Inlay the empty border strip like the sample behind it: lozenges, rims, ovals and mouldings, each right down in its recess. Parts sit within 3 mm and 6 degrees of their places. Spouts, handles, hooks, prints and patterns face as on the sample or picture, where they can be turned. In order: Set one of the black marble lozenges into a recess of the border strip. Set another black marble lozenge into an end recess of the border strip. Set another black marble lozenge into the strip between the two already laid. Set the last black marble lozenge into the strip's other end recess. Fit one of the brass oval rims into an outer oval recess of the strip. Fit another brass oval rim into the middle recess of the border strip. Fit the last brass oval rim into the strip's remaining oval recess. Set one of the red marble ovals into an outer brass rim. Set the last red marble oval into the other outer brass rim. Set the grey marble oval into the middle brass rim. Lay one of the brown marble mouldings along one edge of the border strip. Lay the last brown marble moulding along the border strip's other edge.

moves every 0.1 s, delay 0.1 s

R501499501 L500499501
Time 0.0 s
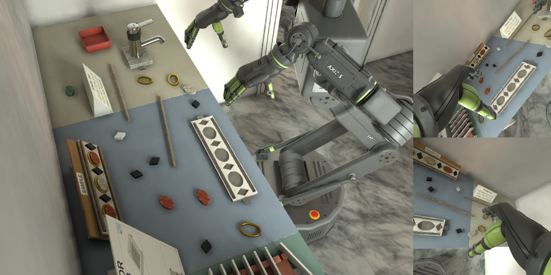C547 R505690529500600500400500499096t515488623i521606624m504606625r487607622l472604602e528657605 L534682458500600500600500500096t515512623i521394624m504394625r487393622l472396602e615665417

B502498505
B506493519
B513486536
L499498504 B519480551
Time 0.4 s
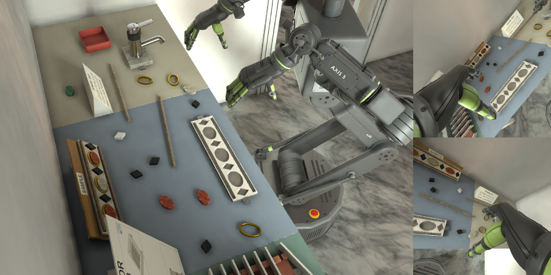C547 R504689525499600501400499493096t515488623i521606624m504606625r487607622l472604602e522657603 L537682456500600501600500506096t515512623i521394624m504394625r487393622l472396602e619664421

B522476560
B523475564
B522476561
B519480552
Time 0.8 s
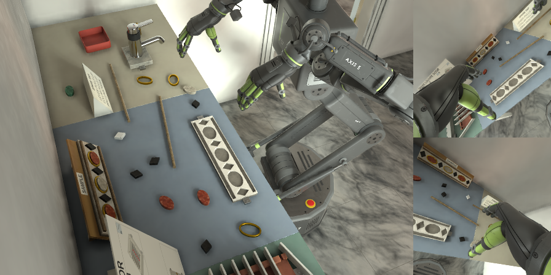C547 R499690518500600500403500477096t515488623i521606624m504606625r487607622l472604602e507657598 L543682456500600500598500522096t515512623i521394624m504394625r487393622l472396602e629664431

B514486538
B508493521
hold
hold
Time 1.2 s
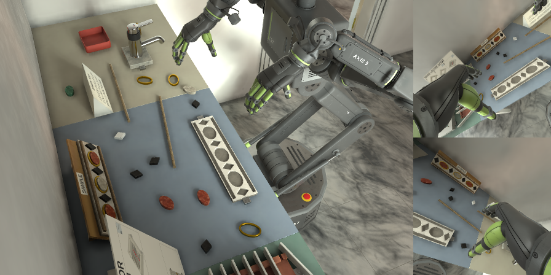C547 R497690512500600500405500467096t515488623i521606624m504606625r487607622l472604602e495657591 L546682454500600500595500532096t515512623i521394624m504394625r487393622l472396602e636665441

hold
hold
hold
hold
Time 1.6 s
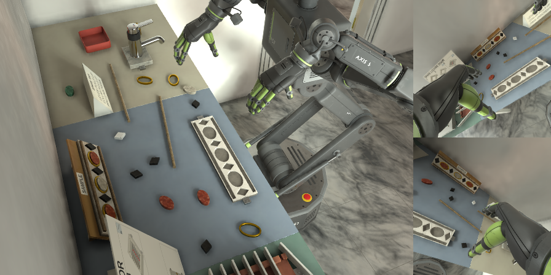C547 R498690512499600500405500468096t515488623i521606624m504606625r487607622l472604602e495657591 L547682454500600500595500531096t515512623i521394624m504394625r487393622l472396602e636665441

hold
hold
hold
hold
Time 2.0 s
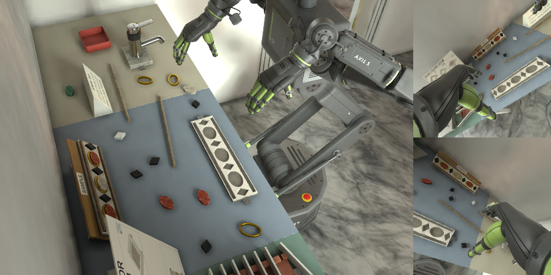C547 R497690512500600500405500468096t515488623i521606624m504606625r487607622l472604602e495657591 L547682454500600500595500531096t515512623i521394624m504394625r487393622l472396602e636665441

hold
L499499499501499501500
L497499494502499502500
L494499487503498503500e499509496
L492500482505497504500e499510496
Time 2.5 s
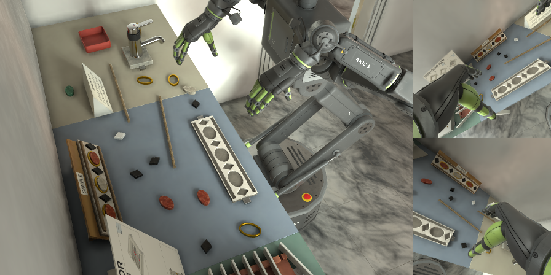C547 R497690512500600500405500468096t515488623i521606624m504606625r487607622l472604602e495657592 L546682452498600502595501532096t515512623i521394624m504394625r487393622l472396602e636666440

L490501477506496505500
L488503472506495505500
L486507467506494505500
L484511463507494506500e491522491
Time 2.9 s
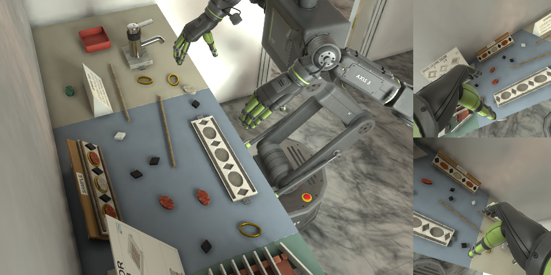C547 R497690512500600500405500468096t515488623i521606624m504606625r487607622l472604602e495657592 L540684439489599513591505540096t515512623i521394624m504394625r487393622l472396602e634674436

L482516461507494505500e488523490
L480521460506494504500e485522490
L478526460505494503500e483521490
L477531461504494501500e481519490
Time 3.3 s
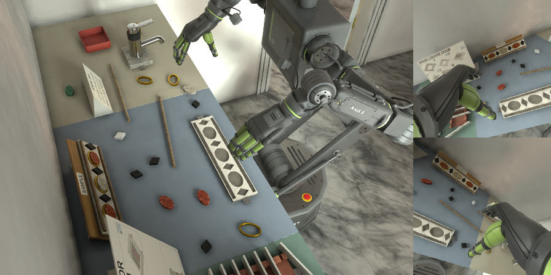C547 R497690512500600500405500468096t515488623i521606624m504606625r487607622l472604602e495657592 L532691423482596521588506548096t515512623i521394624m504394625r487393622l472396602e630682433

L476534463502494500500e479515492
L475537466500495498500e477515493
Re501499498 L475538469499496497500e474512493
L476537472497496496500e474509494
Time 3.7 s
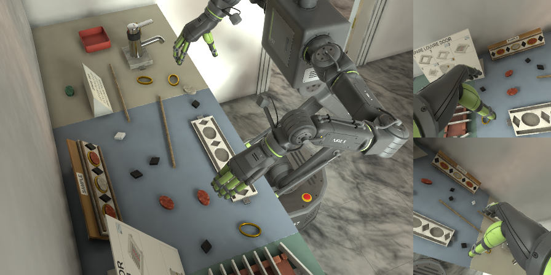C547 R497690512500600500405500468096t515488623i521606624m504606625r487607622l472604602e495657592 L521707407482596523584503554096t515512623i521394624m504394625r487393622l472396602e620689429

Re501499498 L478534474495497495500e474506495
L481532477494498494500e475503496
L483525479493498494500e477501497
L486521481492498494500e478499498
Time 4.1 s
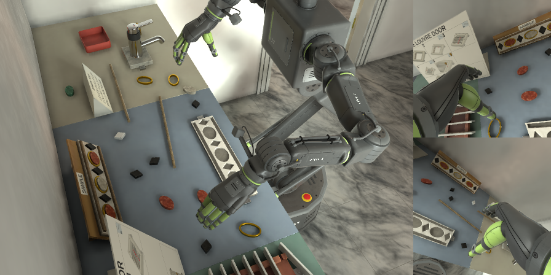C547 R497690512500600500405500468096t515488623i521606624m504606625r487607622l472604602e495656592 L512722395489598516582500557096t515512623i521394624m504394625r487393622l472396602e608692427

L489517483492499494500e481498499
L491512485492500495500e484497499
L494508487493500496500e486498499
L496504490494499497500e489499499
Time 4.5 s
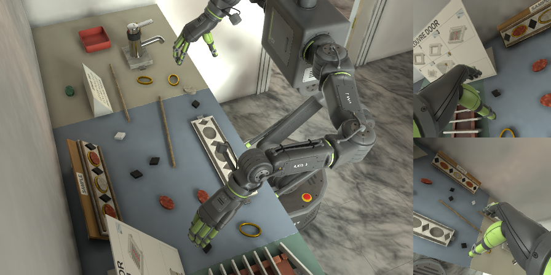C547 R497690512500600500405500468096t515488623i521606624m504606625r487607622l472604602e495656592 L507730387497600505581499558096t515512623i521394624m504394625r487393622l472396602e599691427

L497502494496499498500e492498499
L499500497497500499500e496499500
L500499500e498500499
Le499500499
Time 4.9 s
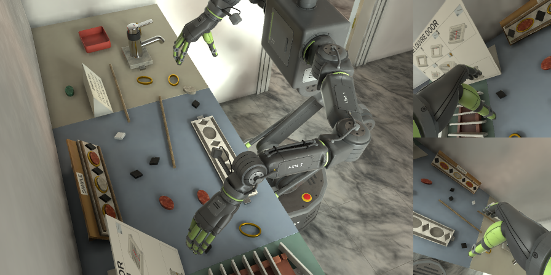C547 R497690512500600500405500468096t515488623i521606624m504606625r487607622l472604602e495656592 L506731384500600500581500559096t515512623i521394624m504394625r487393622l472396602e596691427

hold
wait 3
L501498502
L501497503
hold
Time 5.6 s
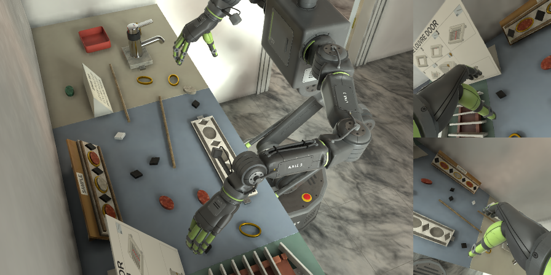C547 R497690512500600500405500468096t515488623i521606624m504606625r487607622l472604602e495656592 L506731384500600500581500559096t515512623i521394624m504394625r487393622l472396602e596691427

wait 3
Li501500500r500505501
Lm501500500r500528499l501515506
Li502500500m502500500r501560478l505546502
Lr502560452l507564478
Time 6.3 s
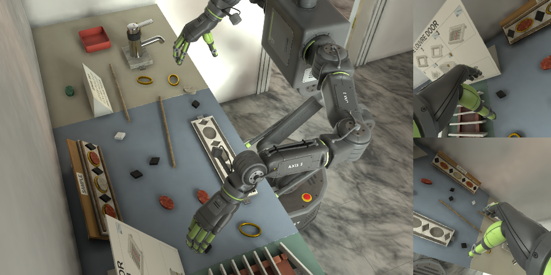C547 R497690512500600500405500468096t515488623i521606624m504606625r487607622l472604602e495656592 L506731384500600500581500559096t515512623i522395624m504394625r487401623l472398604e596690427

Lr504537447l506549454
Ll503522458
Ll500501478
Lr500499497l500499493
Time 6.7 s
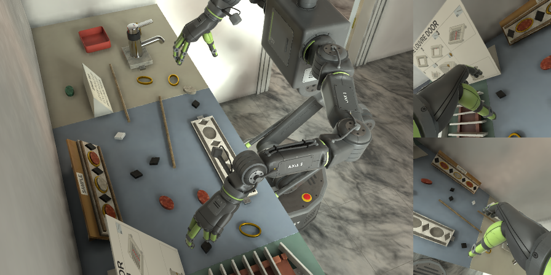C547 R497690512500600500405500468096t515488623i521606624m504606625r487607622l472604602e495656592 L506731384500600500581500559096t515512623i523394624m506394625r490460568l478462565e596690427

R497498504500503500500 L501502502t500491501i501513501m500509500r500500499l501499496
R489495510500509500500e504491504 L500511502t500488501i501515501m500512500
R480491516500515500500e508481510 L499520503501500500500t500488501i500513500m500512500
R472489522500517500500e512474516 L498526504t500488500i500511500m500512500
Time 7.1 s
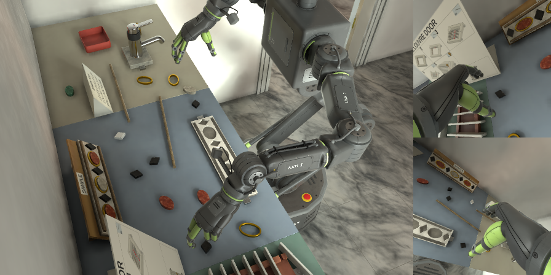C547 R495689514500600500404500473096t515488623i521606624m504606625r487607622l472604602e496655593 L506733384500600500581500559087t515505624i524405626m506401625r490460567l479461560e596691427

R466488526500517500500e511476519 L497527503t500487500i500512500m500512500
R463489529500517500500e505488517 L498523503t500487500i500513500m500512500
R464493529500517500500 L499515503t500488500i500512500m500512500
R467501526500517500500 L500507502t500489500i500505500m500512500
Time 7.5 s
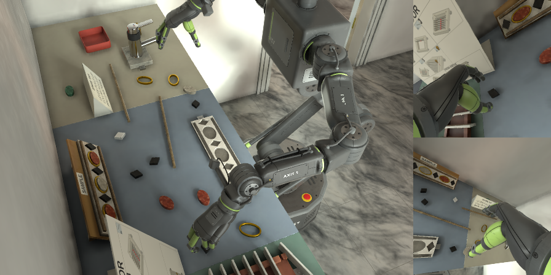C547 R481684524500600500400500499096t515488623i521606624m504606625r487607622l472604602e499646601 L505745385500600501581500559058t515490624i524420625m506416625r490460566l479461560e596694427

R474509520500517501500e501499504 Lt500491500i500505500m500507500
R486515513500515501500e503496498 Lt500498500i500503500m500505500
R495513506500510501500e502498495 Lt500498500m500503500
R499507502500505500500 Lt500498500i500502500r500500499
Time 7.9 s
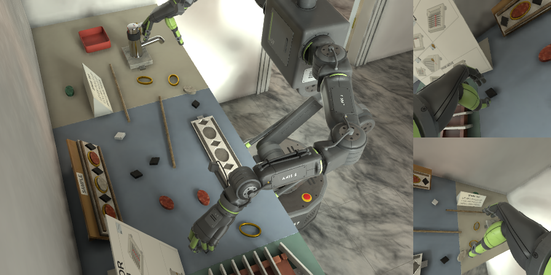C547 R469688532500600500403500524096t515488623i521606624m504606625r487607622l472604602e499646603 L504747386500600501581500559038t515479624i524427625m506426625r490460566l479461560e595695427

Lt500499500
R501499502 Lt500495499i500503499m500503499
Lt500499500i500499500m501500500
Li500499500
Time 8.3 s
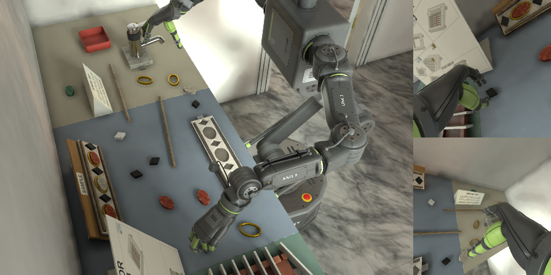C547 R469690532500600500404501528096t515488623i521606624m504606625r487607622l472604602e499646602 L505747385500600501581500559034t515478624i524429625m506429625r490460566l479461560e596695427

L501500501
L501502500
L501503500
L500503501
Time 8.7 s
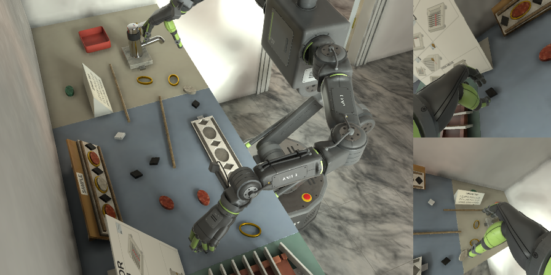C547 R469690532500600500404500528096t515488623i521606624m504606625r487607622l472604602e499646603 L505748385500600501581500559034t515478624i524429625m507429625r490460566l479461560e596695427

L500504502
L501504502
L501503501
L501503501
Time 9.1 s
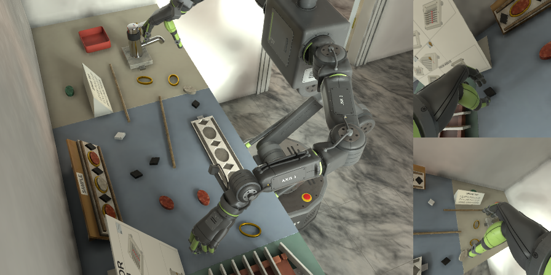C547 R469690532500600500404500528096t515488623i521606624m504606625r487607622l472604602e499646603 L504750385500600501581500559034t515478624i524429625m507429625r490460566l479461560e595695427

L500504501
L501504501
L501503501
L501503501
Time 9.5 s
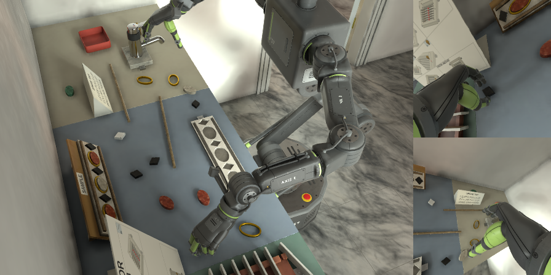C547 R469690532500600500404500528096t515488623i521606624m504606625r487607622l472604602e499646603 L504752385500600501581500559034t515478624i524429625m507429625r490460566l479461560e595696427

L501503501
L501503502
L500502502
L500501501
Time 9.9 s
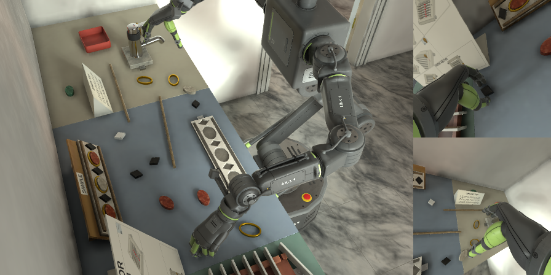C547 R469690532500600500404500528096t515488623i521606624m504606625r487607622l472604602e499646603 L505754385500600501581500559034t515478624i524429625m507429625r490460566l479461560e595697427

L501501501
L501501501
L501501501
L501502501
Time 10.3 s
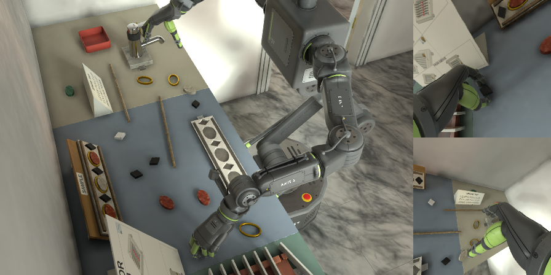C547 R469690532500600500404500528096t515488623i521606624m504606625r487607622l472604602e499646603 L505756385500600501581500559034t515478624i524429625m507429625r490460566l479461560e595697427

L501498501m499500500
hold
hold
hold
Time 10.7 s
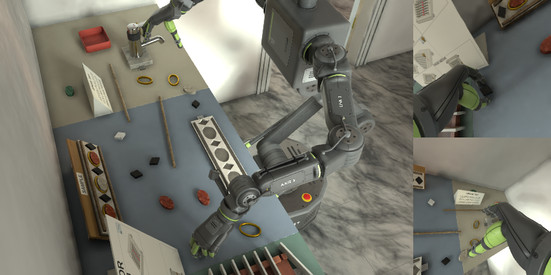C547 R469690532500600500404500528096t515488623i521606624m504606625r487607622l472604602e499646602 L505756385500600501581500559034t515478624i524429625m506429625r490460566l479461560e595697427

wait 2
Lt500495500i500504500m501504500
L500497502
Lt500495500i500504500m500505500
Lt500496500i500504500m500505500
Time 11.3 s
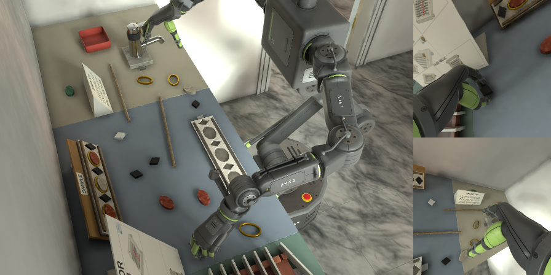C547 R469690532500600500404500528096t515488623i521606624m504606625r487607622l472604602e499646603 L505755385500600501581500559028t515474624i524431625m507432625r490460566l479461560e595697427

L501498501t500496500i500504500m500505500
Lt500496500i500504500m500505500
Lt500501500i500502500m500499500
Lt500495499m500502499
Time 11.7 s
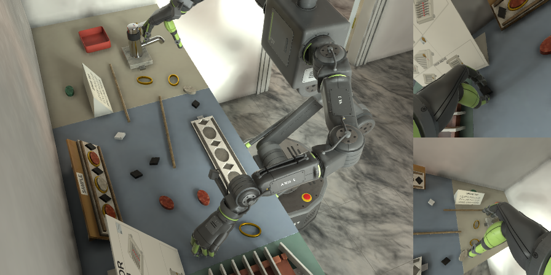C547 R469690532500600500404500528096t515488623i521606624m504606625r487607622l472604602e499646603 L505755385500600501581500559022t515472625i524435625m507436626r490460566l479461560e595697427

Lt501490497i499503499m500504498r500500498l500500498
Lr500500497l501500497
Lt501490497i499504498m499506498
Lt500491498i500505499r500500497l501499497
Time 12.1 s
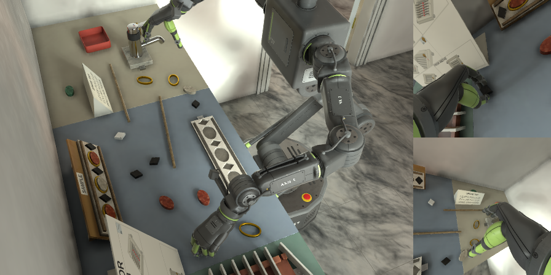C547 R469690532500600500404500528096t515488623i521606624m504606625r487607622l472604602e499646603 L505755385500600501581500559021t515471624i523435625m507435625r490460564l479461557e595697427

Lr500500497
Ll500500498
Lr500500497l500500498
hold
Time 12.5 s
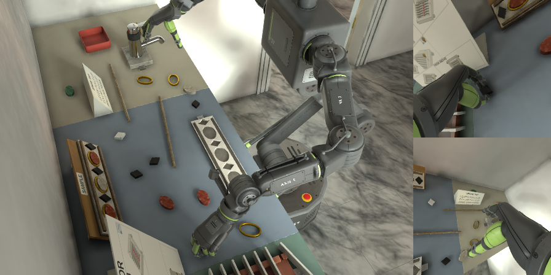C547 R469690532500600500404500528096t515488623i521606624m504606625r487607622l472604602e499646603 L505755385500600501581500559021t515471624i524436625m506436625r490460561l479460555e595697427

Li499504499r500499497l500499498
L500497501
L500491501
L501485503500501500500r499499499l500499498
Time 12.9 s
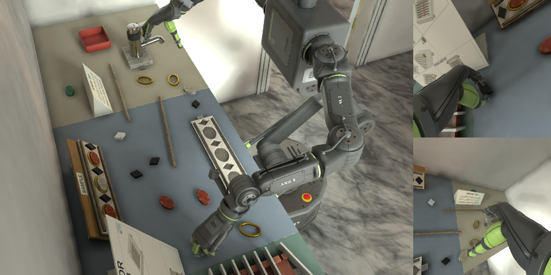C547 R469690532500600500404500528096t515488623i521606624m504606625r487607622l472604602e499646603 L505755385500600501581500559021t515471624i524436625m506436625r491460558l479460553e595697427

L503480511500507500500
L506479521500514500500
L508481532500517500500m500505499r500499499
L510485540500518500500
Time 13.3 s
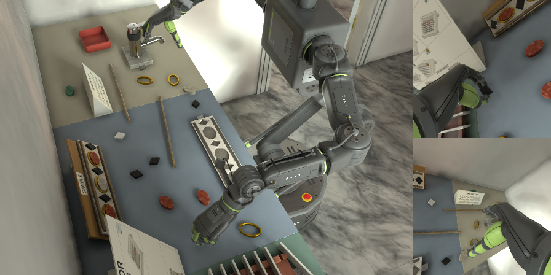C547 R469690532500600500404500528096t515488623i521606624m504606625r487607622l472604602e499646603 L506747391500600501588500547021t515471624i524436625m506436625r490459557l478459551e598695427

L511488543500518500500
L511491544500518500500m500505498r500498499
L511493545501518500500
L511494545501517500500
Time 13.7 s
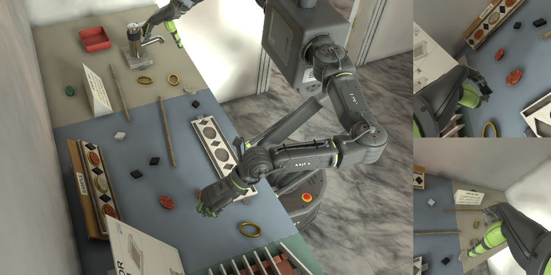C547 R469690532500600500404500528096t515488623i521606624m504606625r487607622l472604602e499646603 L511743410500600500598500521021t515471624i524436625m506436626r490457556l478459551e608693427

L511495545501517500500
L511496545500518500500
L511497545500518500500
L511499545501518500500
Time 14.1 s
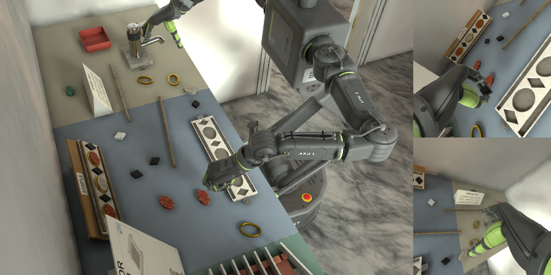C547 R469690532500600500404500528096t515488623i521606624m504606625r487607622l472604602e499646602 L515741429499600500600501495020t515471624i524436625m506436626r490457556l478459551e614692428

L511502545501517500500
L510504543500517500500
L509508538500518500500
L508512532501517500500
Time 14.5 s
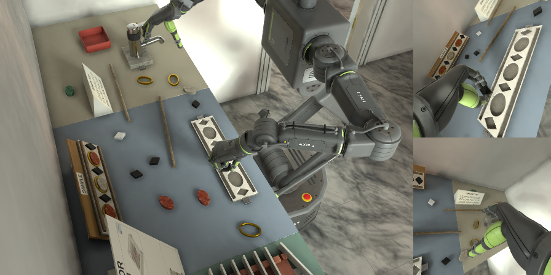C547 R469690532500600500404500528096t515488623i521606624m504606625r487607622l472604602e499646602 L520743447499600500595501469020t515471624i524436625m506436626r490457556l478459551e617692428

L505514521501515500500
L503514512500513500500
L501508505500507500500
L501502502
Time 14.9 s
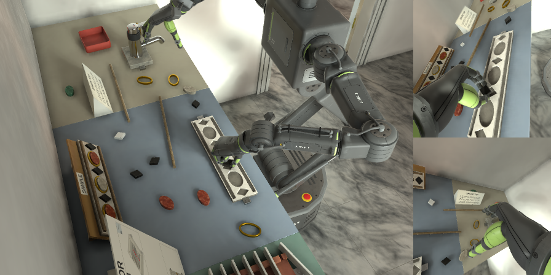C547 R469690532500600500404500528096t515488623i521606624m504606625r487607622l472604602e499646602 L522749455499600500586501450020t515471624i524436625m506436626r490457556l478459551e615693428

hold
L501498501500500500500
hold
hold
hold
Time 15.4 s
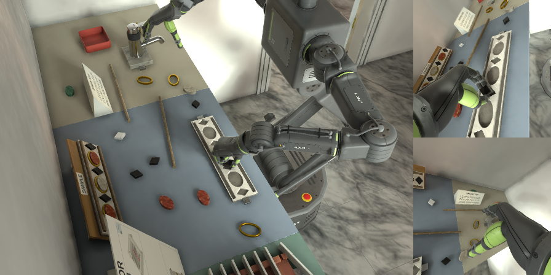C547 R469690532500600500404500528096t515488623i521606624m504606625r487607622l472604602e499646602 L522749455500600501586501449020t515471624i524436625m506436626r490457556l478459551e615693428

hold
L501501502500502500500
L502503502500503500500
L502504502500503500500
L501504501
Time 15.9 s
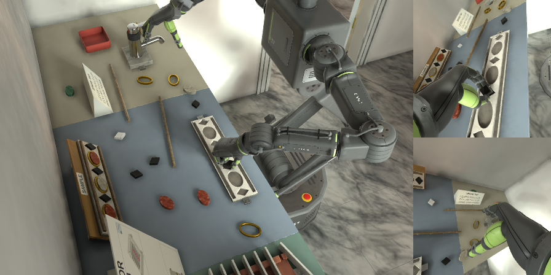C547 R469690532500600500404500528096t515488623i521606624m504606625r487607622l472604602e499646602 L522751455500600501585501447020t515471624i524436625m506436626r490457556l478459551e615694428

L501504501
L501502501
L500500502
hold
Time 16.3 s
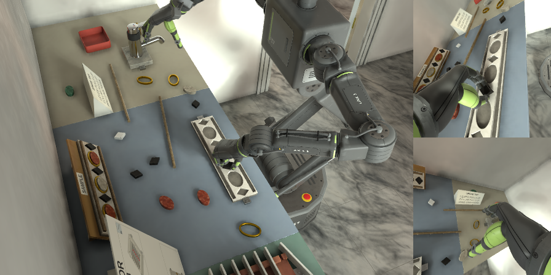C547 R469690532500600500404500528096t515488623i521606624m504606625r487607622l472604602e499646602 L522752455500600501584501446020t515471624i524436625m506436626r490457556l478459551e614694428

hold
L501499501
Lt500493498i500503499m500504498
Lt500498500i500501500m500501500
Lt500501500i500499500m500499500
Lt500503500i500497500m500497500
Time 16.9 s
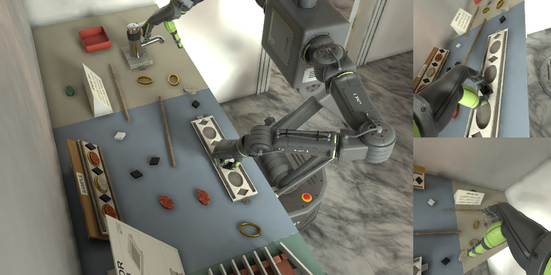C547 R469690532500600500404500528096t515488623i521606624m504606625r487607622l472604602e499646602 L522752456500600501584501446021t515472624i524436625m506436626r490457556l478459551e614694428

Lt500505500i500495500m500495500
Lt500507500i500493500m500492500r500502504l500500503
Lt500505500i500496500m500494500l500501503
Li500498500r500502507l501502506
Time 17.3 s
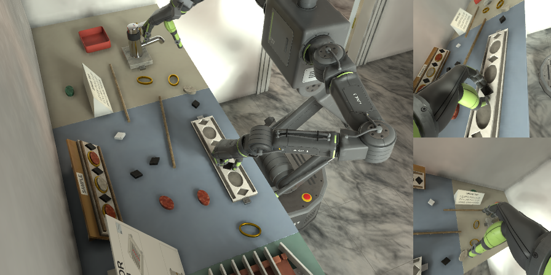C547 R469690532500600500404500528096t515488623i521606624m504606625r487607622l472604602e499646602 L522752455500600501584501446030t515476625i524431626m506431626r490457556l478459551e614694428

Lt500500499l500501504
Lt500499500m500500499r500500503l500500503
Lm500501500r500500502l500500502
Lr500500502
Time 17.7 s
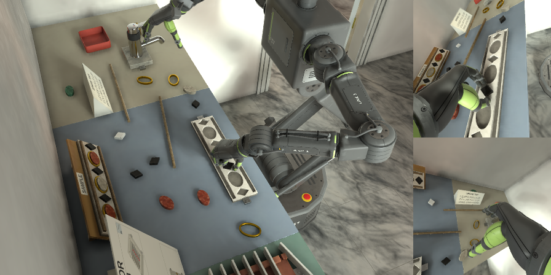C547 R469690532500600500404500528096t515488623i521606624m504606625r487607622l472604602e499646602 L522752455500600501584501446035t515478624i524429626m506428625r490459563l478460557e614694428

L500497501
L500491501r500500502l500500501
L498484502500499500500
L489479503500497500500r500501501
L476478503500495500500l501500501e477499496
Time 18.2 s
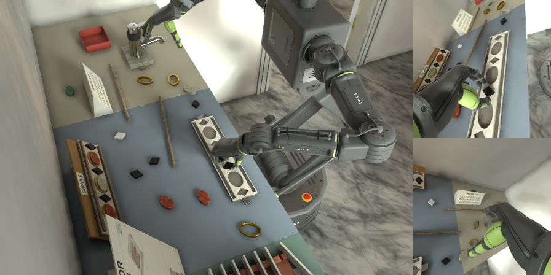C547 R469690532500600500404500528096t515488623i521606624m504606625r487607622l472604602e499646602 L522749456500600501585501447034t515478625i524429626m506429625r490459565l478460559e614694428

L463482505500493500500e464500496
L453487505499493500500
L450492506499493500500l500501500
L450493507500493500500
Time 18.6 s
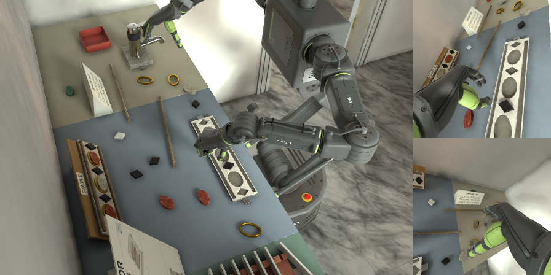C547 R469690532500600500404500528096t515488623i521606624m504606625r487607622l472604602e499646602 L507742457500600501589500454034t515478625i524429626m506429625r490460566l479460559e600694427

L451496507500493500500
L451498506499493501500
L450501506499493501500e454499513
L451505506500493501500
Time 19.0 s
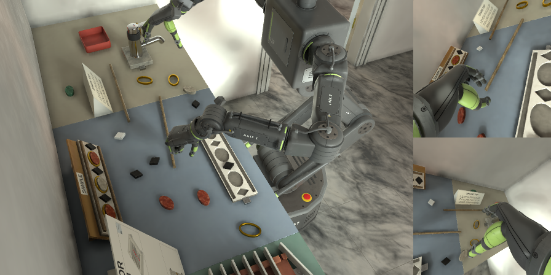C547 R469690532500600500404500528096t515488623i521606624m504606625r487607622l472604602e499646602 L485741459501600501593500464034t515478625i524429626m506429625r490460566l479461559e579696430

L456510505500493501500
L464515505499493501500
L477518503499494501500
L488517502500495501500
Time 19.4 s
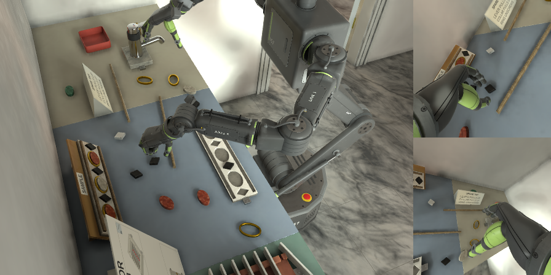C547 R469690532500600500404500528096t515488623i521606624m504606625r487607622l472604602e499646602 L465745461500600501597500474034t515478625i524429626m506429625r490460566l479461559e561697437

L496510501
L500503501
hold
L501499501499500500500
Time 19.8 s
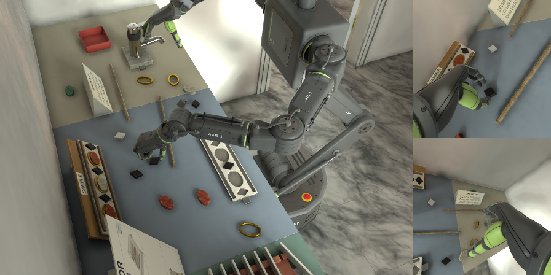C547 R469690532500600500404500528096t515488623i521606624m504606625r487607622l472604602e499646602 L462750461500600502598501478034t515478625i524429626m506429625r490460566l479461559e559699438

hold
hold
L501501502500499500500
L502504502
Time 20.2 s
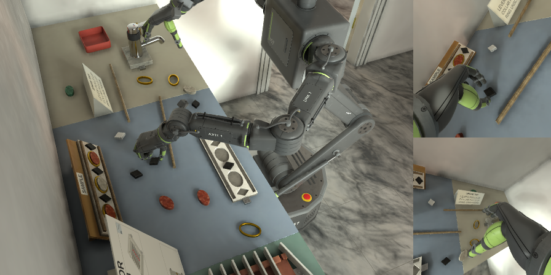C547 R469690532500600500404500528096t515488623i521606624m504606625r487607622l472604602e499646602 L462750461500600501598500478034t515478625i524429626m506429625r490460566l479461559e559699438

L502508501
L501509500
L500507501
L500504502
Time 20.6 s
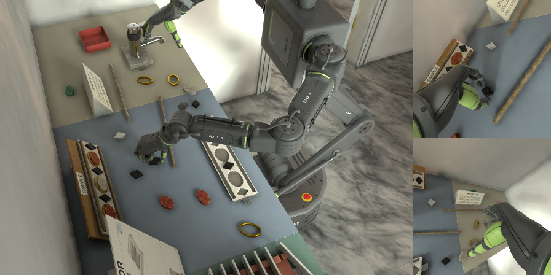C547 R469690532500600500404500528096t515488623i521606624m504606625r487607622l472604602e499646602 L462753461500600501598500479034t515478625i524429626m506429625r490460566l479461559e559701438

hold
L501500501
hold
hold
Lt500494500i500506500m500505500
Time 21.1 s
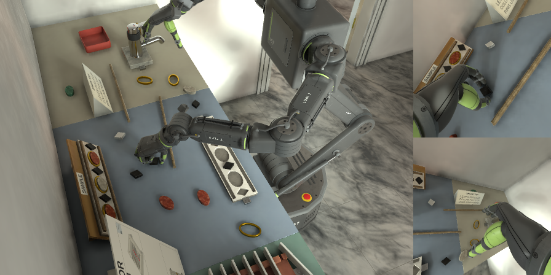C547 R469690532500600500404500528096t515488623i521606624m504606625r487607622l472604602e499646602 L462755462500600501598500479034t515478625i524429626m506429625r490460566l479461559e559701439

hold
Li500506500m500506500
Lt500495500i500506500m500506500
Lt500495500i500506500m500506500
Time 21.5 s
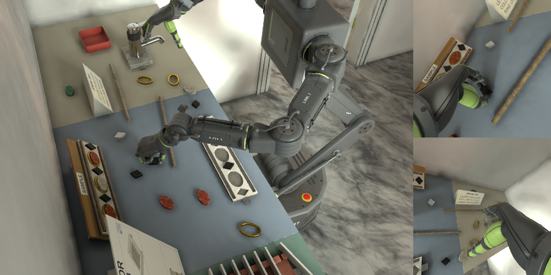C547 R469690532500600500404500528096t515488623i521606624m504606625r487607622l472604602e499646602 L462755461500600501598500479023t515473625i524435626m506434626r490460566l479461559e559701439

Lt500499500i500502500m500501500
Lt500494498i499502499m500502498
Lt501489496i499503498m500503497r500500497l501499498
Lt501489497m500504498
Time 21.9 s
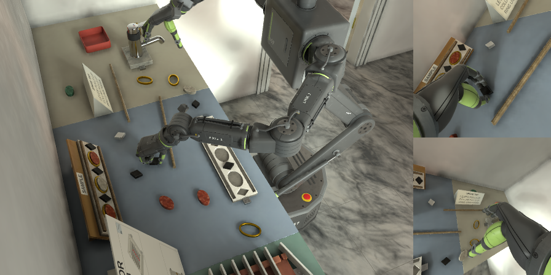C547 R469690532500600500404500528096t515488623i521606624m504606625r487607622l472604602e499646602 L462755461500600501598500479022t515472625i524436626m506436625r490460566l479461559e559701439

Li500505499m500505499r500500497l501499497
Li499506499r500500497
Lr500500497l500500498
hold
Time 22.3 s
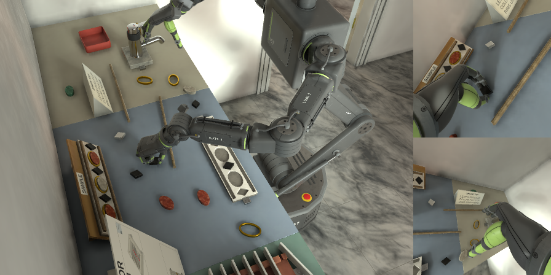C547 R469690532500600500404500528096t515488623i521606624m504606625r487607622l472604602e499646602 L462755461500600501598500479020t515471624i524436626m507436626r490460562l479460556e559701439

Lr500500497l500500498
hold
Lr500499497l500499498
hold
L501497501l500499498
L501490501
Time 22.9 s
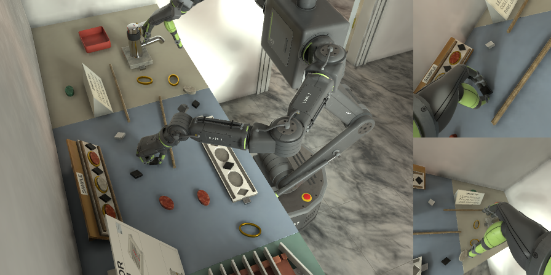C547 R469690532500600500404500528096t515488623i521606624m504606625r487607622l472604602e499646602 L462755461500600501598500479020t515472624i523437626m507436626r490459558l479459553e559701439

L502483503r499499499l500499498
L508478510500503500500
L516476518500505500500
L525479527500506500500r500499499e512488492
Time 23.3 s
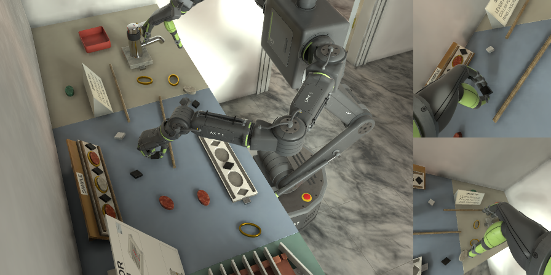C547 R469690532500600500404500528096t515488623i521606624m504606625r487607622l472604602e499646602 L464748464500600501597500476020t515472624i523437626m507436626r490459557l478458551e560699438

L531484534500506500500
L533488537500506500500
L534491537500506500500
L534493537500506499500
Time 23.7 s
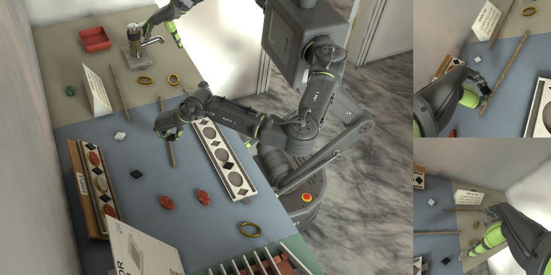C547 R469690532500600500404500528096t515488623i521606624m504606625r487607622l472604602e499646602 L477742478499600501595501468020t515472624i523437626m507436626r490458556l478458551e566695434

L534495538500507499500
L534499538500507500500
L533502537500506500500e504499498
L530507533500506499500
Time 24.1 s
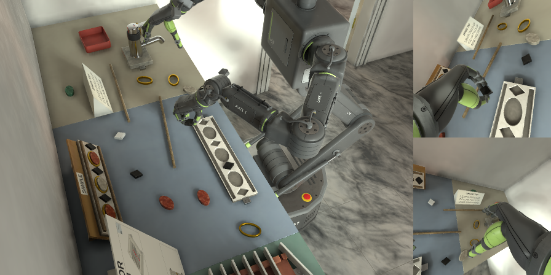C547 R469690532500600500404500528096t515488623i521606624m504606625r487607622l472604602e499646602 L492741494500600500591501459020t515472624i523437626m507436626r490458556l478458551e570695432

L525512528500506499500
L517517520501506500500
L509516511501505500500
L504510505
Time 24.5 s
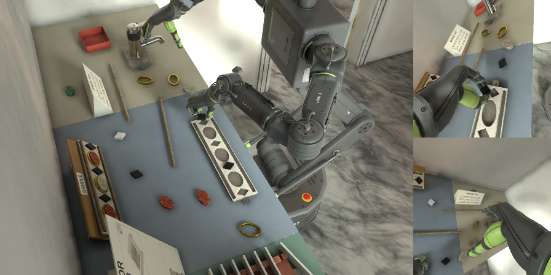C547 R469690532500600500404500528096t515488623i521606624m504606625r487607622l472604602e499646602 L502748505500600501587500450020t515472624i523437626m507436626r490458556l478458551e570698433

L502503502
hold
hold
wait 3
L499499500
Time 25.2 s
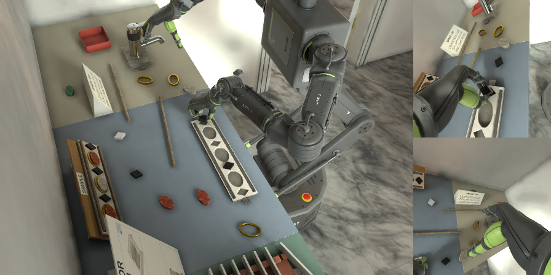C547 R469690532500600500404500528096t515488623i521606624m504606625r487607622l472604602e499646602 L502749505500600501587500450020t515472624i523437626m507436626r490458556l478458551e571699433

hold
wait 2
L501500502
L502503502
L502505502
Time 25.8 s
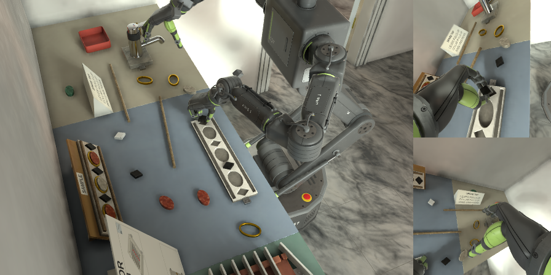C547 R469690532500600500404500528096t515488623i521606624m504606625r487607622l472604602e499646602 L502749505500600501587500450020t515472624i523437626m507436626r490458556l478458551e570699433

L501506501
L500505501
L500503501
hold
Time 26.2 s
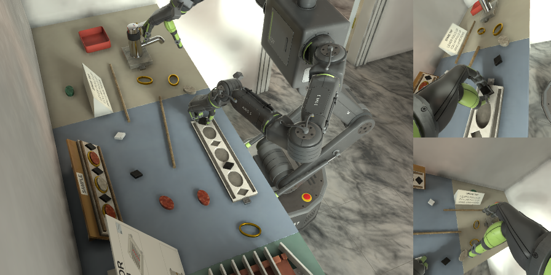C547 R469690532500600500404500528096t515488623i521606624m504606625r487607622l472604602e499646602 L502752505500600501587500450020t515472624i523437626m507436626r490458556l478458551e571700433

L501499501
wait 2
Lt501493499i500504499r500499500
Lt500498500i500501500m500501500
Lt500501500i500499500m500499500r500501500
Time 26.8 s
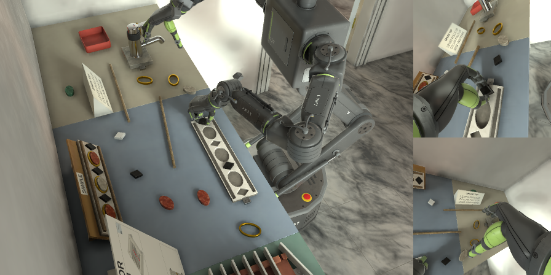C547 R469690532500600500404500528096t515488623i521606624m504606625r487607622l472604602e499646602 L502752505500600501587500450021t515472625i524437626m507436626r490457556l478458551e571700433

Lt500503500i500496500m500496500r500501500
Lt500505500i500494500m500494500
Lt500506500i500492500m500492500r500501504l500502504
Lt500503500i500495500m500495500l500501503
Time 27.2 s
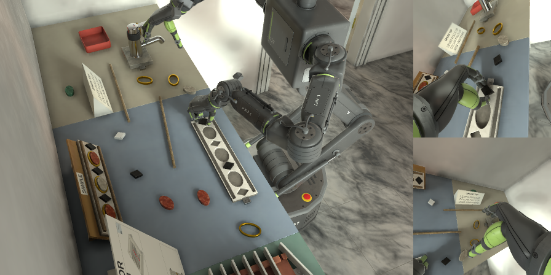C547 R469690532500600500404500528096t515488623i521606624m504606625r487607622l472604602e499646602 L502752505500600501587500450029t515476625i524432626m507432626r490458556l478458551e571700433

Lm500498500r500501507l501502506
hold
Lr500500504l500500503
Lr500500502l500500502
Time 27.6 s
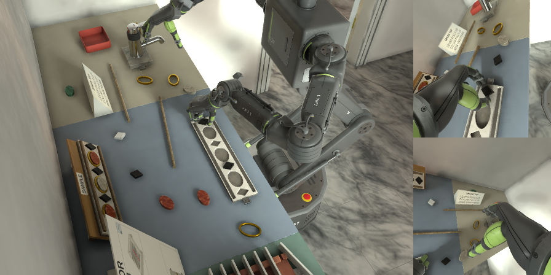C547 R469690532500600500404500528096t515488623i521606624m504606625r487607622l472604602e499646602 L502752505500600501587500450035t515478625i524428626m507429626r490459564l478460557e571700433

Lr500500502l500500502
L500498501
L501491501
L500483503r500500501
L498479513
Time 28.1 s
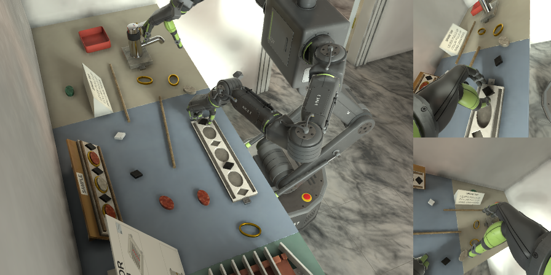C547 R469690532500600500404500528096t515488623i521606624m504606625r487607622l472604602e499646602 L502749505500600501587500450035t515478625i524428626m507429626r490460566l478461559e570699433

L494480526e475490510
L491486538
L489493546
L489501545
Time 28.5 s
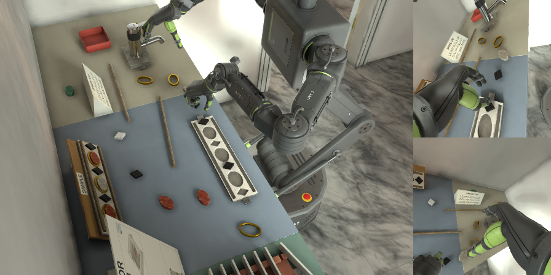C547 R469690532500600500404500528096t515488623i521606624m504606625r487607622l472604602e499646602 L498743520501600501586500450035t515478625i524428626m507429626r490460566l478461559e556697440

L491509538
L496515526
L499516514500499501500
L500510505
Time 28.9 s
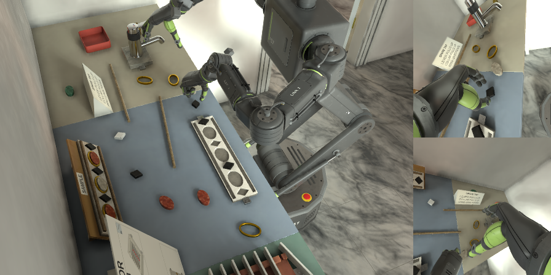C547 R469690533500600500404501528096t515488623i521606624m504606625r487607622l472604602e499646602 L496748531501600501587500450035t515478625i524428626m507429626r490460566l478461559e547700447

hold
L501500500
hold
hold
hold
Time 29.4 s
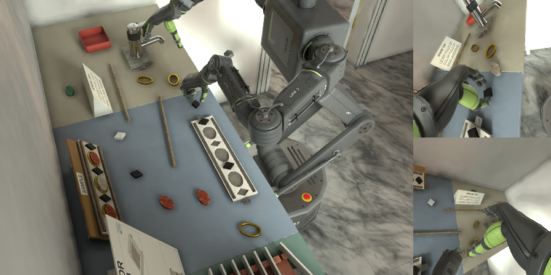C547 R469690533500600500404500528096t515488623i521606624m504606625r487607622l472604602e499646602 L495750532500600501587500450035t515478625i524428626m507429626r490460566l478461559e546702448

L501502500
L501505500
L501508501499501500500
L500509501
L500508501500500500500
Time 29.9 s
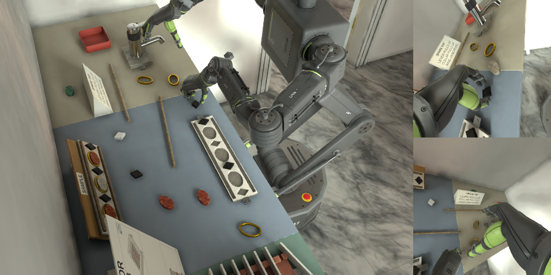C547 R469690533500600500404500528096t515488623i521606624m504606625r487607622l472604602e499646602 L496752532500600500587500450035t515478625i524428626m507429626r490460566l478461559e546703448

L501505500
L501502500
hold
hold
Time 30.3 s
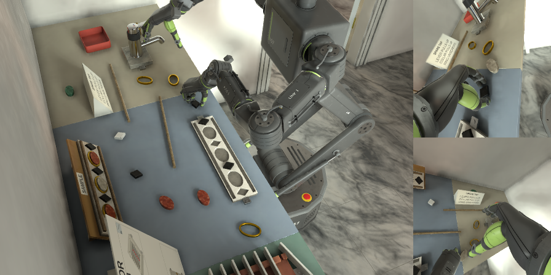C547 R469690533500600500404500528096t515488623i521606624m504606625r487607622l472604602e499646602 L495755532500600501587500450035t515478625i524428626m507429626r490460566l478461559e547705449

hold
Lt500494500i500507500m500506500
hold
Lt500494500i500507500m500506500
Lt500495500i500507500m500506500
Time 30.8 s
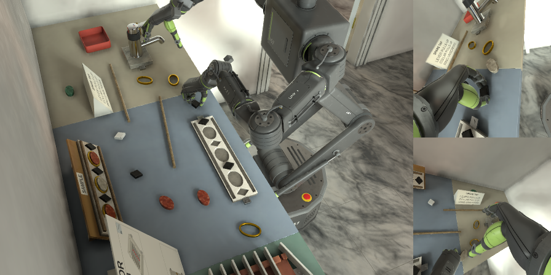C547 R469690533500600500404500528096t515488623i521606624m504606625r487607622l472604602e499646602 L495755532500600501587500450025t515473625i524434626m507434626r490460566l478461559e547705449

Lt500498500i500507500m500506500
Lt500498499i500503499m500502499
Lt501492498i499503498m499502498r500500499
Lt501487497i499503498m499502498r500500497l501500497
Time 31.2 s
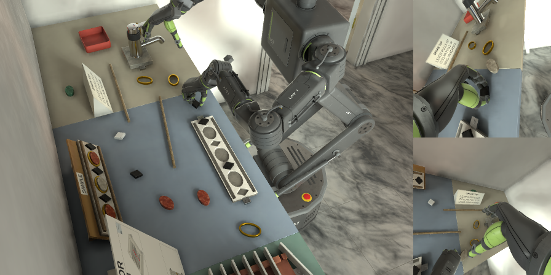C547 R469690533500600500404500528096t515488623i521606624m504606625r487607622l472604602e499646602 L495755532500600501587500450022t515474625i524438626m507437626r490460566l478461559e547705449

Lt501488497
Li499505499m500504499r500500497
Lt501491498r500500497l501500498
Li499506498m500505498r500500497l500500498
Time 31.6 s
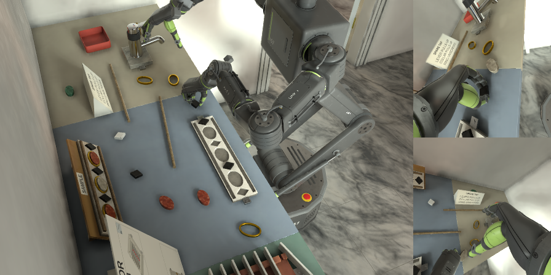C547 R469690533500600500404500528096t515488623i521606624m504606625r487607622l472604602e499646602 L495755532500600500587500450020t515471624i524436626m506436626r490460563l479461556e547705449

hold
Lr500500497l500500498
hold
Lm500504499r500499497l500499498
hold
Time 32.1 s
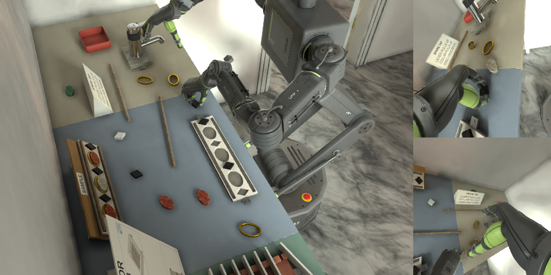C547 R469690533500600500404500528096t515488623i521606624m504606625r487607622l472604602e499646602 L495755532500600501587500450020t515472625i523437625m506436625r490460559l479460553e547705449

L501495501
L501487501r499499499l500499499e498490500
L501482499500496500500e498489500
L502483496500488500500e498493501
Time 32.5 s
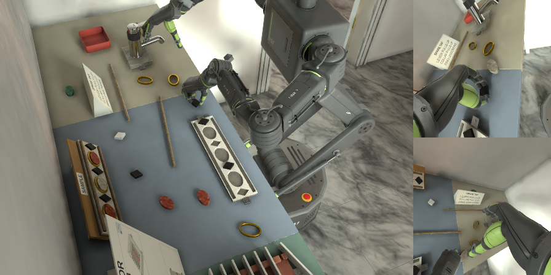C547 R469690532500600500404500528096t515488623i521606624m504606625r487607622l472604602e499646602 L495753532500600500587500450021t515472625i524437625m507436625r490459557l479459552e546703448

L504486491500482500500r500499499l500499499e500495499
L506488487500481500500e502494497
L507489482500481500500
L507490480500481500500
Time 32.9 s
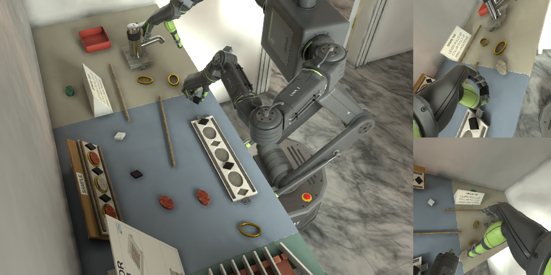C547 R469690533500600500404500528096t515488623i521606624m504606625r487607622l472604602e499646602 L497747528501600501596500471021t515472625i524437625m507436625r490458556l478458551e547700448

L508491478499481500500
L508493477499481500500
L508493478500481500500
L508494478500481500500
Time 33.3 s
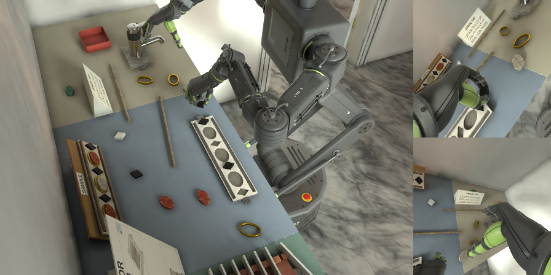C547 R469690532500600500404500528096t515488623i521606624m504606625r487607622l472604602e499646602 L500743518500600501600500500021t515472625i524437625m507436625r490458556l478458551e550699445

L509495477499482500500
L509496477499482500500e507495494
L508497477500481500500
L508497477500481500500
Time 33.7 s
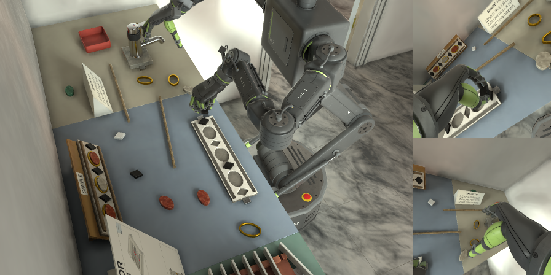C547 R469690532500600500404500528096t515488623i521606624m504606625r487607622l472604602e499646602 L503742508500600501596500527021t515472625i524437625m507436625r490458556l478458551e553698442

L509497477499481500500
L509499477499481499500
L508500478500481499500e506495496
L508501478500481500500e507484494
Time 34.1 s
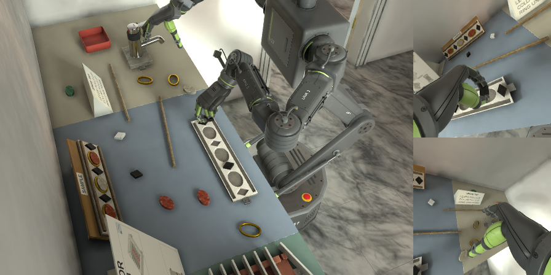C547 R469690532500600500404500528096t515488623i521606624m504606625r487607622l472604602e499646602 L507741496500600501582499557021t515472625i524437625m507436625r490458556l478458551e557697439

L508501478499482500500e507481494
L508503479499482500500e505483496
Re500498500 L507505482500481500500e502482499
L505507485500481500500e498483502
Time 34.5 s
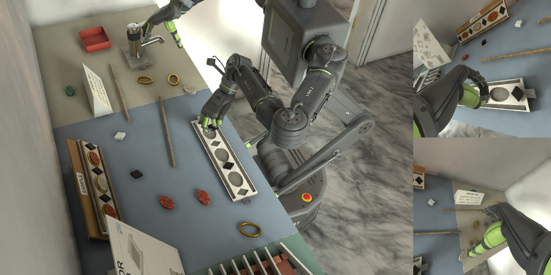C547 R469690532500600500404500528096t515488623i521606624m504606625r487607622l472604602e499646602 L510742487500600500566500575021t515472625i524437625m507436625r490458556l478458551e560691437

L504508489500481500500e494485505
L503509492500481500500e491484507
L503509495499483500500e489487508
L501507499499485500500e487490509
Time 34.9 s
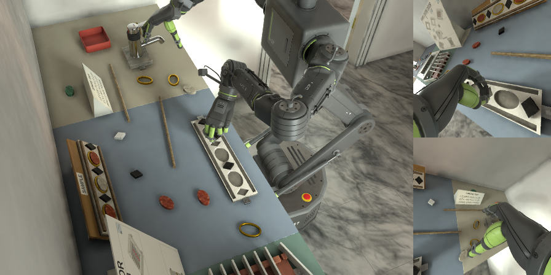C547 R469690532500600500404500528096t515488623i521606624m504606625r487607622l472604602e500646602 L512747481500600501541499591021t515472625i524437625m507436625r490458556l478458551e558684439

L501506500500489500500e490493508
hold
hold
hold
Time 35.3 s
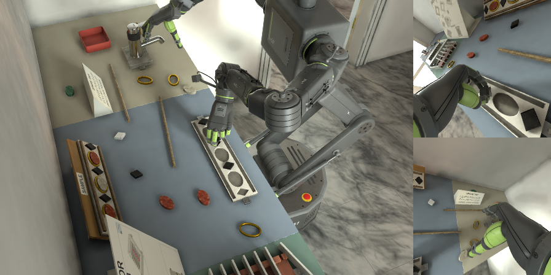C547 R469690532500600500404500528096t515488623i521606624m504606625r487607622l472604602e499646602 L512750480500600501526499597021t515472625i524437625m507436625r490458556l478458551e554681442

hold
L500500501500500499500
L500503502
L501505502
L501506501
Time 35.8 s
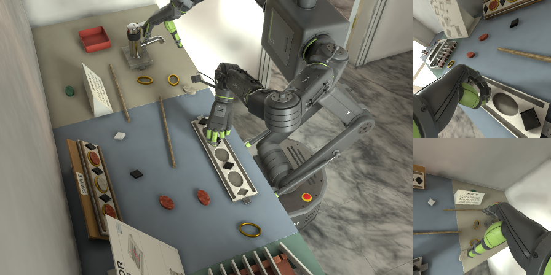C547 R469690532500600500404500528096t515488623i521606624m504606625r487607622l472604602e499646602 L512750481501600501526499597021t515472625i524437625m507436625r490458556l478458551e554681442

L501505500t501490497i500504499r500499499
L501503501
hold
hold
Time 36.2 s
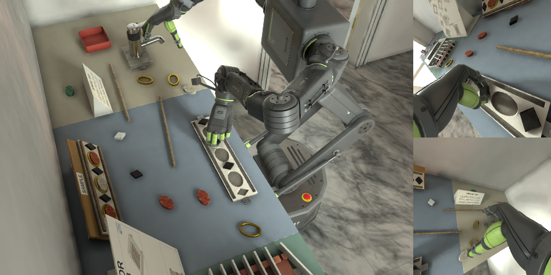C547 R469690532500600500404500528096t515488623i521606624m504606625r487607622l472604602e499646602 L512753481501600501526499597020t515472624i524437625m507436626r490457556l478458551e554683442

Lt501493498i499504499
Lt500498500i500501500m500501500
Lt500501500i500499500m500499500
Lt500503500i500496500m500496500
Lt500505500i500494500m500494500
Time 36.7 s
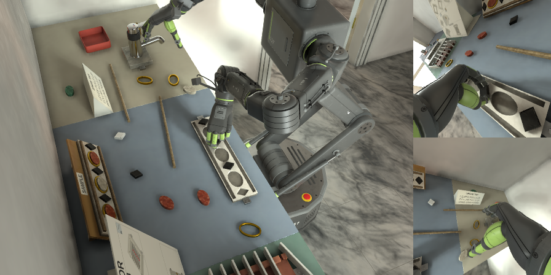C547 R469690532500600500404500528096t515488623i521606624m504606625r487607622l472604602e499646602 L512753481501600501526499597022t515473624i524436626m507436626r490457555l478458551e554683442

Lt500506500i500493500m500492500r500502504l500502504
Lt500503500m500495500r500501503l500501503
Li500496500r500502507l501502506
Li500499500r500501504l500500503
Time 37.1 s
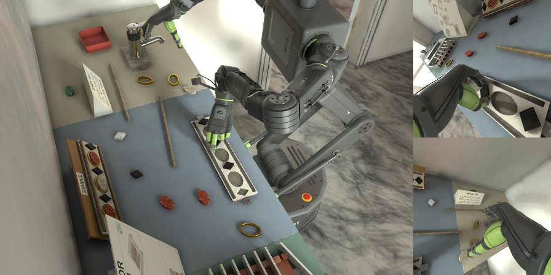C547 R469690532500600500404500528096t515488623i521606624m504606625r487607622l472604602e499646602 L512753481501600501526499597034t515478624i524429626m507428626r490458558l478459553e554683442

Ll500500503
L500498500r500500502l500500502
L500491500r500500502
L499483500r500500502e502484501
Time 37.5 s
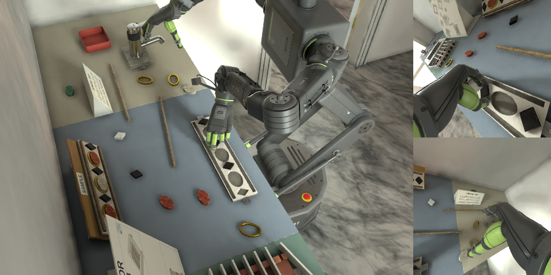C547 R469690532500600500404500528096t515488623i521606624m504606625r487607622l472604602e499646602 L512753481501600501526499597035t515478624i524428626m507428626r490459562l478460557e554683442

L490480496500503500500r500500502l501500501e503476503
L478479490500507500500r500500502e507481499
L467483484500509500500m500501500e506490498
L460487480500508500500l500501501e502494500
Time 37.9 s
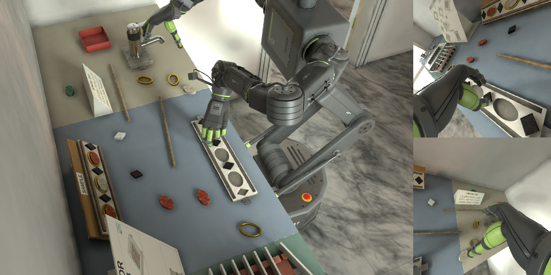C547 R469690533500600500404500528096t515488623i521606624m504606625r487607622l472604602e499646602 L507745478501600501531499595035t515478624i524428626m507428626r490459565l479460558e556675442

L457492479499508500500
L456494479499509501500
L455495479500509501500
L456497479500508501500
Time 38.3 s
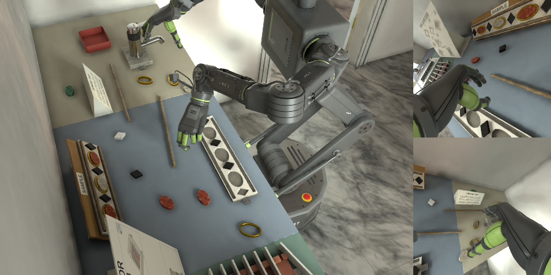C547 R469690532500600500404500528096t515488623i521606624m504606625r487607622l472604602e499646602 L488741469501600501543499590034t515478624i524428626m507429625r490459566l478461559e555674443

L456499479500508501500
L455501479500509501500
L455503479500509501500
L457506480499508501500
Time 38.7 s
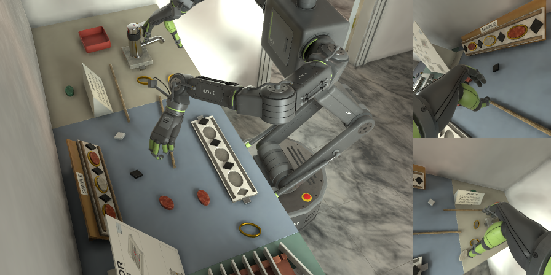C547 R469690532500600500404500528096t515488623i521606624m504606625r487607622l472604602e500646602 L469741459501600501554499584034t515478624i524428626m507429625r490459566l478461559e550677446

L461510482499508501500
L468515486500508501500e482515516
L479518491500508501500
L489517496499506501500
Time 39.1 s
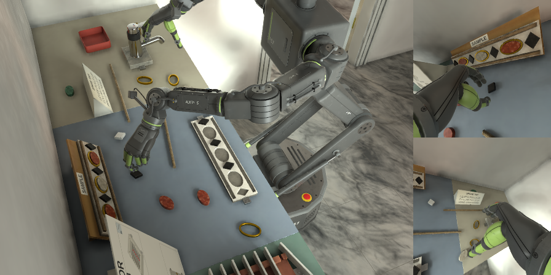C547 R469690532500600500404500528096t515488623i521606624m504606625r487607622l472604602e500646602 L450746450500600501565499576034t515478624i524428626m507429625r490459566l478461559e541685453

L496511499500503501500
hold
hold
hold
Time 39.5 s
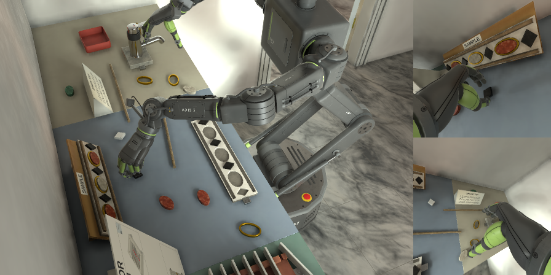C547 R469690532500600500404500528096t515488623i521606624m504606625r487607622l472604602e500646602 L448750449500600501568499573034t515478624i524428626m507429625r490459566l478461559e540687454

hold
hold
hold
L501499502
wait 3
L501502501
L501505501500501500500
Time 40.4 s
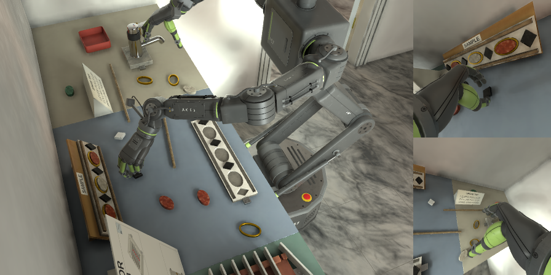C547 R469690532500600500404500528096t515488623i521606624m504606625r487607622l472604602e500646602 L448750449500600501568499573034t515478624i524428626m507429625r490459566l478461559e540687454

L500507501
L501508500
L501507501
L501504501
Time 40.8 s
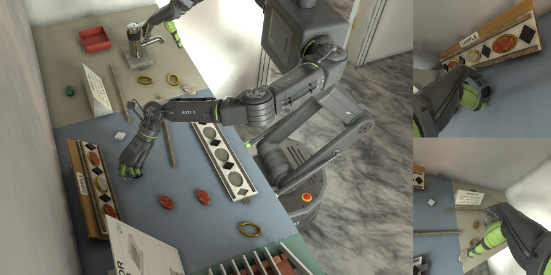C547 R469690532500600500404500528096t515488623i521606624m504606625r487607622l472604602e500646602 L448754449500600501569499573034t515478624i524428626m507429625r490459566l478461559e540689454

hold
L501500501
hold
hold
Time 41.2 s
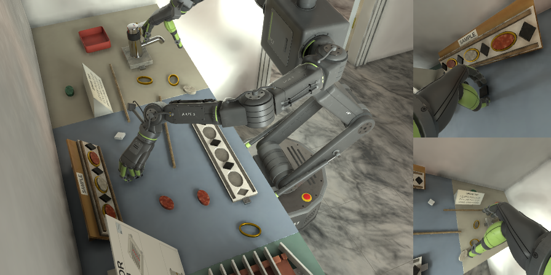C547 R469690532500600500404500528096t515488623i521606624m504606625r487607622l472604602e500646602 L448755449500600501569499573034t515478624i524428626m507429625r490459566l478461559e540690454

Lt500495500i500506500m500505500
hold
Li500506500m500506500
Lt500496500i500506500m500506500
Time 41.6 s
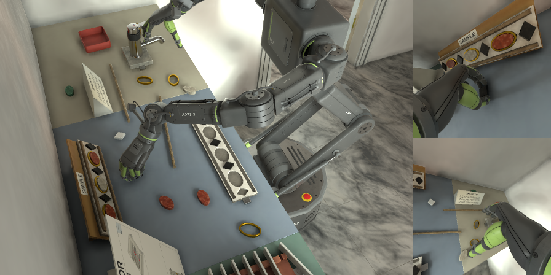C547 R469690532500600500404500528096t515488623i521606624m504606625r487607622l472604602e500646602 L448756449500600501569499573025t515473624i524434626m507434626r490459566l478461559e540690454

Lt500496500i500506500m500506500
Lt500501500i500506500m500503500
Lt501496499i499502499m500502499
Lt501491498i499502499m499503498r500500498l501500498
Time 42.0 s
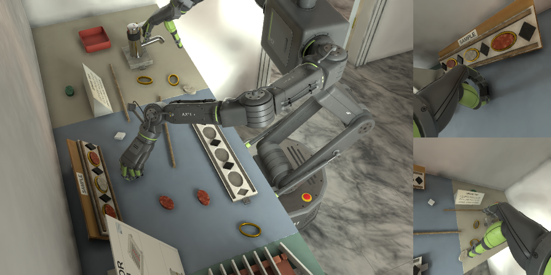C547 R469690532500600500404500528096t515488623i521606624m504606625r487607622l472604602e500646602 L448755449500600501569499573022t515475625i524438626m507437626r490459566l478461559e540690454

Lt501488497r500500497
Li499504499m500504499l501500497
Lt501490498i499505499r500500497
Li499506498m500505498r500500497l501500497
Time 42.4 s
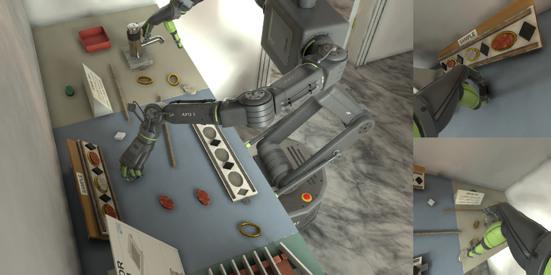C547 R469690532500600500404500528096t515488623i521606624m504606625r487607622l472604602e500646602 L448755449500600501569499573021t515472624i524437626m506437626r490460563l479461557e540690454

hold
Lr500500497l500500498
Ll500500498
hold
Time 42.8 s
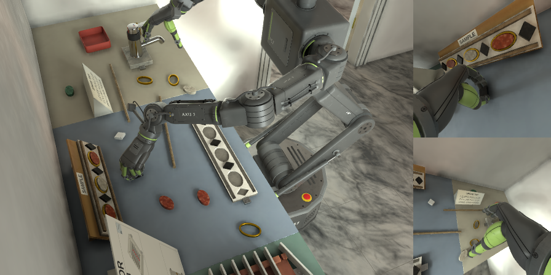C547 R469690532500600500404500528096t515488623i521606624m504606625r487607622l472604602e500646602 L448756449500600501569499573020t515473624i524437625m506437625r491460560l479461554e540690454

Lr500499497l500499498
L501497501
L501490501
L503483500499499500500
L513479498499497500500t500490498i500504499r499499499l500499499
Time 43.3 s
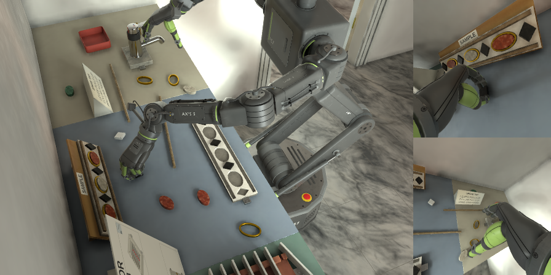C547 R469690532500600500404500528096t515488623i521606624m504606625r487607622l472604602e500646602 L448754449500600501569499573020t515473624i524437625m506437625r491459557l479460552e540689454

L526478495500494500500e518483483
L539481492500493500500e527483476
L548486491500493500500e534485473
L551490490500493499500
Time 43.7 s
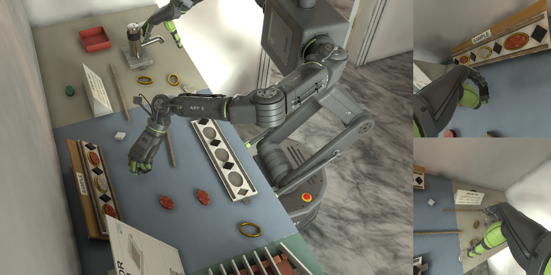C547 R469690532500600500404500528096t515488623i521606624m504606625r487607622l472604602e500646602 L458746447499600500563500578020t514473625i524437625m506437625r490458556l478459551e548682446

L551491490500492499500
L551493490500492499500
L551494490500493500500
L552495490500493500500e542498483
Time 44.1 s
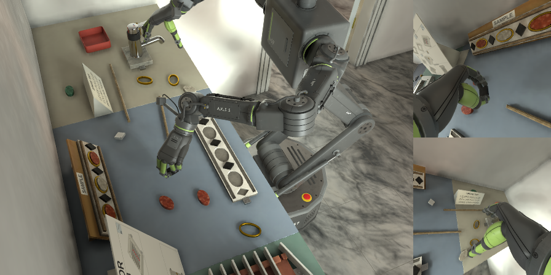C547 R469690532500600500404500528096t515488623i521606624m504606625r487607622l472604602e499646602 L480742442500600500554500584020t514473625i524437625m506437625r490458556l478459551e565679436

L552496490501493499500
L552497490501493499500
L552499490500492499500
L552501490500492499500
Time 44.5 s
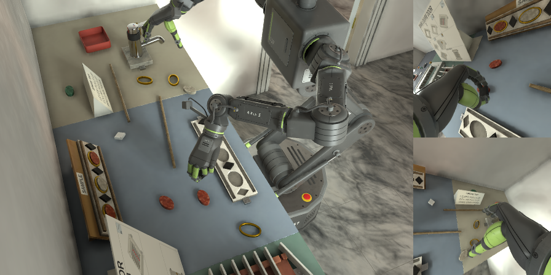C547 R469690532500600500404500528096t515488623i521606624m504606625r487607622l472604602e499646602 L505741437499600501544500590020t514472625i524437625m506437625r490458556l478459551e589681428

L551504490500493499500
L546508492500493499500
L540511493500493499500
L528515495500494499500
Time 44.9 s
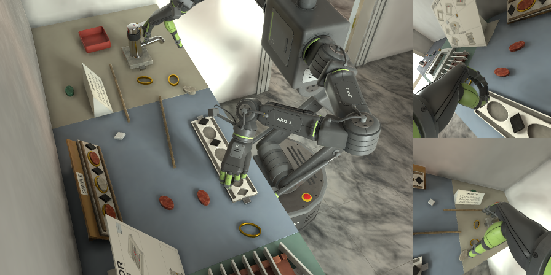C547 R469690532500600500404500528096t515488623i521606624m504606625r487607622l472604602e499646602 L524743433499600501535500594020t514472625i524437625m506437625r490458556l478459551e603686427

L516516498500495499500
L506509500
L501502501
hold
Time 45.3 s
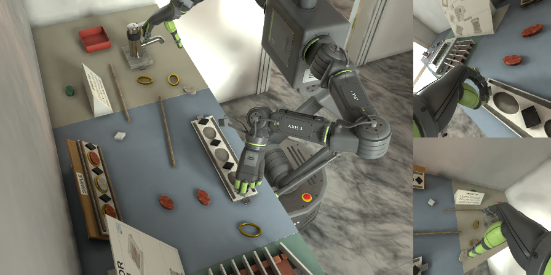C547 R469690532500600500404500528096t515488623i521606624m504606625r487607622l472604602e499646602 L532749431500600501528499596020t514472625i524437625m506437625r490458556l478459551e610689427

hold
L500500501
L499503500
L499505500
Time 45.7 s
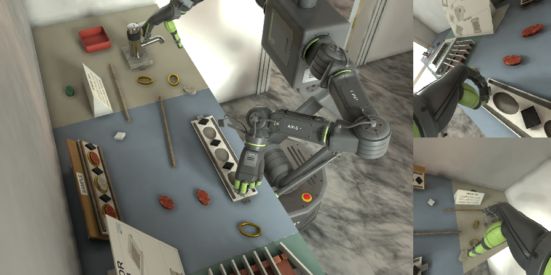C547 R469690532500600500404500528096t515488623i521606624m504606625r487607622l472604602e499646602 L532750431500600501528499596020t514472625i524437625m506437625r490458556l478459551e609689427

L500505501t502490498i499505499m500504499r500499499l500499500
L501504502
L501502501
hold
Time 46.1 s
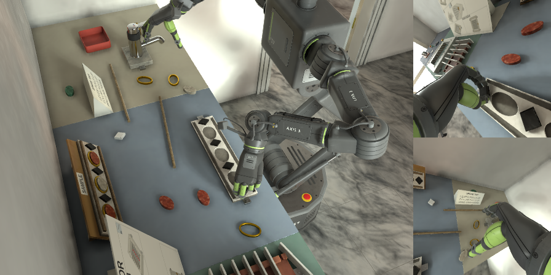C547 R469690532500600500404500528096t515488623i521606624m504606625r487607622l472604602e499646602 L532752431500600501528499596021t515472625i524437626m507437626r490457556l478458551e609689427

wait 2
Lt500495499i499503499m500502499
Lt500499500i500501500m500501500
Lt500502500i500498500m500498500
Lt500504500i500495500m500495500
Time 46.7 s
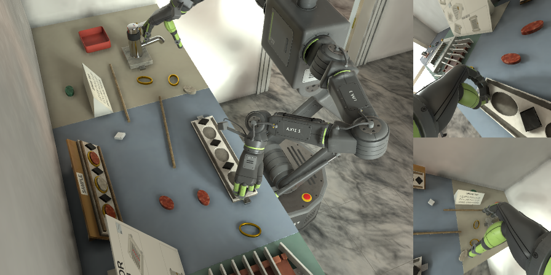C547 R469690532500600500404500528096t515488623i521606624m504606625r487607622l472604602e499646602 L532753431500600501528499596021t515473625i524437626m507437626r490457556l478458551e609689427

Lt500504500i500495500m500495500
Li500495500m500495500r500500501
Lt500500499m500498500r500501502l500500503
Lt500499500
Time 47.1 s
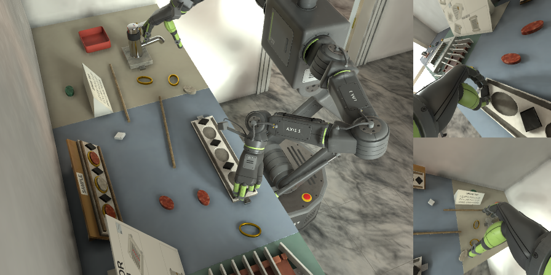C547 R469690532500600500404500528096t515488623i521606624m504606625r487607622l472604602e499646602 L532753431500600501528499596030t515477625i524432626m507431626r490457556l478458551e609689427

Lr500501502l501502504
Li500500499r500503503l500501502
Lr500502503l500501502
Li500501500r500502503l500500502
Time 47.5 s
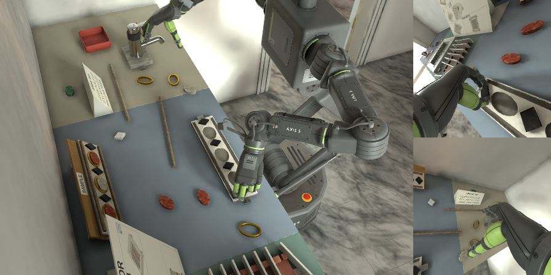C547 R469690532500600500404500528096t515488623i521606624m504606625r487607622l472604602e499646602 L532753431500600501528499596031t515476625i524430626m507431626r490459559l478459555e609689427

hold
L500495502t500510499i500490500m500490499r500500502
L500487502r500500502l500500502
L501481496500500501500r500500502
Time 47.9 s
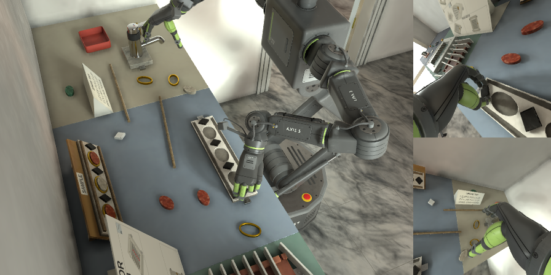C547 R469690532500600500404500528096t515488623i521606624m504606625r487607622l472604602e499646602 L532752431500600501528499596033t515477625i524429626m507429626r490461562l478459557e609689427

L503478486t500503500r500500502
L505480475r500499503l501502502
L506485465
L507492458r500499501l501501501
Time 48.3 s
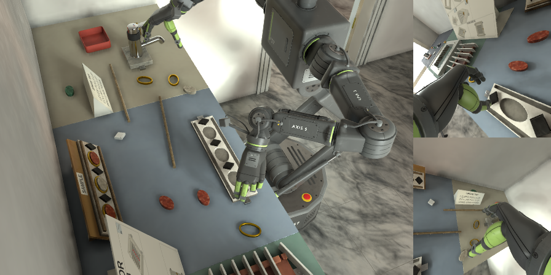C547 R469690532500600500404500528096t515488623i521606624m504606625r487607622l472604602e499646602 L532744425500600501528499596050t515486624i524421625m507421625r490461564l478460559e613689428

L507498456499499500500
L506504460
L505510467
L504514477
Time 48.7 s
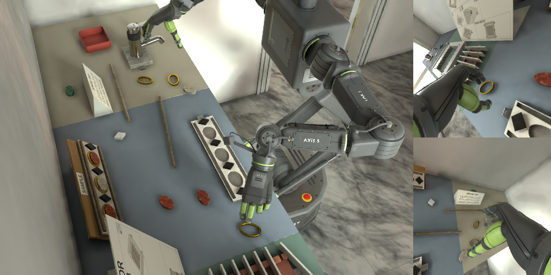C547 R469690532500600500404500528096t515488623i521606624m504606625r487607622l472604602e499646602 L535743406500600501527499596050t515485624i524421625m507421625r490460566l479461560e619691429

L503516488
L502513496
hold
hold
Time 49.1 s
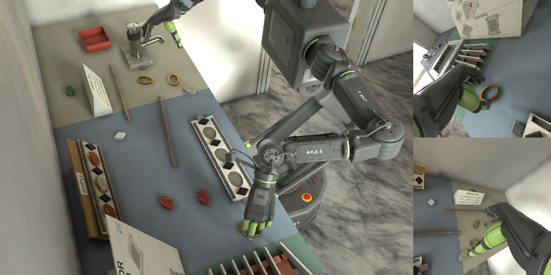C547 R469690532500600500404500528096t515488623i521606624m504606625r487607622l472604602e499646602 L536750399500600501527500596050t515485624i524421625m507421625r490460566l479461560e619691429

hold
hold
hold
L500498501
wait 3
L500502501
L500505501500501501500
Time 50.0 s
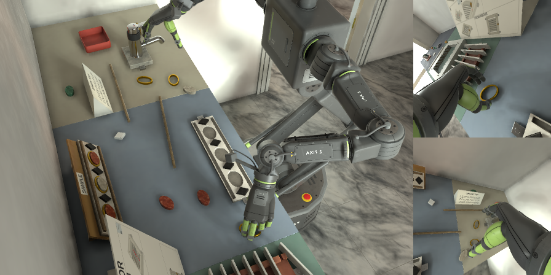C547 R469690532500600500404500528096t515488623i521606624m504606625r487607622l472604602e499646602 L536750399500600500527500596050t515485624i524421625m507421625r490460566l479461560e619691429

L501508501
L501510501
L501508501
L500505501
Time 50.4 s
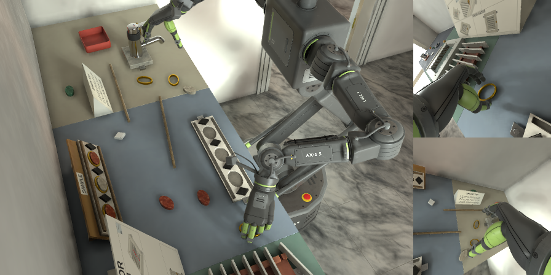C547 R469690532500600500404500528096t515488623i521606624m504606625r487607622l472604602e499646602 L536755399499600501528500596050t515485624i524421625m507421625r490460566l479461560e619692429

hold
hold
hold
Lt500495500i500505500m500505500
L501499502
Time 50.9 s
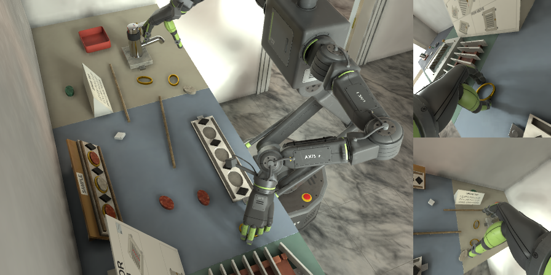C547 R469690532500600500404500528096t515488623i521606624m504606625r487607622l472604602e499646602 L536756399499600500528500596050t515485624i524421625m507421625r490460566l479461560e619692429

Lt500495500i500505500
Lt500496500i500505500m500505500
Lt500496500i500505500
Lt500501500i500501500m500501500
Lt501496500
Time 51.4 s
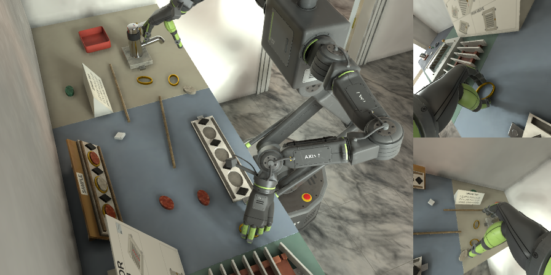C547 R469690532500600500404500528096t515488623i521606624m504606625r487607622l472604602e499646602 L536756399499600500528500596039t515481625i524427625m507427625r490460566l479461560e619692429

Lt501491498i499502499m499502499r500499498l500500498
Lt501487498i499504499m499504499r500500497
Lt501489498i499505499m500505499l501500497
Li499507499m500506498r500500497
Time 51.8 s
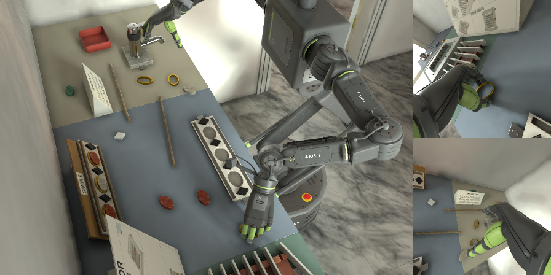C547 R469690532500600500404500528096t515488623i521606624m504606625r487607622l472604602e499646602 L536756399499600501528500596038t515479624i524426625m506426625r490460564l479461558e619692429

Lt500490498r500500497l501499497
hold
Lt500489498m500506499r500500497l500500498
Ll500500498
hold
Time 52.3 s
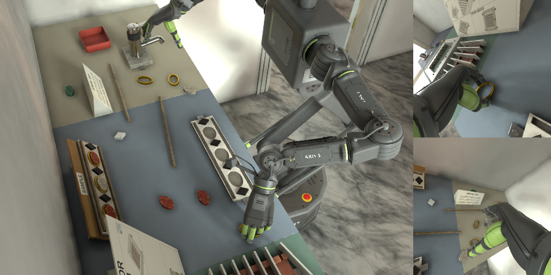C547 R469690532500600500404500528096t515488623i521606624m504606625r487607622l472604602e499646602 L536756399499600501528500596037t514479624i523427625m506427625r490460560l479460554e619692429

Lt501489498r500499498l500499498
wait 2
L500491501r499499499l500499499
L500482502500501500500
L499478508500508500500
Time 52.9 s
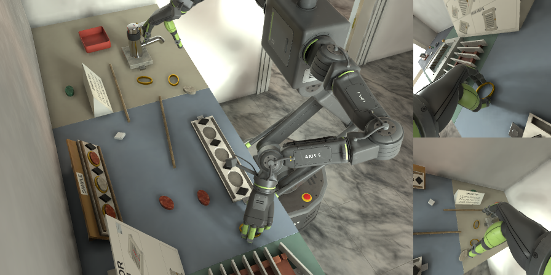C547 R469690532500600500404500528096t515488623i521606624m504606625r487607622l472604602e499646602 L536754399499600501528500596029t515474623i523431625m506430625r490459557l478459552e619692429

L498477516500514500500t501494499i500503500m500504499r500499499
L496480527500517500500i500503500m500503500l500500499
L495485528500515500500t499503502i501501501m500502501r500502509l501503508
L497492516t499503502i501501501m500502502r500502510
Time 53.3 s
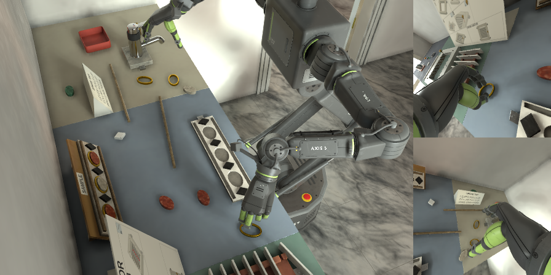C547 R469690532500600500404500528096t515488623i521606624m504606625r487607622l472604602e499646602 L534746406499600501544500590017t516467622i523435624m506435623r490458556l478458551e623692430

Lt499502502i501502501m500502501
Lt500498501i500504501m500504501
L501499501t500496500i500505500m500505500
Lt500496500i500506500m500505500
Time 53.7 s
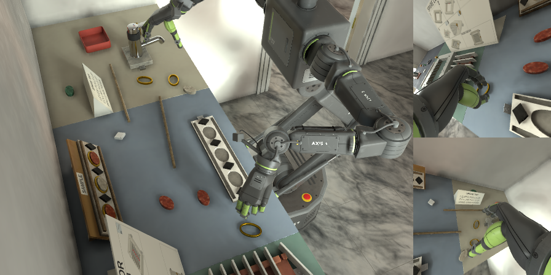C547 R469690532500600500404500528096t515488623i521606624m504606625r487607622l472604602e499646602 L534744410499600501550500587018t515469624i524437626m506437625r490460566l479461559e624692430

Lt500495500i500506500m500506500
Li500506500m500505500
Lt500496500i500506500m500505500
Lt500496500i500506500m500506500
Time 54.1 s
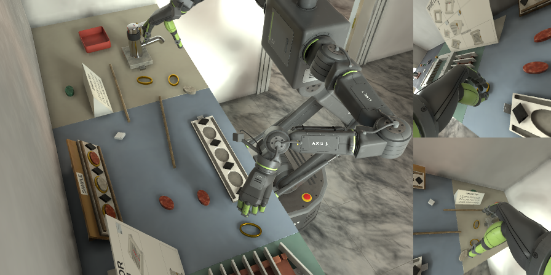C547 R469690532500600500404500528096t515488623i521606624m504606625r487607622l472604602e499646602 L534744410499600501550500587006t515464624i524443626m506444626r490460566l479461560e624692430

Lt500504500i500498500m500495500
L502500494500495500500t500517500i500483500m500481500
L504502486500490500500t500524500i500474500m500473500
L505505481499487500500i500477500m500480500
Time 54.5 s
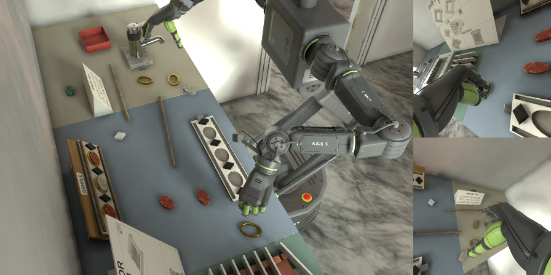C547 R469690532500600500404500528096t515488623i521606624m504606625r487607622l472604602e499646602 L534745408499600501545500589019t515471625i524439626m506436626r490460566l479461560e623692430

L505508480499487500500i500487499
L504510484500489500500
L503510490500491499500
L502506497500494500500
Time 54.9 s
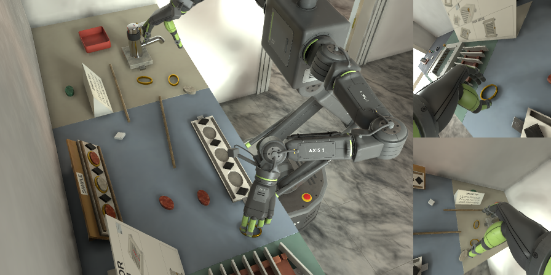C547 R469690532500600500404500528096t515488623i521606624m504606625r487607622l472604602e499646602 L536749400499600501529499596050t515486624i524421625m506421626r490460566l479461560e620691429

hold
hold
hold
L500502501500502500500
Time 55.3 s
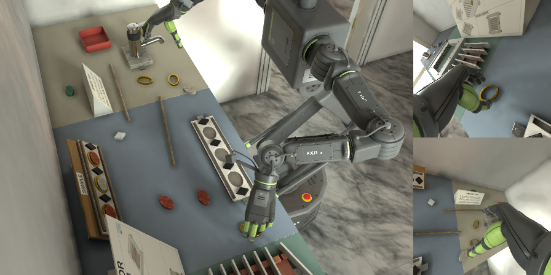C547 R469690532500600500404500528096t515488623i521606624m504606625r487607622l472604602e499646602 L536750399499600501525499597050t515486624i524421625m506421626r490460566l479461560e619692429

L500505501500504500500
L501508501
L501509502499501500500
L501508502
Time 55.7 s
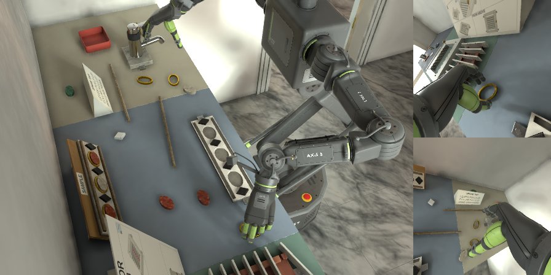C547 R469690532500600500404500528096t515488623i521606624m504606625r487607622l472604602e499646602 L536754399499600501529500596050t515486624i524421625m506421626r490460566l479461560e620692429

L500505501
hold
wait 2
L501499501t500494500i500505500m500505500
hold
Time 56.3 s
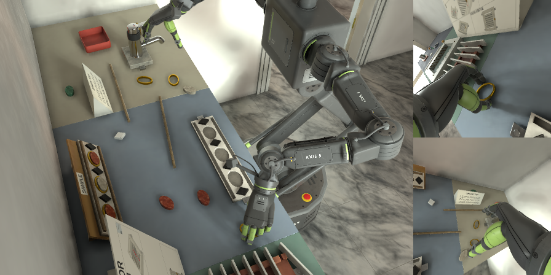C547 R469690532500600500404500528096t515488623i521606624m504606625r487607622l472604602e499646602 L536756399499600500529500596049t515485624i524421625m506422625r490460566l479461560e619692429

Lt500494500i500505500m500505500
Lt500495500i500505500m500505500
Lt500496500i500505500m500505500
Lt500501500i499502500m500501500
Lt500495499m500501499r500500499
Lt500490498i499503499m500503498r500500497l500499498
Lt501486497i500504499m500505498l501500497
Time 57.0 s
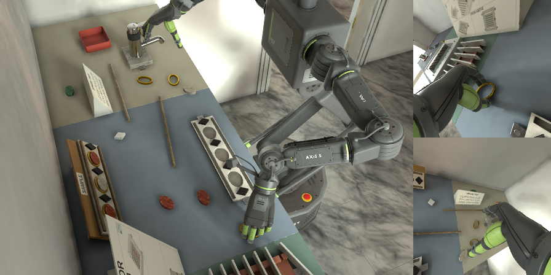C547 R469690532500600500404500528096t515488623i521606624m504606625r487607622l472604602e499646602 L536756399499600500529500596039t515481625i524427626m506427625r490460566l479461560e619692429

Lt501488498i500505499r500500497
Li500506499m500506499r500500497l501499497
Li499506499r500500497l501500497
Lr500500497
Lr500500497l500500498
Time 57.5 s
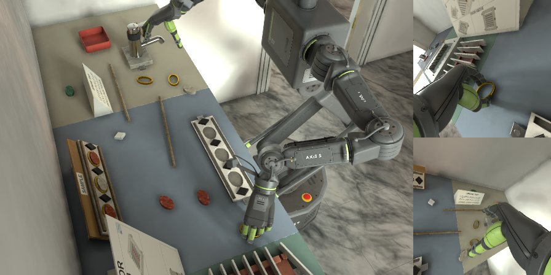C547 R469690532500600500404500528096t515488623i521606624m504606625r487607622l472604602e499646602 L536756399499600500529500596037t515480624i524427625m507428625r490460561l479461555e619692429

hold
hold
L500491502r500499498l500499498
L500483503500501500500
L499478509500507500500
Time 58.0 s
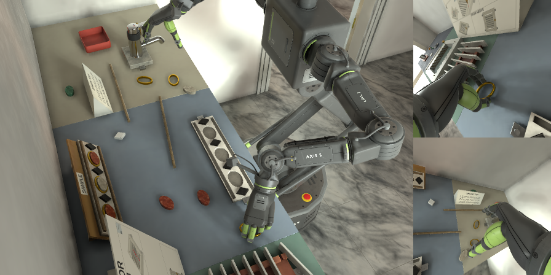C547 R469690532500600500404500528096t515488623i521606624m504606625r487607622l472604602e499646602 L536754399499600500529500596037t515480624i524427625m507428625r490460558l479460552e619692429

L498477517500514500500
L496479527500517500500r500499499l500499499
L493482534500518500500
L492486539500518500500
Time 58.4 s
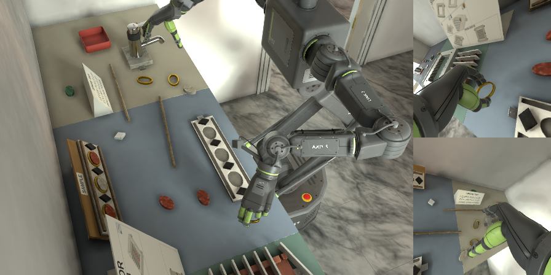C547 R469690532500600500404500528096t515488623i521606624m504606625r487607622l472604602e499646603 L534744410499600500551500586037t515480624i524427625m507428625r490459557l478459551e624692430

L492490541500517500500r499498499l500499500
L492493542501517500500
L492495542501518500500
L492498541500518500500
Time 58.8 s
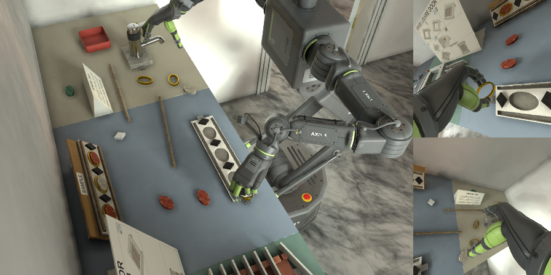C547 R469690532500600500404500528096t515488623i521606624m504606625r487607622l472604602e499646602 L531742425500600501570500572037t515480624i524427625m507428625r490457556l478458551e625692431

L492502539500518500500
L493508533500518500500
L495513526501517500500
L498515516501515500500
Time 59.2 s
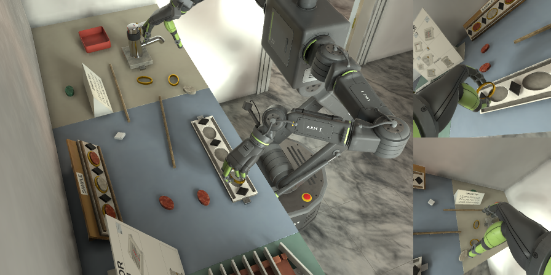C547 R469690532500600500404500528096t515488623i521606624m504606625r487607622l472604602e499646602 L528744441500600500586500550037t515480624i524427625m507428625r490457556l478458551e623692430

L500514508500512500500
L501508503500507501500
hold
hold
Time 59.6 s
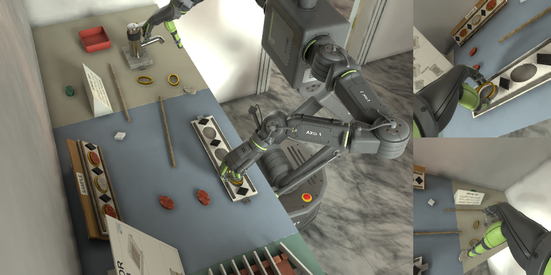C547 R469690532500600500404500528096t515488623i521606624m504606625r487607622l472604602e499646602 L527749444499600501593500537037t515480624i524427625m507428625r490457556l478458551e623692430

hold
L500500502
L501503502
L502505502
L501505501
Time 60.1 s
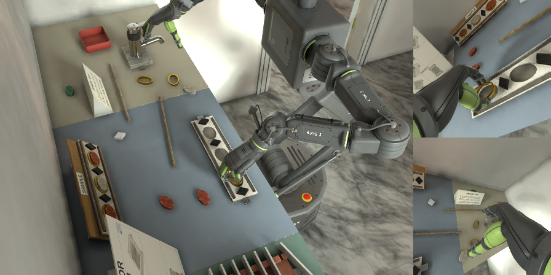C547 R469690532500600500404500528096t515488623i521606624m504606625r487607622l472604602e499646602 L527750444499600501593500537037t515480624i524427625m507428625r490457556l478458551e623692430

L501504501
L501502501
hold
L500499501
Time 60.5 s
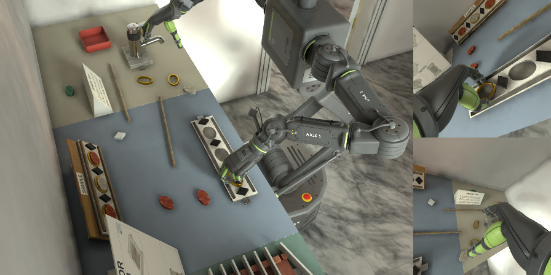C547 R469690532500600500404500528096t515488623i521606624m504606625r487607622l472604602e499646602 L528752444499600501593500537037t515480624i524427625m507428625r490457556l478458551e623692430

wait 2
Lt500491499i500504500m499504499
Lt500497500i500501500m500502500
Lt500501500i500499500m500499500
Lt500503500i500497500m500497500
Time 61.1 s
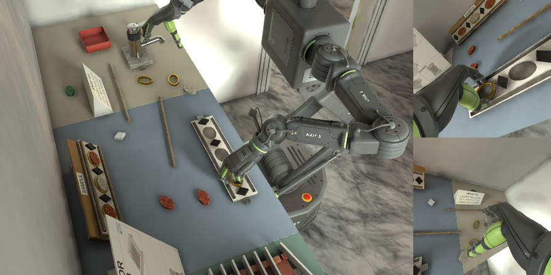C547 R469690532500600500404500528096t515488623i521606624m504606625r487607622l472604602e499646602 L527752444499600501593500537038t515480624i524427626m506428625r490457556l478458551e623692430

Lt500505500i500495500m500494500
Li500495500m500493500r500502504l501502503
Li500496500m500495500r500501503l500501503
Lr500502507l500501504
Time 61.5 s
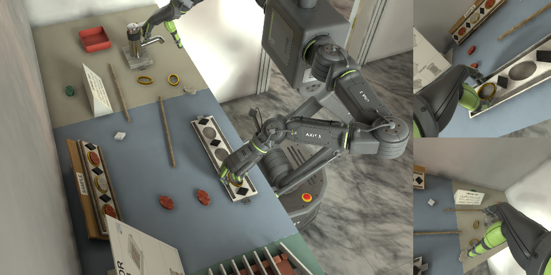C547 R469690532500600500404500528096t515488623i521606624m504606625r487607622l472604602e499646602 L527752444499600501593500537047t515485625i524423626m506423625r490457556l478458551e623692430

Lr500500504l500501502
Lr500500504l501503504
L501498501r500500502l501502503
L501491501r500500502l501501503
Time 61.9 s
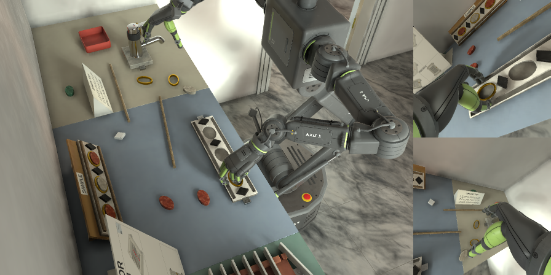C547 R469690532500600500404500528096t515488623i521606624m504606625r487607622l472604602e499646602 L527752444499600501593500537051t515486625i524421626m506420625r490459563l478460556e623692430

L500484504r500500502
L494481515500501499500r500500502
L488482528500502499500r500501501l500499501
L482485538500502500500r500501501
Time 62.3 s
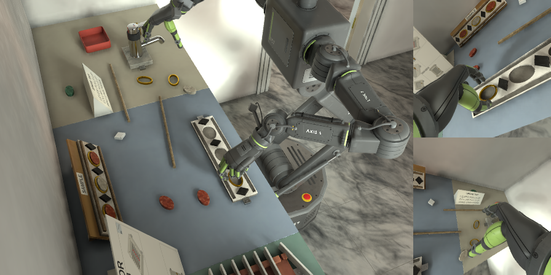C547 R469690532500600500404500528096t515488623i521606624m504606625r487607622l472604602e499646602 L527747446500600501593500537051t515486625i524421626m506420625r490459565l479461558e622692430

L480489545500502500500
L478492549499502500500
L478494550500503500500e445494498
L479495549500503501500e444492503
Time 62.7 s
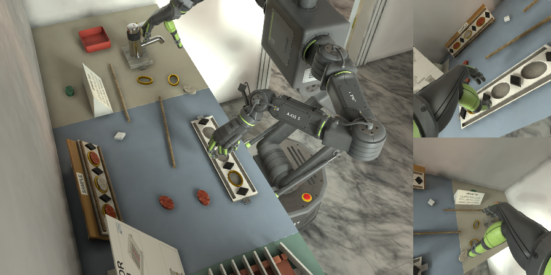C547 R469690532500600500404500528096t515488623i521606624m504606625r487607622l472604602e499646602 L518743464500600501594499534051t515486625i524421626m506420625r490460566l478461559e603690427

L479495549500502501500
L479496549500502500500
L479496549500502500500
L479497549500503500500e443496524
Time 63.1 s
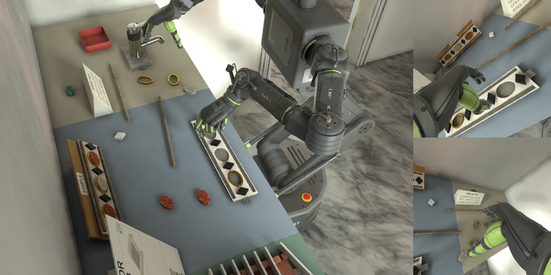C547 R469690532500600500404500528096t515488623i521606624m504606625r487607622l472604602e499646602 L509741485500600501595500530051t515486625i524421626m506420625r490460566l478461559e577688430

L479497549500503500500e446496528
L479498549500502500500e449496532
L479499549500502500500e453497535
L479499549500503500500
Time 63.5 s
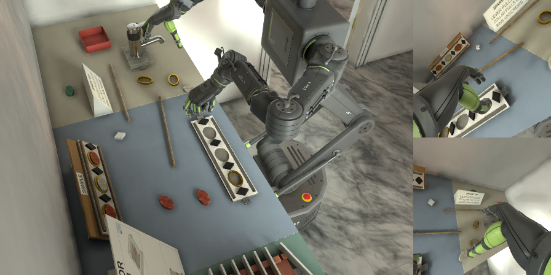C547 R469690532500600500404500528096t515488623i521606624m504606625r487607622l472604602e500646602 L499741506501600501596499527051t515486625i524421626m506420625r490460566l478461559e553686442

L479499549500503501500
L480500549501503501500
L480501548e470501542
L480502548500502500500e473499544
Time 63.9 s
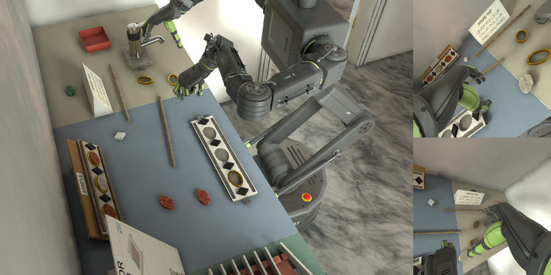C547 R469690533500600500404500528096t515488623i521606624m504606625r487607622l472604602e500646602 L490741527501600501597499523051t515486625i524421626m506420625r490460566l478461559e536686459

L479502548500503500500
L480504548500503501500
L480506547500502501500
L482509543500502501500e487517542
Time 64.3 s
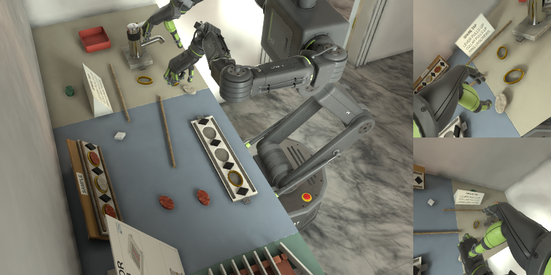C547 R469690533500600500404500528096t515488623i521606624m504606625r487607622l472604602e500646602 L480742548501600500598499519051t515486625i524421626m506420625r490460566l478461559e525687479

L485512537500503501500e492521536
L490514525e496518525
L494513514501502500500e499517513
L498509506
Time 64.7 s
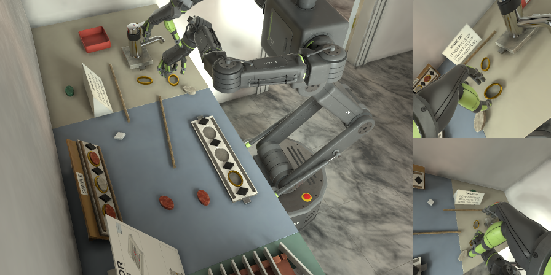C547 R469690533500600500404501528096t515488623i521606624m504606625r487607622l472604602e500646602 L473748564501600500599499516051t515486625i524421626m506420625r490460566l478461559e521694495

L500503501
hold
hold
hold
hold
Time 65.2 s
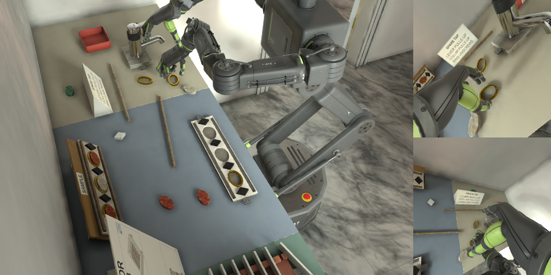C547 R469690533500600500404501528096t515488623i521606624m504606625r487607622l472604602e500646602 L472750566501600501599499515051t515486625i524421626m506420625r490460566l478461559e521697496

L501499498
hold
hold
L502499499
hold
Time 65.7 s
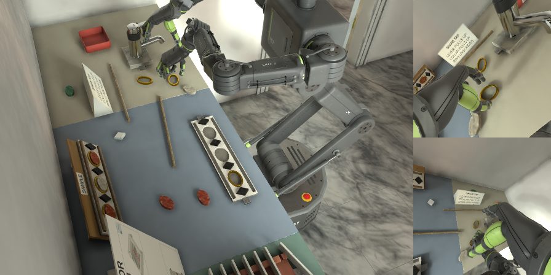C547 R469690533500600500404501528096t515488623i521606624m504606625r487607622l472604602e500646602 L472750566501600501599499515051t515486625i524421626m506420625r490460566l478461559e521697496

hold
L501502500500500501500
L501506500
L502509500
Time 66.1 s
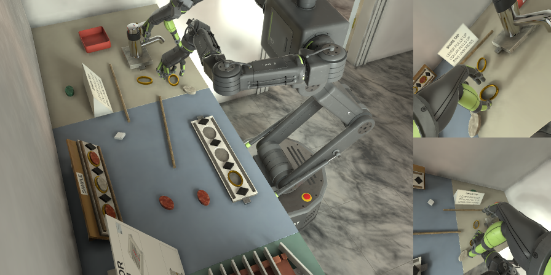C547 R469690533500600500404501528096t515488623i521606624m504606625r487607622l472604602e500646602 L472751565501600501599499515051t515486625i524421626m506420625r490460566l478461559e521698496

L502510500e501513502
L501508500e502515500
L501506500e502513500
hold
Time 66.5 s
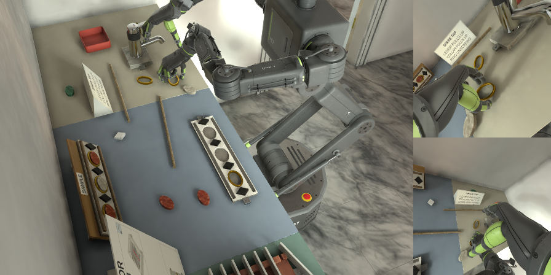C547 R469690533500600500404501528096t515488623i521606624m504606625r487607622l472604602e500646602 L472756566500600501599499515051t515486625i524421626m506420625r490460566l478461559e522704496

hold
Lt500495500i500505500m500505500
hold
Lt500495500i500505500m500505500
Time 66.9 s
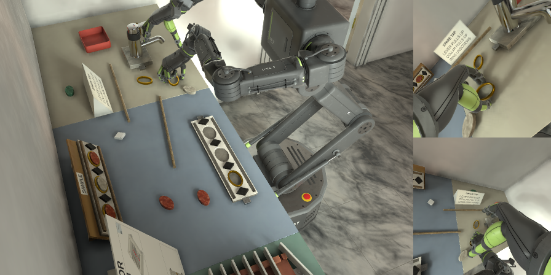C547 R469690533500600500404501528096t515488623i521606624m504606625r487607622l472604602e500646602 L472756566500600501599500515047t515484625i524423626m506422625r490460566l478461559e522704496

Lt500495500i500506500m500505500
Li500506500m500505500
Lt500495500i500506500m500505500
Lt500497499i500502499m500501499
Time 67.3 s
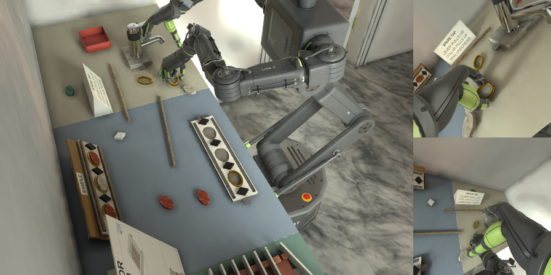C547 R469690533500600500404501528096t515488623i521606624m504606625r487607622l472604602e500646602 L472756566500600501599500515039t515482625i524429626m506428625r490460566l478461559e522704496

Lt500492499i499503499m500502499r500500498l501500499
Lt501487498i499504499m500504499r500500497l501500497
Lt501487498i499505499m500505499
Lt501487498i499507499m500506499r500500497
Lr500500497l501500498
Ll501500498
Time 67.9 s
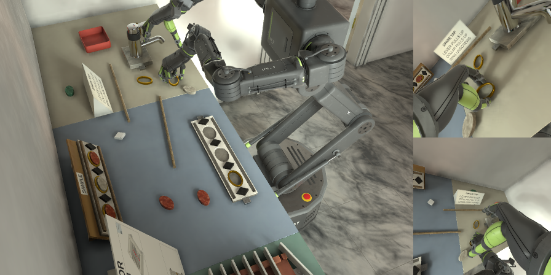C547 R469690533500600500404501528096t515488623i521606624m504606625r487607622l472604602e500646602 L472756566500600501599499515037t515480625i524428625m506428625r490460563l479461556e522704496

Lm500506498r500500497l500500498
Ll500500498
hold
Lr500499497l500499498
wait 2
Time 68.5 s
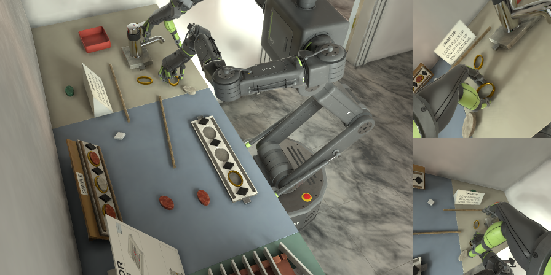C547 R469690533500600500404501528096t515488623i521606624m504606625r487607622l472604602e500646602 L472756566500600501599499515037t515480625i523429626m507428625r490460559l479460553e522704496

L501492499
L502484497r500499499l500499499
L506479488500499500500
L512480476500498500500
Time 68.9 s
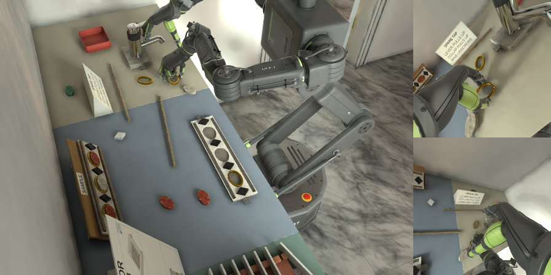C547 R469690533500600500404501528096t515488623i521606624m504606625r487607622l472604602e500646602 L472753565500600500599500515037t515480625i523429626m507428625r490459557l478459552e522703495

L517483464500497500500i500506499r499499499
L521486457500497500500e511494457
L522490454500497500500e514495457
L522492454500497500500e518496455
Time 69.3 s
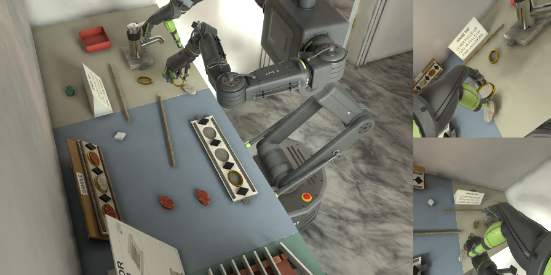C547 R469690533500600499404501528096t515488623i521606624m504606625r487607622l472604602e500646602 L479746551500600501598500519037t515480625i524429626m507428625r490458556l478459551e525700481

L522493454500496500500e521497456
L522493454500496499500e524496457
L522494454500497499500
L522495453500497500500
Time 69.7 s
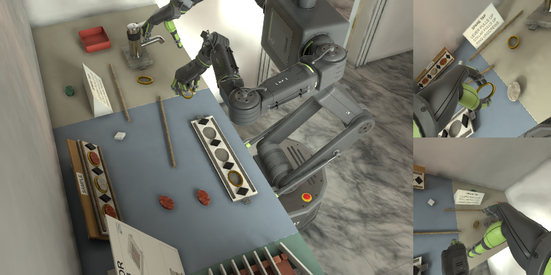C547 R469690533500600500404501528096t515488623i521606624m504606625r487607622l472604602e500646602 L490743528500600501597500524037t515480625i524429626m507428625r489458556l478458551e537698458

L522497454499497500500
L522497454499497499500
L522497454500497499500e542495466
L522498454500497500500e547493467
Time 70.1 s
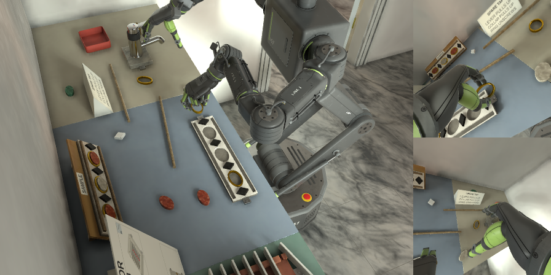C547 R469690532500600500404501528096t515488623i521606624m504606625r487607622l472604602e500646602 L498742510500600501596500528037t515480625i524429626m507428625r489458556l478458551e549698445

L522499454499497500500
L522500455499497499500
L522502455500497499500
L521504455500497500500
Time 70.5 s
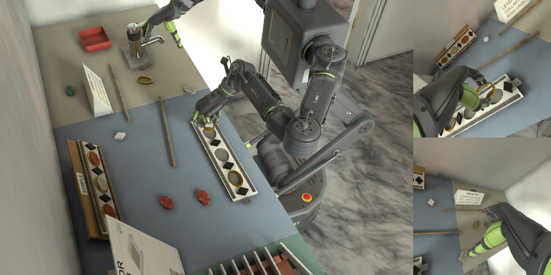C547 R469690532500600500404500528096t515488623i521606624m504606625r487607622l472604602e500646602 L507742490500600501595500533037t515480625i524429626m507428625r489458556l478458551e571696432

L519507459500497500500
L517510465499497500500
L512513476499497500500
L508514487
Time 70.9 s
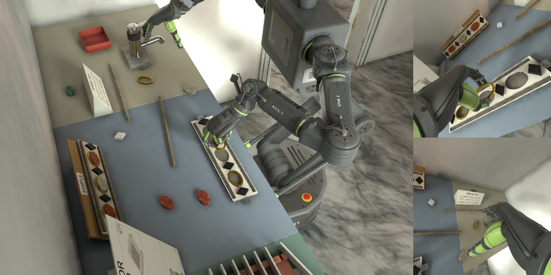C547 R469690532500600500404500528096t515488623i521606624m504606625r487607622l472604602e500646602 L516745472500600501593500537037t515480625i524429626m507428625r489458556l478458551e594696427

L504509495500499500500
hold
hold
hold
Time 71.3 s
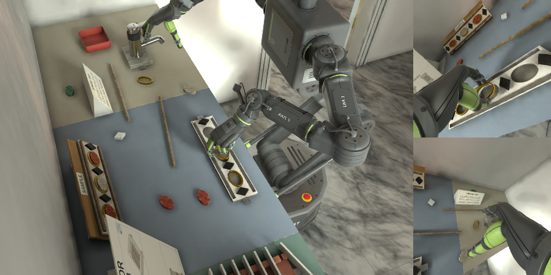C547 R469690532500600500404500528096t515488623i521606624m504606625r487607622l472604602e499646602 L518749468500600501592500539037t515480625i524429626m507428625r489458556l478458551e599697427

hold
L500499502
L500498503
L500498503
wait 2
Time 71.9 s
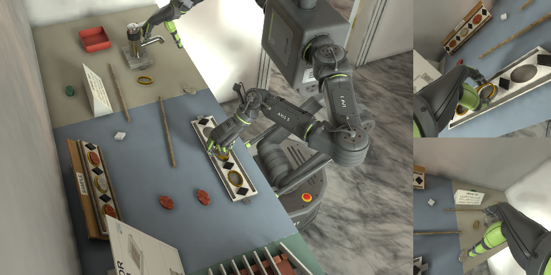C547 R469690532500600500404500528096t515488623i521606624m504606625r487607622l472604602e500646602 L517749469500600501592500539037t515480625i524429626m507428625r489458556l478458551e598697427

hold
L501501501500499500500t502487498r500499500
L500503501500498500500
L500505502
L500505501
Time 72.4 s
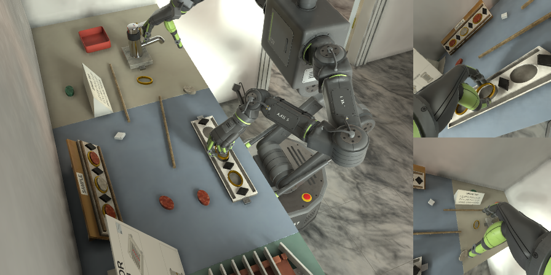C547 R469690532500600500404500528096t515488623i521606624m504606625r487607622l472604602e500646602 L517750469500600501592499540037t516480625i524429626m507428625r490457556l478458551e597698427

L501504501
L501503501
hold
hold
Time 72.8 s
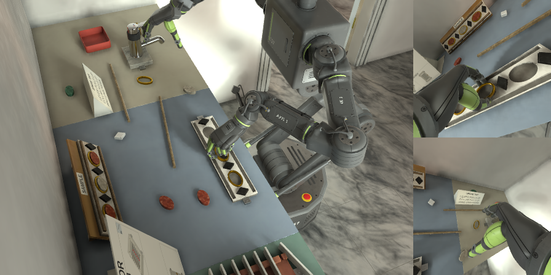C547 R469690532500600500404500528096t515488623i521606624m504606625r487607622l472604602e500646602 L517752469500600501592500540037t516480625i524429626m507428625r490457556l478458551e597698427

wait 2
Lt500490498i499505499m499504499
Lt500497500i500502500m500501500
Lt500501500i500499500m500499500
Lt500503500i500496500m500497500
Lt500506500i500494500m500495500
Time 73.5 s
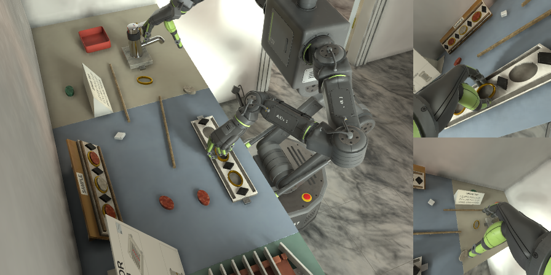C547 R469690532500600500404500528096t515488623i521606624m504606625r487607622l472604602e500646602 L517752469500600501592500540037t516480625i524429626m506428625r490457556l478458551e597698427

Lt500504500i500495500
hold
Lm500498500
hold
Li500499500
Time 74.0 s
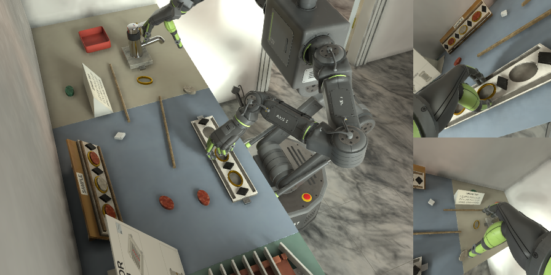C547 R469690532500600500404500528096t515488623i521606624m504606625r487607622l472604602e500646602 L517753469500600501592500540046t516485625i524424625m506424625r490457556l478458551e597698427

Lr500500503l500501504
Lt500499500r500501504l500501503
Lr500502507l501502506
Lt499499500l501501504
Rr500499500 Lr500500503l500500503
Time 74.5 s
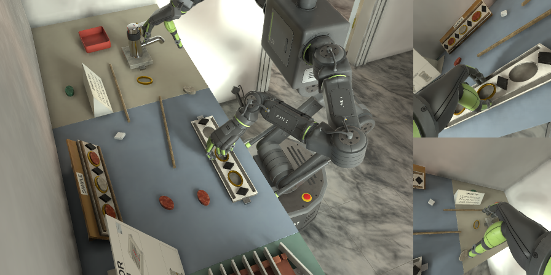C547 R469690532500600500404500528096t515488623i521606624m504606625r487607622l472604602e500646602 L517753469500600501592499540047t516484625i524423625m506423625r490458560l478460555e597698427

Ri501500500m501500500r500480501l501492504 Lt499499500r500500502l500500502
Ri502500500m502500500r501448487l503463506 Lr500500502
Rr502436457l507439486 Lr500501502
Ri502500500r502456447l507444457 Ll501500501
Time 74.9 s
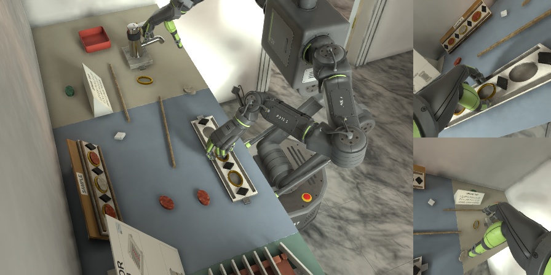C547 R469690532500600500404500528096t515488623i522605624m505606625r488585622l473593607e500646602 L517753469500600501592500540046t515484625i524423625m506423625r490459564l478461558e597698427

Rr502484459l505471452 Lr500501501
Rr501498485l501495470
Rr500500498l500501492
R500500502500501500500t500505501i500493501m500494500r500500497l500501497 L501498501
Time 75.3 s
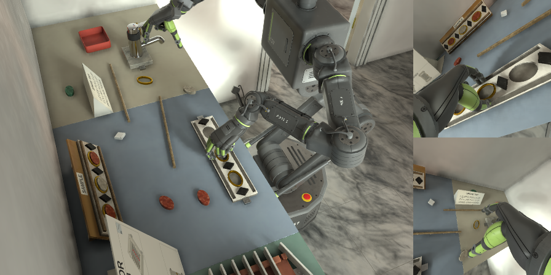C547 R469690532500600500404500528096t515488623i524605624m506606625r490540569l479538562e500646602 L517753469500600501592500540046t515483625i524423625m506423625r490460566l479461559e597698427

R498504505500508500500t500512501i500485501m500488500 L501491501
R495510509500515500500t500512501i500486501m500488500 L500483500
R492515513500518500500t500513500i500489500m500488500 L497477493500499500500e503489499
R489518516500519500500t500512500i500489500m500488500 L495474483500498500500
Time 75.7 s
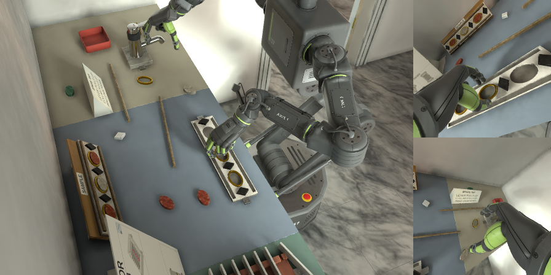C547 R468692534500600500408501539081t515498624i524592626m506596625r490540567l479539559e499647601 L517749468500600501591500540046t515483625i524423625m506423625r490460566l479461559e598697427

R488522518500519500500t500513500i500489500m500488500 L492475472500498500500
R487525519500518500500t500506500i500496500m500490500e496507499 L489478464500498500500
R486525520500518500500t500505500i500497500m501495500e498503498 L487481459500498500500
R486524520500519501500t500501500m500499500e496507498 L488485457500498500500
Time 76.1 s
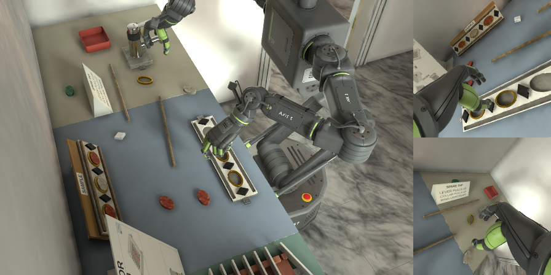C547 R462702541501600499422501563055t515511624i524581626m506582625r490540567l479539559e497650600 L513739457500600501590500543046t515483625i524423625m506423625r490460566l479461559e602693427

R487525520500519500500t500510499i499493499m500497499r500500498l500500499e493513498 L487489456499498500500
R487526520500518500500t500502500i500499500m500498500r500500499l501500500 L487494457499498500500
R487526519500518500500t500510499i500495499m500494499r500500498l500500499 L488501462499498501500
R487526519500519500500t500497500i500502500m500501500r500500501l500500501 L491508469500498501500
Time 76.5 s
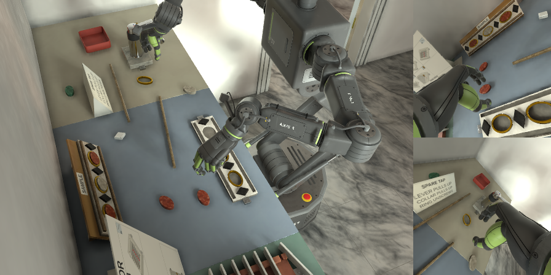C547 R456713549500600499443501582046t515517624i523577625m506579625r490540565l479539559e494655600 L507735437500600501589499546046t515483625i524423625m506423625r490460566l479461559e603692427

R487527519501519500500i500502500m500501500 L495513480500498500500
R488527518501518500500 L498515491
R489527517500518500500 L499510498499499500500
R489528517500518501500
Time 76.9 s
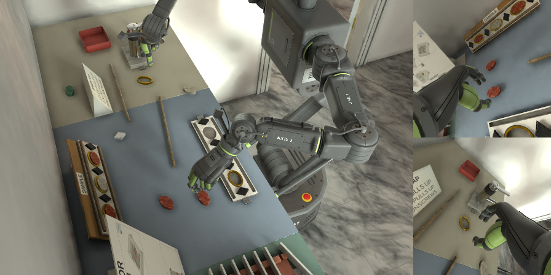C547 R450726556501600500468500595049t515515624i523579625m506579625r490540566l478539560e491663599 L504740427500600501588499548046t515483625i524423625m506423625r490460566l479461559e602693427

R490528516500518501500
R491526513500519500500 L501498501
R494523510500519500500
R496521507500518500500
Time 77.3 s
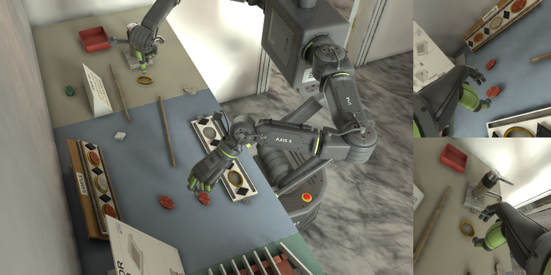C547 R444739563500600499500501600049t515515624i524579625m506579625r490540566l478539560e488675597 L504741427500600501588500548046t515483625i524423625m506423625r490460566l479461559e602694427

R498517505500516501500
R500513503500513501500
R501506502500507500500
hold
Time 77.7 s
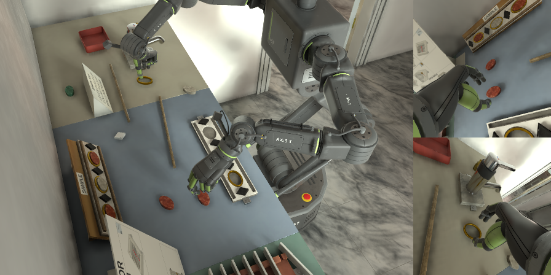C547 R443747565500600500522500598049t515515624i524579625m506579625r490540566l478539560e487681594 L504741427500600501588500548046t515483625i524423625m506423625r490460566l479461559e602694427

R500499501
hold
hold
hold
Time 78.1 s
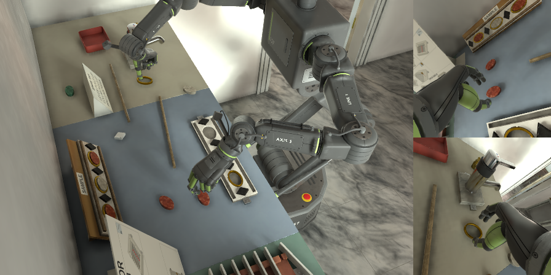C547 R443747565500600500522500597049t515515624i524579625m506579625r490540566l478539560e487681593 L504741427500600501588500548046t515483625i524423625m506423625r490460566l479461559e602694427

hold
R501498502
hold
hold
R501499502
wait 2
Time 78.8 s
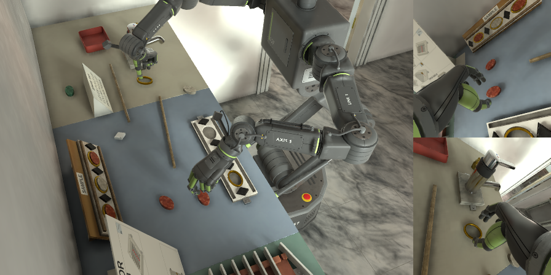C547 R443746565500600500522500597049t515515624i524579625m506579625r490540566l478539560e487681594 L504741427500600501588500548046t515483625i524423625m506423625r490460566l479461559e602694427

R501500501
R501501500499501500500
R501503500
R501504500
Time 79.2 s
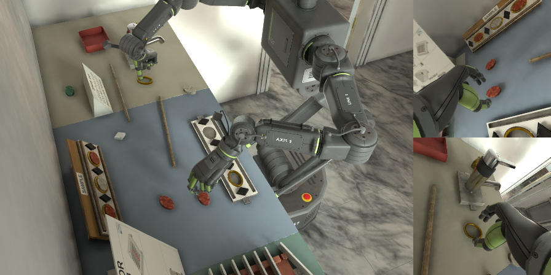C547 R443747565500600499523501597049t515515624i524579625m506579625r490540566l478539560e487681594 L504741427500600501588500548046t515483625i524423625m506423625r490460566l479461559e602694427

R501504501
R501504501
R501504502
R501504501
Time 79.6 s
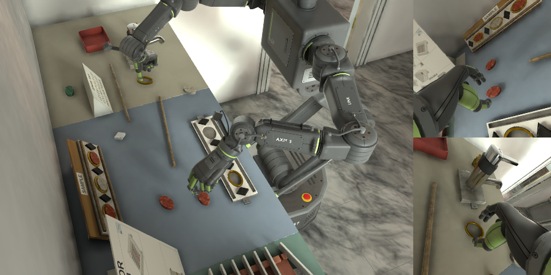C547 R443749564500600499523501597049t515515624i524579625m506579625r490540566l478539560e487683594 L504741427500600501588500548046t515483625i524423625m506423625r490460566l479461559e602694427

R501504501
R501504501
R501504502
R501504501
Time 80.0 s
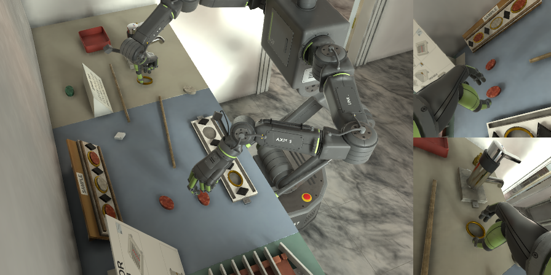C547 R444751564500600499523501597049t515515624i524579625m506579625r490540566l478539560e487684593 L504741427500600501588500548046t515483625i524423625m506423625r490460566l479461559e602694427

R501504501
R501504501
R500503501
R500502501
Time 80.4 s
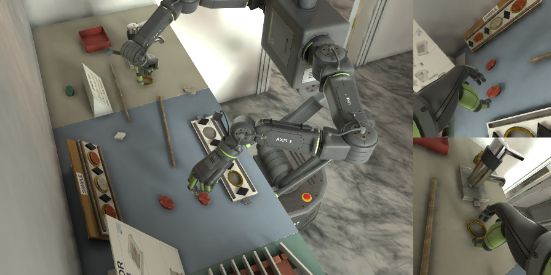C547 R444754564500600499523501597049t515515624i524579625m506579625r490540566l478539560e487685593 L504741427500600501588500548046t515483625i524423625m506423625r490460566l479461559e602694427

R501502502
R501502502
R501502502
R501502501
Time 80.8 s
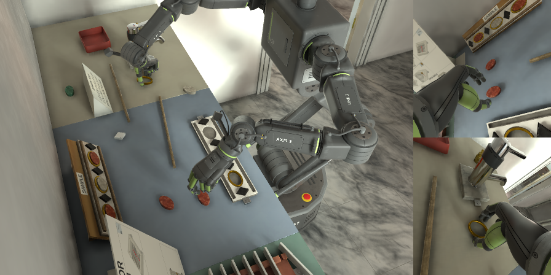C547 R443755565500600499523501597049t515515624i523579625m506579625r490540566l478539560e487686593 L504741427500600501588500548046t515483625i524423625m506423625r490460566l479461559e602694427

R501499501
hold
hold
hold
hold
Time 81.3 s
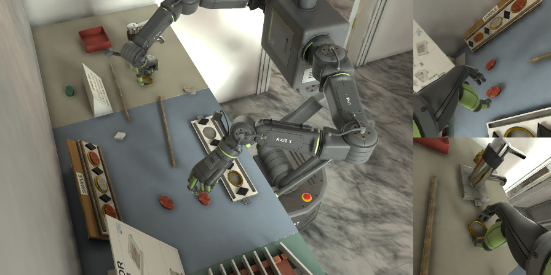C547 R444755564500600499523501597050t515515624i524579625m506579625r490540566l478539560e487686593 L504741427500600501588500548046t515483625i524423625m506423625r490460566l479461559e602694427

hold
Rt500505500i500495500m500496500
hold
Rt500505500i500495500m500495500
Rt500504500i500495500m500496500
Rt500503500i500495500m500496500
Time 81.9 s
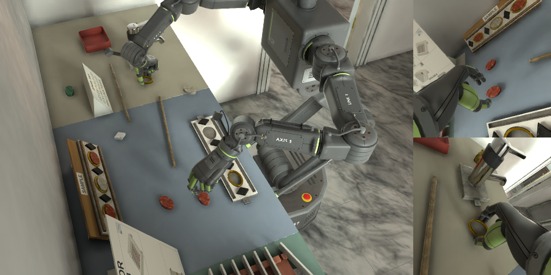C547 R444755565500600499523501597040t515519624i524574625m506574625r490540566l478539560e487686593 L504741427500600501588500548046t515483625i524423625m506423625r490460566l479461559e602694427

Rt500498500i500495500m500495500
Rt500503500i500499500m500499500r500500499
Rt500508499i500498499m500499499r500500497l501500498
Rt501514498i500498499m500498499
Rt501512498i499496499r500500497l501500497
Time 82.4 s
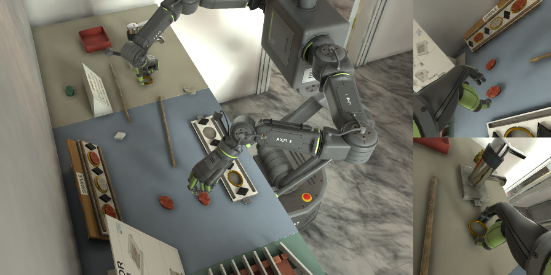C547 R444755564500600499523501597038t515520624i524573625m506573625r490540565l479539559e487686593 L504741427500600501588500548046t515483625i524423625m506423625r490460566l479461559e602694427

Rt501511498i499494499m500494499r500500497l501500497
Ri499493499r500500497
Rr500500497l500500498
Rr500500497l500500498
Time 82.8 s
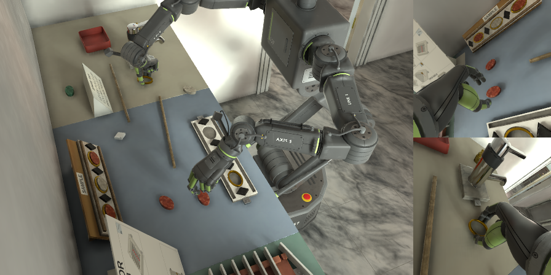C547 R444755564500600499523501597037t515521624i524573625m506573625r490540561l479539556e487686593 L504741427500600501588500548046t515483625i524423625m506423625r490460566l479461559e602694427

hold
Rr500501497l500501498
hold
hold
R501492501r499501499l500501498
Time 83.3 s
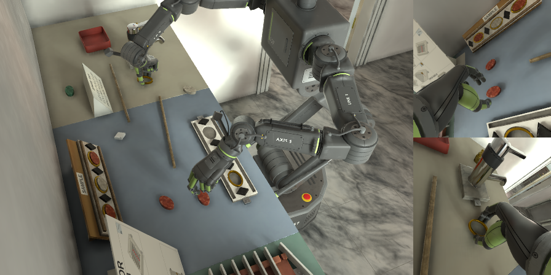C547 R444755564500600499523501597037t515521624i524573625m506572625r490541557l479540553e487686593 L504741427500600501588500548046t515483625i524423625m506423625r490460566l479461559e602694427

R501484500500499500500
R504482496500493500500
R509484491500486500500t500505499i500496499m500496499r500502499l500501499
R514487486500482500500t500504500i500497500
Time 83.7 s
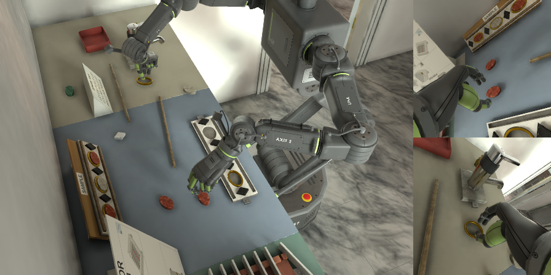C547 R445749563500600499516501599021t516531622i523567624m506567624r490541557l478541551e487682594 L504741427500600501588500548046t515483625i524423625m506423625r490460566l479461559e602694427

R514491486500485500500t499497502i501499501m500498501r500499509l501498509
R508495493500492500500t499497503m500498502l501497509
Rt499499502i501499501
Rt500503501i500497501m500496501
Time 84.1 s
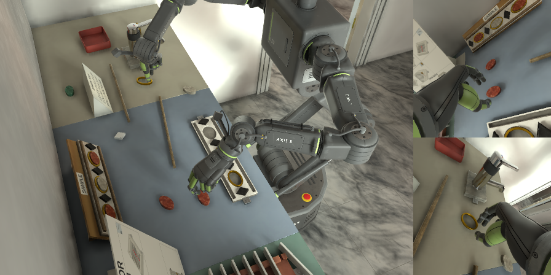C547 R449746558500600500498500600020t515530625i524565625m506564625r490541565l479539559e488677595 L504741427500600501588500548046t515483625i524423625m506423625r490460566l479461559e602694427

Rt500506500i500496500m500495500r500500501
R501499501t500506500i500495500m500494500
Rt500506500i500494500m500494500
Rt500505500i500495500m500494500
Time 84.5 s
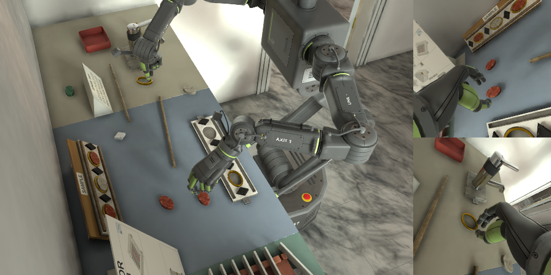C547 R449746558500600499499501600007t515536625i524560626m506558626r490541566l479539560e488677595 L504741427500600501588500548046t515483625i524423625m506423625r490460566l479461559e602694427

Rt500505500i500494500m500494500
Rt500502500i500497500m500499500
R498499504500504500500t500485500i500514500m500516500
R493500508500509500500t500476500i501526500m500527500
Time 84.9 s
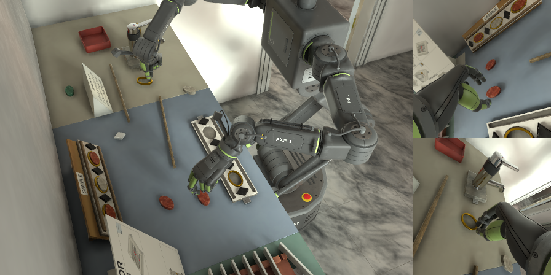C547 R449746558500600499499501600000t515540625i524555626m506554626r490541566l479539560e488677595 L504741427500600501588500548046t515483625i524423625m506423625r490460566l479461559e602694427

R490502511500512501500t500476500i500523500m500523500
R489504512500513501500i499512499
R491505510500512500500
R494506507500511500500t500498499
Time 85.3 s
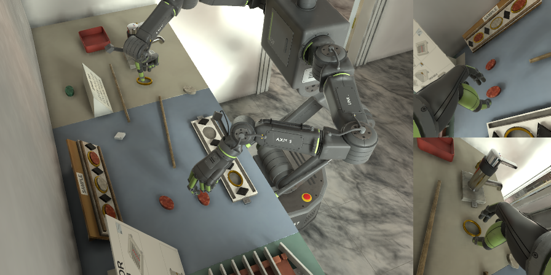C547 R444747563500600499517501598049t515515625i524579625m506579626r490541566l479539560e487681593 L504741427500600501588500548046t515483625i524423625m506423625r490460566l479461559e602694427

R497505504500507500500
hold
hold
R501502501499499501500
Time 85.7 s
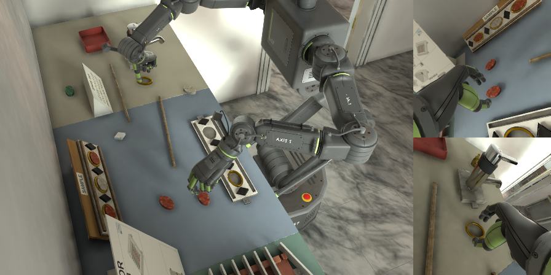C547 R443749564500600500525500597050t515514624i523579625m506579626r490541566l479539560e487684591 L504741427500600501588500548046t515483625i524423625m506423625r490460566l479461559e602694427

R500505501499498501500
R500509501
R501510501
R501508501
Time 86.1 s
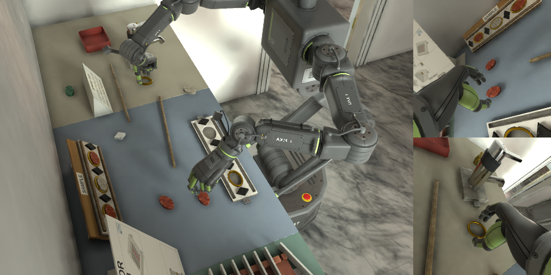C547 R443752563499600499524501597050t515514624i523579625m506579626r490541566l479539560e487685592 L504741427500600501588500548046t515483625i524423625m506423625r490460566l479461559e602694427

R501505501
R501502501
hold
Rm500500499
hold
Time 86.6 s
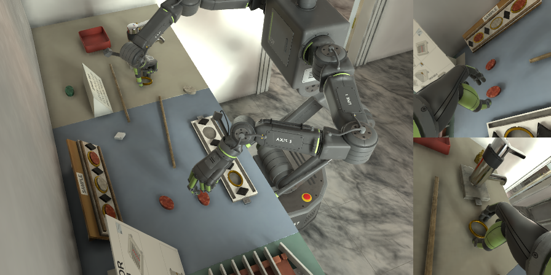C547 R443755563499600499524501597050t515514624i523579625m506579625r490541566l479539560e487687591 L504741427500600501588500548046t515483625i524423625m506423625r490460566l479461559e602694427

Rt500505500i500495500m500495499
Rm500495500
Rt500505500
Rt500504500i500496500m500496500
Rt500504500i500496500m500496500
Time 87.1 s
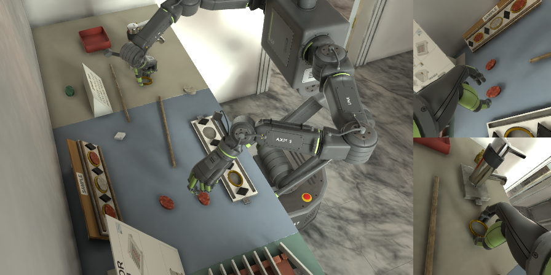C547 R443755563499600499524501597040t515519624i523573625m506574625r490541566l479539560e487687591 L504741427500600501588500548046t515483625i524423625m506423625r490460566l479461559e602694427

Rt500499500i500496500m500496500
Rt500502500i501500500m500499500
Rt500507499i500499500m500499499r500500498l500500498
Rt501513498i500498499m500498499r500500497l501500497
Ri499496499m500496499
Rt501511498i499494499m500494499r500500497l501501497
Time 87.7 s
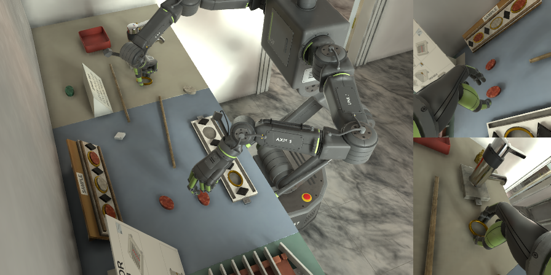C547 R443755563499600499524501597038t515521624i524573625m506573625r490541564l479539558e487687592 L504741427500600501588500548046t515483625i524423625m506423625r490460566l479461559e602694427

Rm500493498r500500497
Rl500500498
Rr500500497l500500498
Rm500494499l500500498
hold
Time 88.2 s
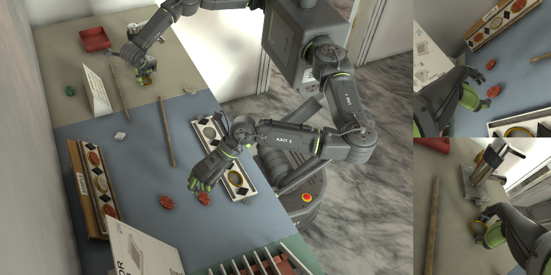C547 R443755563499600499524501597037t516521624i524572625m506573625r490540559l479540554e487687592 L504741427500600501588500548046t515483625i524423625m506423625r490460566l479461559e602694427

Rr500501497l500501498
hold
hold
R500492501
R501484501500498500500r500501499l500501499
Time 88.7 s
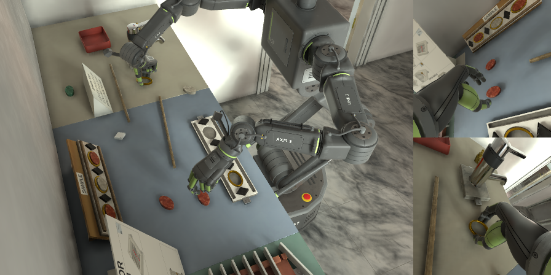C547 R443755563499600499524501597037t516521624i524572625m506573625r490541557l478541552e487687592 L504741427500600501588500548046t515483625i524423625m506423625r490460566l479461559e602694427

R505482497500492500500i500494499m500494498
R510485492500485500500t500506499i500496499m500496499r500502499
R515487486500482500500t499498502i501499501m500498501r500498510l501498508
R514491486500485500500i500499501r500498510
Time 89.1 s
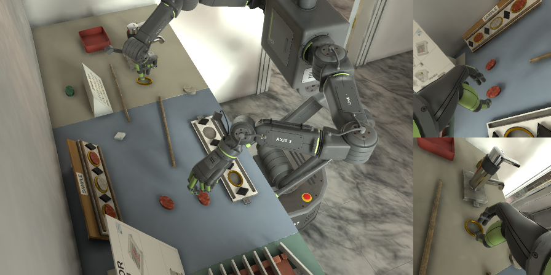C547 R445748561499600499512501599020t516531622i523566624m506566623r490542556l478542551e487681594 L504741427500600501588500548046t515483625i524423625m506423625r490460566l479461559e602694427

R508495492t499498502i500499501m500498502
R502499499t499502501i500496501m500496501
Rt500504500i500496500m500496500l500500501
Rt500505500i500495500m500494500
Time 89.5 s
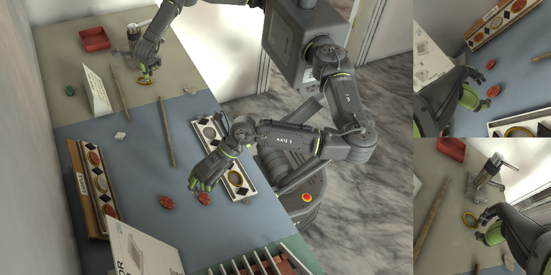C547 R448746557499600499499501600019t515530624i523564625m506563626r490540566l479539559e488678594 L504741427500600501588500548046t515483625i524423625m506423625r490460566l479461559e602694427

Rt500505500i500494500m500495500
Rt500504500m500495500
Rt500504500i500495500m500494500
Rt500505500i500494500m500494500
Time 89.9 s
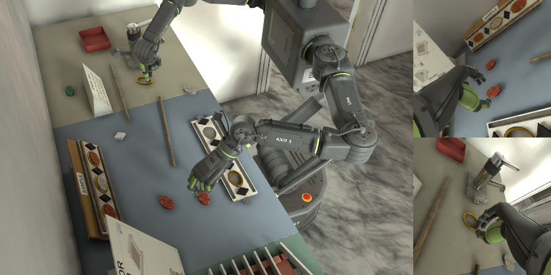C547 R448746557499600499499501600007t515535625i524558626m506557626r490540566l479539560e488678594 L504741427500600501588500548046t515483625i524423625m506423625r490460566l479461559e602694427

Rt500505500i500494500m500495500
R499499502500502500500t500492500i500507500m500511500
R496499506500507500500t500478500i500521500m500520500
R493500510501511500500t500476500i501525500m500525500
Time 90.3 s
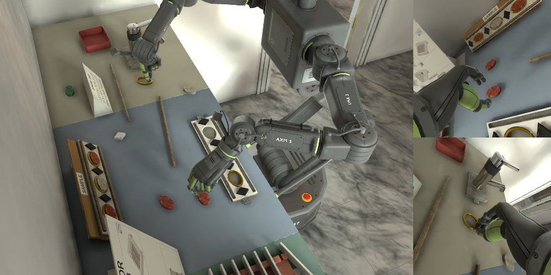C547 R448746558500600499500501600000t515539625i524553626m506553626r490540566l479539560e488678593 L504741427500600501588500548046t515483625i524423625m506423625r490460566l479461559e602694427

R491502513501513500500i500518500m500518500
R491504513501513500500i500509499
R493506510501511500500
R496506506501509500500
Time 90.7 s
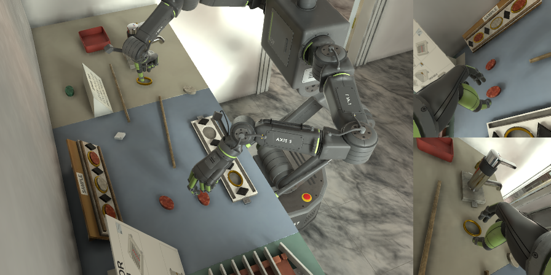C547 R444747562500600501518499598047t515516625i524577626m507578626r490540566l479539560e488682592 L504741427500600501588500548046t515483625i524423625m506423625r490460566l479461559e602694427

R499503503
hold
hold
R501502501499498501500
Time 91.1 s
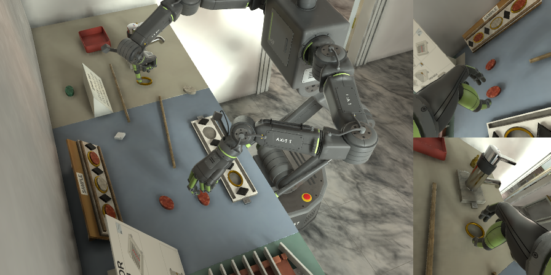C547 R443749563500600502526498597050t515515625i524579625m507579626r490540566l479539560e488685590 L504741427500600501588500548046t515483625i524423625m506423625r490460566l479461559e602694427

R500506501499497501500
R500509501500498500500
R501511501
R501509501
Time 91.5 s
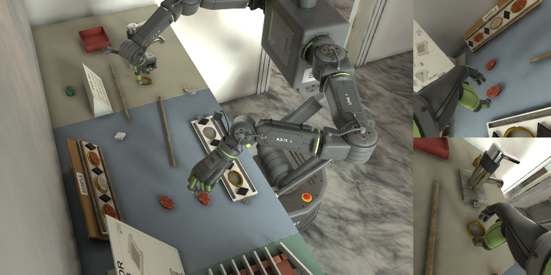C547 R442752563500600501523499597050t515515625i524579625m507579626r490540566l479539560e488686590 L504741427500600501588500548046t515483625i524423625m506423625r490460566l479461559e602694427

R501505501
R501502501
hold
hold
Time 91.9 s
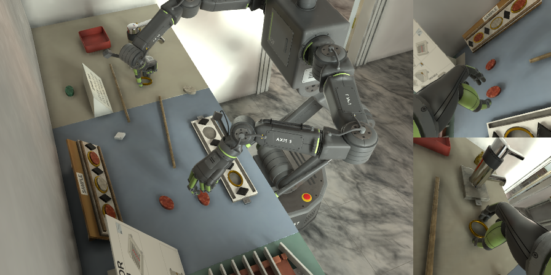C547 R442754563500600501523499597049t515515625i524579625m507579626r490540566l479539560e488687590 L504741427500600501588500548046t515483625i524423625m506423625r490460566l479461559e602694427

Rt499499500
Rt499506500i500495500m500494500
R501501502499500500500
R501501502498500500500t500505500i500495500m500494500
Rt500505500i500495500m500494500
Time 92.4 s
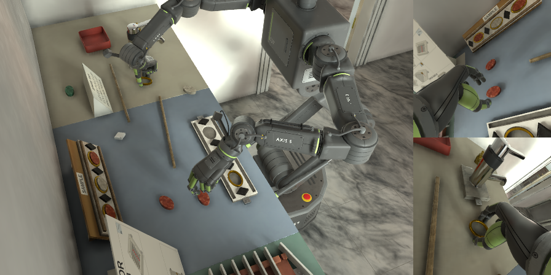C547 R442755563499600500523500597042t515517625i524575625m507574626r490540566l479539560e488687590 L504741427500600501588500548046t515483625i524423625m506423625r490460566l479461559e602694427

Rt500505500i500495500m500494500
R501501501t500500499i500495500m500499500
Rt500503499i499499500m500498499
Rt501508498i499498499m500497498r500500499l500500499
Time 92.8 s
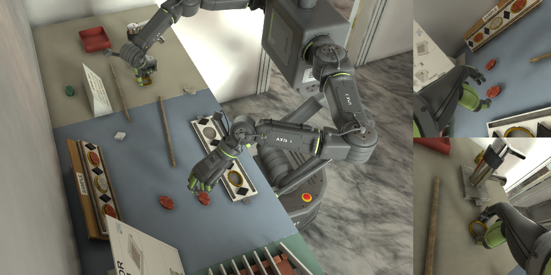C547 R442755563500600499523501597039t515518625i524571626m507572626r490540566l479539560e487687591 L504741427500600501588500548046t515483625i524423625m506423625r490460566l479461559e602694427

Rt501514498i499497499m499494498r500500497l500500497
Ri499495499l501500497
Rr500500497
R501499502r500500497l501501498
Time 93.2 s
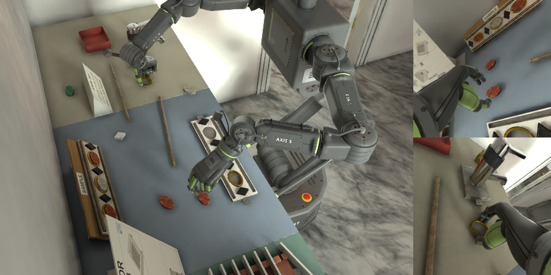C547 R442755563499600499523501597037t515520624i523572625m506572625r490540563l479539557e487687591 L504741427500600501588500548046t515483625i524423625m506423625r490460566l479461559e602694427

R501493502501500500500l500500498
R502485500502498500500
R505482496501492500500r500500497l500500498
R510483491500485500500
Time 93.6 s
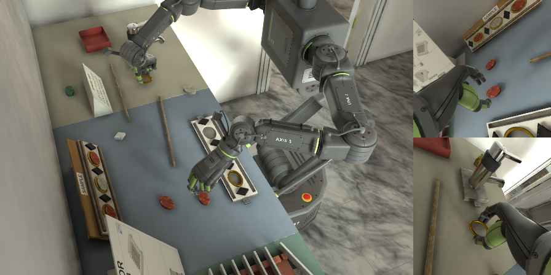C547 R443750562499600501518499598037t515520624i523572625m506572625r490540560l479540555e488684591 L504741427500600501588500548046t515483625i524423625m506423625r490460566l479461559e602694427

R514486486500482500500
R518489482500482500500t500511498r500501498l500501498
R520491479499482499500
R521492478499482499500
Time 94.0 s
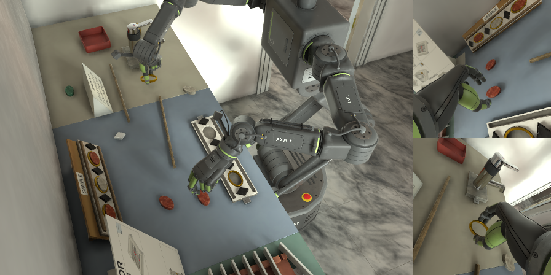C547 R450745555499600501491499600037t515520624i523572625m506572625r490541558l479541552e488677592 L504741427500600501588500548046t515483625i524423625m506423625r490460566l479461559e602694427

R522493478500482500500r499501499l500501499
R522493478500482500500
R522494478499482500500
R522495477499482499500r500501499
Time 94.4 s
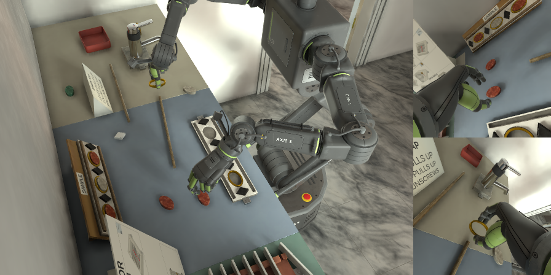C547 R460743544499600500464499593037t515520624i523572625m506572625r490542557l478542551e490673590 L504741427500600501588500548046t515483625i524423625m506423625r490460566l479461559e602694427

R522495477500482500500
R522495478500482500500
R522496478500482500500
R521497478499482499500
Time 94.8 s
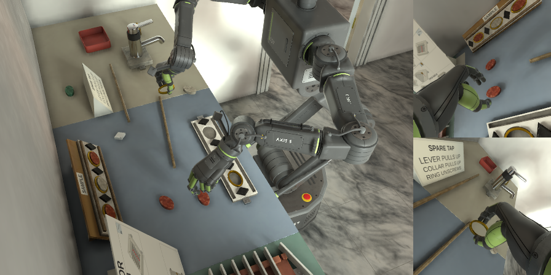C547 R468742535499600501443499582037t515520624i523572625m506572625r490542556l478542551e491671586 L504741427500600501588500548046t515483625i524423625m506423625r490460566l479461559e602694427

R522497477499481499500
R522496478499482500500
R522497478500482500500
R522497477500482500500e503506489
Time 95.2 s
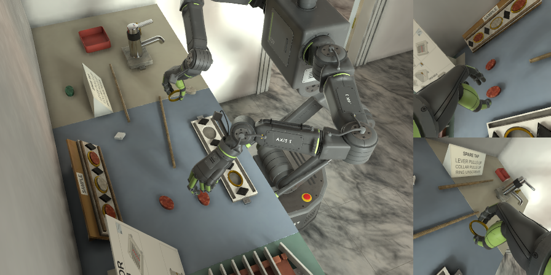C547 R477741525499600500422500563037t515520624i523572625m506572625r490542556l478542551e494669582 L504741427500600501588500548046t515483625i524423625m506423625r490460566l479461559e602694427

R522498477499482500500e499515492
R521499478499482500500t499511498m501494499r500501499e498520492
R522499478500481500500e499521491
R523500477500482500500e500523490
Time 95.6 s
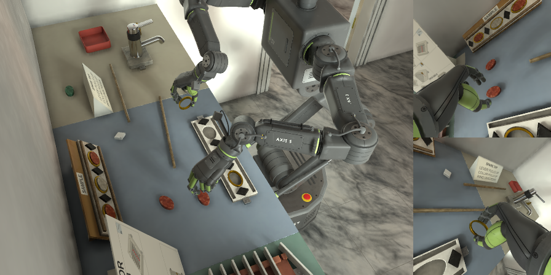C547 R487740514500600500408500539037t514520624i523572625m506572625r490543556l478542551e494673578 L504741427500600501588500548046t515483625i524423625m506423625r490460566l479461559e602693427

R522500477499482500500e501522490
R522501478499482500500e504517487
R522502478500482500500e506508487
R522503478500482500500e506510487
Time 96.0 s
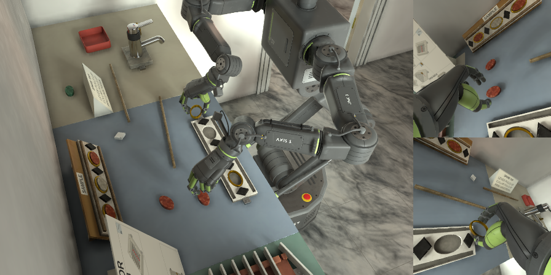C547 R496741504500600500401500512037t513520624i523572625m507572626r490543556l478542551e495682573 L504741427500600501588500548046t515483625i524423625m506423625r490460566l479461559e602694427

R519504480499482500500e504513491
R517506483499482500500t502511498i500495499m499493498e503514493
R515508486499482500500e501513497
R512509489499482500500e499516500
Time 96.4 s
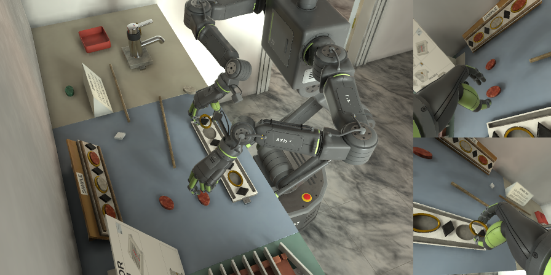C547 R505744494500600500402500481037t514520624i524572625m506572626r490543556l478542551e497688569 L504741427500600501588500548046t515483625i524423625m506423625r490460566l479461559e602693427

R508510494500484500500e497522505
R504509498500487500500e497521506
R502505500500493500500e499513503
hold
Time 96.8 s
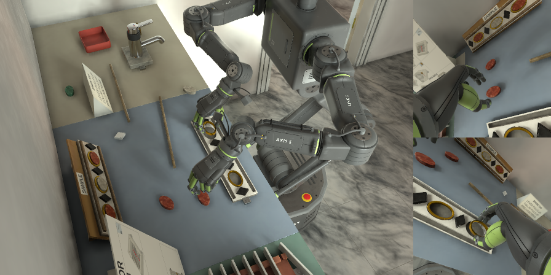C547 R507748492500600500407500463037t514520624i524571625m506572625r490543556l478542551e496695570 L504741427500600501588500548046t515483625i524423625m506423625r490460566l479461559e602694427

hold
R501499501499500500500
hold
R500499502500500500500
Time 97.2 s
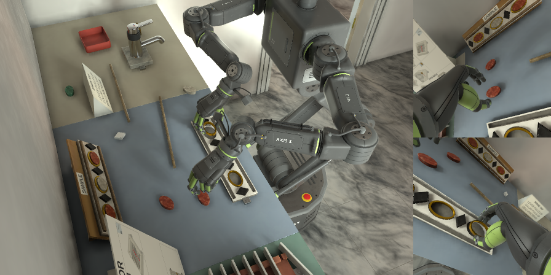C547 R507748492500600499407499463037t514520624i524571625m506572625r490543556l478542551e496696571 L504741427500600501588500548046t515483625i524423625m506423625r490460566l479461559e602693427

hold
R499501501
R499503500
R500504500
R501505501
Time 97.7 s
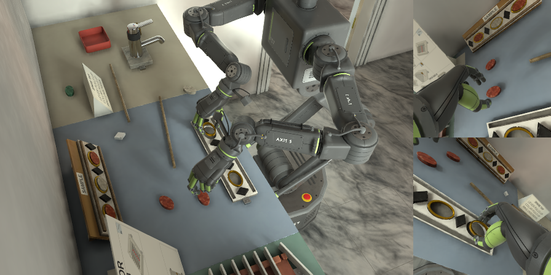C547 R506750492500600500407500463037t514520624i524571625m506572625r490543556l478542551e496697571 L504741427500600501588500548046t515483625i524423625m506423625r490460566l479461559e602693427

R501504501
R501502501
hold
hold
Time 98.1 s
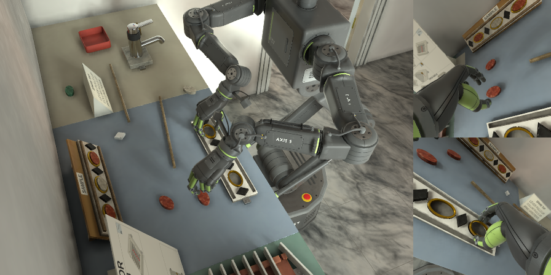C547 R507752492500600500407500463037t514520624i524571625m506572625r490543556l478542551e496697571 L504741427500600501588500548046t515483625i524423625m506423625r490460566l479461559e602693427

hold
Rt501506499i500497499m500497499
Rt501500500i500499500m500499500
Rt500498500i500502500m500502500
Rt500497500i500504500m500504500
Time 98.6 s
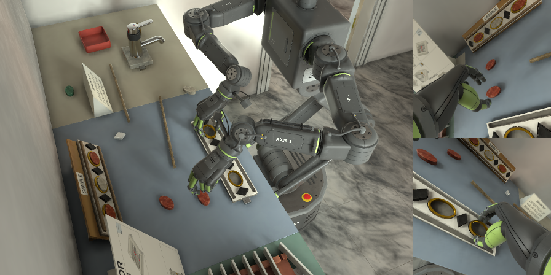C547 R507752492500600500407500463039t515518624i524572625m506572626r490543556l478542551e496698571 L504741427500600501588500548046t515483625i524423625m506423625r490460566l479461559e602693427

hold
Rt500499500i500504500m500503500r500499502l500500502
Rr500498506l500499503
Rr500498505l501498506
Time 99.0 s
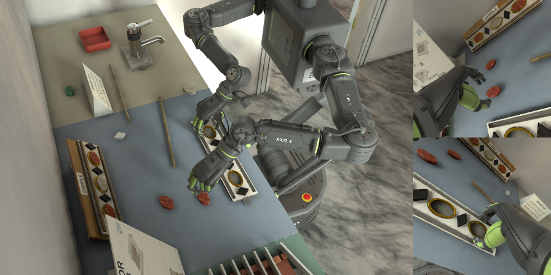C547 R507752492500600500407500463045t515517624i524576625m506576626r490542557l478542552e496698571 L504741427500600501588500548046t515483625i524423625m506423625r490460566l479461559e602693427

Rr500497505
Rr500498504l500500503
Rl500500502
Rr500500502l500500502
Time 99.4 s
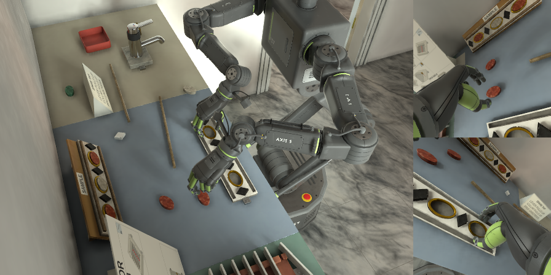C547 R507752492500600500407500463045t515517624i524577625m506577626r490539563l478540557e496697571 L504741427500600501588500548046t515483625i524423625m506423625r490460566l479461559e602693427

hold
R500495501r500501501 L499504501t500496499i499502500m500501500
R500488501r500501501l500499501 L497513500t501492499i499504500m500503500r500500498l500500499
R497479506r500501501 L496519500t500497500i500501500m500501500r500499500l500501500
R491471513 L496519501t500495499i500503499m500503499r500500499l500500499
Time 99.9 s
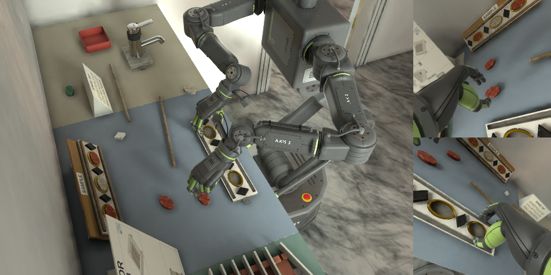C547 R506748492500600500407500463045t515517624i524577625m506577626r490540565l478539559e495695571 L503745427500600501588500548039t515479624i523425625m506425625r490460565l479461559e600695427

R484466521r500500501 L498513501t500503500i500499500m500501500r500500501l500500501
R478464528 L500505501t500503500
R475464533e487485534 Lm500499501
R474465535
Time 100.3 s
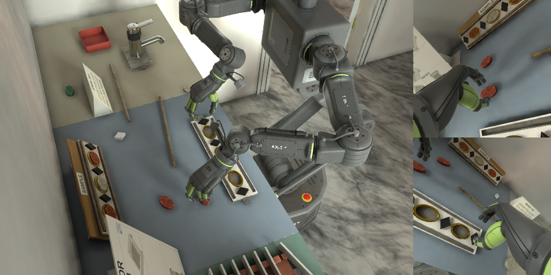C547 R500736500500600499407499463045t515517624i524577625m506577626r490540566l478539560e491688580 L502750427500600501588499548039t515479624i523425625m506426625r490460566l478461559e599696427

R473467535
R472468535 L500499501
R472470536
R471470536
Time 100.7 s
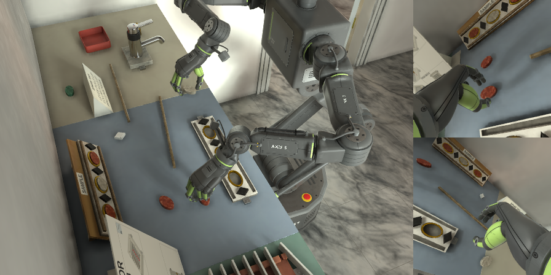C547 R488722515500600499407499463045t515517624i524577625m506577626r490540566l478539560e486682598 L502750427500600501588500548041t515481624i523425625m506425625r490460566l478461560e600696427

R471471537
R471473538
R471477537
R472482536
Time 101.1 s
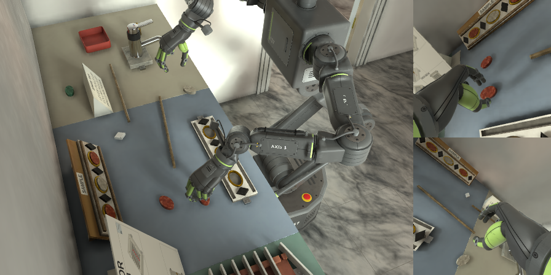C547 R475709531500600499407500463045t515517624i524577625m506577626r490540566l478539560e486678615 L502750427500600501588500548041t515481624i523425625m506425625r490460566l478461560e599696427

R477492530501500501500
R485504521
R492509511
R497505505
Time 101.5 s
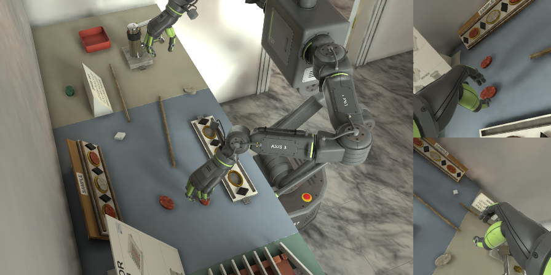C547 R465706543499600500407499462045t515517624i524577625m506577626r490540566l478539560e488678627 L502750427500600501588500548041t515481624i523425625m506425625r490460566l478461560e599696427

hold
hold
hold
L501501501
L501504501
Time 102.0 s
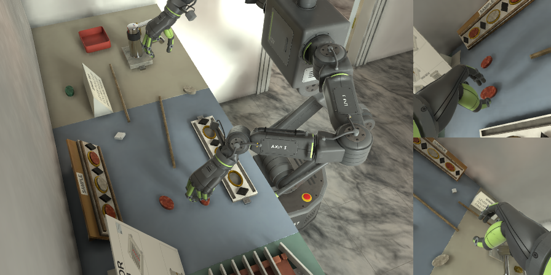C547 R464707544499600500407499463045t515517624i524577625m506577626r490540566l478539560e488679628 L502750427500600501588500548041t515481624i523425625m506425625r490460566l478461560e600696427

L501508501
L500509501
L500507501
L501504502
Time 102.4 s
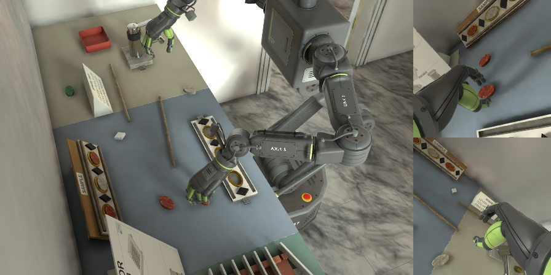C547 R464707544499600500407499463045t515517624i524577625m506577626r490540566l478539560e488679628 L502754427500600501587499548041t515481624i523425625m506425625r490460566l478461560e599696427

L501501502
hold
hold
Lt500495500i500505500m500505500
hold
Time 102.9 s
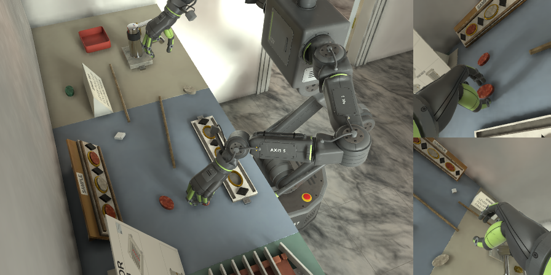C547 R464707544499600500407499463045t515517624i524577625m506577626r490540566l478539560e488679628 L502755427500600501588500548041t515481624i523425625m506425625r490460566l478461560e599697427

Li500505500m500505500
Lt500496500i500505500m500505500
Lt500497500i500505500m500505500
Lt499500500i500505500m500506500
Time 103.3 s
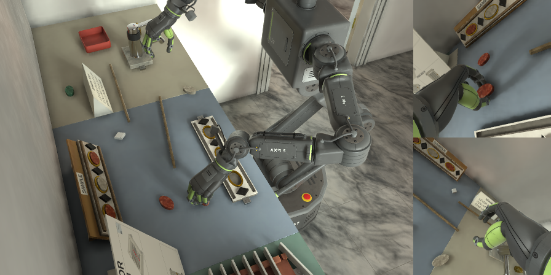C547 R464707544499600500407499463045t515517624i524577625m506577626r490540566l478539560e488679628 L502755427500600501588500548030t515476624i523432626m506432626r490460566l478461560e599697427

Lt500498499i500501499m500501499
Lt500493498i500502499m500502498r500500499l501500499
Lt501487497i500502499m500503498r500500497l501500497
Lt501489498i500504499
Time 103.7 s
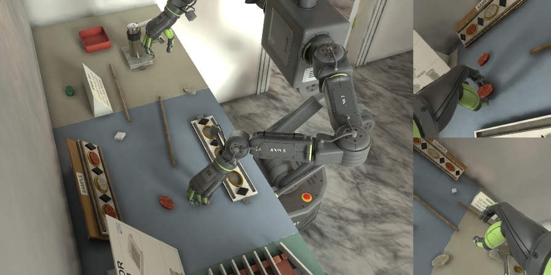C547 R464707544499600500407499463045t515517624i524577625m506577626r490540566l478539560e488679628 L502755427500600501588500548029t515476624i524433625m506432625r490460566l479461559e599697427

Lr500500497
Lm500505498r500500497l501500498
Ll501499498
Lr500500497l501499498
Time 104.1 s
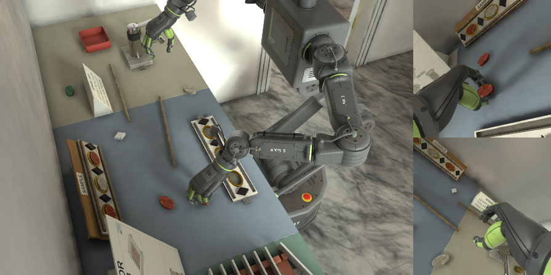C547 R464707544499600500407499463045t515517624i524577625m506577626r490540566l478539560e488679628 L502755427500600501588500548028t515475624i524433625m507432625r490460562l479461556e599697427

Li499504499r500500497l500500498
hold
Lm499505499r500499497l500500498
hold
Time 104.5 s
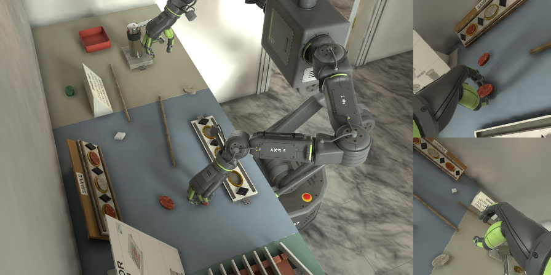C547 R464707544499600500407499463045t515517624i524577625m506577626r490540566l478539560e488679628 L502755427500600501588500548028t515475624i524433625m507432625r490460559l479460554e599697427

hold
L500491501500499501500r500499499l500499499
L502483502
L511476508500502500500
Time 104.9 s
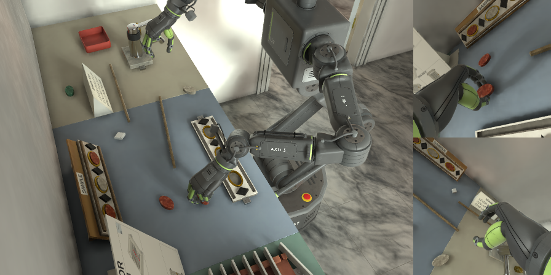C547 R464707544499600500407499463045t515517624i524577625m506577626r490540566l478539560e488679628 L502753427499600501587500549028t515475624i524433625m506432625r490459557l479459552e599697427

L522473515500504500500r499499499l500499499
L534476523500505500500
L541483528500505500500
L541493529500504500500
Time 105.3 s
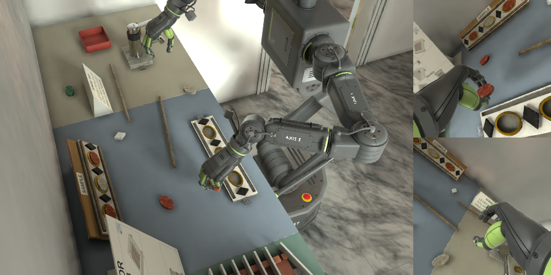C547 R464707544499600500407499463045t515517624i524577625m506577626r490540566l478539560e488679628 L515743436499600501590501543028t515475624i524433625m506432625r490458556l478458551e613692428

L537503526500504499500
L526513518501504499500
L514517510501504500500
L506511505
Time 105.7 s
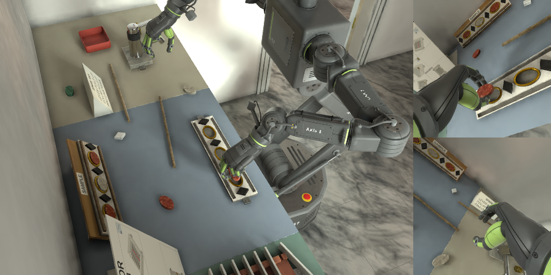C547 R464707544499600500407499463045t515517624i524577625m506577626r490540566l478539560e488679628 L527746443499600501592500539028t515475624i524433625m506432625r490458556l478458551e622691430

hold
L500499501
L500499501
hold
L501501501
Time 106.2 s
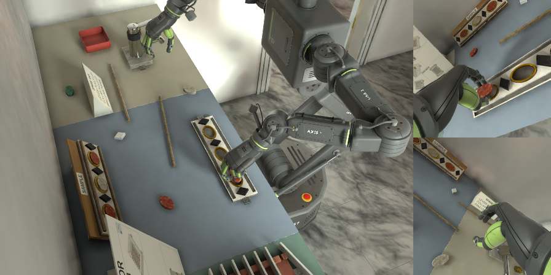C547 R464707544499600500407499463045t515517624i524577625m506577626r490540566l478539560e488679628 L527748444499600501593500537028t515475624i524433625m506432625r490458556l478458551e624690430

L502503501
L502505501
L501505502499499500500
L501504502
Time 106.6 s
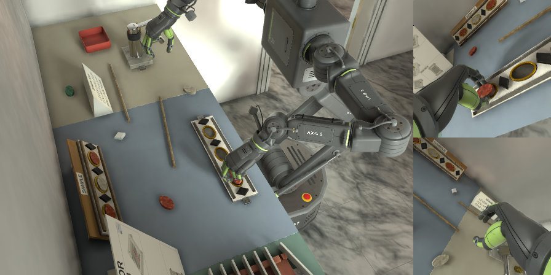C547 R464707544499600500407499463045t515517624i524577625m506577626r490540566l478539560e488679628 L528751444499600501592500538028t515475624i524433625m506432625r490458556l478458551e623691430

L501503502
L500501501
hold
hold
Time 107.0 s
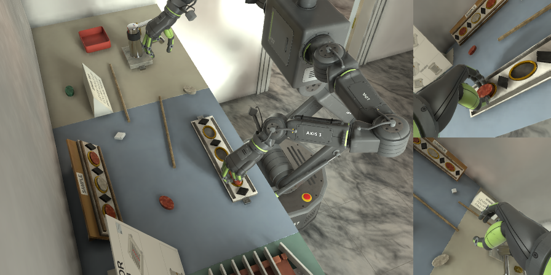C547 R464707544499600500407499463045t515517624i524577625m506577626r490540566l478539560e488679628 L528752444499600501592500538028t515475624i524433625m506433625r490458556l478458551e623691430

Lt501493499i499503499m500503499r500499500
Lt500498500i500501500m500501500
Lt500501500i500499500m500499500r500501500
L501499501t500503500i500497500m500496500r500501500
Lt500505500i500495500m500494500
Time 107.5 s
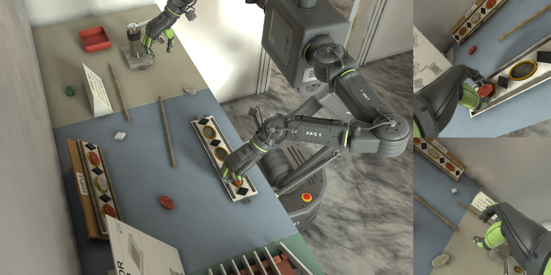C547 R464707544499600500407499463045t515517624i524577625m506577626r490540566l478539560e488679628 L528752444499600501592500538029t516476624i523432625m506433625r490458556l478458551e623691430

Lt500505500i500494500m500492500r500501504l500502504
Lt500503500l500501503
Lm500498500r500501508l501502506
Ll501500503
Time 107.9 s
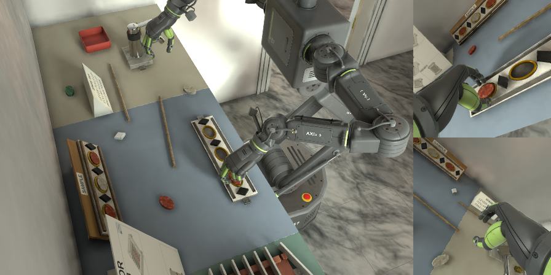C547 R464707544499600500407499463045t515517624i524577625m506577626r490540566l478539560e488679628 L528752444499600501592500538041t516481624i523426625m506424625r490459560l478460554e623691430

Ll500500503
L500497501r500500502l500500502
L500491501r500500502
L499483501
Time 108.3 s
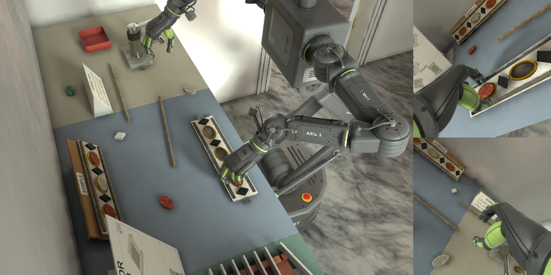C547 R464707544499600500407499463045t515517624i524577625m506577626r490540566l478539560e488679628 L528752444499600501592500538041t516481624i523425625m506425625r490460565l478460557e623691430

L490479498500497500500l501500501
L479478492500493500500
L467483487500492500500
L459488484500492500500l500501501
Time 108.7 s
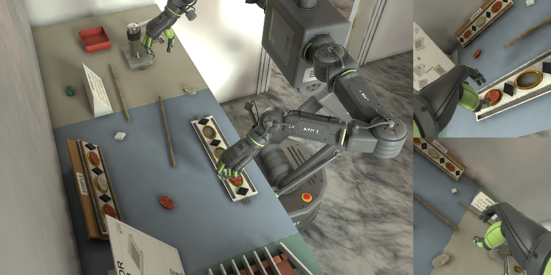C547 R464707544499600500407499463045t515517624i524577625m506577626r490540566l478539560e488679628 L523744442499600501590500543041t516481624i523425625m506425625r490460566l479460559e619691429

L455492483500492500500e453505494
L455494483500491500500
L456496483499491500500
L456499483499492500500
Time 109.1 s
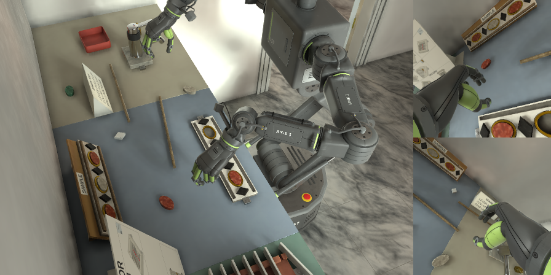C547 R464708544499600500407499463045t515517624i524577625m506577626r490540566l478539560e488679628 L504740434500600502584499554041t516481624i523425625m506425625r490460566l479461560e599694427

L456502483499492501500
L457506483499492501500
L462511485499492500500e460505511
L469515488499492500500e466503511
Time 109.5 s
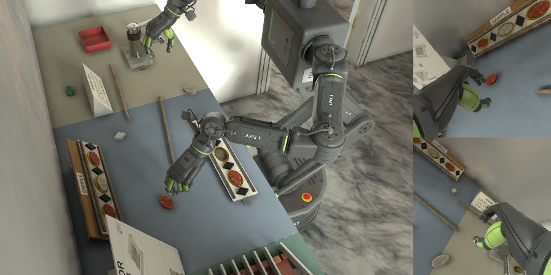C547 R464707544499600500407499463045t515517624i524577625m506577626r490540566l478539560e488679628 L484742426500600501577499564041t516481624i523425625m506425625r490460566l479461560e580696429

L480517492499492501500
L490517496499494501500
L497510499499497501500
hold
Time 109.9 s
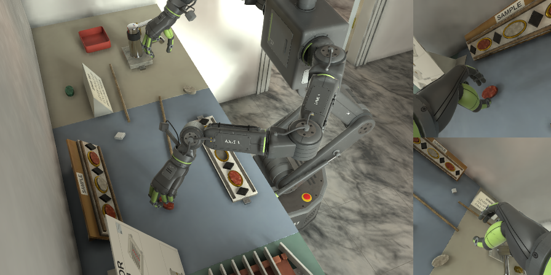C547 R464707544499600500407499463045t515517624i524577625m506577626r490540566l478539560e488680628 L474750422500600501569499572041t516481624i523425625m506425625r490460566l479461560e569699433

hold
hold
L501502501500499500500
L501505501
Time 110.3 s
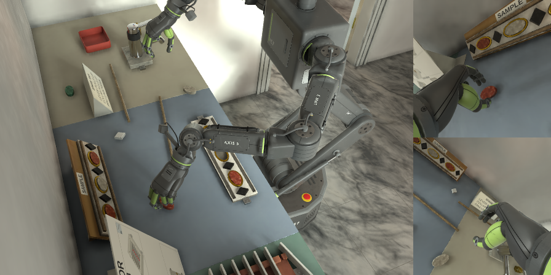C547 R464707544499600500407499463045t515517624i524577625m506577626r490540566l478539560e488680628 L474750422500600501569500572041t516481624i523425625m506425625r490460566l479461560e569699433

L501508501
L501509501
L501507501
L500504501
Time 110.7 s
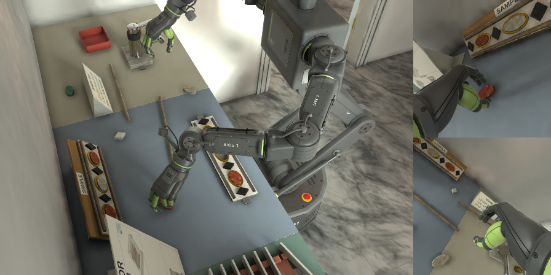C547 R464707544499600500407499463045t515517624i524577625m506577626r490540566l478539560e488680628 L474754422500600501569500573041t516481624i523425625m506425625r490460566l479461560e569700433

hold
hold
hold
Lt499495500i500504500m500504500
hold
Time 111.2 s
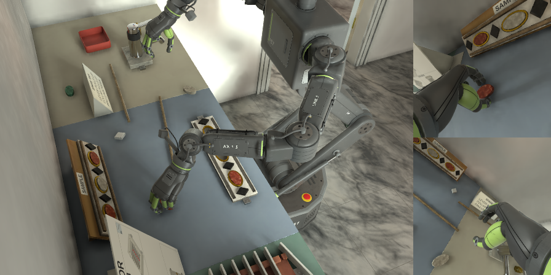C547 R464707544499600500407499463045t515517624i524577625m506577626r490540566l478539560e488680628 L474755422500600501569500573041t516481624i523425625m506425625r490460566l479461560e568701434

Li500504500m500504500
Lt500496500i500504500m500504500
Lt500496500i500504500m500504500
Li500504500m500504500
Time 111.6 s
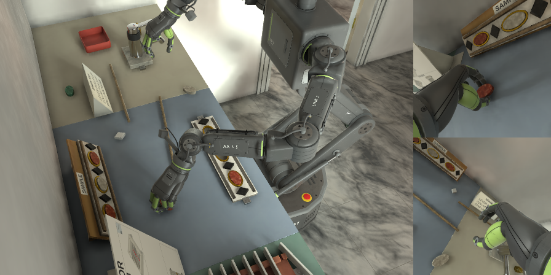C547 R464707544499600500407499463045t515517624i524577625m506577626r490540566l478539560e488680628 L474755422500600501569500573032t515476624i523430625m506430625r490460566l479461560e568701434

Lt501500500i500499500m501500500
Lt501495499i500501500m500501500r500500499l500500499
Lt501490498i500503499m500503499r500500497l501500497
Li500505499
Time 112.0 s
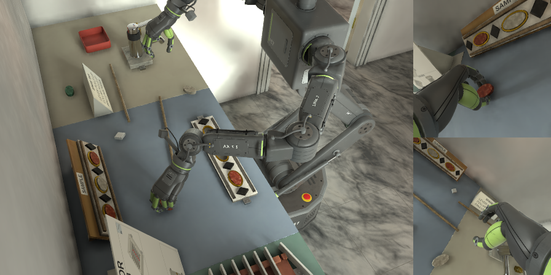C547 R464707544499600500407499463045t515517624i524577625m506577626r490540566l478539560e488680628 L474755422500600501569500573029t515475624i524431625m506431625r490460566l478461559e568701434

Lt500490498i499506499m500506498r500500497l501499497
Lr500500497l501499497
hold
Lr500500497l500500498
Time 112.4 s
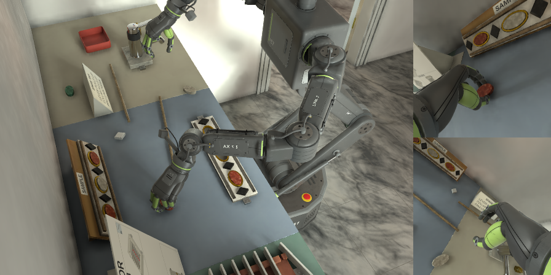C547 R464707544499600500407499463045t515517624i524577625m506577626r490540566l478539560e488680628 L474755422500600501569500573027t515474624i523432625m506432625r490460561l479460555e568701434

Lr500500497l500500498
hold
Lr500499497l500499498
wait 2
L501491501r500499499l500499499
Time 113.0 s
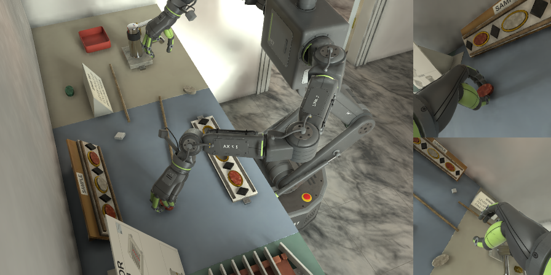C547 R464707544499600500407499463045t515517624i524577625m506577626r490540566l478539560e488680628 L474755422500600501569500573027t515474624i523432625m506432625r490459558l479460552e568701434

L502483503
L506477514500503500500
L512476527500506500500r499499499
L518480538500508500500
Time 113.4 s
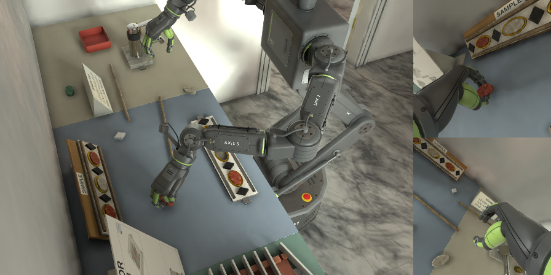C547 R464708544499600500407499463045t515517624i524577625m506577626r490540566l478539560e488680628 L475750424500600501570500572027t515474624i523432625m506432625r490459557l478459551e570699433

L522484546500508500500
L523488550500507500500e511493496
L522490550501507500500
L522492550501507499500
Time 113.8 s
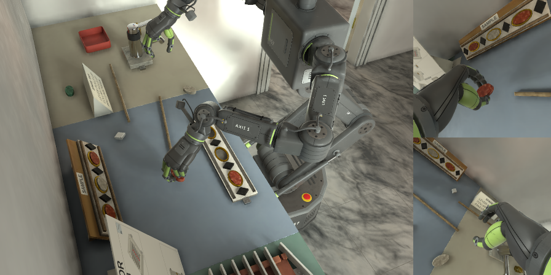C547 R464707544499600500407499463045t515517624i524577625m506577626r490540566l478539560e488679628 L484743442499600500577500563027t515474624i523432625m506432625r490458556l478459551e576697430

L523495551501508499500
L523496552500508500500
L524497552500507500500
L523499551501507499500
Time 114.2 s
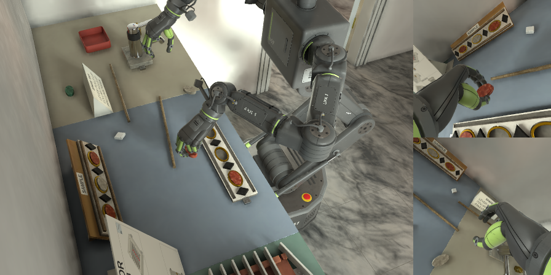C547 R464707544499600500407499463045t515517624i524577625m506577626r490540566l478539560e488679628 L495741467499600501585500553027t515474624i523432625m506432625r490458556l478459551e576696431

L523502550501508499500
L521507547500508500500e483503506
L518511540500507500500
L513515528500506499500
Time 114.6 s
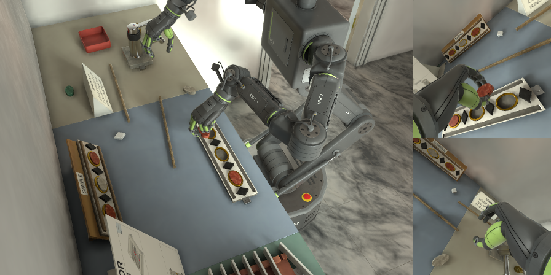C547 R464708544499600500407499463045t515517624i524577625m506577626r490540566l478539560e488679628 L505743487500600501590500543027t515474624i523432625m506432625r490458556l478459551e568698433

L508517517500505499500
L504511508501503500500
hold
L501499500500501500500
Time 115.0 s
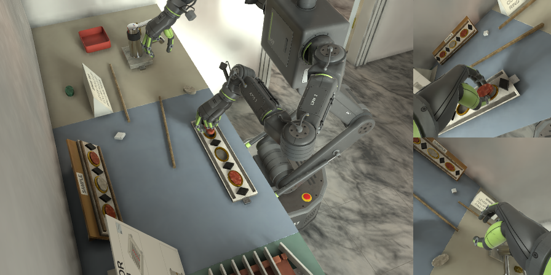C547 R464707544499600500407499463045t515517624i524577625m506577626r490540566l478539560e488679628 L508749494500600501593499538027t515474624i523432625m506432625r490458556l478459551e567701434

hold
hold
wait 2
L501499500
L501499499
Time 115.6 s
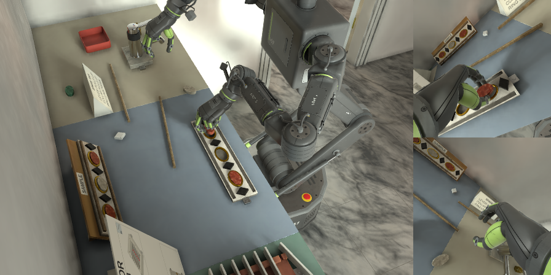C547 R464707544499600500407499463045t515517624i524577625m506577626r490540566l478539560e488679628 L508748493500600501593499537027t515474624i523432625m506432625r490458556l478459551e567701434

hold
hold
hold
L502501502
L503503502
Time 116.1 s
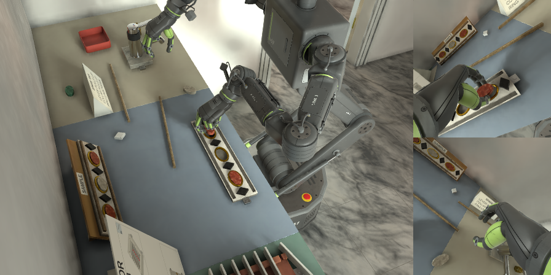C547 R464707544499600500407499463045t515517624i524577625m506577626r490540566l478539560e488679628 L508748493500600501593499537027t515474624i523432625m506432625r490458556l478459551e568701434

L502505502
L501506501
L501505500
L501502500
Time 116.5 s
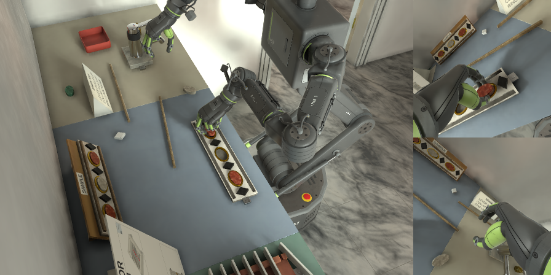C547 R464707544499600500407499463045t515517624i524577625m506577626r490540566l478539560e488679628 L508751494500600501593499537027t515474624i523432625m506432625r490458556l478459551e568702434

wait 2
L501500501t500495499i500502499m500503499
Lt501500500i500501500m500501500
Lt500502500i500498500m500498500
Lt500504500i500496500m500495500
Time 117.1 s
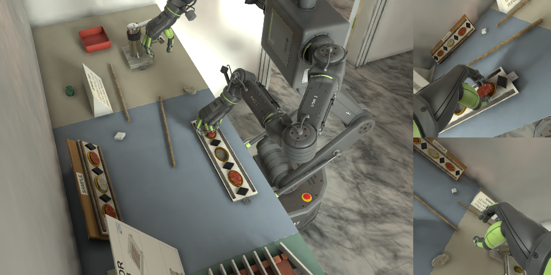C547 R464707544499600500407499463045t515517624i524577625m506577626r490540566l478539560e488679628 L508752493500600501593499537028t515475624i524432625m506432625r490458556l478459551e568703434

Lt500506500i500493500m500493500r500501502l500501502
Lm500492501r500501504l500501504
L500499500i500497500l500501503
Lt500501500m500499500r500501506l501501505
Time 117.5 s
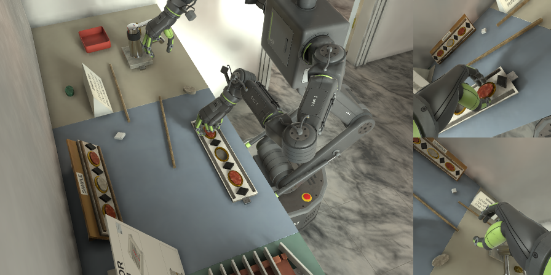C547 R464707544499600500407499463045t515517624i524577625m506577626r490540566l478539560e488679628 L508752494500600501593499537040t515480624i524426626m506425625r490459558l478459553e568703434

Lm500502500
Lr500501505l501501504
L501494501r500500502
L501487501r500500502
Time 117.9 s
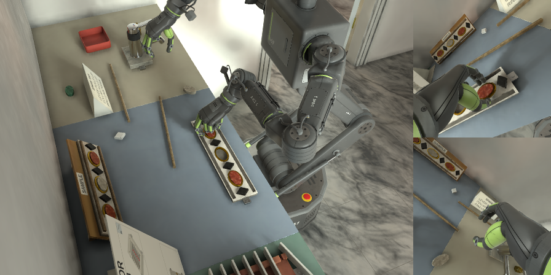C547 R464707544499600500407499463045t515517624i524577625m506577626r490540566l478539560e488679628 L508752493500600501593499537042t515481624i524425625m506425625r490460564l479461558e568703434

L499481507500496500500
L495479518500491500500e468490516
L490481531500488500500
L486485542500487500500e444490538
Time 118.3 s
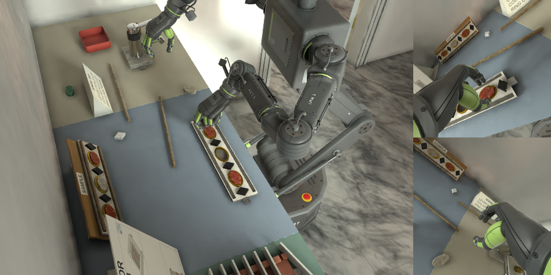C547 R464707544499600500407499463045t515517624i524577625m506577626r490540566l478539560e488679628 L507744498500600501589499545041t515481624i524425625m506425625r490460566l479461559e556699440

L485490547500487500500e444479546
Re500499500 L485493549499486500500e448469552
L485495549499486500500e456465555
L485498548500487500500e465469557
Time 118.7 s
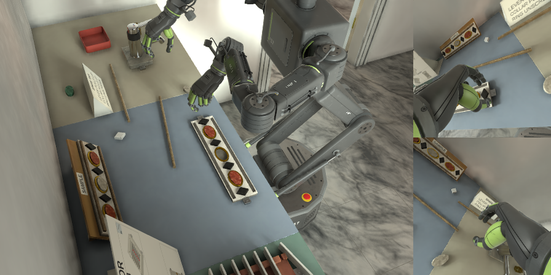C547 R464707544499600500407499463045t515517624i524577625m506577626r490540566l478539560e488679628 L499741518500600501578499562041t515481624i524425625m506425625r490460566l479461559e533688463

L485501548500487500500e471485559
L485504547500487500500e476502558
L486509544501487500500e482510554
L488513538501487501500
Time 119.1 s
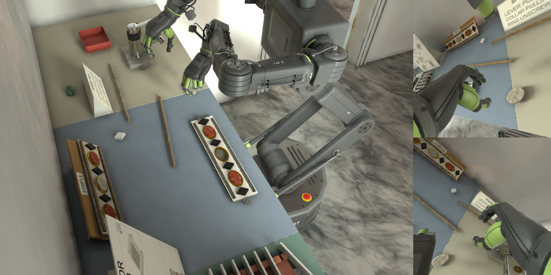C547 R464707545499600500407499463045t515517624i524577625m506577626r490540566l478539560e488679628 L492742539501600500564499577041t515481624i524425625m506425625r490460566l479461559e523685487

L492516528500488501500
L496518516500489500500
L499514507501492500500
hold
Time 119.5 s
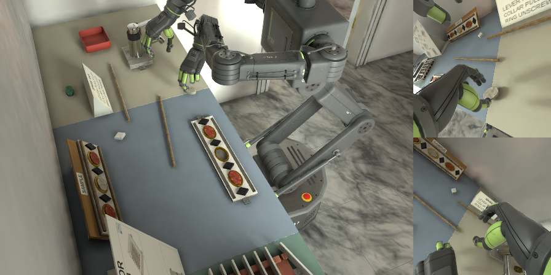C547 R464708545499600500407499463045t515517624i524577625m506577626r490540566l478539560e488679628 L489749550501600500551499586041t515481624i524425625m506425625r490460566l479461559e521691499

L501500499
hold
L501499500
L501501500
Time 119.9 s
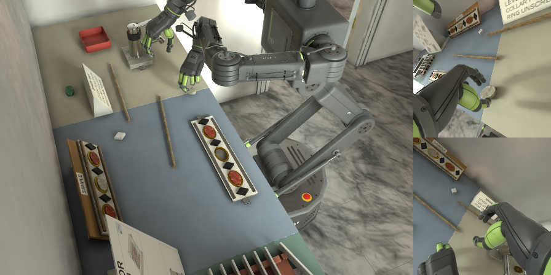C547 R464707544499600500407499463045t515517624i524577625m506577626r490540566l478539560e488679628 L489750550501600501548499588041t515481624i524425625m506425625r490460566l479461559e520692500

L501503499500501500500
L501506499500502500500
L501509499
L501509499
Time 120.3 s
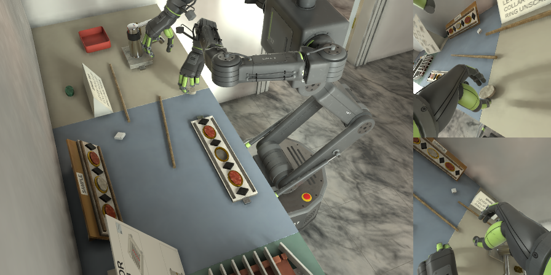C547 R464707545499600500407499463045t515517624i524577625m506577626r490540566l478539560e488679628 L489753550501600501549499587041t515481624i524425625m506425625r490460566l479461559e520693499

L501506499
L502503500
hold
hold
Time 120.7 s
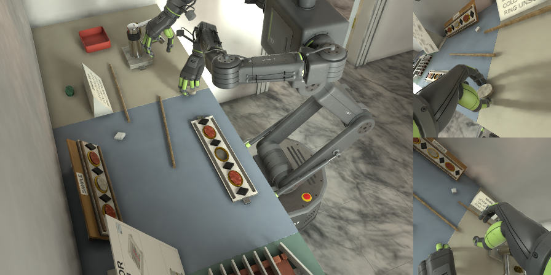C547 R464708545499600500407499463045t515517624i524577625m506577626r490540566l478539560e488679628 L489755550501600501549499587041t515481624i524425625m506425625r490460566l479461559e521695500

L501499499
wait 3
L501499499
hold
hold
Lt500495500i500505500m500505500
hold
Lt500495500i500505500m500505500
Lt500496500i500505500m500506500
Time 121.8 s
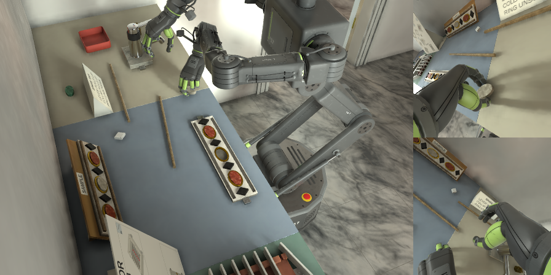C547 R464708545499600500407499463045t515517624i524577625m506577626r490540566l478539560e488679628 L489756550501600501549499587035t515478624i524428625m506429626r490460566l479461559e521695499

Lt500496500i500505500m500505500
Lt500501500i500505500m500503500
Lt500498499i500501499
L502499499t500492498i500502499m500503498r500500499
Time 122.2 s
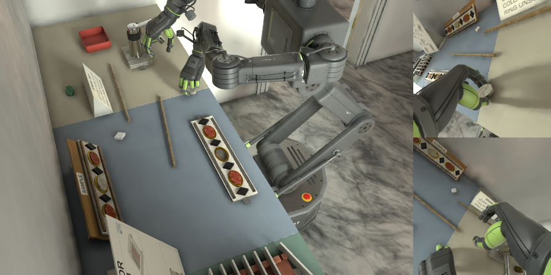C547 R464707545499600500407499463045t515517624i524577625m506577626r490540566l478539560e488679628 L489755550501600501549499587029t515477625i524433626m506433626r490460566l479461559e521695499

Lt501487497i499503499m500505498r500500497l501500497
L501499499i499504499
Lr500500497
Lr500500497l501500498
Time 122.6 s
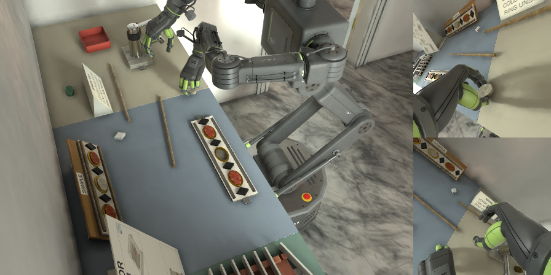C547 R464708545499600500407499463045t515517624i524577625m506577626r490540566l478539560e488679628 L489756550501600501549499587028t515475624i524433625m506433625r490460564l479461557e521695499

Ll500500498
Lr500500497l500500498
Lt500490498r500499497l500500498
hold
Lr500499497l500499498
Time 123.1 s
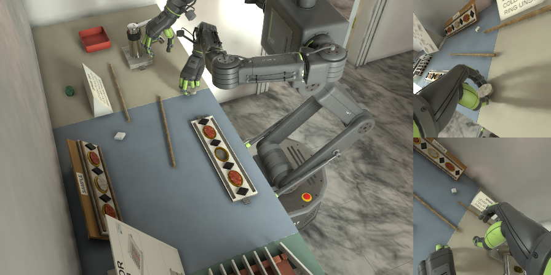C547 R464708545499600500407499463045t515517624i524577625m506577626r490540566l478539560e488679628 L489756550501600501549499587028t515475624i524433625m506433626r490460560l479461554e521695499

hold
hold
L501491500t501490498r500499499l500499499
L502483498500501501500
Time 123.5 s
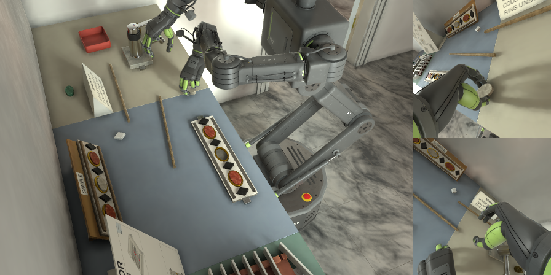C547 R464708545499600500407499463045t515517624i524577625m506577626r490540566l478539560e488679628 L489755550501600501549499587028t515475624i524433625m506433626r490459557l478460552e521695499

L506479487500504501500
Re500501500 L510479474500508500500r500499499l500499499e504482469
L514481462500510500500e509475458
L517485454500510500500e515464454
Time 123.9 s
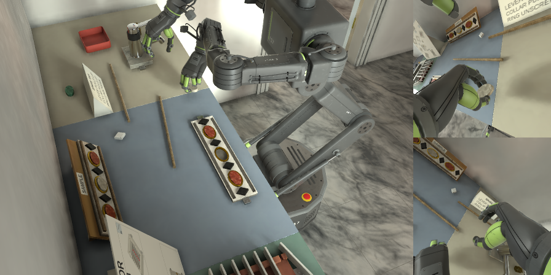C547 R464708545499600500407499463045t515517624i524577625m506577626r490540566l478539560e488679628 L491747542500600501557499583028t515475624i524433625m506433626r490458556l478459551e522689492

L518489451500510500500e521464452
L518491451500510500500e526476450
L519492451500510500500e531488447
L519493450500510500500e537493447
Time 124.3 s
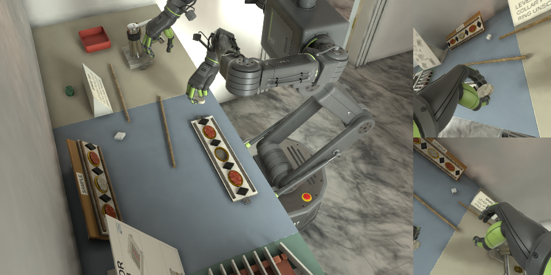C547 R464708545499600500407499463045t515517624i524577625m506577626r490540566l478539560e488679628 L499743521500600501568500573028t515475624i524433625m506433626r490458556l478458551e530676470

L518495450499509500500e542495448
L518496450499509499500e548498451
L518497450500510499500e556506452
L518499450500510500500e563513454
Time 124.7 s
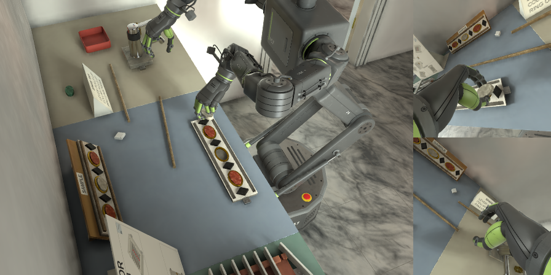C547 R464707544499600500407499463045t515517624i524577625m506577626r490540566l478539560e488679628 L507741500500600501579499562028t515475624i524433625m506433626r490458556l478458551e549674448

L516501449499509500500e567514461
L515503449499509500500e569515470
L515507455500510500500e566516479
L515511462500510500500
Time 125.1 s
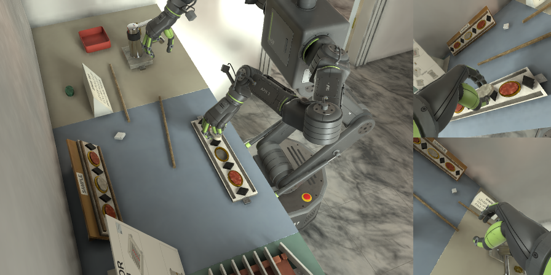C547 R464707544499600500407499463045t515517624i524577625m506577626r490540566l478539560e488679628 L513742478500600501587500550028t515475624i524433625m506433626r490458556l478458551e578680431

L513515475500509500500
L510515487499507500500
L505509496499504500500
hold
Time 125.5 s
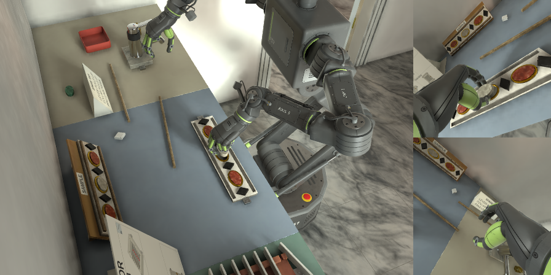C547 R464707544499600500407499463045t515517624i524577625m506577626r490540566l478539560e488679628 L518748468500600501592500539028t515475624i523433625m506433626r490458556l478458551e597686427

L500499501
hold
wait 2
R501499501 L500499502
L500499503
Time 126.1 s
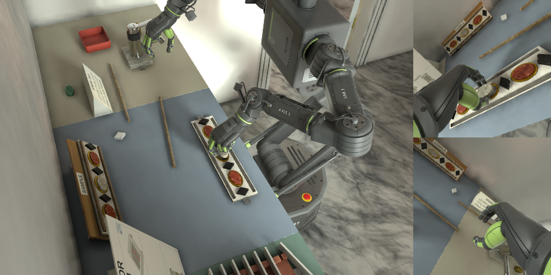C547 R464707544499600500407499463045t515517624i524577625m506577626r490540566l478539560e488679628 L518749468500600501592500538028t515475624i523433625m506433626r490458556l478458551e598686427

hold
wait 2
L501500501
L501503501
L501505501
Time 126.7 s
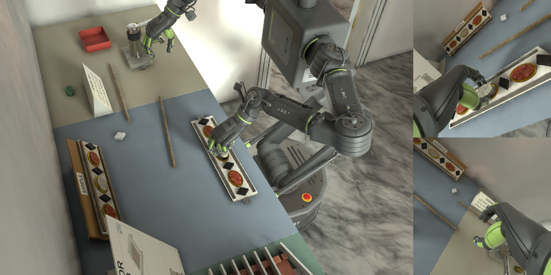C547 R464707544499600500407499463045t515517624i524577625m506577626r490540566l478539560e488679628 L518749469500600501592500538028t515475624i523433625m506433626r490458556l478458551e597686427

L500505501
L500503501
L501502501
hold
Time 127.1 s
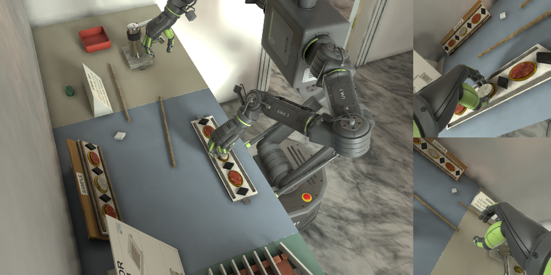C547 R464707544499600500407499463045t515517624i524577625m506577626r490540566l478539560e488679628 L518751469500600501592500538028t515475624i523433625m506433626r490458556l478458551e597687427

hold
Lt501493499i500503499m500505498
Lt500498500i500501500m500502500
Lt500501500i500499500m500499500
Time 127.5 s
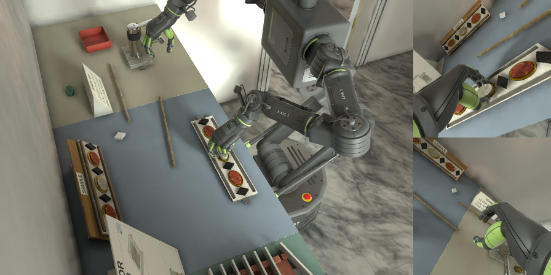C547 R464707544499600500407499463045t515517624i524577625m506577626r490540566l478539560e488679628 L518752469500600501592500538028t515475624i524433625m506433625r490458556l478458551e597687427

Lt500503500i500497500m500496500
Li500497500
hold
L500499501
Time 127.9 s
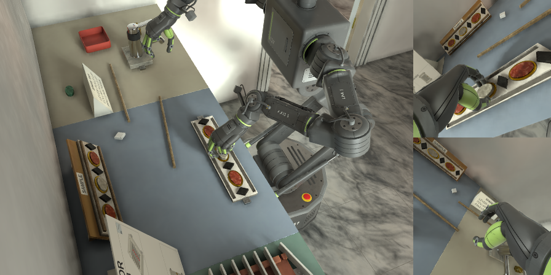C547 R464707544499600500407499463045t515517624i524577625m506577626r490540566l478539560e488679628 L518752469500600501592500538034t515478624i524430625m507429625r490458556l478458551e597687427

Li500499500m500498500r500501502l500501501
Lr500501504l501502504
Li500499500m500499500l501503504
Li500499500r500501507l501501505
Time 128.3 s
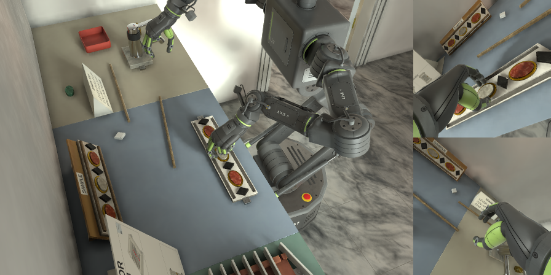C547 R464707544499600500407499463045t515517624i524577625m506577626r490540566l478539560e488679628 L518752469500600501592500538036t515478624i524429625m507427625r490459559l478460553e597687427

Lr500501505
Lr500501504l500500502
R501501501t500506500i500494500m500494500 L501498501t500495500i500505500m500505500r500500503l500500503
R500511500500502500500t500512500i500488500m500488500 L501491501
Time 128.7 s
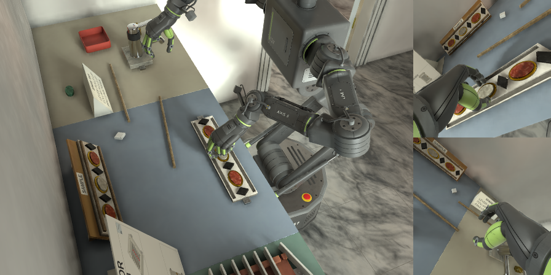C547 R464708544499600500407499463045t515517624i524577625m506577626r490540566l478539560e488679628 L518752469500600501592500538036t515478624i524428625m507428625r490460564l478461557e597687427

R499523498500504500500t500505500i500494500m500495500 L499483500m500505500
R499532496499504500500t501505500m500498499r500500499l501500499 L488478498500502500500t500496500i500504500m500504500
R498536496499504500500t500502500i500497500m500497500r499500500l501500500 L476476494501504500500t500498500i500501500m500502500
R497538496500504500500t500503500 L463481490500505500500t500493498i499504499m500504498r500500497l501500498e479486503
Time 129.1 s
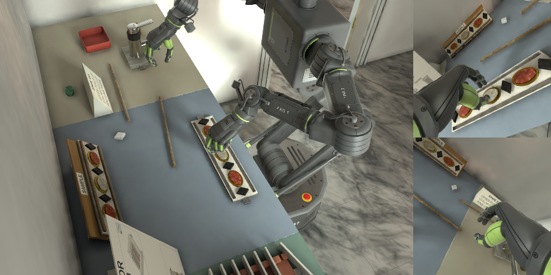C547 R463721542499600500405499468028t515525624i524569625m506569625r490540566l479539559e487685627 L513743467500600502593500536023t515472624i524434625m507434625r490460566l478461559e595685427

R498539496500504500500t500499500i499500500m500500501 L454488487500505500500t500499500i500501500m500502500r499500500l501500500
R498538496500504500500t500505499i499498499m500498499r500500499l500500499 L450495486500505500500t500496499i500503499m500503499r500500499l500500499
R498536496500503500500t500502500i500499500m500499500r501500500l500501500 L451502487500505500500t500501501i500499501m500499501r500500501l500500501
R499533497500503500500t500504500i500497500m500496499 L457510488500505501500t500501501r500500501l500500501
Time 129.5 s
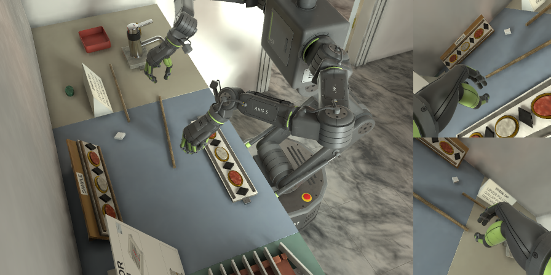C547 R462736540500600500404500473023t515528624i523566625m506566625r490540566l479539559e486691625 L494741462501600502596499529018t515469624i524436625m507437625r490460565l479461558e585681429

R500529498499503500500t501506499i500496500m500495499r500501498l500501498 L464517490500505501500e472502508
R500523498499503501500t500499500i500501500m500500499r500501500l500499500 L477521494499505501500e480504506
R500517499500503501500t500498500i500501500m500502500r500500501 L489519498499504501500e489507503
R500509500l500500501 L498512499e495507501
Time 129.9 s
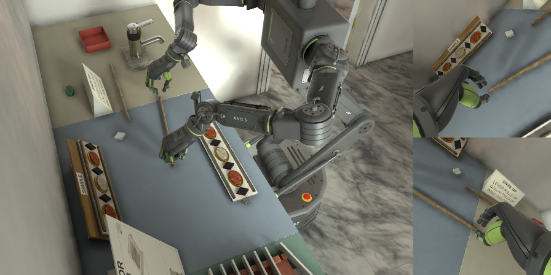C547 R461748539499600500403499477017t515531624i523564625m506563624r490541565l478539559e486698622 L480749458500600501598499522021t515471625i523435626m507435625r490460566l479461559e573682432

Rm500501501l500500501 L501504500
R501499501
hold
R501499500 L500499503
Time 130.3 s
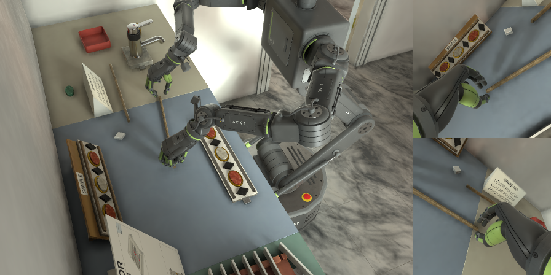C547 R461750539499600500402499478021t515529624i523565625m506565625r490540567l478539560e486699622 L480751457500600501598500521021t515471625i523435626m507435625r490460566l479461559e572683432

R499500494 L496500507
R498501487 L493500512
R500503486 L494502514
R502504488 L496504514
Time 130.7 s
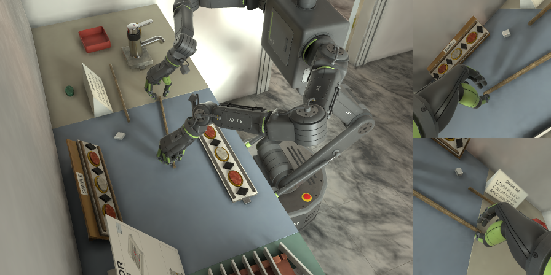C547 R461751534499600500402499478021t515529624i523565625m506565625r490540567l478539560e486700617 L478752462500600502598500521021t515471625i523435626m507435625r490460566l479461559e569684433

R503506493 L499506510
R502508497 L500507505
R501507500 L501506502
R501504501 L501504501
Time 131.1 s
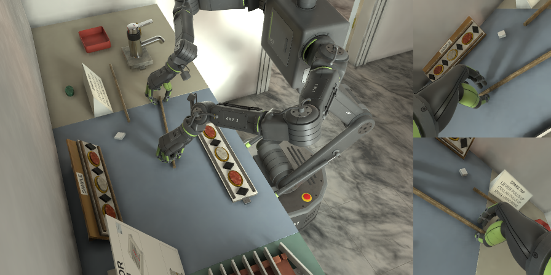C547 R461754532499600500402499478021t515529624i523565625m506565625r490540567l478539560e486702614 L477755464500600501598500521021t515471625i523435626m507435625r490460566l479461559e567685434

L501502501
hold
R500499501
hold
Rt500504500i500496500m500495500 Lt500494500i500506500m500505500
hold
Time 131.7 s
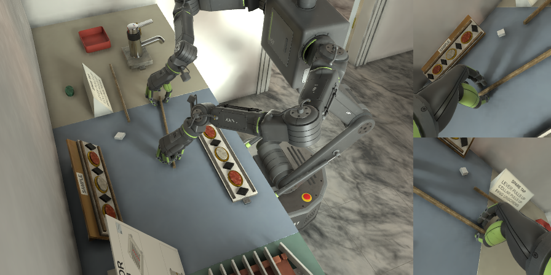C547 R461755532499600500402499478020t515529624i523565625m506564625r490540567l478539560e486702615 L477756464500600501598500521020t515470625i523436626m507436625r490460566l479461559e567686434

Ri500496500m500495500 Lt500494500i500506500m500505500
Rt500503500i500496500m500494500 Lt500494500i500507500m500505500
Rt500503500i500496500m500495500 Lt500495500i500506500m500505500
Ri500496500m500494499 Lt500495500i500507500m500505500
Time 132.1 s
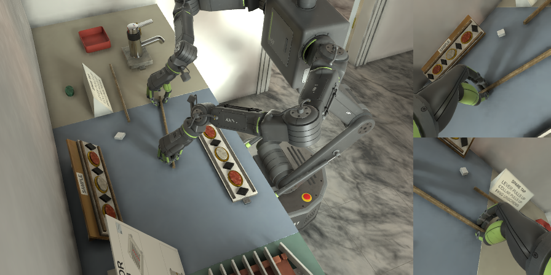C547 R461755532499600500402499478011t515533624i524560625m506558626r490540567l478539560e486702615 L477756464500600501598500521008t515464625i524442626m507442626r490460566l479461559e567686434

Rt500503500i500495500m500494499 Lt500496498i500503498m500501499
Rt500499500i500495500m500499499 Lt500491497i499505498m499502498r500500499l500500499
Ri500495500 Lt501486495i498506497m499504497r500500497l500500497
Rt500502500i500497500m500498500 Li498507497l501500497
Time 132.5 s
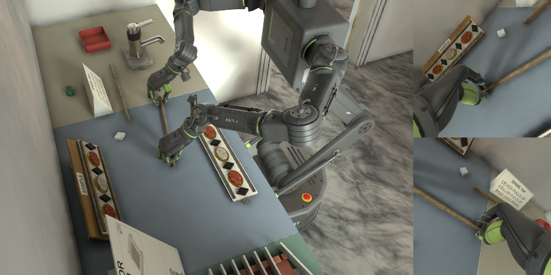C547 R461755532499600500402499478007t515533625i524555626m506555625r490540567l478539560e486702615 L477756464500600501598500521006t515464625i524444626m506443625r490460566l479461559e567686434

Rt500508498i500499499m500496499r500500499l501500499 Li498508497m500505498r500500497
Rt501513497i499497498m500494498r500500497l501500497 Li499508497r500500497l501499498
Rt501514496i499496498m499494497 Ll500500498
Rr500500497
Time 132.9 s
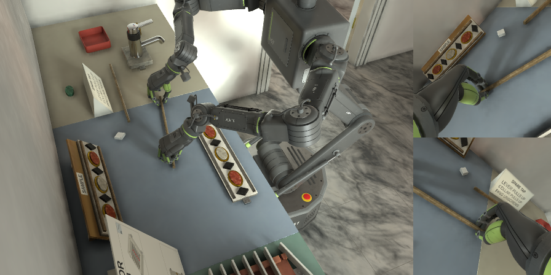C547 R461755532499600500402499478005t515534624i524554625m507554626r490540565l479539558e486702615 L477756464500600501598500521005t515463625i524444626m506443625r490460562l479460556e567686434

Ri499495498m499493497r500500497l501501497 Lr500500497l500500498
hold
Rr500500497
R501497501r500500497l500500498 L501498501r500499498l500499498
R501491501 L501491501
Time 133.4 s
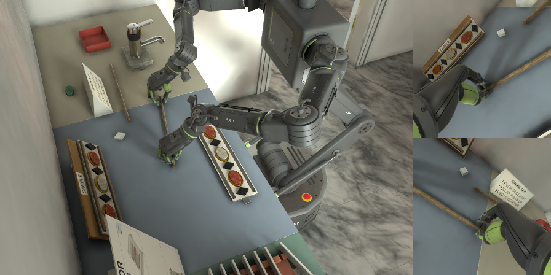C547 R461755532499600500402499478005t515534624i524554625m506554626r491540561l479540555e486702615 L477756464500600501598500521005t515463625i524444626m506443625r490460559l479460553e567686434

R502484500r500500497l500500498 L502483500
R510478495500499500500 L513477496500499500500r500499498l500499499
R519476489500497500500 L526475491500497500500
R531479483500497500500r499501499l500501499 L539479485500496500500e538493488
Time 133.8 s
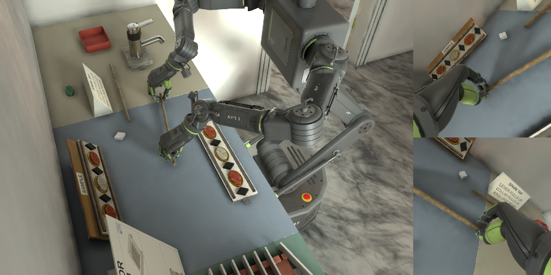C547 R463749531499600500403499478005t515534624i524554625m506554626r491540558l479540553e486699614 L479750463500600501598500522005t515463625i524444626m506443625r490459557l478459552e570684433

R538483480500497500500 L546484482500497500500r499498499e547496488
R542488478500496500500 L549488481500497500500
R543490478500496500500r500501499l500501499 L551490481500497499500
R542492478500497499500 L551492481500497499500
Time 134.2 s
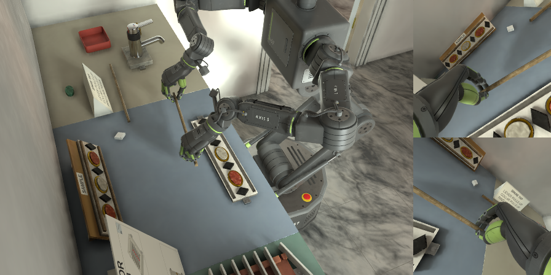C547 R480742521499600500404499472005t515534624i524554625m506554626r490541557l479541552e486696601 L501743454499600501596500528005t515463625i524444626m506443625r490457556l478458551e596684427

R543495479500497499500e506503466 L550494481500497500500
R543497478500496500500r500502499e507495465 L550497481500497500500
R543500478500496500500e509489464 L550500481500497499500
R539506480500497500500e511494465 L547506483500497499500
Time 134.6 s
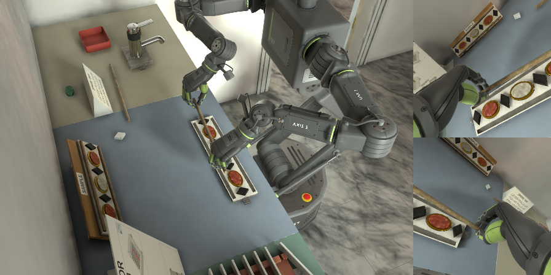C547 R499740511499600500406499467005t515534624i524554625m506554626r490542556l478542551e489694586 L523741445499600501595501532005t515463625i524444626m506443625r490457556l478458551e622692430

R533511483499497500500e511504471 L540510485500497500500t502487495i498508497
R521517488500497499500 L528517491500497499500
R509516493500498499500 L515516495500497499500
R502511498 L506511499
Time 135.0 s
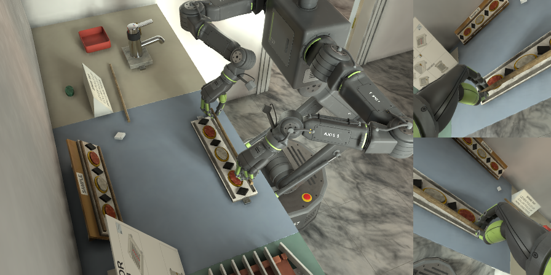C547 R511745504499600501407500463005t515534624i524554625m506554626r490543556l478542551e492695578 L537746440499600501593501536005t515463624i524444626m506443625r490457556l478458551e635697435

R500503501499499500500
R500499501
hold
hold
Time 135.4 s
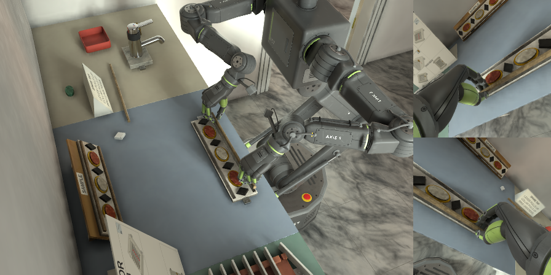C547 R511748503500600500408500462005t515534624i524554625m506554626r490543556l478542551e492697577 L538749439500600502593500538005t515463624i524444626m506443625r490457556l478458551e637697436

R499501500t501511497i499496499 L501501501t502489497m500504499
R498504500500499500500t501510497i499497499m499494497 L501503501500499500500t502490498i498507498m500503499
R499506501t501509497 L500505501
R500506501 L500505502t501491497
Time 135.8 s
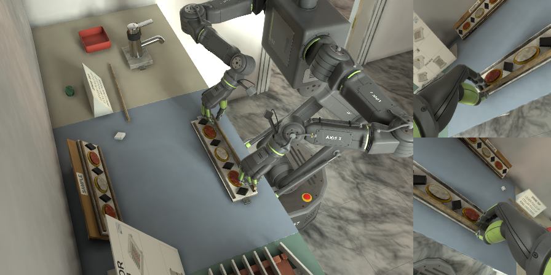C547 R511750503500600500408500461005t515534625i524554625m506554626r490543556l478542551e492697577 L539750439500600502592500538005t516464625i524444626m507443625r490457556l478458551e637697436

R500504501t501508498i499497499r500500501l500500501 L500504501r500500501
Rm500495497 L500502501i499506498l501500501
R500500501i499498499
hold
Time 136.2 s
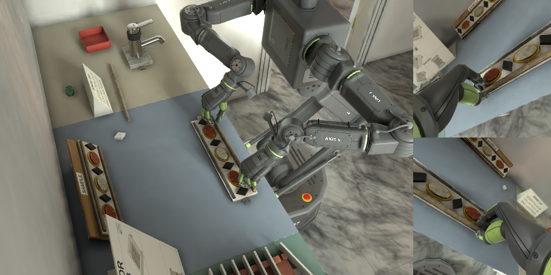C547 R511751503500600500408500461005t515534625i523554625m506554625r490543557l478542552e492698578 L538752439500600502592500539005t516464625i524444626m507443625r490457557l478458551e636697436

Lr500501501
Rr500500501 Lm500502499l500501501
Rt501506498m500496498 Lt501494498i499504498
Rt500502500i500499500m500499500r499500500 Lt500498500i500502500m500501500r500499500l500500499
Rt500499500i500501500m500501500r500500499 Lt500501500i500499500m500499500r500499499l500499499
Rt500497500i500503500m500503500 Lt500503500i500497500m500497500
Ri500504500 Lt500503500i500496500m500496500
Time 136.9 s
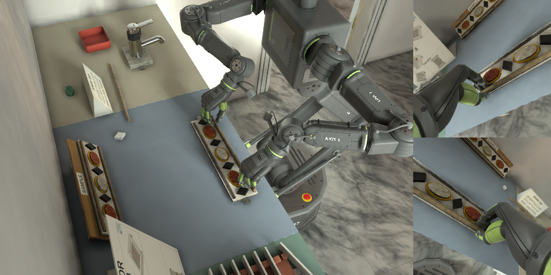C547 R511752503500600500408500461007t515533625i523555625m506555626r490543557l478542552e492698578 L538752439500600502592500539007t515465625i524443627m507443626r490457557l478459552e636697436

Rt500499500i500504500m500506500r500499504l500500502 Li500497500
Rt500501500i500503500m500504500l501498505 Lt500501500i500497500m500499500r500502503l501502503
Rt500502500l500499503 Li500499499r500501503l500501503
Rr500498504l501497504 Lr500503505l501502505
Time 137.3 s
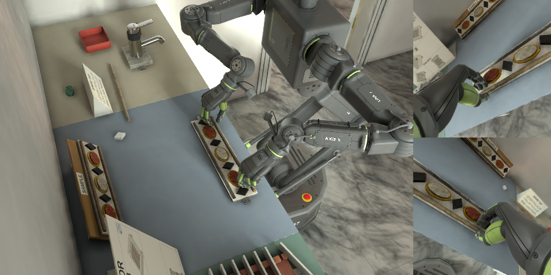C547 R511751503500600500408500461013t515531625i523559625m506559625r490542560l478541554e492698578 L538752439500600502592500539013t515468625i524440626m507439626r490457557l478458552e636697436

Rr500498504l501499503 Lt500499500r500503504
Lr500502504l500500503
Rr500500502 Li500501500r500500502l500500502
Rl500500501 Lr500500502l500500502
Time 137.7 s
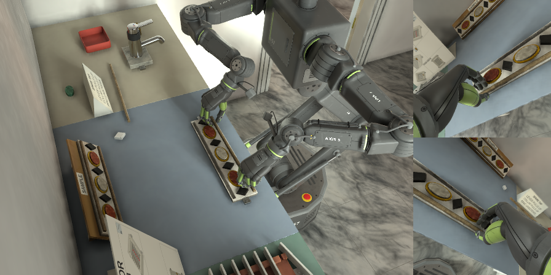C547 R511751503500600500408500461012t515533625i523559625m506560625r490540564l479539558e492698578 L538752439500600502592500539013t515467625i524439625m507439625r490461563l478460557e636697436

R500497501 Lr500499502
R500487501
R500478502i501501500r500500501
R500483502 Ll501501501
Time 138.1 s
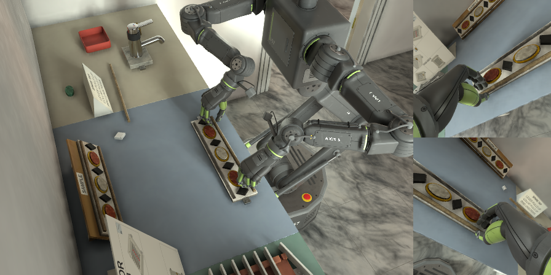C547 R511749503500600500408500461012t515533625i523560625m506560625r490540565l479539559e492697578 L538752439500600502592500539012t515467625i524440625m507439625r490460565l478460559e636697436

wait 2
Rl500500501
hold
R501499501t500496501i500506502m500497497
Rt500482502i499521503m499487485
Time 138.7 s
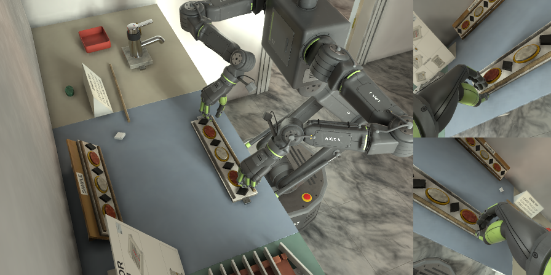C547 R511745503500600500408500461012t515533625i524561625m506560625r490540566l479539560e492695578 L538752439500600502592500539012t515467625i524440625m507439625r490460566l479461560e636697436

Rt500467501i495535501m499482467
Rt501464499i495537498m499487457
Rt500470496i492526495m501496465
hold
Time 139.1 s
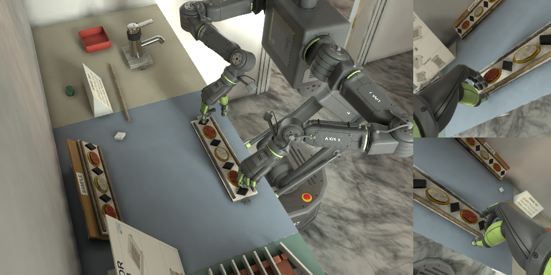C547 R511745503500600500408500461048t515505627i521593627m505542594r490540566l479539560e492695578 L538752439500600502592500539012t515467625i524440625m507439625r490460566l479461560e636697436

hold
Ri499501500
Rm500500499
hold
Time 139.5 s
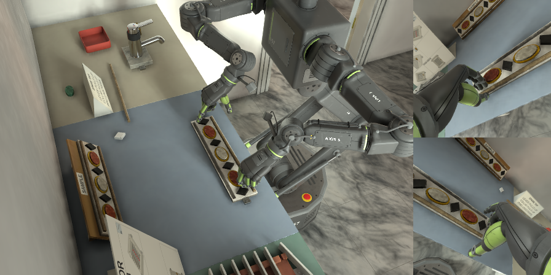C547 R511745503500600500408500461072t515488623i515606623m506543575r490540566l479539560e492695578 L538752439500600502592500539012t515467625i524440625m507439625r490460566l479461560e636697436

hold
R490498508501500500500t500511502i500495502 L501491501t500505500i500495500m499496500
R480497516502501501500t500517502i500489502 L499484502
R470497524503501501500t500516501i500489501 L487481510
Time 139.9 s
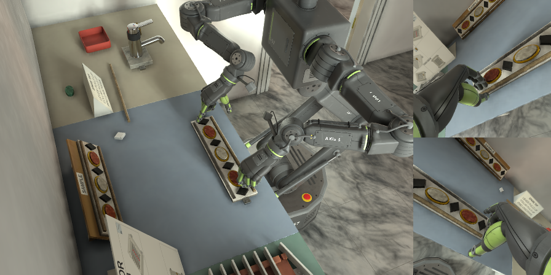C547 R509745504500600501408500461070t515489623i515605624m506543574r490540566l479539560e491695579 L539751439500600502592500539013t515467625i524439625m507439625r490460566l479461560e637697436

R464497529503500501500t500512500i500488500 L475482518
R460497532503500501500t500510500i500490500e490496538 L464485525499501500500
R459497532503501502500t500515500i500488500 L458489529
R459497532503501502500t500515500i500488500 L456492530e440477487
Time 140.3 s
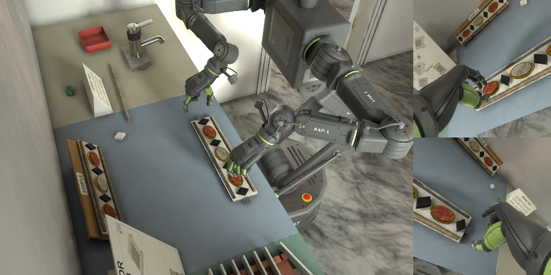C547 R492744517498600506408500462041t515509625i515588626m506543574r490540566l479539560e486692598 L527743447500600501593500538021t515472625i524435625m506435625r490460566l479461560e618691429

R460496532503500501500i500489500 L457494531e440476492
R461497532503500501500t500509500i500488500 L457495531500501501500e439479499
R461497533503501502500t500508500i500488500 L457496532
R460496532503501502500t500499500i500498500 L457496532
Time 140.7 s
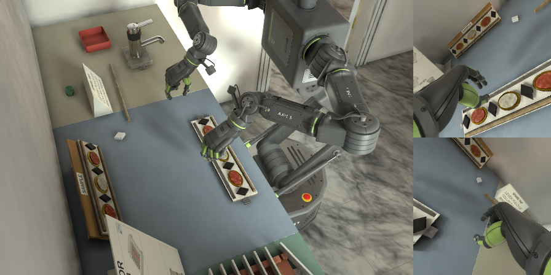C547 R476743529496599510407500462022t515522625i515575626m506543574r490540566l479539560e485690610 L510742458500600501593499537021t515472625i524435625m506435626r490460566l479461560e598683427

R460497532503501501500t501505499i501493499m500500498r500500498l500501498 L457497532
R460498532503501501500t501501499i500497499m500501500r499500500l500500499 L457498531
R460498533503500502500t500507499i500492499m500500498r500500499l500500499 L457498531500501501500e449492521
R461498533503500502500t500502500i499498500m500500501r500500501l500500501 L457498531e452493524
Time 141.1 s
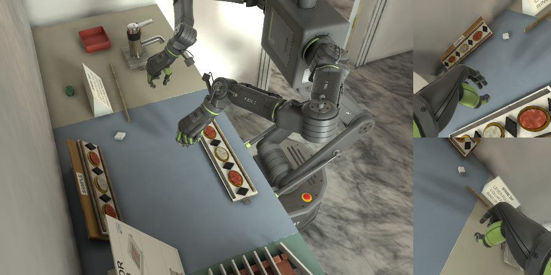C547 R458742543495599514407500464013t515527624i516567625m506543573r490540565l478539559e486688623 L491741472500600501593499537021t515472625i524435625m506435626r490460566l479461560e573679432

R461498533503501502500i500499500 L458498531e454496527
R461499532503501502500t500497501i500502501 L458500531
R461500532503500501500t500502500i500497500m500501500l501500500 L458501531499501500500
R461501532503500501500t500499500i499501500m500500501 L458502530
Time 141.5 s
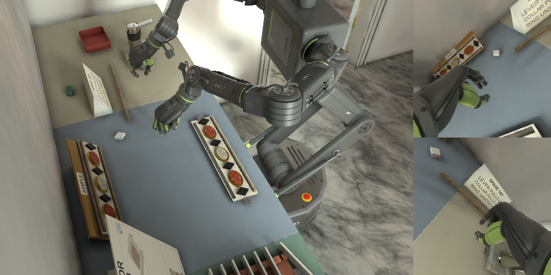C547 R440742558492598519407500464010t515529624i516565625m506543574r490540566l478539559e488688632 L471741485500600501593499536021t515472625i524435625m506435626r490460566l479461560e552677444

R461501532503501502500i499499500 L458503530500501501500
R461503532503501502500t500499500 L458504530e466507540
R462504532503501502500 L459506529
R466507530503501502500 L462509527
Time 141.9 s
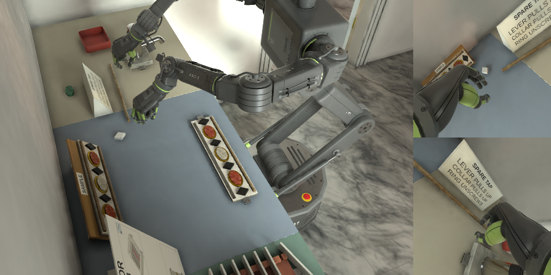C547 R423743572491597523406500465010t515529624i515565625m506543575r490540566l479539559e489689635 L452743499501600501594499535021t515472625i524435625m506435626r490460566l479461560e536680460

R471510526503500502500 L468513523500501501500
R480512519503500501500 L478515515
R489511512502500501500 L487514508
R496506505 L495508502
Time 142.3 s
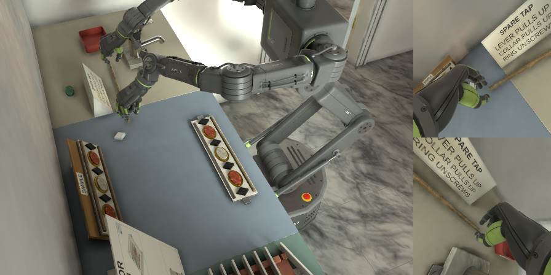C547 R409748584490596527406500466010t515529624i515565626m506543575r490540566l479539559e489692635 L438748509501600501594499534021t515472625i524435625m506435626r490460566l479461560e526686477

hold
hold
L501499499
hold
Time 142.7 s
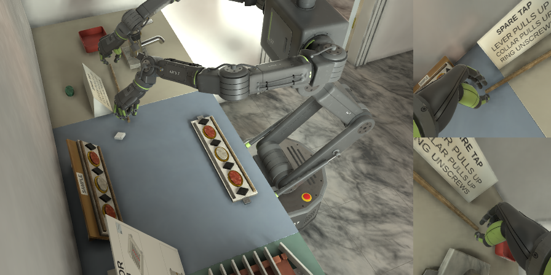C547 R408749585490595528406500465010t515529624i515565626m506543575r490540566l479539559e489692635 L436751510500600501594500534021t515472625i524435625m506435626r490460566l479461560e525688479

hold
hold
R502498498 L502499498
hold
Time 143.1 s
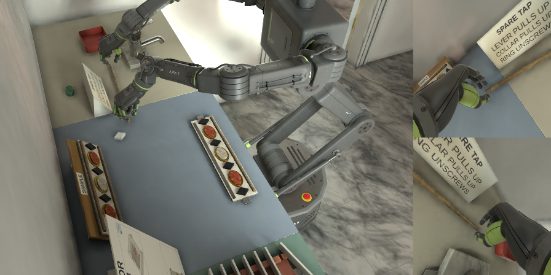C547 R408749585489595528406500466010t515529624i515565626m506543575r490540566l479539559e489693635 L436751510500600501594500534021t515472625i524435625m506435626r490460566l479461560e525688479

R502498498 L502498498
hold
hold
L502499500
R500499497 L499499502
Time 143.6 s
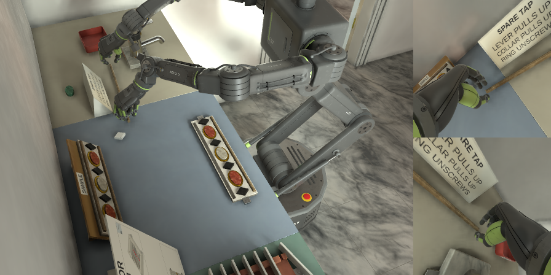C547 R408749585489595528406500465010t515529624i515565626m506543575r490540566l479539559e489692634 L436751509500600501594500534021t515472625i524435625m506435626r490460566l479461560e525688478

R499500491501500501500 L494500506
R499502488 L492502511
R502504489 L494504512
R503506493 L498506509
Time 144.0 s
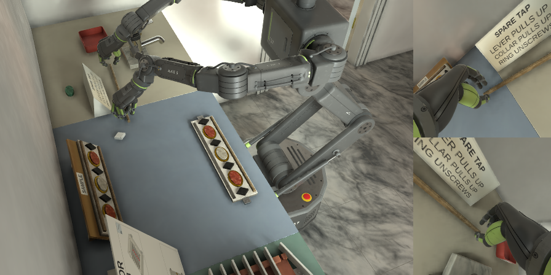C547 R407750582489595529406499465010t515529624i515565626m506543575r490540566l479539559e488693631 L433751512500600501594500534021t515472625i524435625m506435626r490460566l479461560e524690483

R503507496 L500507505500500500500
R502506498 L501507501
R502505499 L502506500
R502503499 L502503499
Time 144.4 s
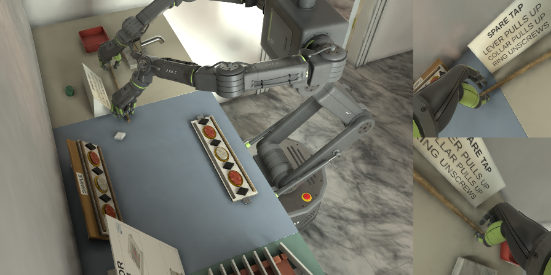C547 R408753580489595529406499466010t515529624i515565626m506543575r490540566l479539559e488694630 L432755515500600501594500534021t515472625i524435625m506435626r490460566l479461560e523692486

hold
hold
Rt500504500i501494500 Lt500493500i500505500m500505500
R501499500
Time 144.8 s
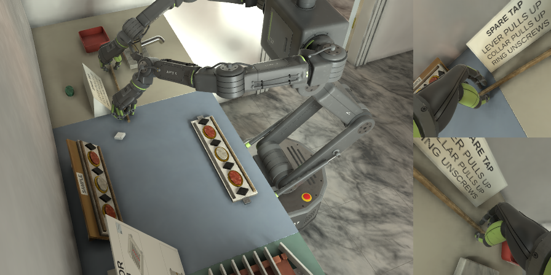C547 R408754580489595529406499466010t515529624i515565626m506543575r490540566l479539559e488695630 L433756515500600501594500534020t515471625i524436625m506436626r490460566l479461560e523693486

Rt500504500 Lt500493500i500505500m500505500
Rt500504500i501493499 Lt500493500i500506500m500506500
Ri501494500 Lt500494500i500505500m500505500
Rt500504500i501494500 Lt500493499i499506500m500506500
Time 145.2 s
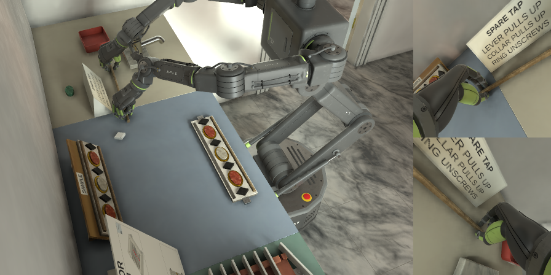C547 R408754580489595529406499465002t515534624i516558626m506543575r490540566l479539559e488695630 L433756515500600501594500534008t515465625i524442626m506442626r490460566l479461560e523693486

Rt500504500i501495500 Lt500495498i499502499m500502499
Rt500501500i500496499 Lt500491497i499503499m500503498r500500499l500500499
Rt500505498i501492497m500500498r500500499l500500499 Lt501486496i499505498m500505497r500500497l500500497
Rt501510496i502489495m500500497r500500497l500500497 Lt501485495i499506498m500506497l501500497
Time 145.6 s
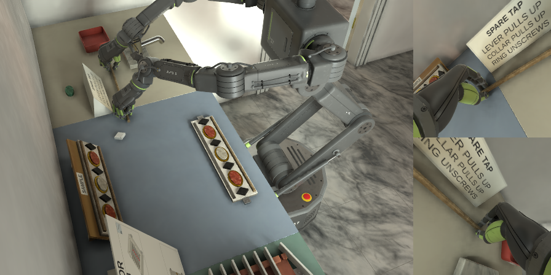C547 R408754580489595529406499465000t515534625i516556626m506543575r490540566l479539559e488695630 L433756515500600501594500534006t515464625i524443626m506443626r490460565l479461559e523693486

Rt501512496i502489495 Lr500500497
Rt501512496i502489496m500500497r500500497 Lr500500497l501499497
Ri502488496m500500497r500500497l501501498
Rm500500497l501501498
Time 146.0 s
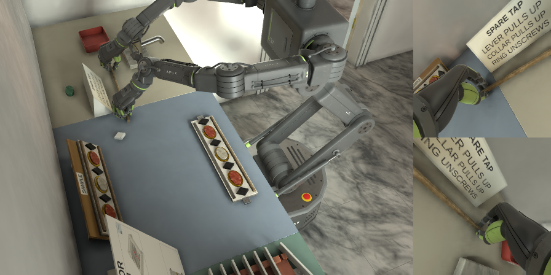C547 R408754580489595529406499466000t515536624i516555625m506543571r490540562l479539556e488695630 L433756515500600501594500534005t515463625i524443626m506443626r490460561l479461556e523693486

Rm500500497r500500497l501501498 Lr500500497l500500498
R501495499m500500497r500500497l500500498 L501495499e499496502
R501488499 L501488499e499493501
R506481494t501509497i502490496m500500497r500501497l500500498 L506481495r500499498l500499498e502488492
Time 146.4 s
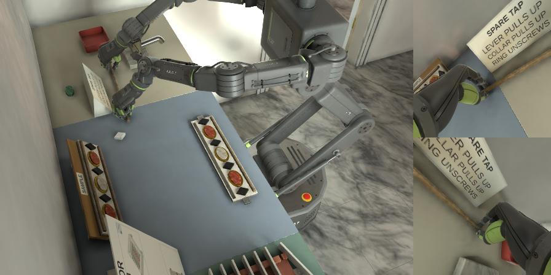C547 R408753580489595529406500465000t515536624i516555626m506543567r490540559l479540553e488694630 L432754515500600501594500534005t515463625i524443626m506443626r490460558l479460553e523691486

R517479485t501506499i501493498m500500497 L517479486e509482475
R527481475t500505499i500495498m500501498r499502499l500501499 L528481476
R534484467i500494498m500501500r499502501l500501500 L535486468m499507497r499499499l500499499
R537487464t501507498i501493498 L538487465
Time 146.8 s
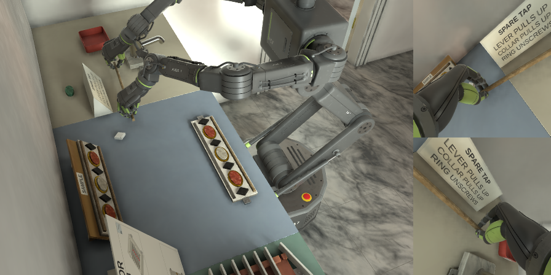C547 R418745570488595529406499465000t515535624i516555626m506544565r490542557l479541552e487690629 L443747505500600501594500534005t515463625i524443626m506443626r490459557l479459551e529683470

R538491464t501509497i501491497r500501500 L539490464500499500500
R539492464500499500500t501510497i502490497m500500499l500500499 L539492465r500498499e530491460
R539493464t501511497i502489496m500500498r500501498 L539493465e532492463
R539493464i502488495 L540494465e535493465
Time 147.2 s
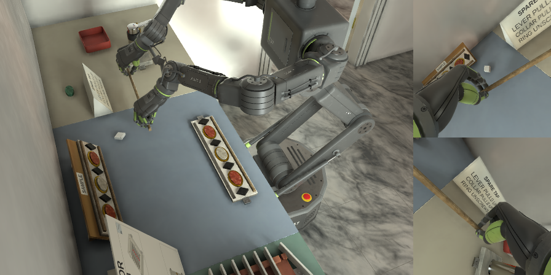C547 R432742556488595529406499465000t515536624i516555626m506545565r490543558l478541552e487688625 L457744492499600501594500535005t515463625i524443626m506443626r490458556l478459551e539680456

R539494464 L540495464e538496467
R538495464t500507497i501492497l500501499 L539495464i499505498e541498469
R538497464500499499500t501508497 L539496464500499499500m500502499e541500473
R531497472t500501501i500501501m500499511r500497510l501498508 L532497472
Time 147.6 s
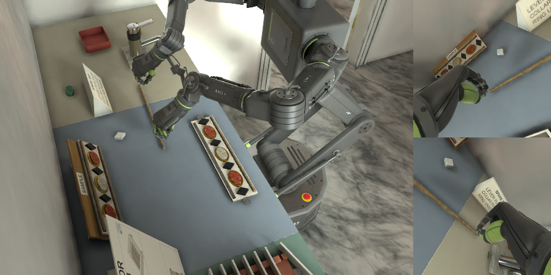C547 R451740538488595529407499464000t515540623i517550624m506545563r490543556l478542551e485687610 L476742474499600501593500536000t515455623i523447625m506448624r490457556l478459551e561678438

R515498488l501497509 L516498487
R503499499t500502501i500500501
Rt500504500
Rt501504499i501496499r500500499 Lt501495498i499503499
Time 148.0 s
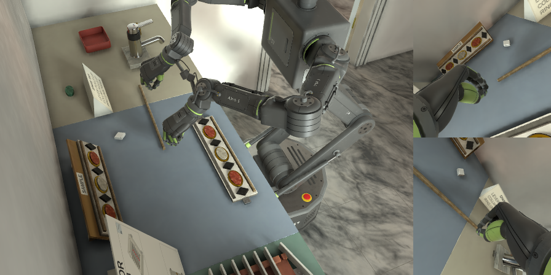C547 R455740535488595529407500464000t515540625i517553626m506543574r490540566l479539559e485686607 L480741471500600501593500536000t515455622i523447625m506448624r490457556l478459551e566678435

Rt501509497i502490497m500500497r500500497l500501498 Lt500501500i500499500m501499500
Rt501508497i501491497r500500498l501500498 Lr500500501l500500501
R496499508497500499500t500505498i500495498l501500498 L496502504t500503501i500498500m500497501r500501502
R489500518492501497500t500497500i499504500m500500501r500500501l501500500 L488506509500501500500t500508502i500495501m500494501r500502506l501502505
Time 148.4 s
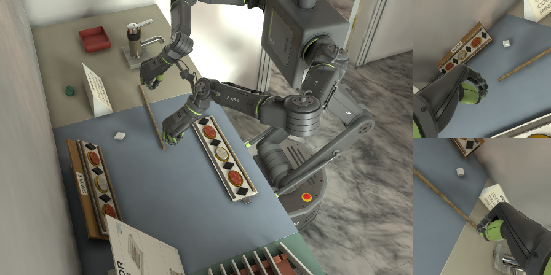C547 R455740535489595528407500464000t515541624i517551626m506544572r490540564l479539558e485686607 L480742471500600501593500536000t515457623i524446625m506447624r490457556l478459551e565678436

R482502529490501496500t500489500i498515501m500500503r500500502l500500502 L484509512t500513502i500491501m500490501r500503506l501503505
R477504535489500496500t500488500i498514500 L485509512t500513501i500491501m500491501r500501507l501502506
R477508535489500496500i499510500 L488510509500501500500i500494500
R480512532489501497500 L490510507r500499503l500499503
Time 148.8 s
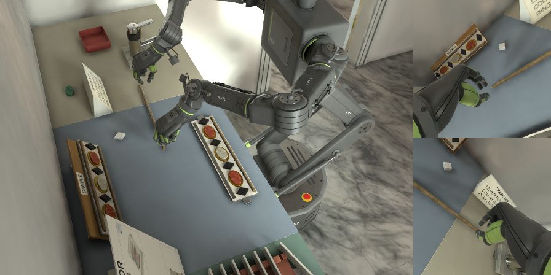C547 R446742547494599514406500465007t515531624i515563626m506544574r490540566l479539559e486689623 L474746475500600501594499535017t515469625i523437626m506437625r490460564l479461557e559680439

R486515523491501497500 L493510505m500499500r500500502l500500502
R492516513492501497500 L496509504
R497511506495500498500 L498506502
R499504502498500500500
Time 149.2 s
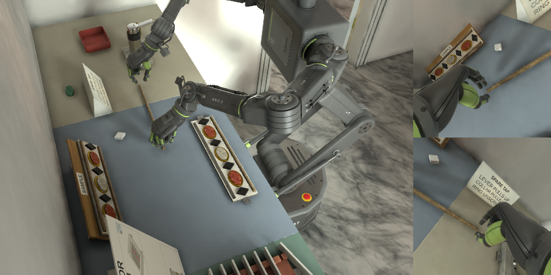C547 R440749555499600501406500466011t515528624i515565626m507544574r490540566l479539560e489694635 L470750477501600501594499534021t515471624i524435625m506435626r490460566l479461560e555682441

L501499500
hold
R502499500
hold
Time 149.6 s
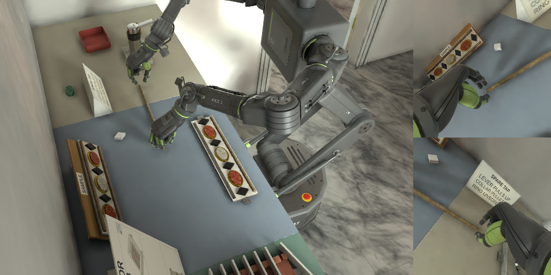C547 R440749555499600500406499466011t515528624i515565626m507544574r490540566l479539560e490695636 L470751477500600501594499534021t515471624i524435625m506435626r490460566l479461560e554683441

hold
L500499501
hold
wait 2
R500500493 L496500505
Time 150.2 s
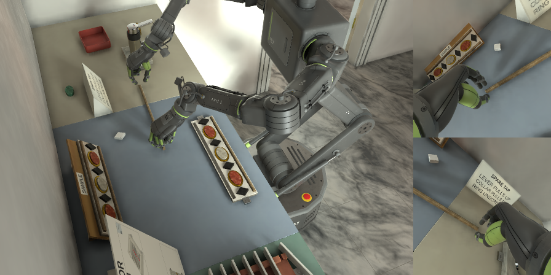C547 R440749555499600500406499466011t515528624i515565626m507544574r490540566l479539560e490695636 L470751477500600501594499534021t515471624i524435625m506435626r490460566l479461560e554683442

R500501486 L492501510
R502503484 L492503513
R504504486 L495504512e490500508
R504506492 L498506508e494501505
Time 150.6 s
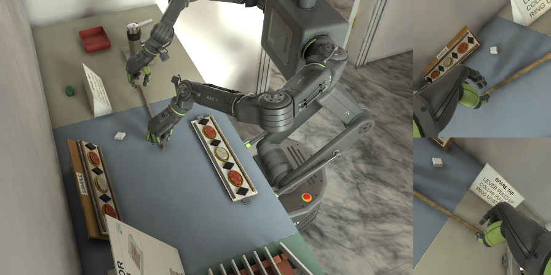C547 R441751549499600500406499466011t515528624i515565626m507544574r490540566l479539560e488696631 L467752482501600501594499534021t515471624i524435625m506435626r490460566l479461560e549683445

R503507497499500500500 L500507504e496503503
R502506500 L501506502
R501504500 L500504501
hold
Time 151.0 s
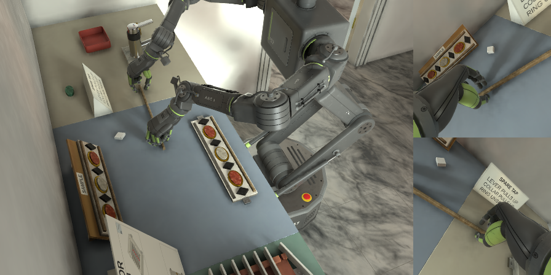C547 R441754548499600499406499465011t515528624i515565626m507544574r490540566l479539560e488697630 L466755483500600501594499534021t515471624i524435625m506435626r490460566l479461560e548684446

hold
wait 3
R500499501
R500499502
hold
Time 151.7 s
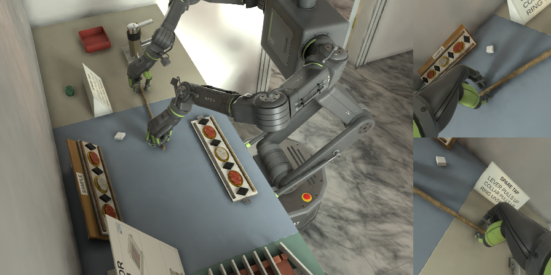C547 R441754548499600499406499465011t515528624i515565626m507544574r490540566l479539560e488698630 L466756483500600501594499534021t515471624i524435625m506435626r490460566l479461560e548685446

hold
hold
Rt500505500i500495500 Lt500495500i500505500m500506500
hold
R501499500i500494500 L501500500t500495500i500505500
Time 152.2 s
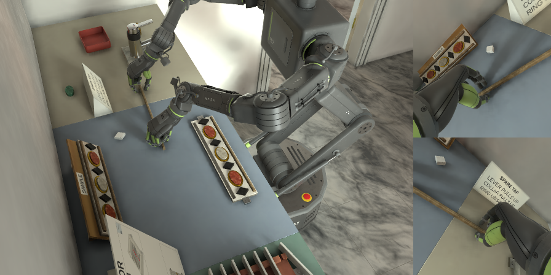C547 R441754548499600499406499466006t515531624i515562626m507544574r490540566l479539560e488698631 L466756483500600501594499534014t515468624i524439626m506439626r490460566l479461560e548685446

Rt501504500i501494500 Lt500495500i500505500m500506500
Rt500504500i500494500 Li500505500m500506500
Ri501494500 L501499500t499495500i500506500m500506500
Rt500501500i501496499 Lt499500500i500506500m500500499
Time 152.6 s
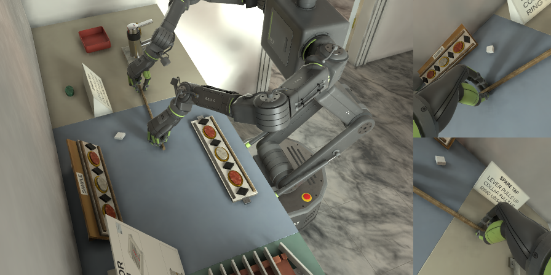C547 R441754548499600499406499466000t515535625i516556626m506544574r490540566l479539560e488698630 L466756483500600501594499534007t515466625i524444626m506444626r490460566l479461560e548685446

Rt500504499i501494498m500500499l500500499 Lt500497499i500501500m500502499
Rt501509497i502491496m500500497r500500497l500500497 Lt501492498i499502499m500504498r500500499l500500499
Rt502512496i502489496l501500497 Lt501487496i499504498m500506498r500500497l501500497
Ri502489496m500500497r500500497 Lt501485495i499506497m499507497
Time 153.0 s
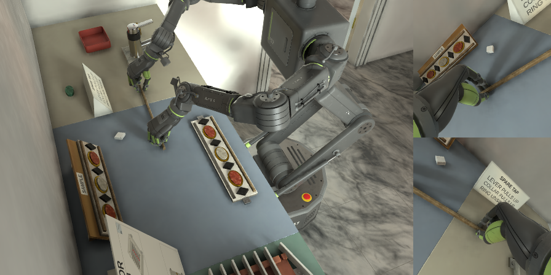C547 R441754548499600500406499466000t515535624i517555626m506544572r490540564l479539557e488698630 L466756483500600501594499534006t515465625i524445626m507445626r490460565l479461559e548685446

R501499500t501512497i501488496m500500497r500500497l501501497 Lr500500497
Rm500500497 Lm499508497r500500497l501500497
Rm500500497r500500497
Rt501511496m500500497r500500497l500500498
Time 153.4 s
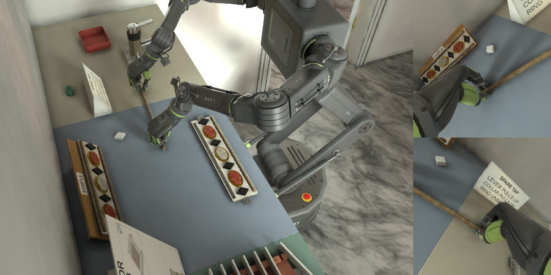C547 R441754548499600499406499466000t515536625i516555626m507544569r490540561l479540555e488698630 L466756483500600501594499534005t515464625i524445625m506445626r490460562l479461556e548685446

Li498506498r500500497l500500498
Rm500500497r500501497l500500498
R501495501 L501495500
R501488500m500500497l500501498 L501487500t502486496r500499498l500499498
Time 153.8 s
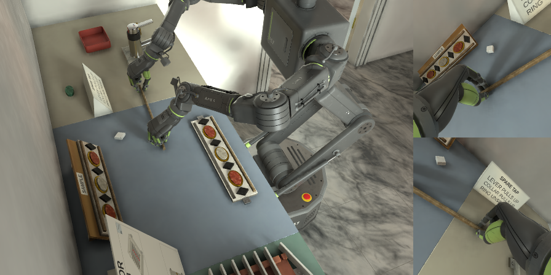C547 R441754548499600499406499466000t515536624i516555626m507544566r490540558l479540553e488698630 L466756483501600501594499534005t515465625i524445625m506445626r490460559l479461553e548685446

R506480495 L506480496500500501500
R515477487m500501498r500501499 L516477487
R525478477 L526478477r499499499l500499499
R533482469501499500500 L534482470500499500500e538491477
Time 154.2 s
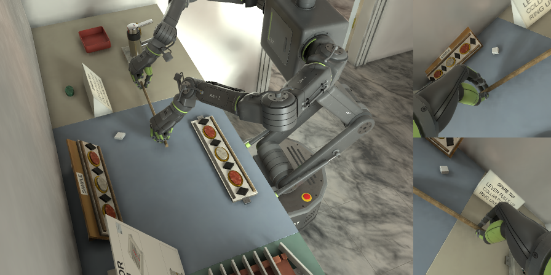C547 R447746543499600499406499466000t515536624i516555626m507545563r490542557l478541551e487694627 L472747478500600501594500534005t515465625i523445625m506445626r490459557l479460552e556681440

R537486465r499501499l500501500 L538487466e543494477
R538489465500499500500 L540490465r500499499l500499499e546499479
R538491465 L540491466e550501481
R538493465 L540493466500499499500
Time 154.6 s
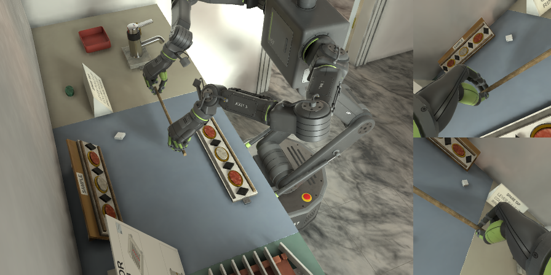C547 R461741529499600500407499464000t515536624i516555626m507545563r490542556l478542551e485692618 L487743464499600501594500535005t515465625i523445625m506445626r490458556l478459551e572679433

R538494466500499500500 L540494466
R538496466 L540496466500499500500
R538498466 L539498466500499500500
R538500466500499499500 L540500466
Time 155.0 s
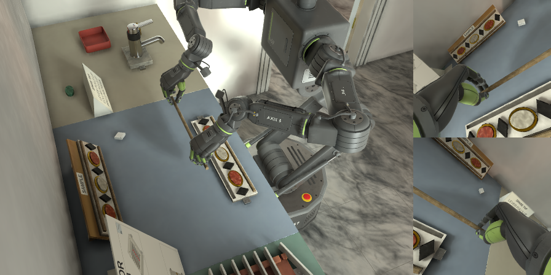C547 R478740514499600500407499463000t515536624i516555626m507545563r490542556l478542551e485691601 L504741449499600501593501536005t515465625i523445625m506445626r490458556l478459551e595683427

R536504468 L538503468500499499500
R533509471499499500500 L534508471
R525514478 L526513478
R515517487 L517516487500499500500
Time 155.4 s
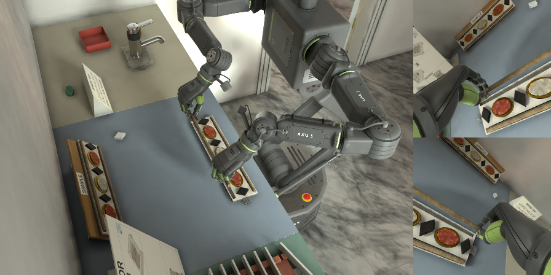C547 R493743500500600500407500462000t515536624i516555626m507545563r490542556l478542551e489692584 L520744435499600501593500537005t515465625i523445625m506445626r490458556l478459551e616690428

R507513495 L508513495
R503506499 L503506499m499508496r500499500
hold
hold
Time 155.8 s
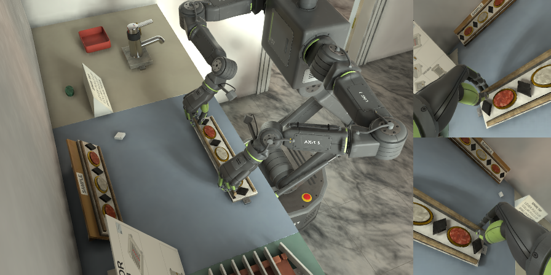C547 R495748497500600500407500462000t515536624i516555626m507545563r490542556l478542551e491695579 L523749433499600501593500538005t515465625i523445625m506445626r490457556l478459551e621692430

L500498501
R500499502t502510497i502489496r500501500 L500499501t501488496i499505498m500508496
R500502502t502509498i502490497 L499502501t501489497i499504499m500507496
R500505502500501500500t501508498i501491497 L499504501500501500500t501490497
R500506501t501508498i501492497 L500506501l500500501
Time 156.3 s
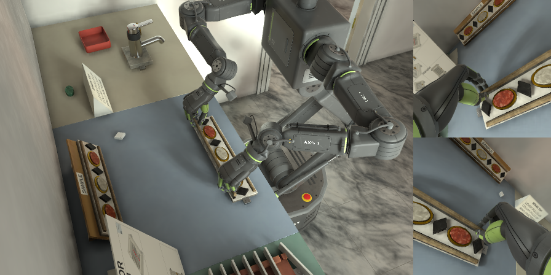C547 R495749497500600500407500462000t516535624i516555626m507545563r490543556l478542551e491695579 L522750433499600501593500537005t515465625i523445626m506445626r490457556l478459550e621692429

R501505501500500500500 L501505501t501490497i500503499m500506497
R501503501t501507498m500500501 L501503502
Ri501493498r500500501l501499501 Lt501491497r500501501
L500499502l501500501
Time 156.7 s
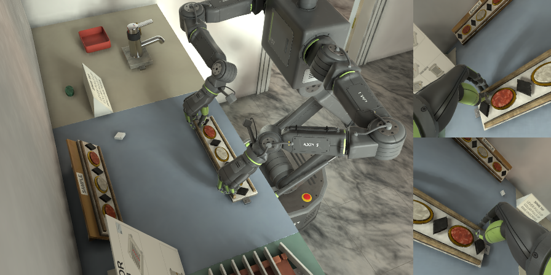C547 R495751497500600500407500463000t515535624i516555626m507545564r490543556l478542551e492696579 L522752433499600502593500537005t515465625i524445626m506445626r490457556l478459551e620692429

Rm500500501r500499501
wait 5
L500498502
hold
hold
hold
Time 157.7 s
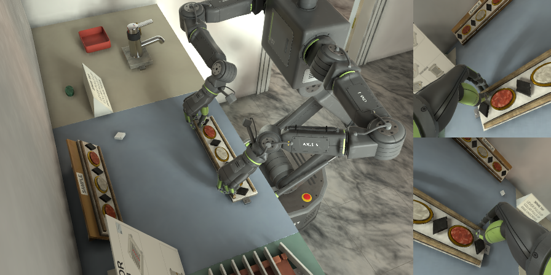C547 R495751497500600500407500463000t515535624i516555626m507545564r490542557l479541552e492696579 L522752433499600502593500537005t515466625i524445626m506446626r490458557l479459552e620692429

R501499501t501503499i501496499 L501499502t501495499i500501500m500503499
Rt501500500i500499500 Lt501500500i500501500m500501500
Rt500498500i500502500 Lt500502500i500498500m500498500
Rt500495500i500504500 Lt500504500i500496500m500496500
Ri500504499
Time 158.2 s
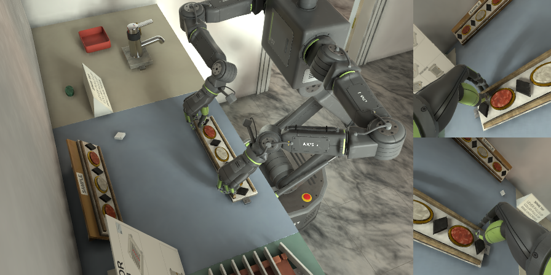C547 R495751497500600500407500463002t515533624i516557626m507545565r490542557l479541552e492696579 L522752433499600502593500537010t515468625i524443626m506443626r490458557l479459552e620692429

Rt500498500 Lt500502500i500497500
Rt500501500i499503500m500499503r500500502l500499502 Lt500499500i500498500m500497500r500501504l500500502
Rt500502500i499502500l501497503 Lt500498499m500498499l500500503
Rm500497505r500498506l500499505 Lt500497499l500500504
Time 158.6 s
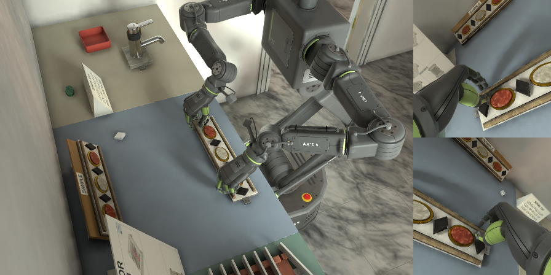C547 R495751497500600500407500463005t515532624i516561626m507544567r490542559l479540554e492697579 L522752433499600502593500537014t515469625i524440626m507440626r490459560l478459554e620692429

Rm500498504r500500504l500499504 Lr500500502l501502505
Rt500501500m500498504r500500504 Lt500499500r500500502l501502503
Ri500499500m500500502r500500502l500500502 Ll500502503
Rm500500502r500500502l501500502 Lr500500502
Lr500500502
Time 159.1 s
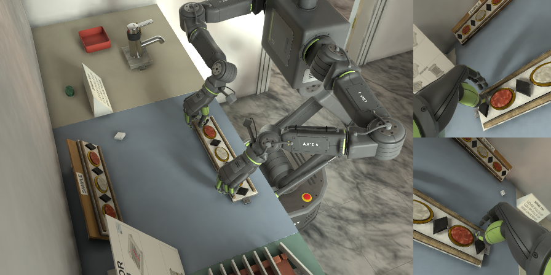C547 R495751497500600500407500463003t515533624i515561626m507542571r490541564l478539558e492697579 L522752433499600502593500537012t515467624i524440626m507439625r490459563l478461559e620692429

Rm500501502r500500502
R500499502r500499501 Lr500500502
Lr500501501
Rm499501501 Lr500501501
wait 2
R500491501t500489500i500512500 L500491501t500512500i500488499m500488500
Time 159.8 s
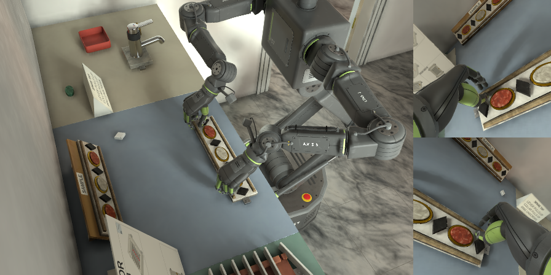C547 R495751497500600500407500463003t515533624i516560626m506543574r490540566l479539559e491697579 L522752433499600502593500537012t515467624i524440626m507439625r490460566l478461559e620692429

R501483502t500481500i500519500 L501482500t500519500i500481499m500481500
R502476509 L506475497
R503471516 L512471491
R505468524 L519468485
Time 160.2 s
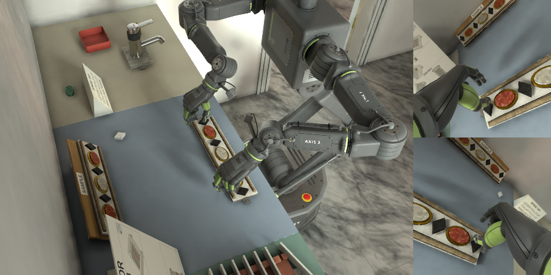C547 R496744499500600500407500463029t515517625i516578626m506543574r490540566l479539559e490691582 L524744432499600501593500537047t515484624i524422625m507422625r490460566l478461559e624692430

R507468530e493486521 L523468482e513503505
R507472532e493490522 L523472481e518510508
R506479530 L522479482e515513507
R504491523 L517490486
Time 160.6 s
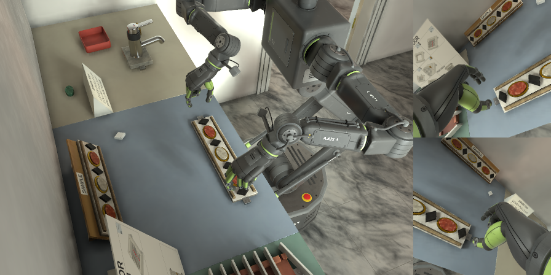C547 R498731512499600499407499463032t515514624i515579626m506543574r490540566l479539559e487686592 L533732423499600501593501537050t515486624i524421625m507421625r490460566l478461559e632696434

R503502515 L512502491
R502504508 L506504496499500500500
hold
L500499501
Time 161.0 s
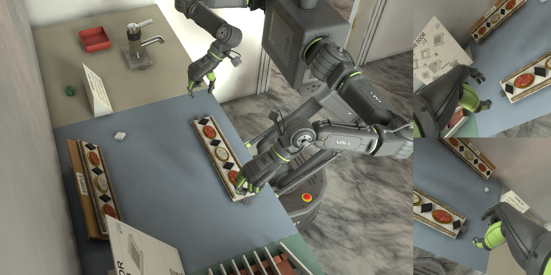C547 R500731517500600500407499463032t515514624i515579626m506543574r490540566l479539559e487687595 L537732420499600501593501537050t515486624i524421625m507421625r490460566l478461559e635698435

R500499501
hold
hold
hold
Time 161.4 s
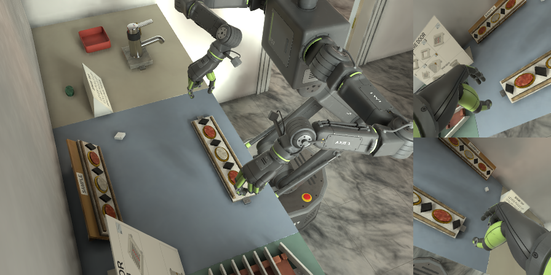C547 R499731517500600500407500463032t515514624i515579626m506543574r490540566l479539559e487687595 L537732420499600500593501537050t515486624i524421625m507421625r490460566l478461559e635698435

hold
hold
hold
hold
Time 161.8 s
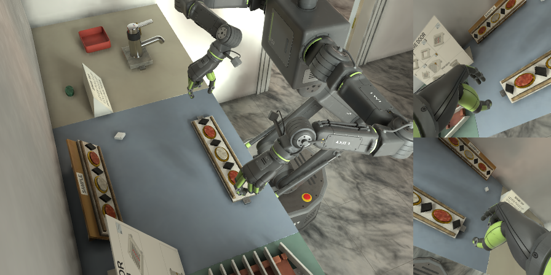C547 R499731517500600500407500463032t515514624i515579626m506543574r490540566l479539559e487687595 L537732420499600500593501537050t515486624i524421625m507421625r490460566l478461559e635698435

hold
hold
hold
hold
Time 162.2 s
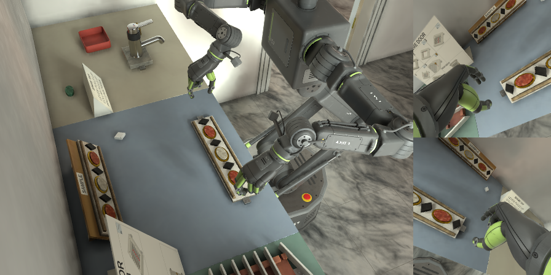C547 R499731517500600500407500463032t515514624i515579626m506543574r490540566l479539559e487687595 L537732420499600500593501537050t515486624i524421625m507421625r490460566l478461559e635698435

done
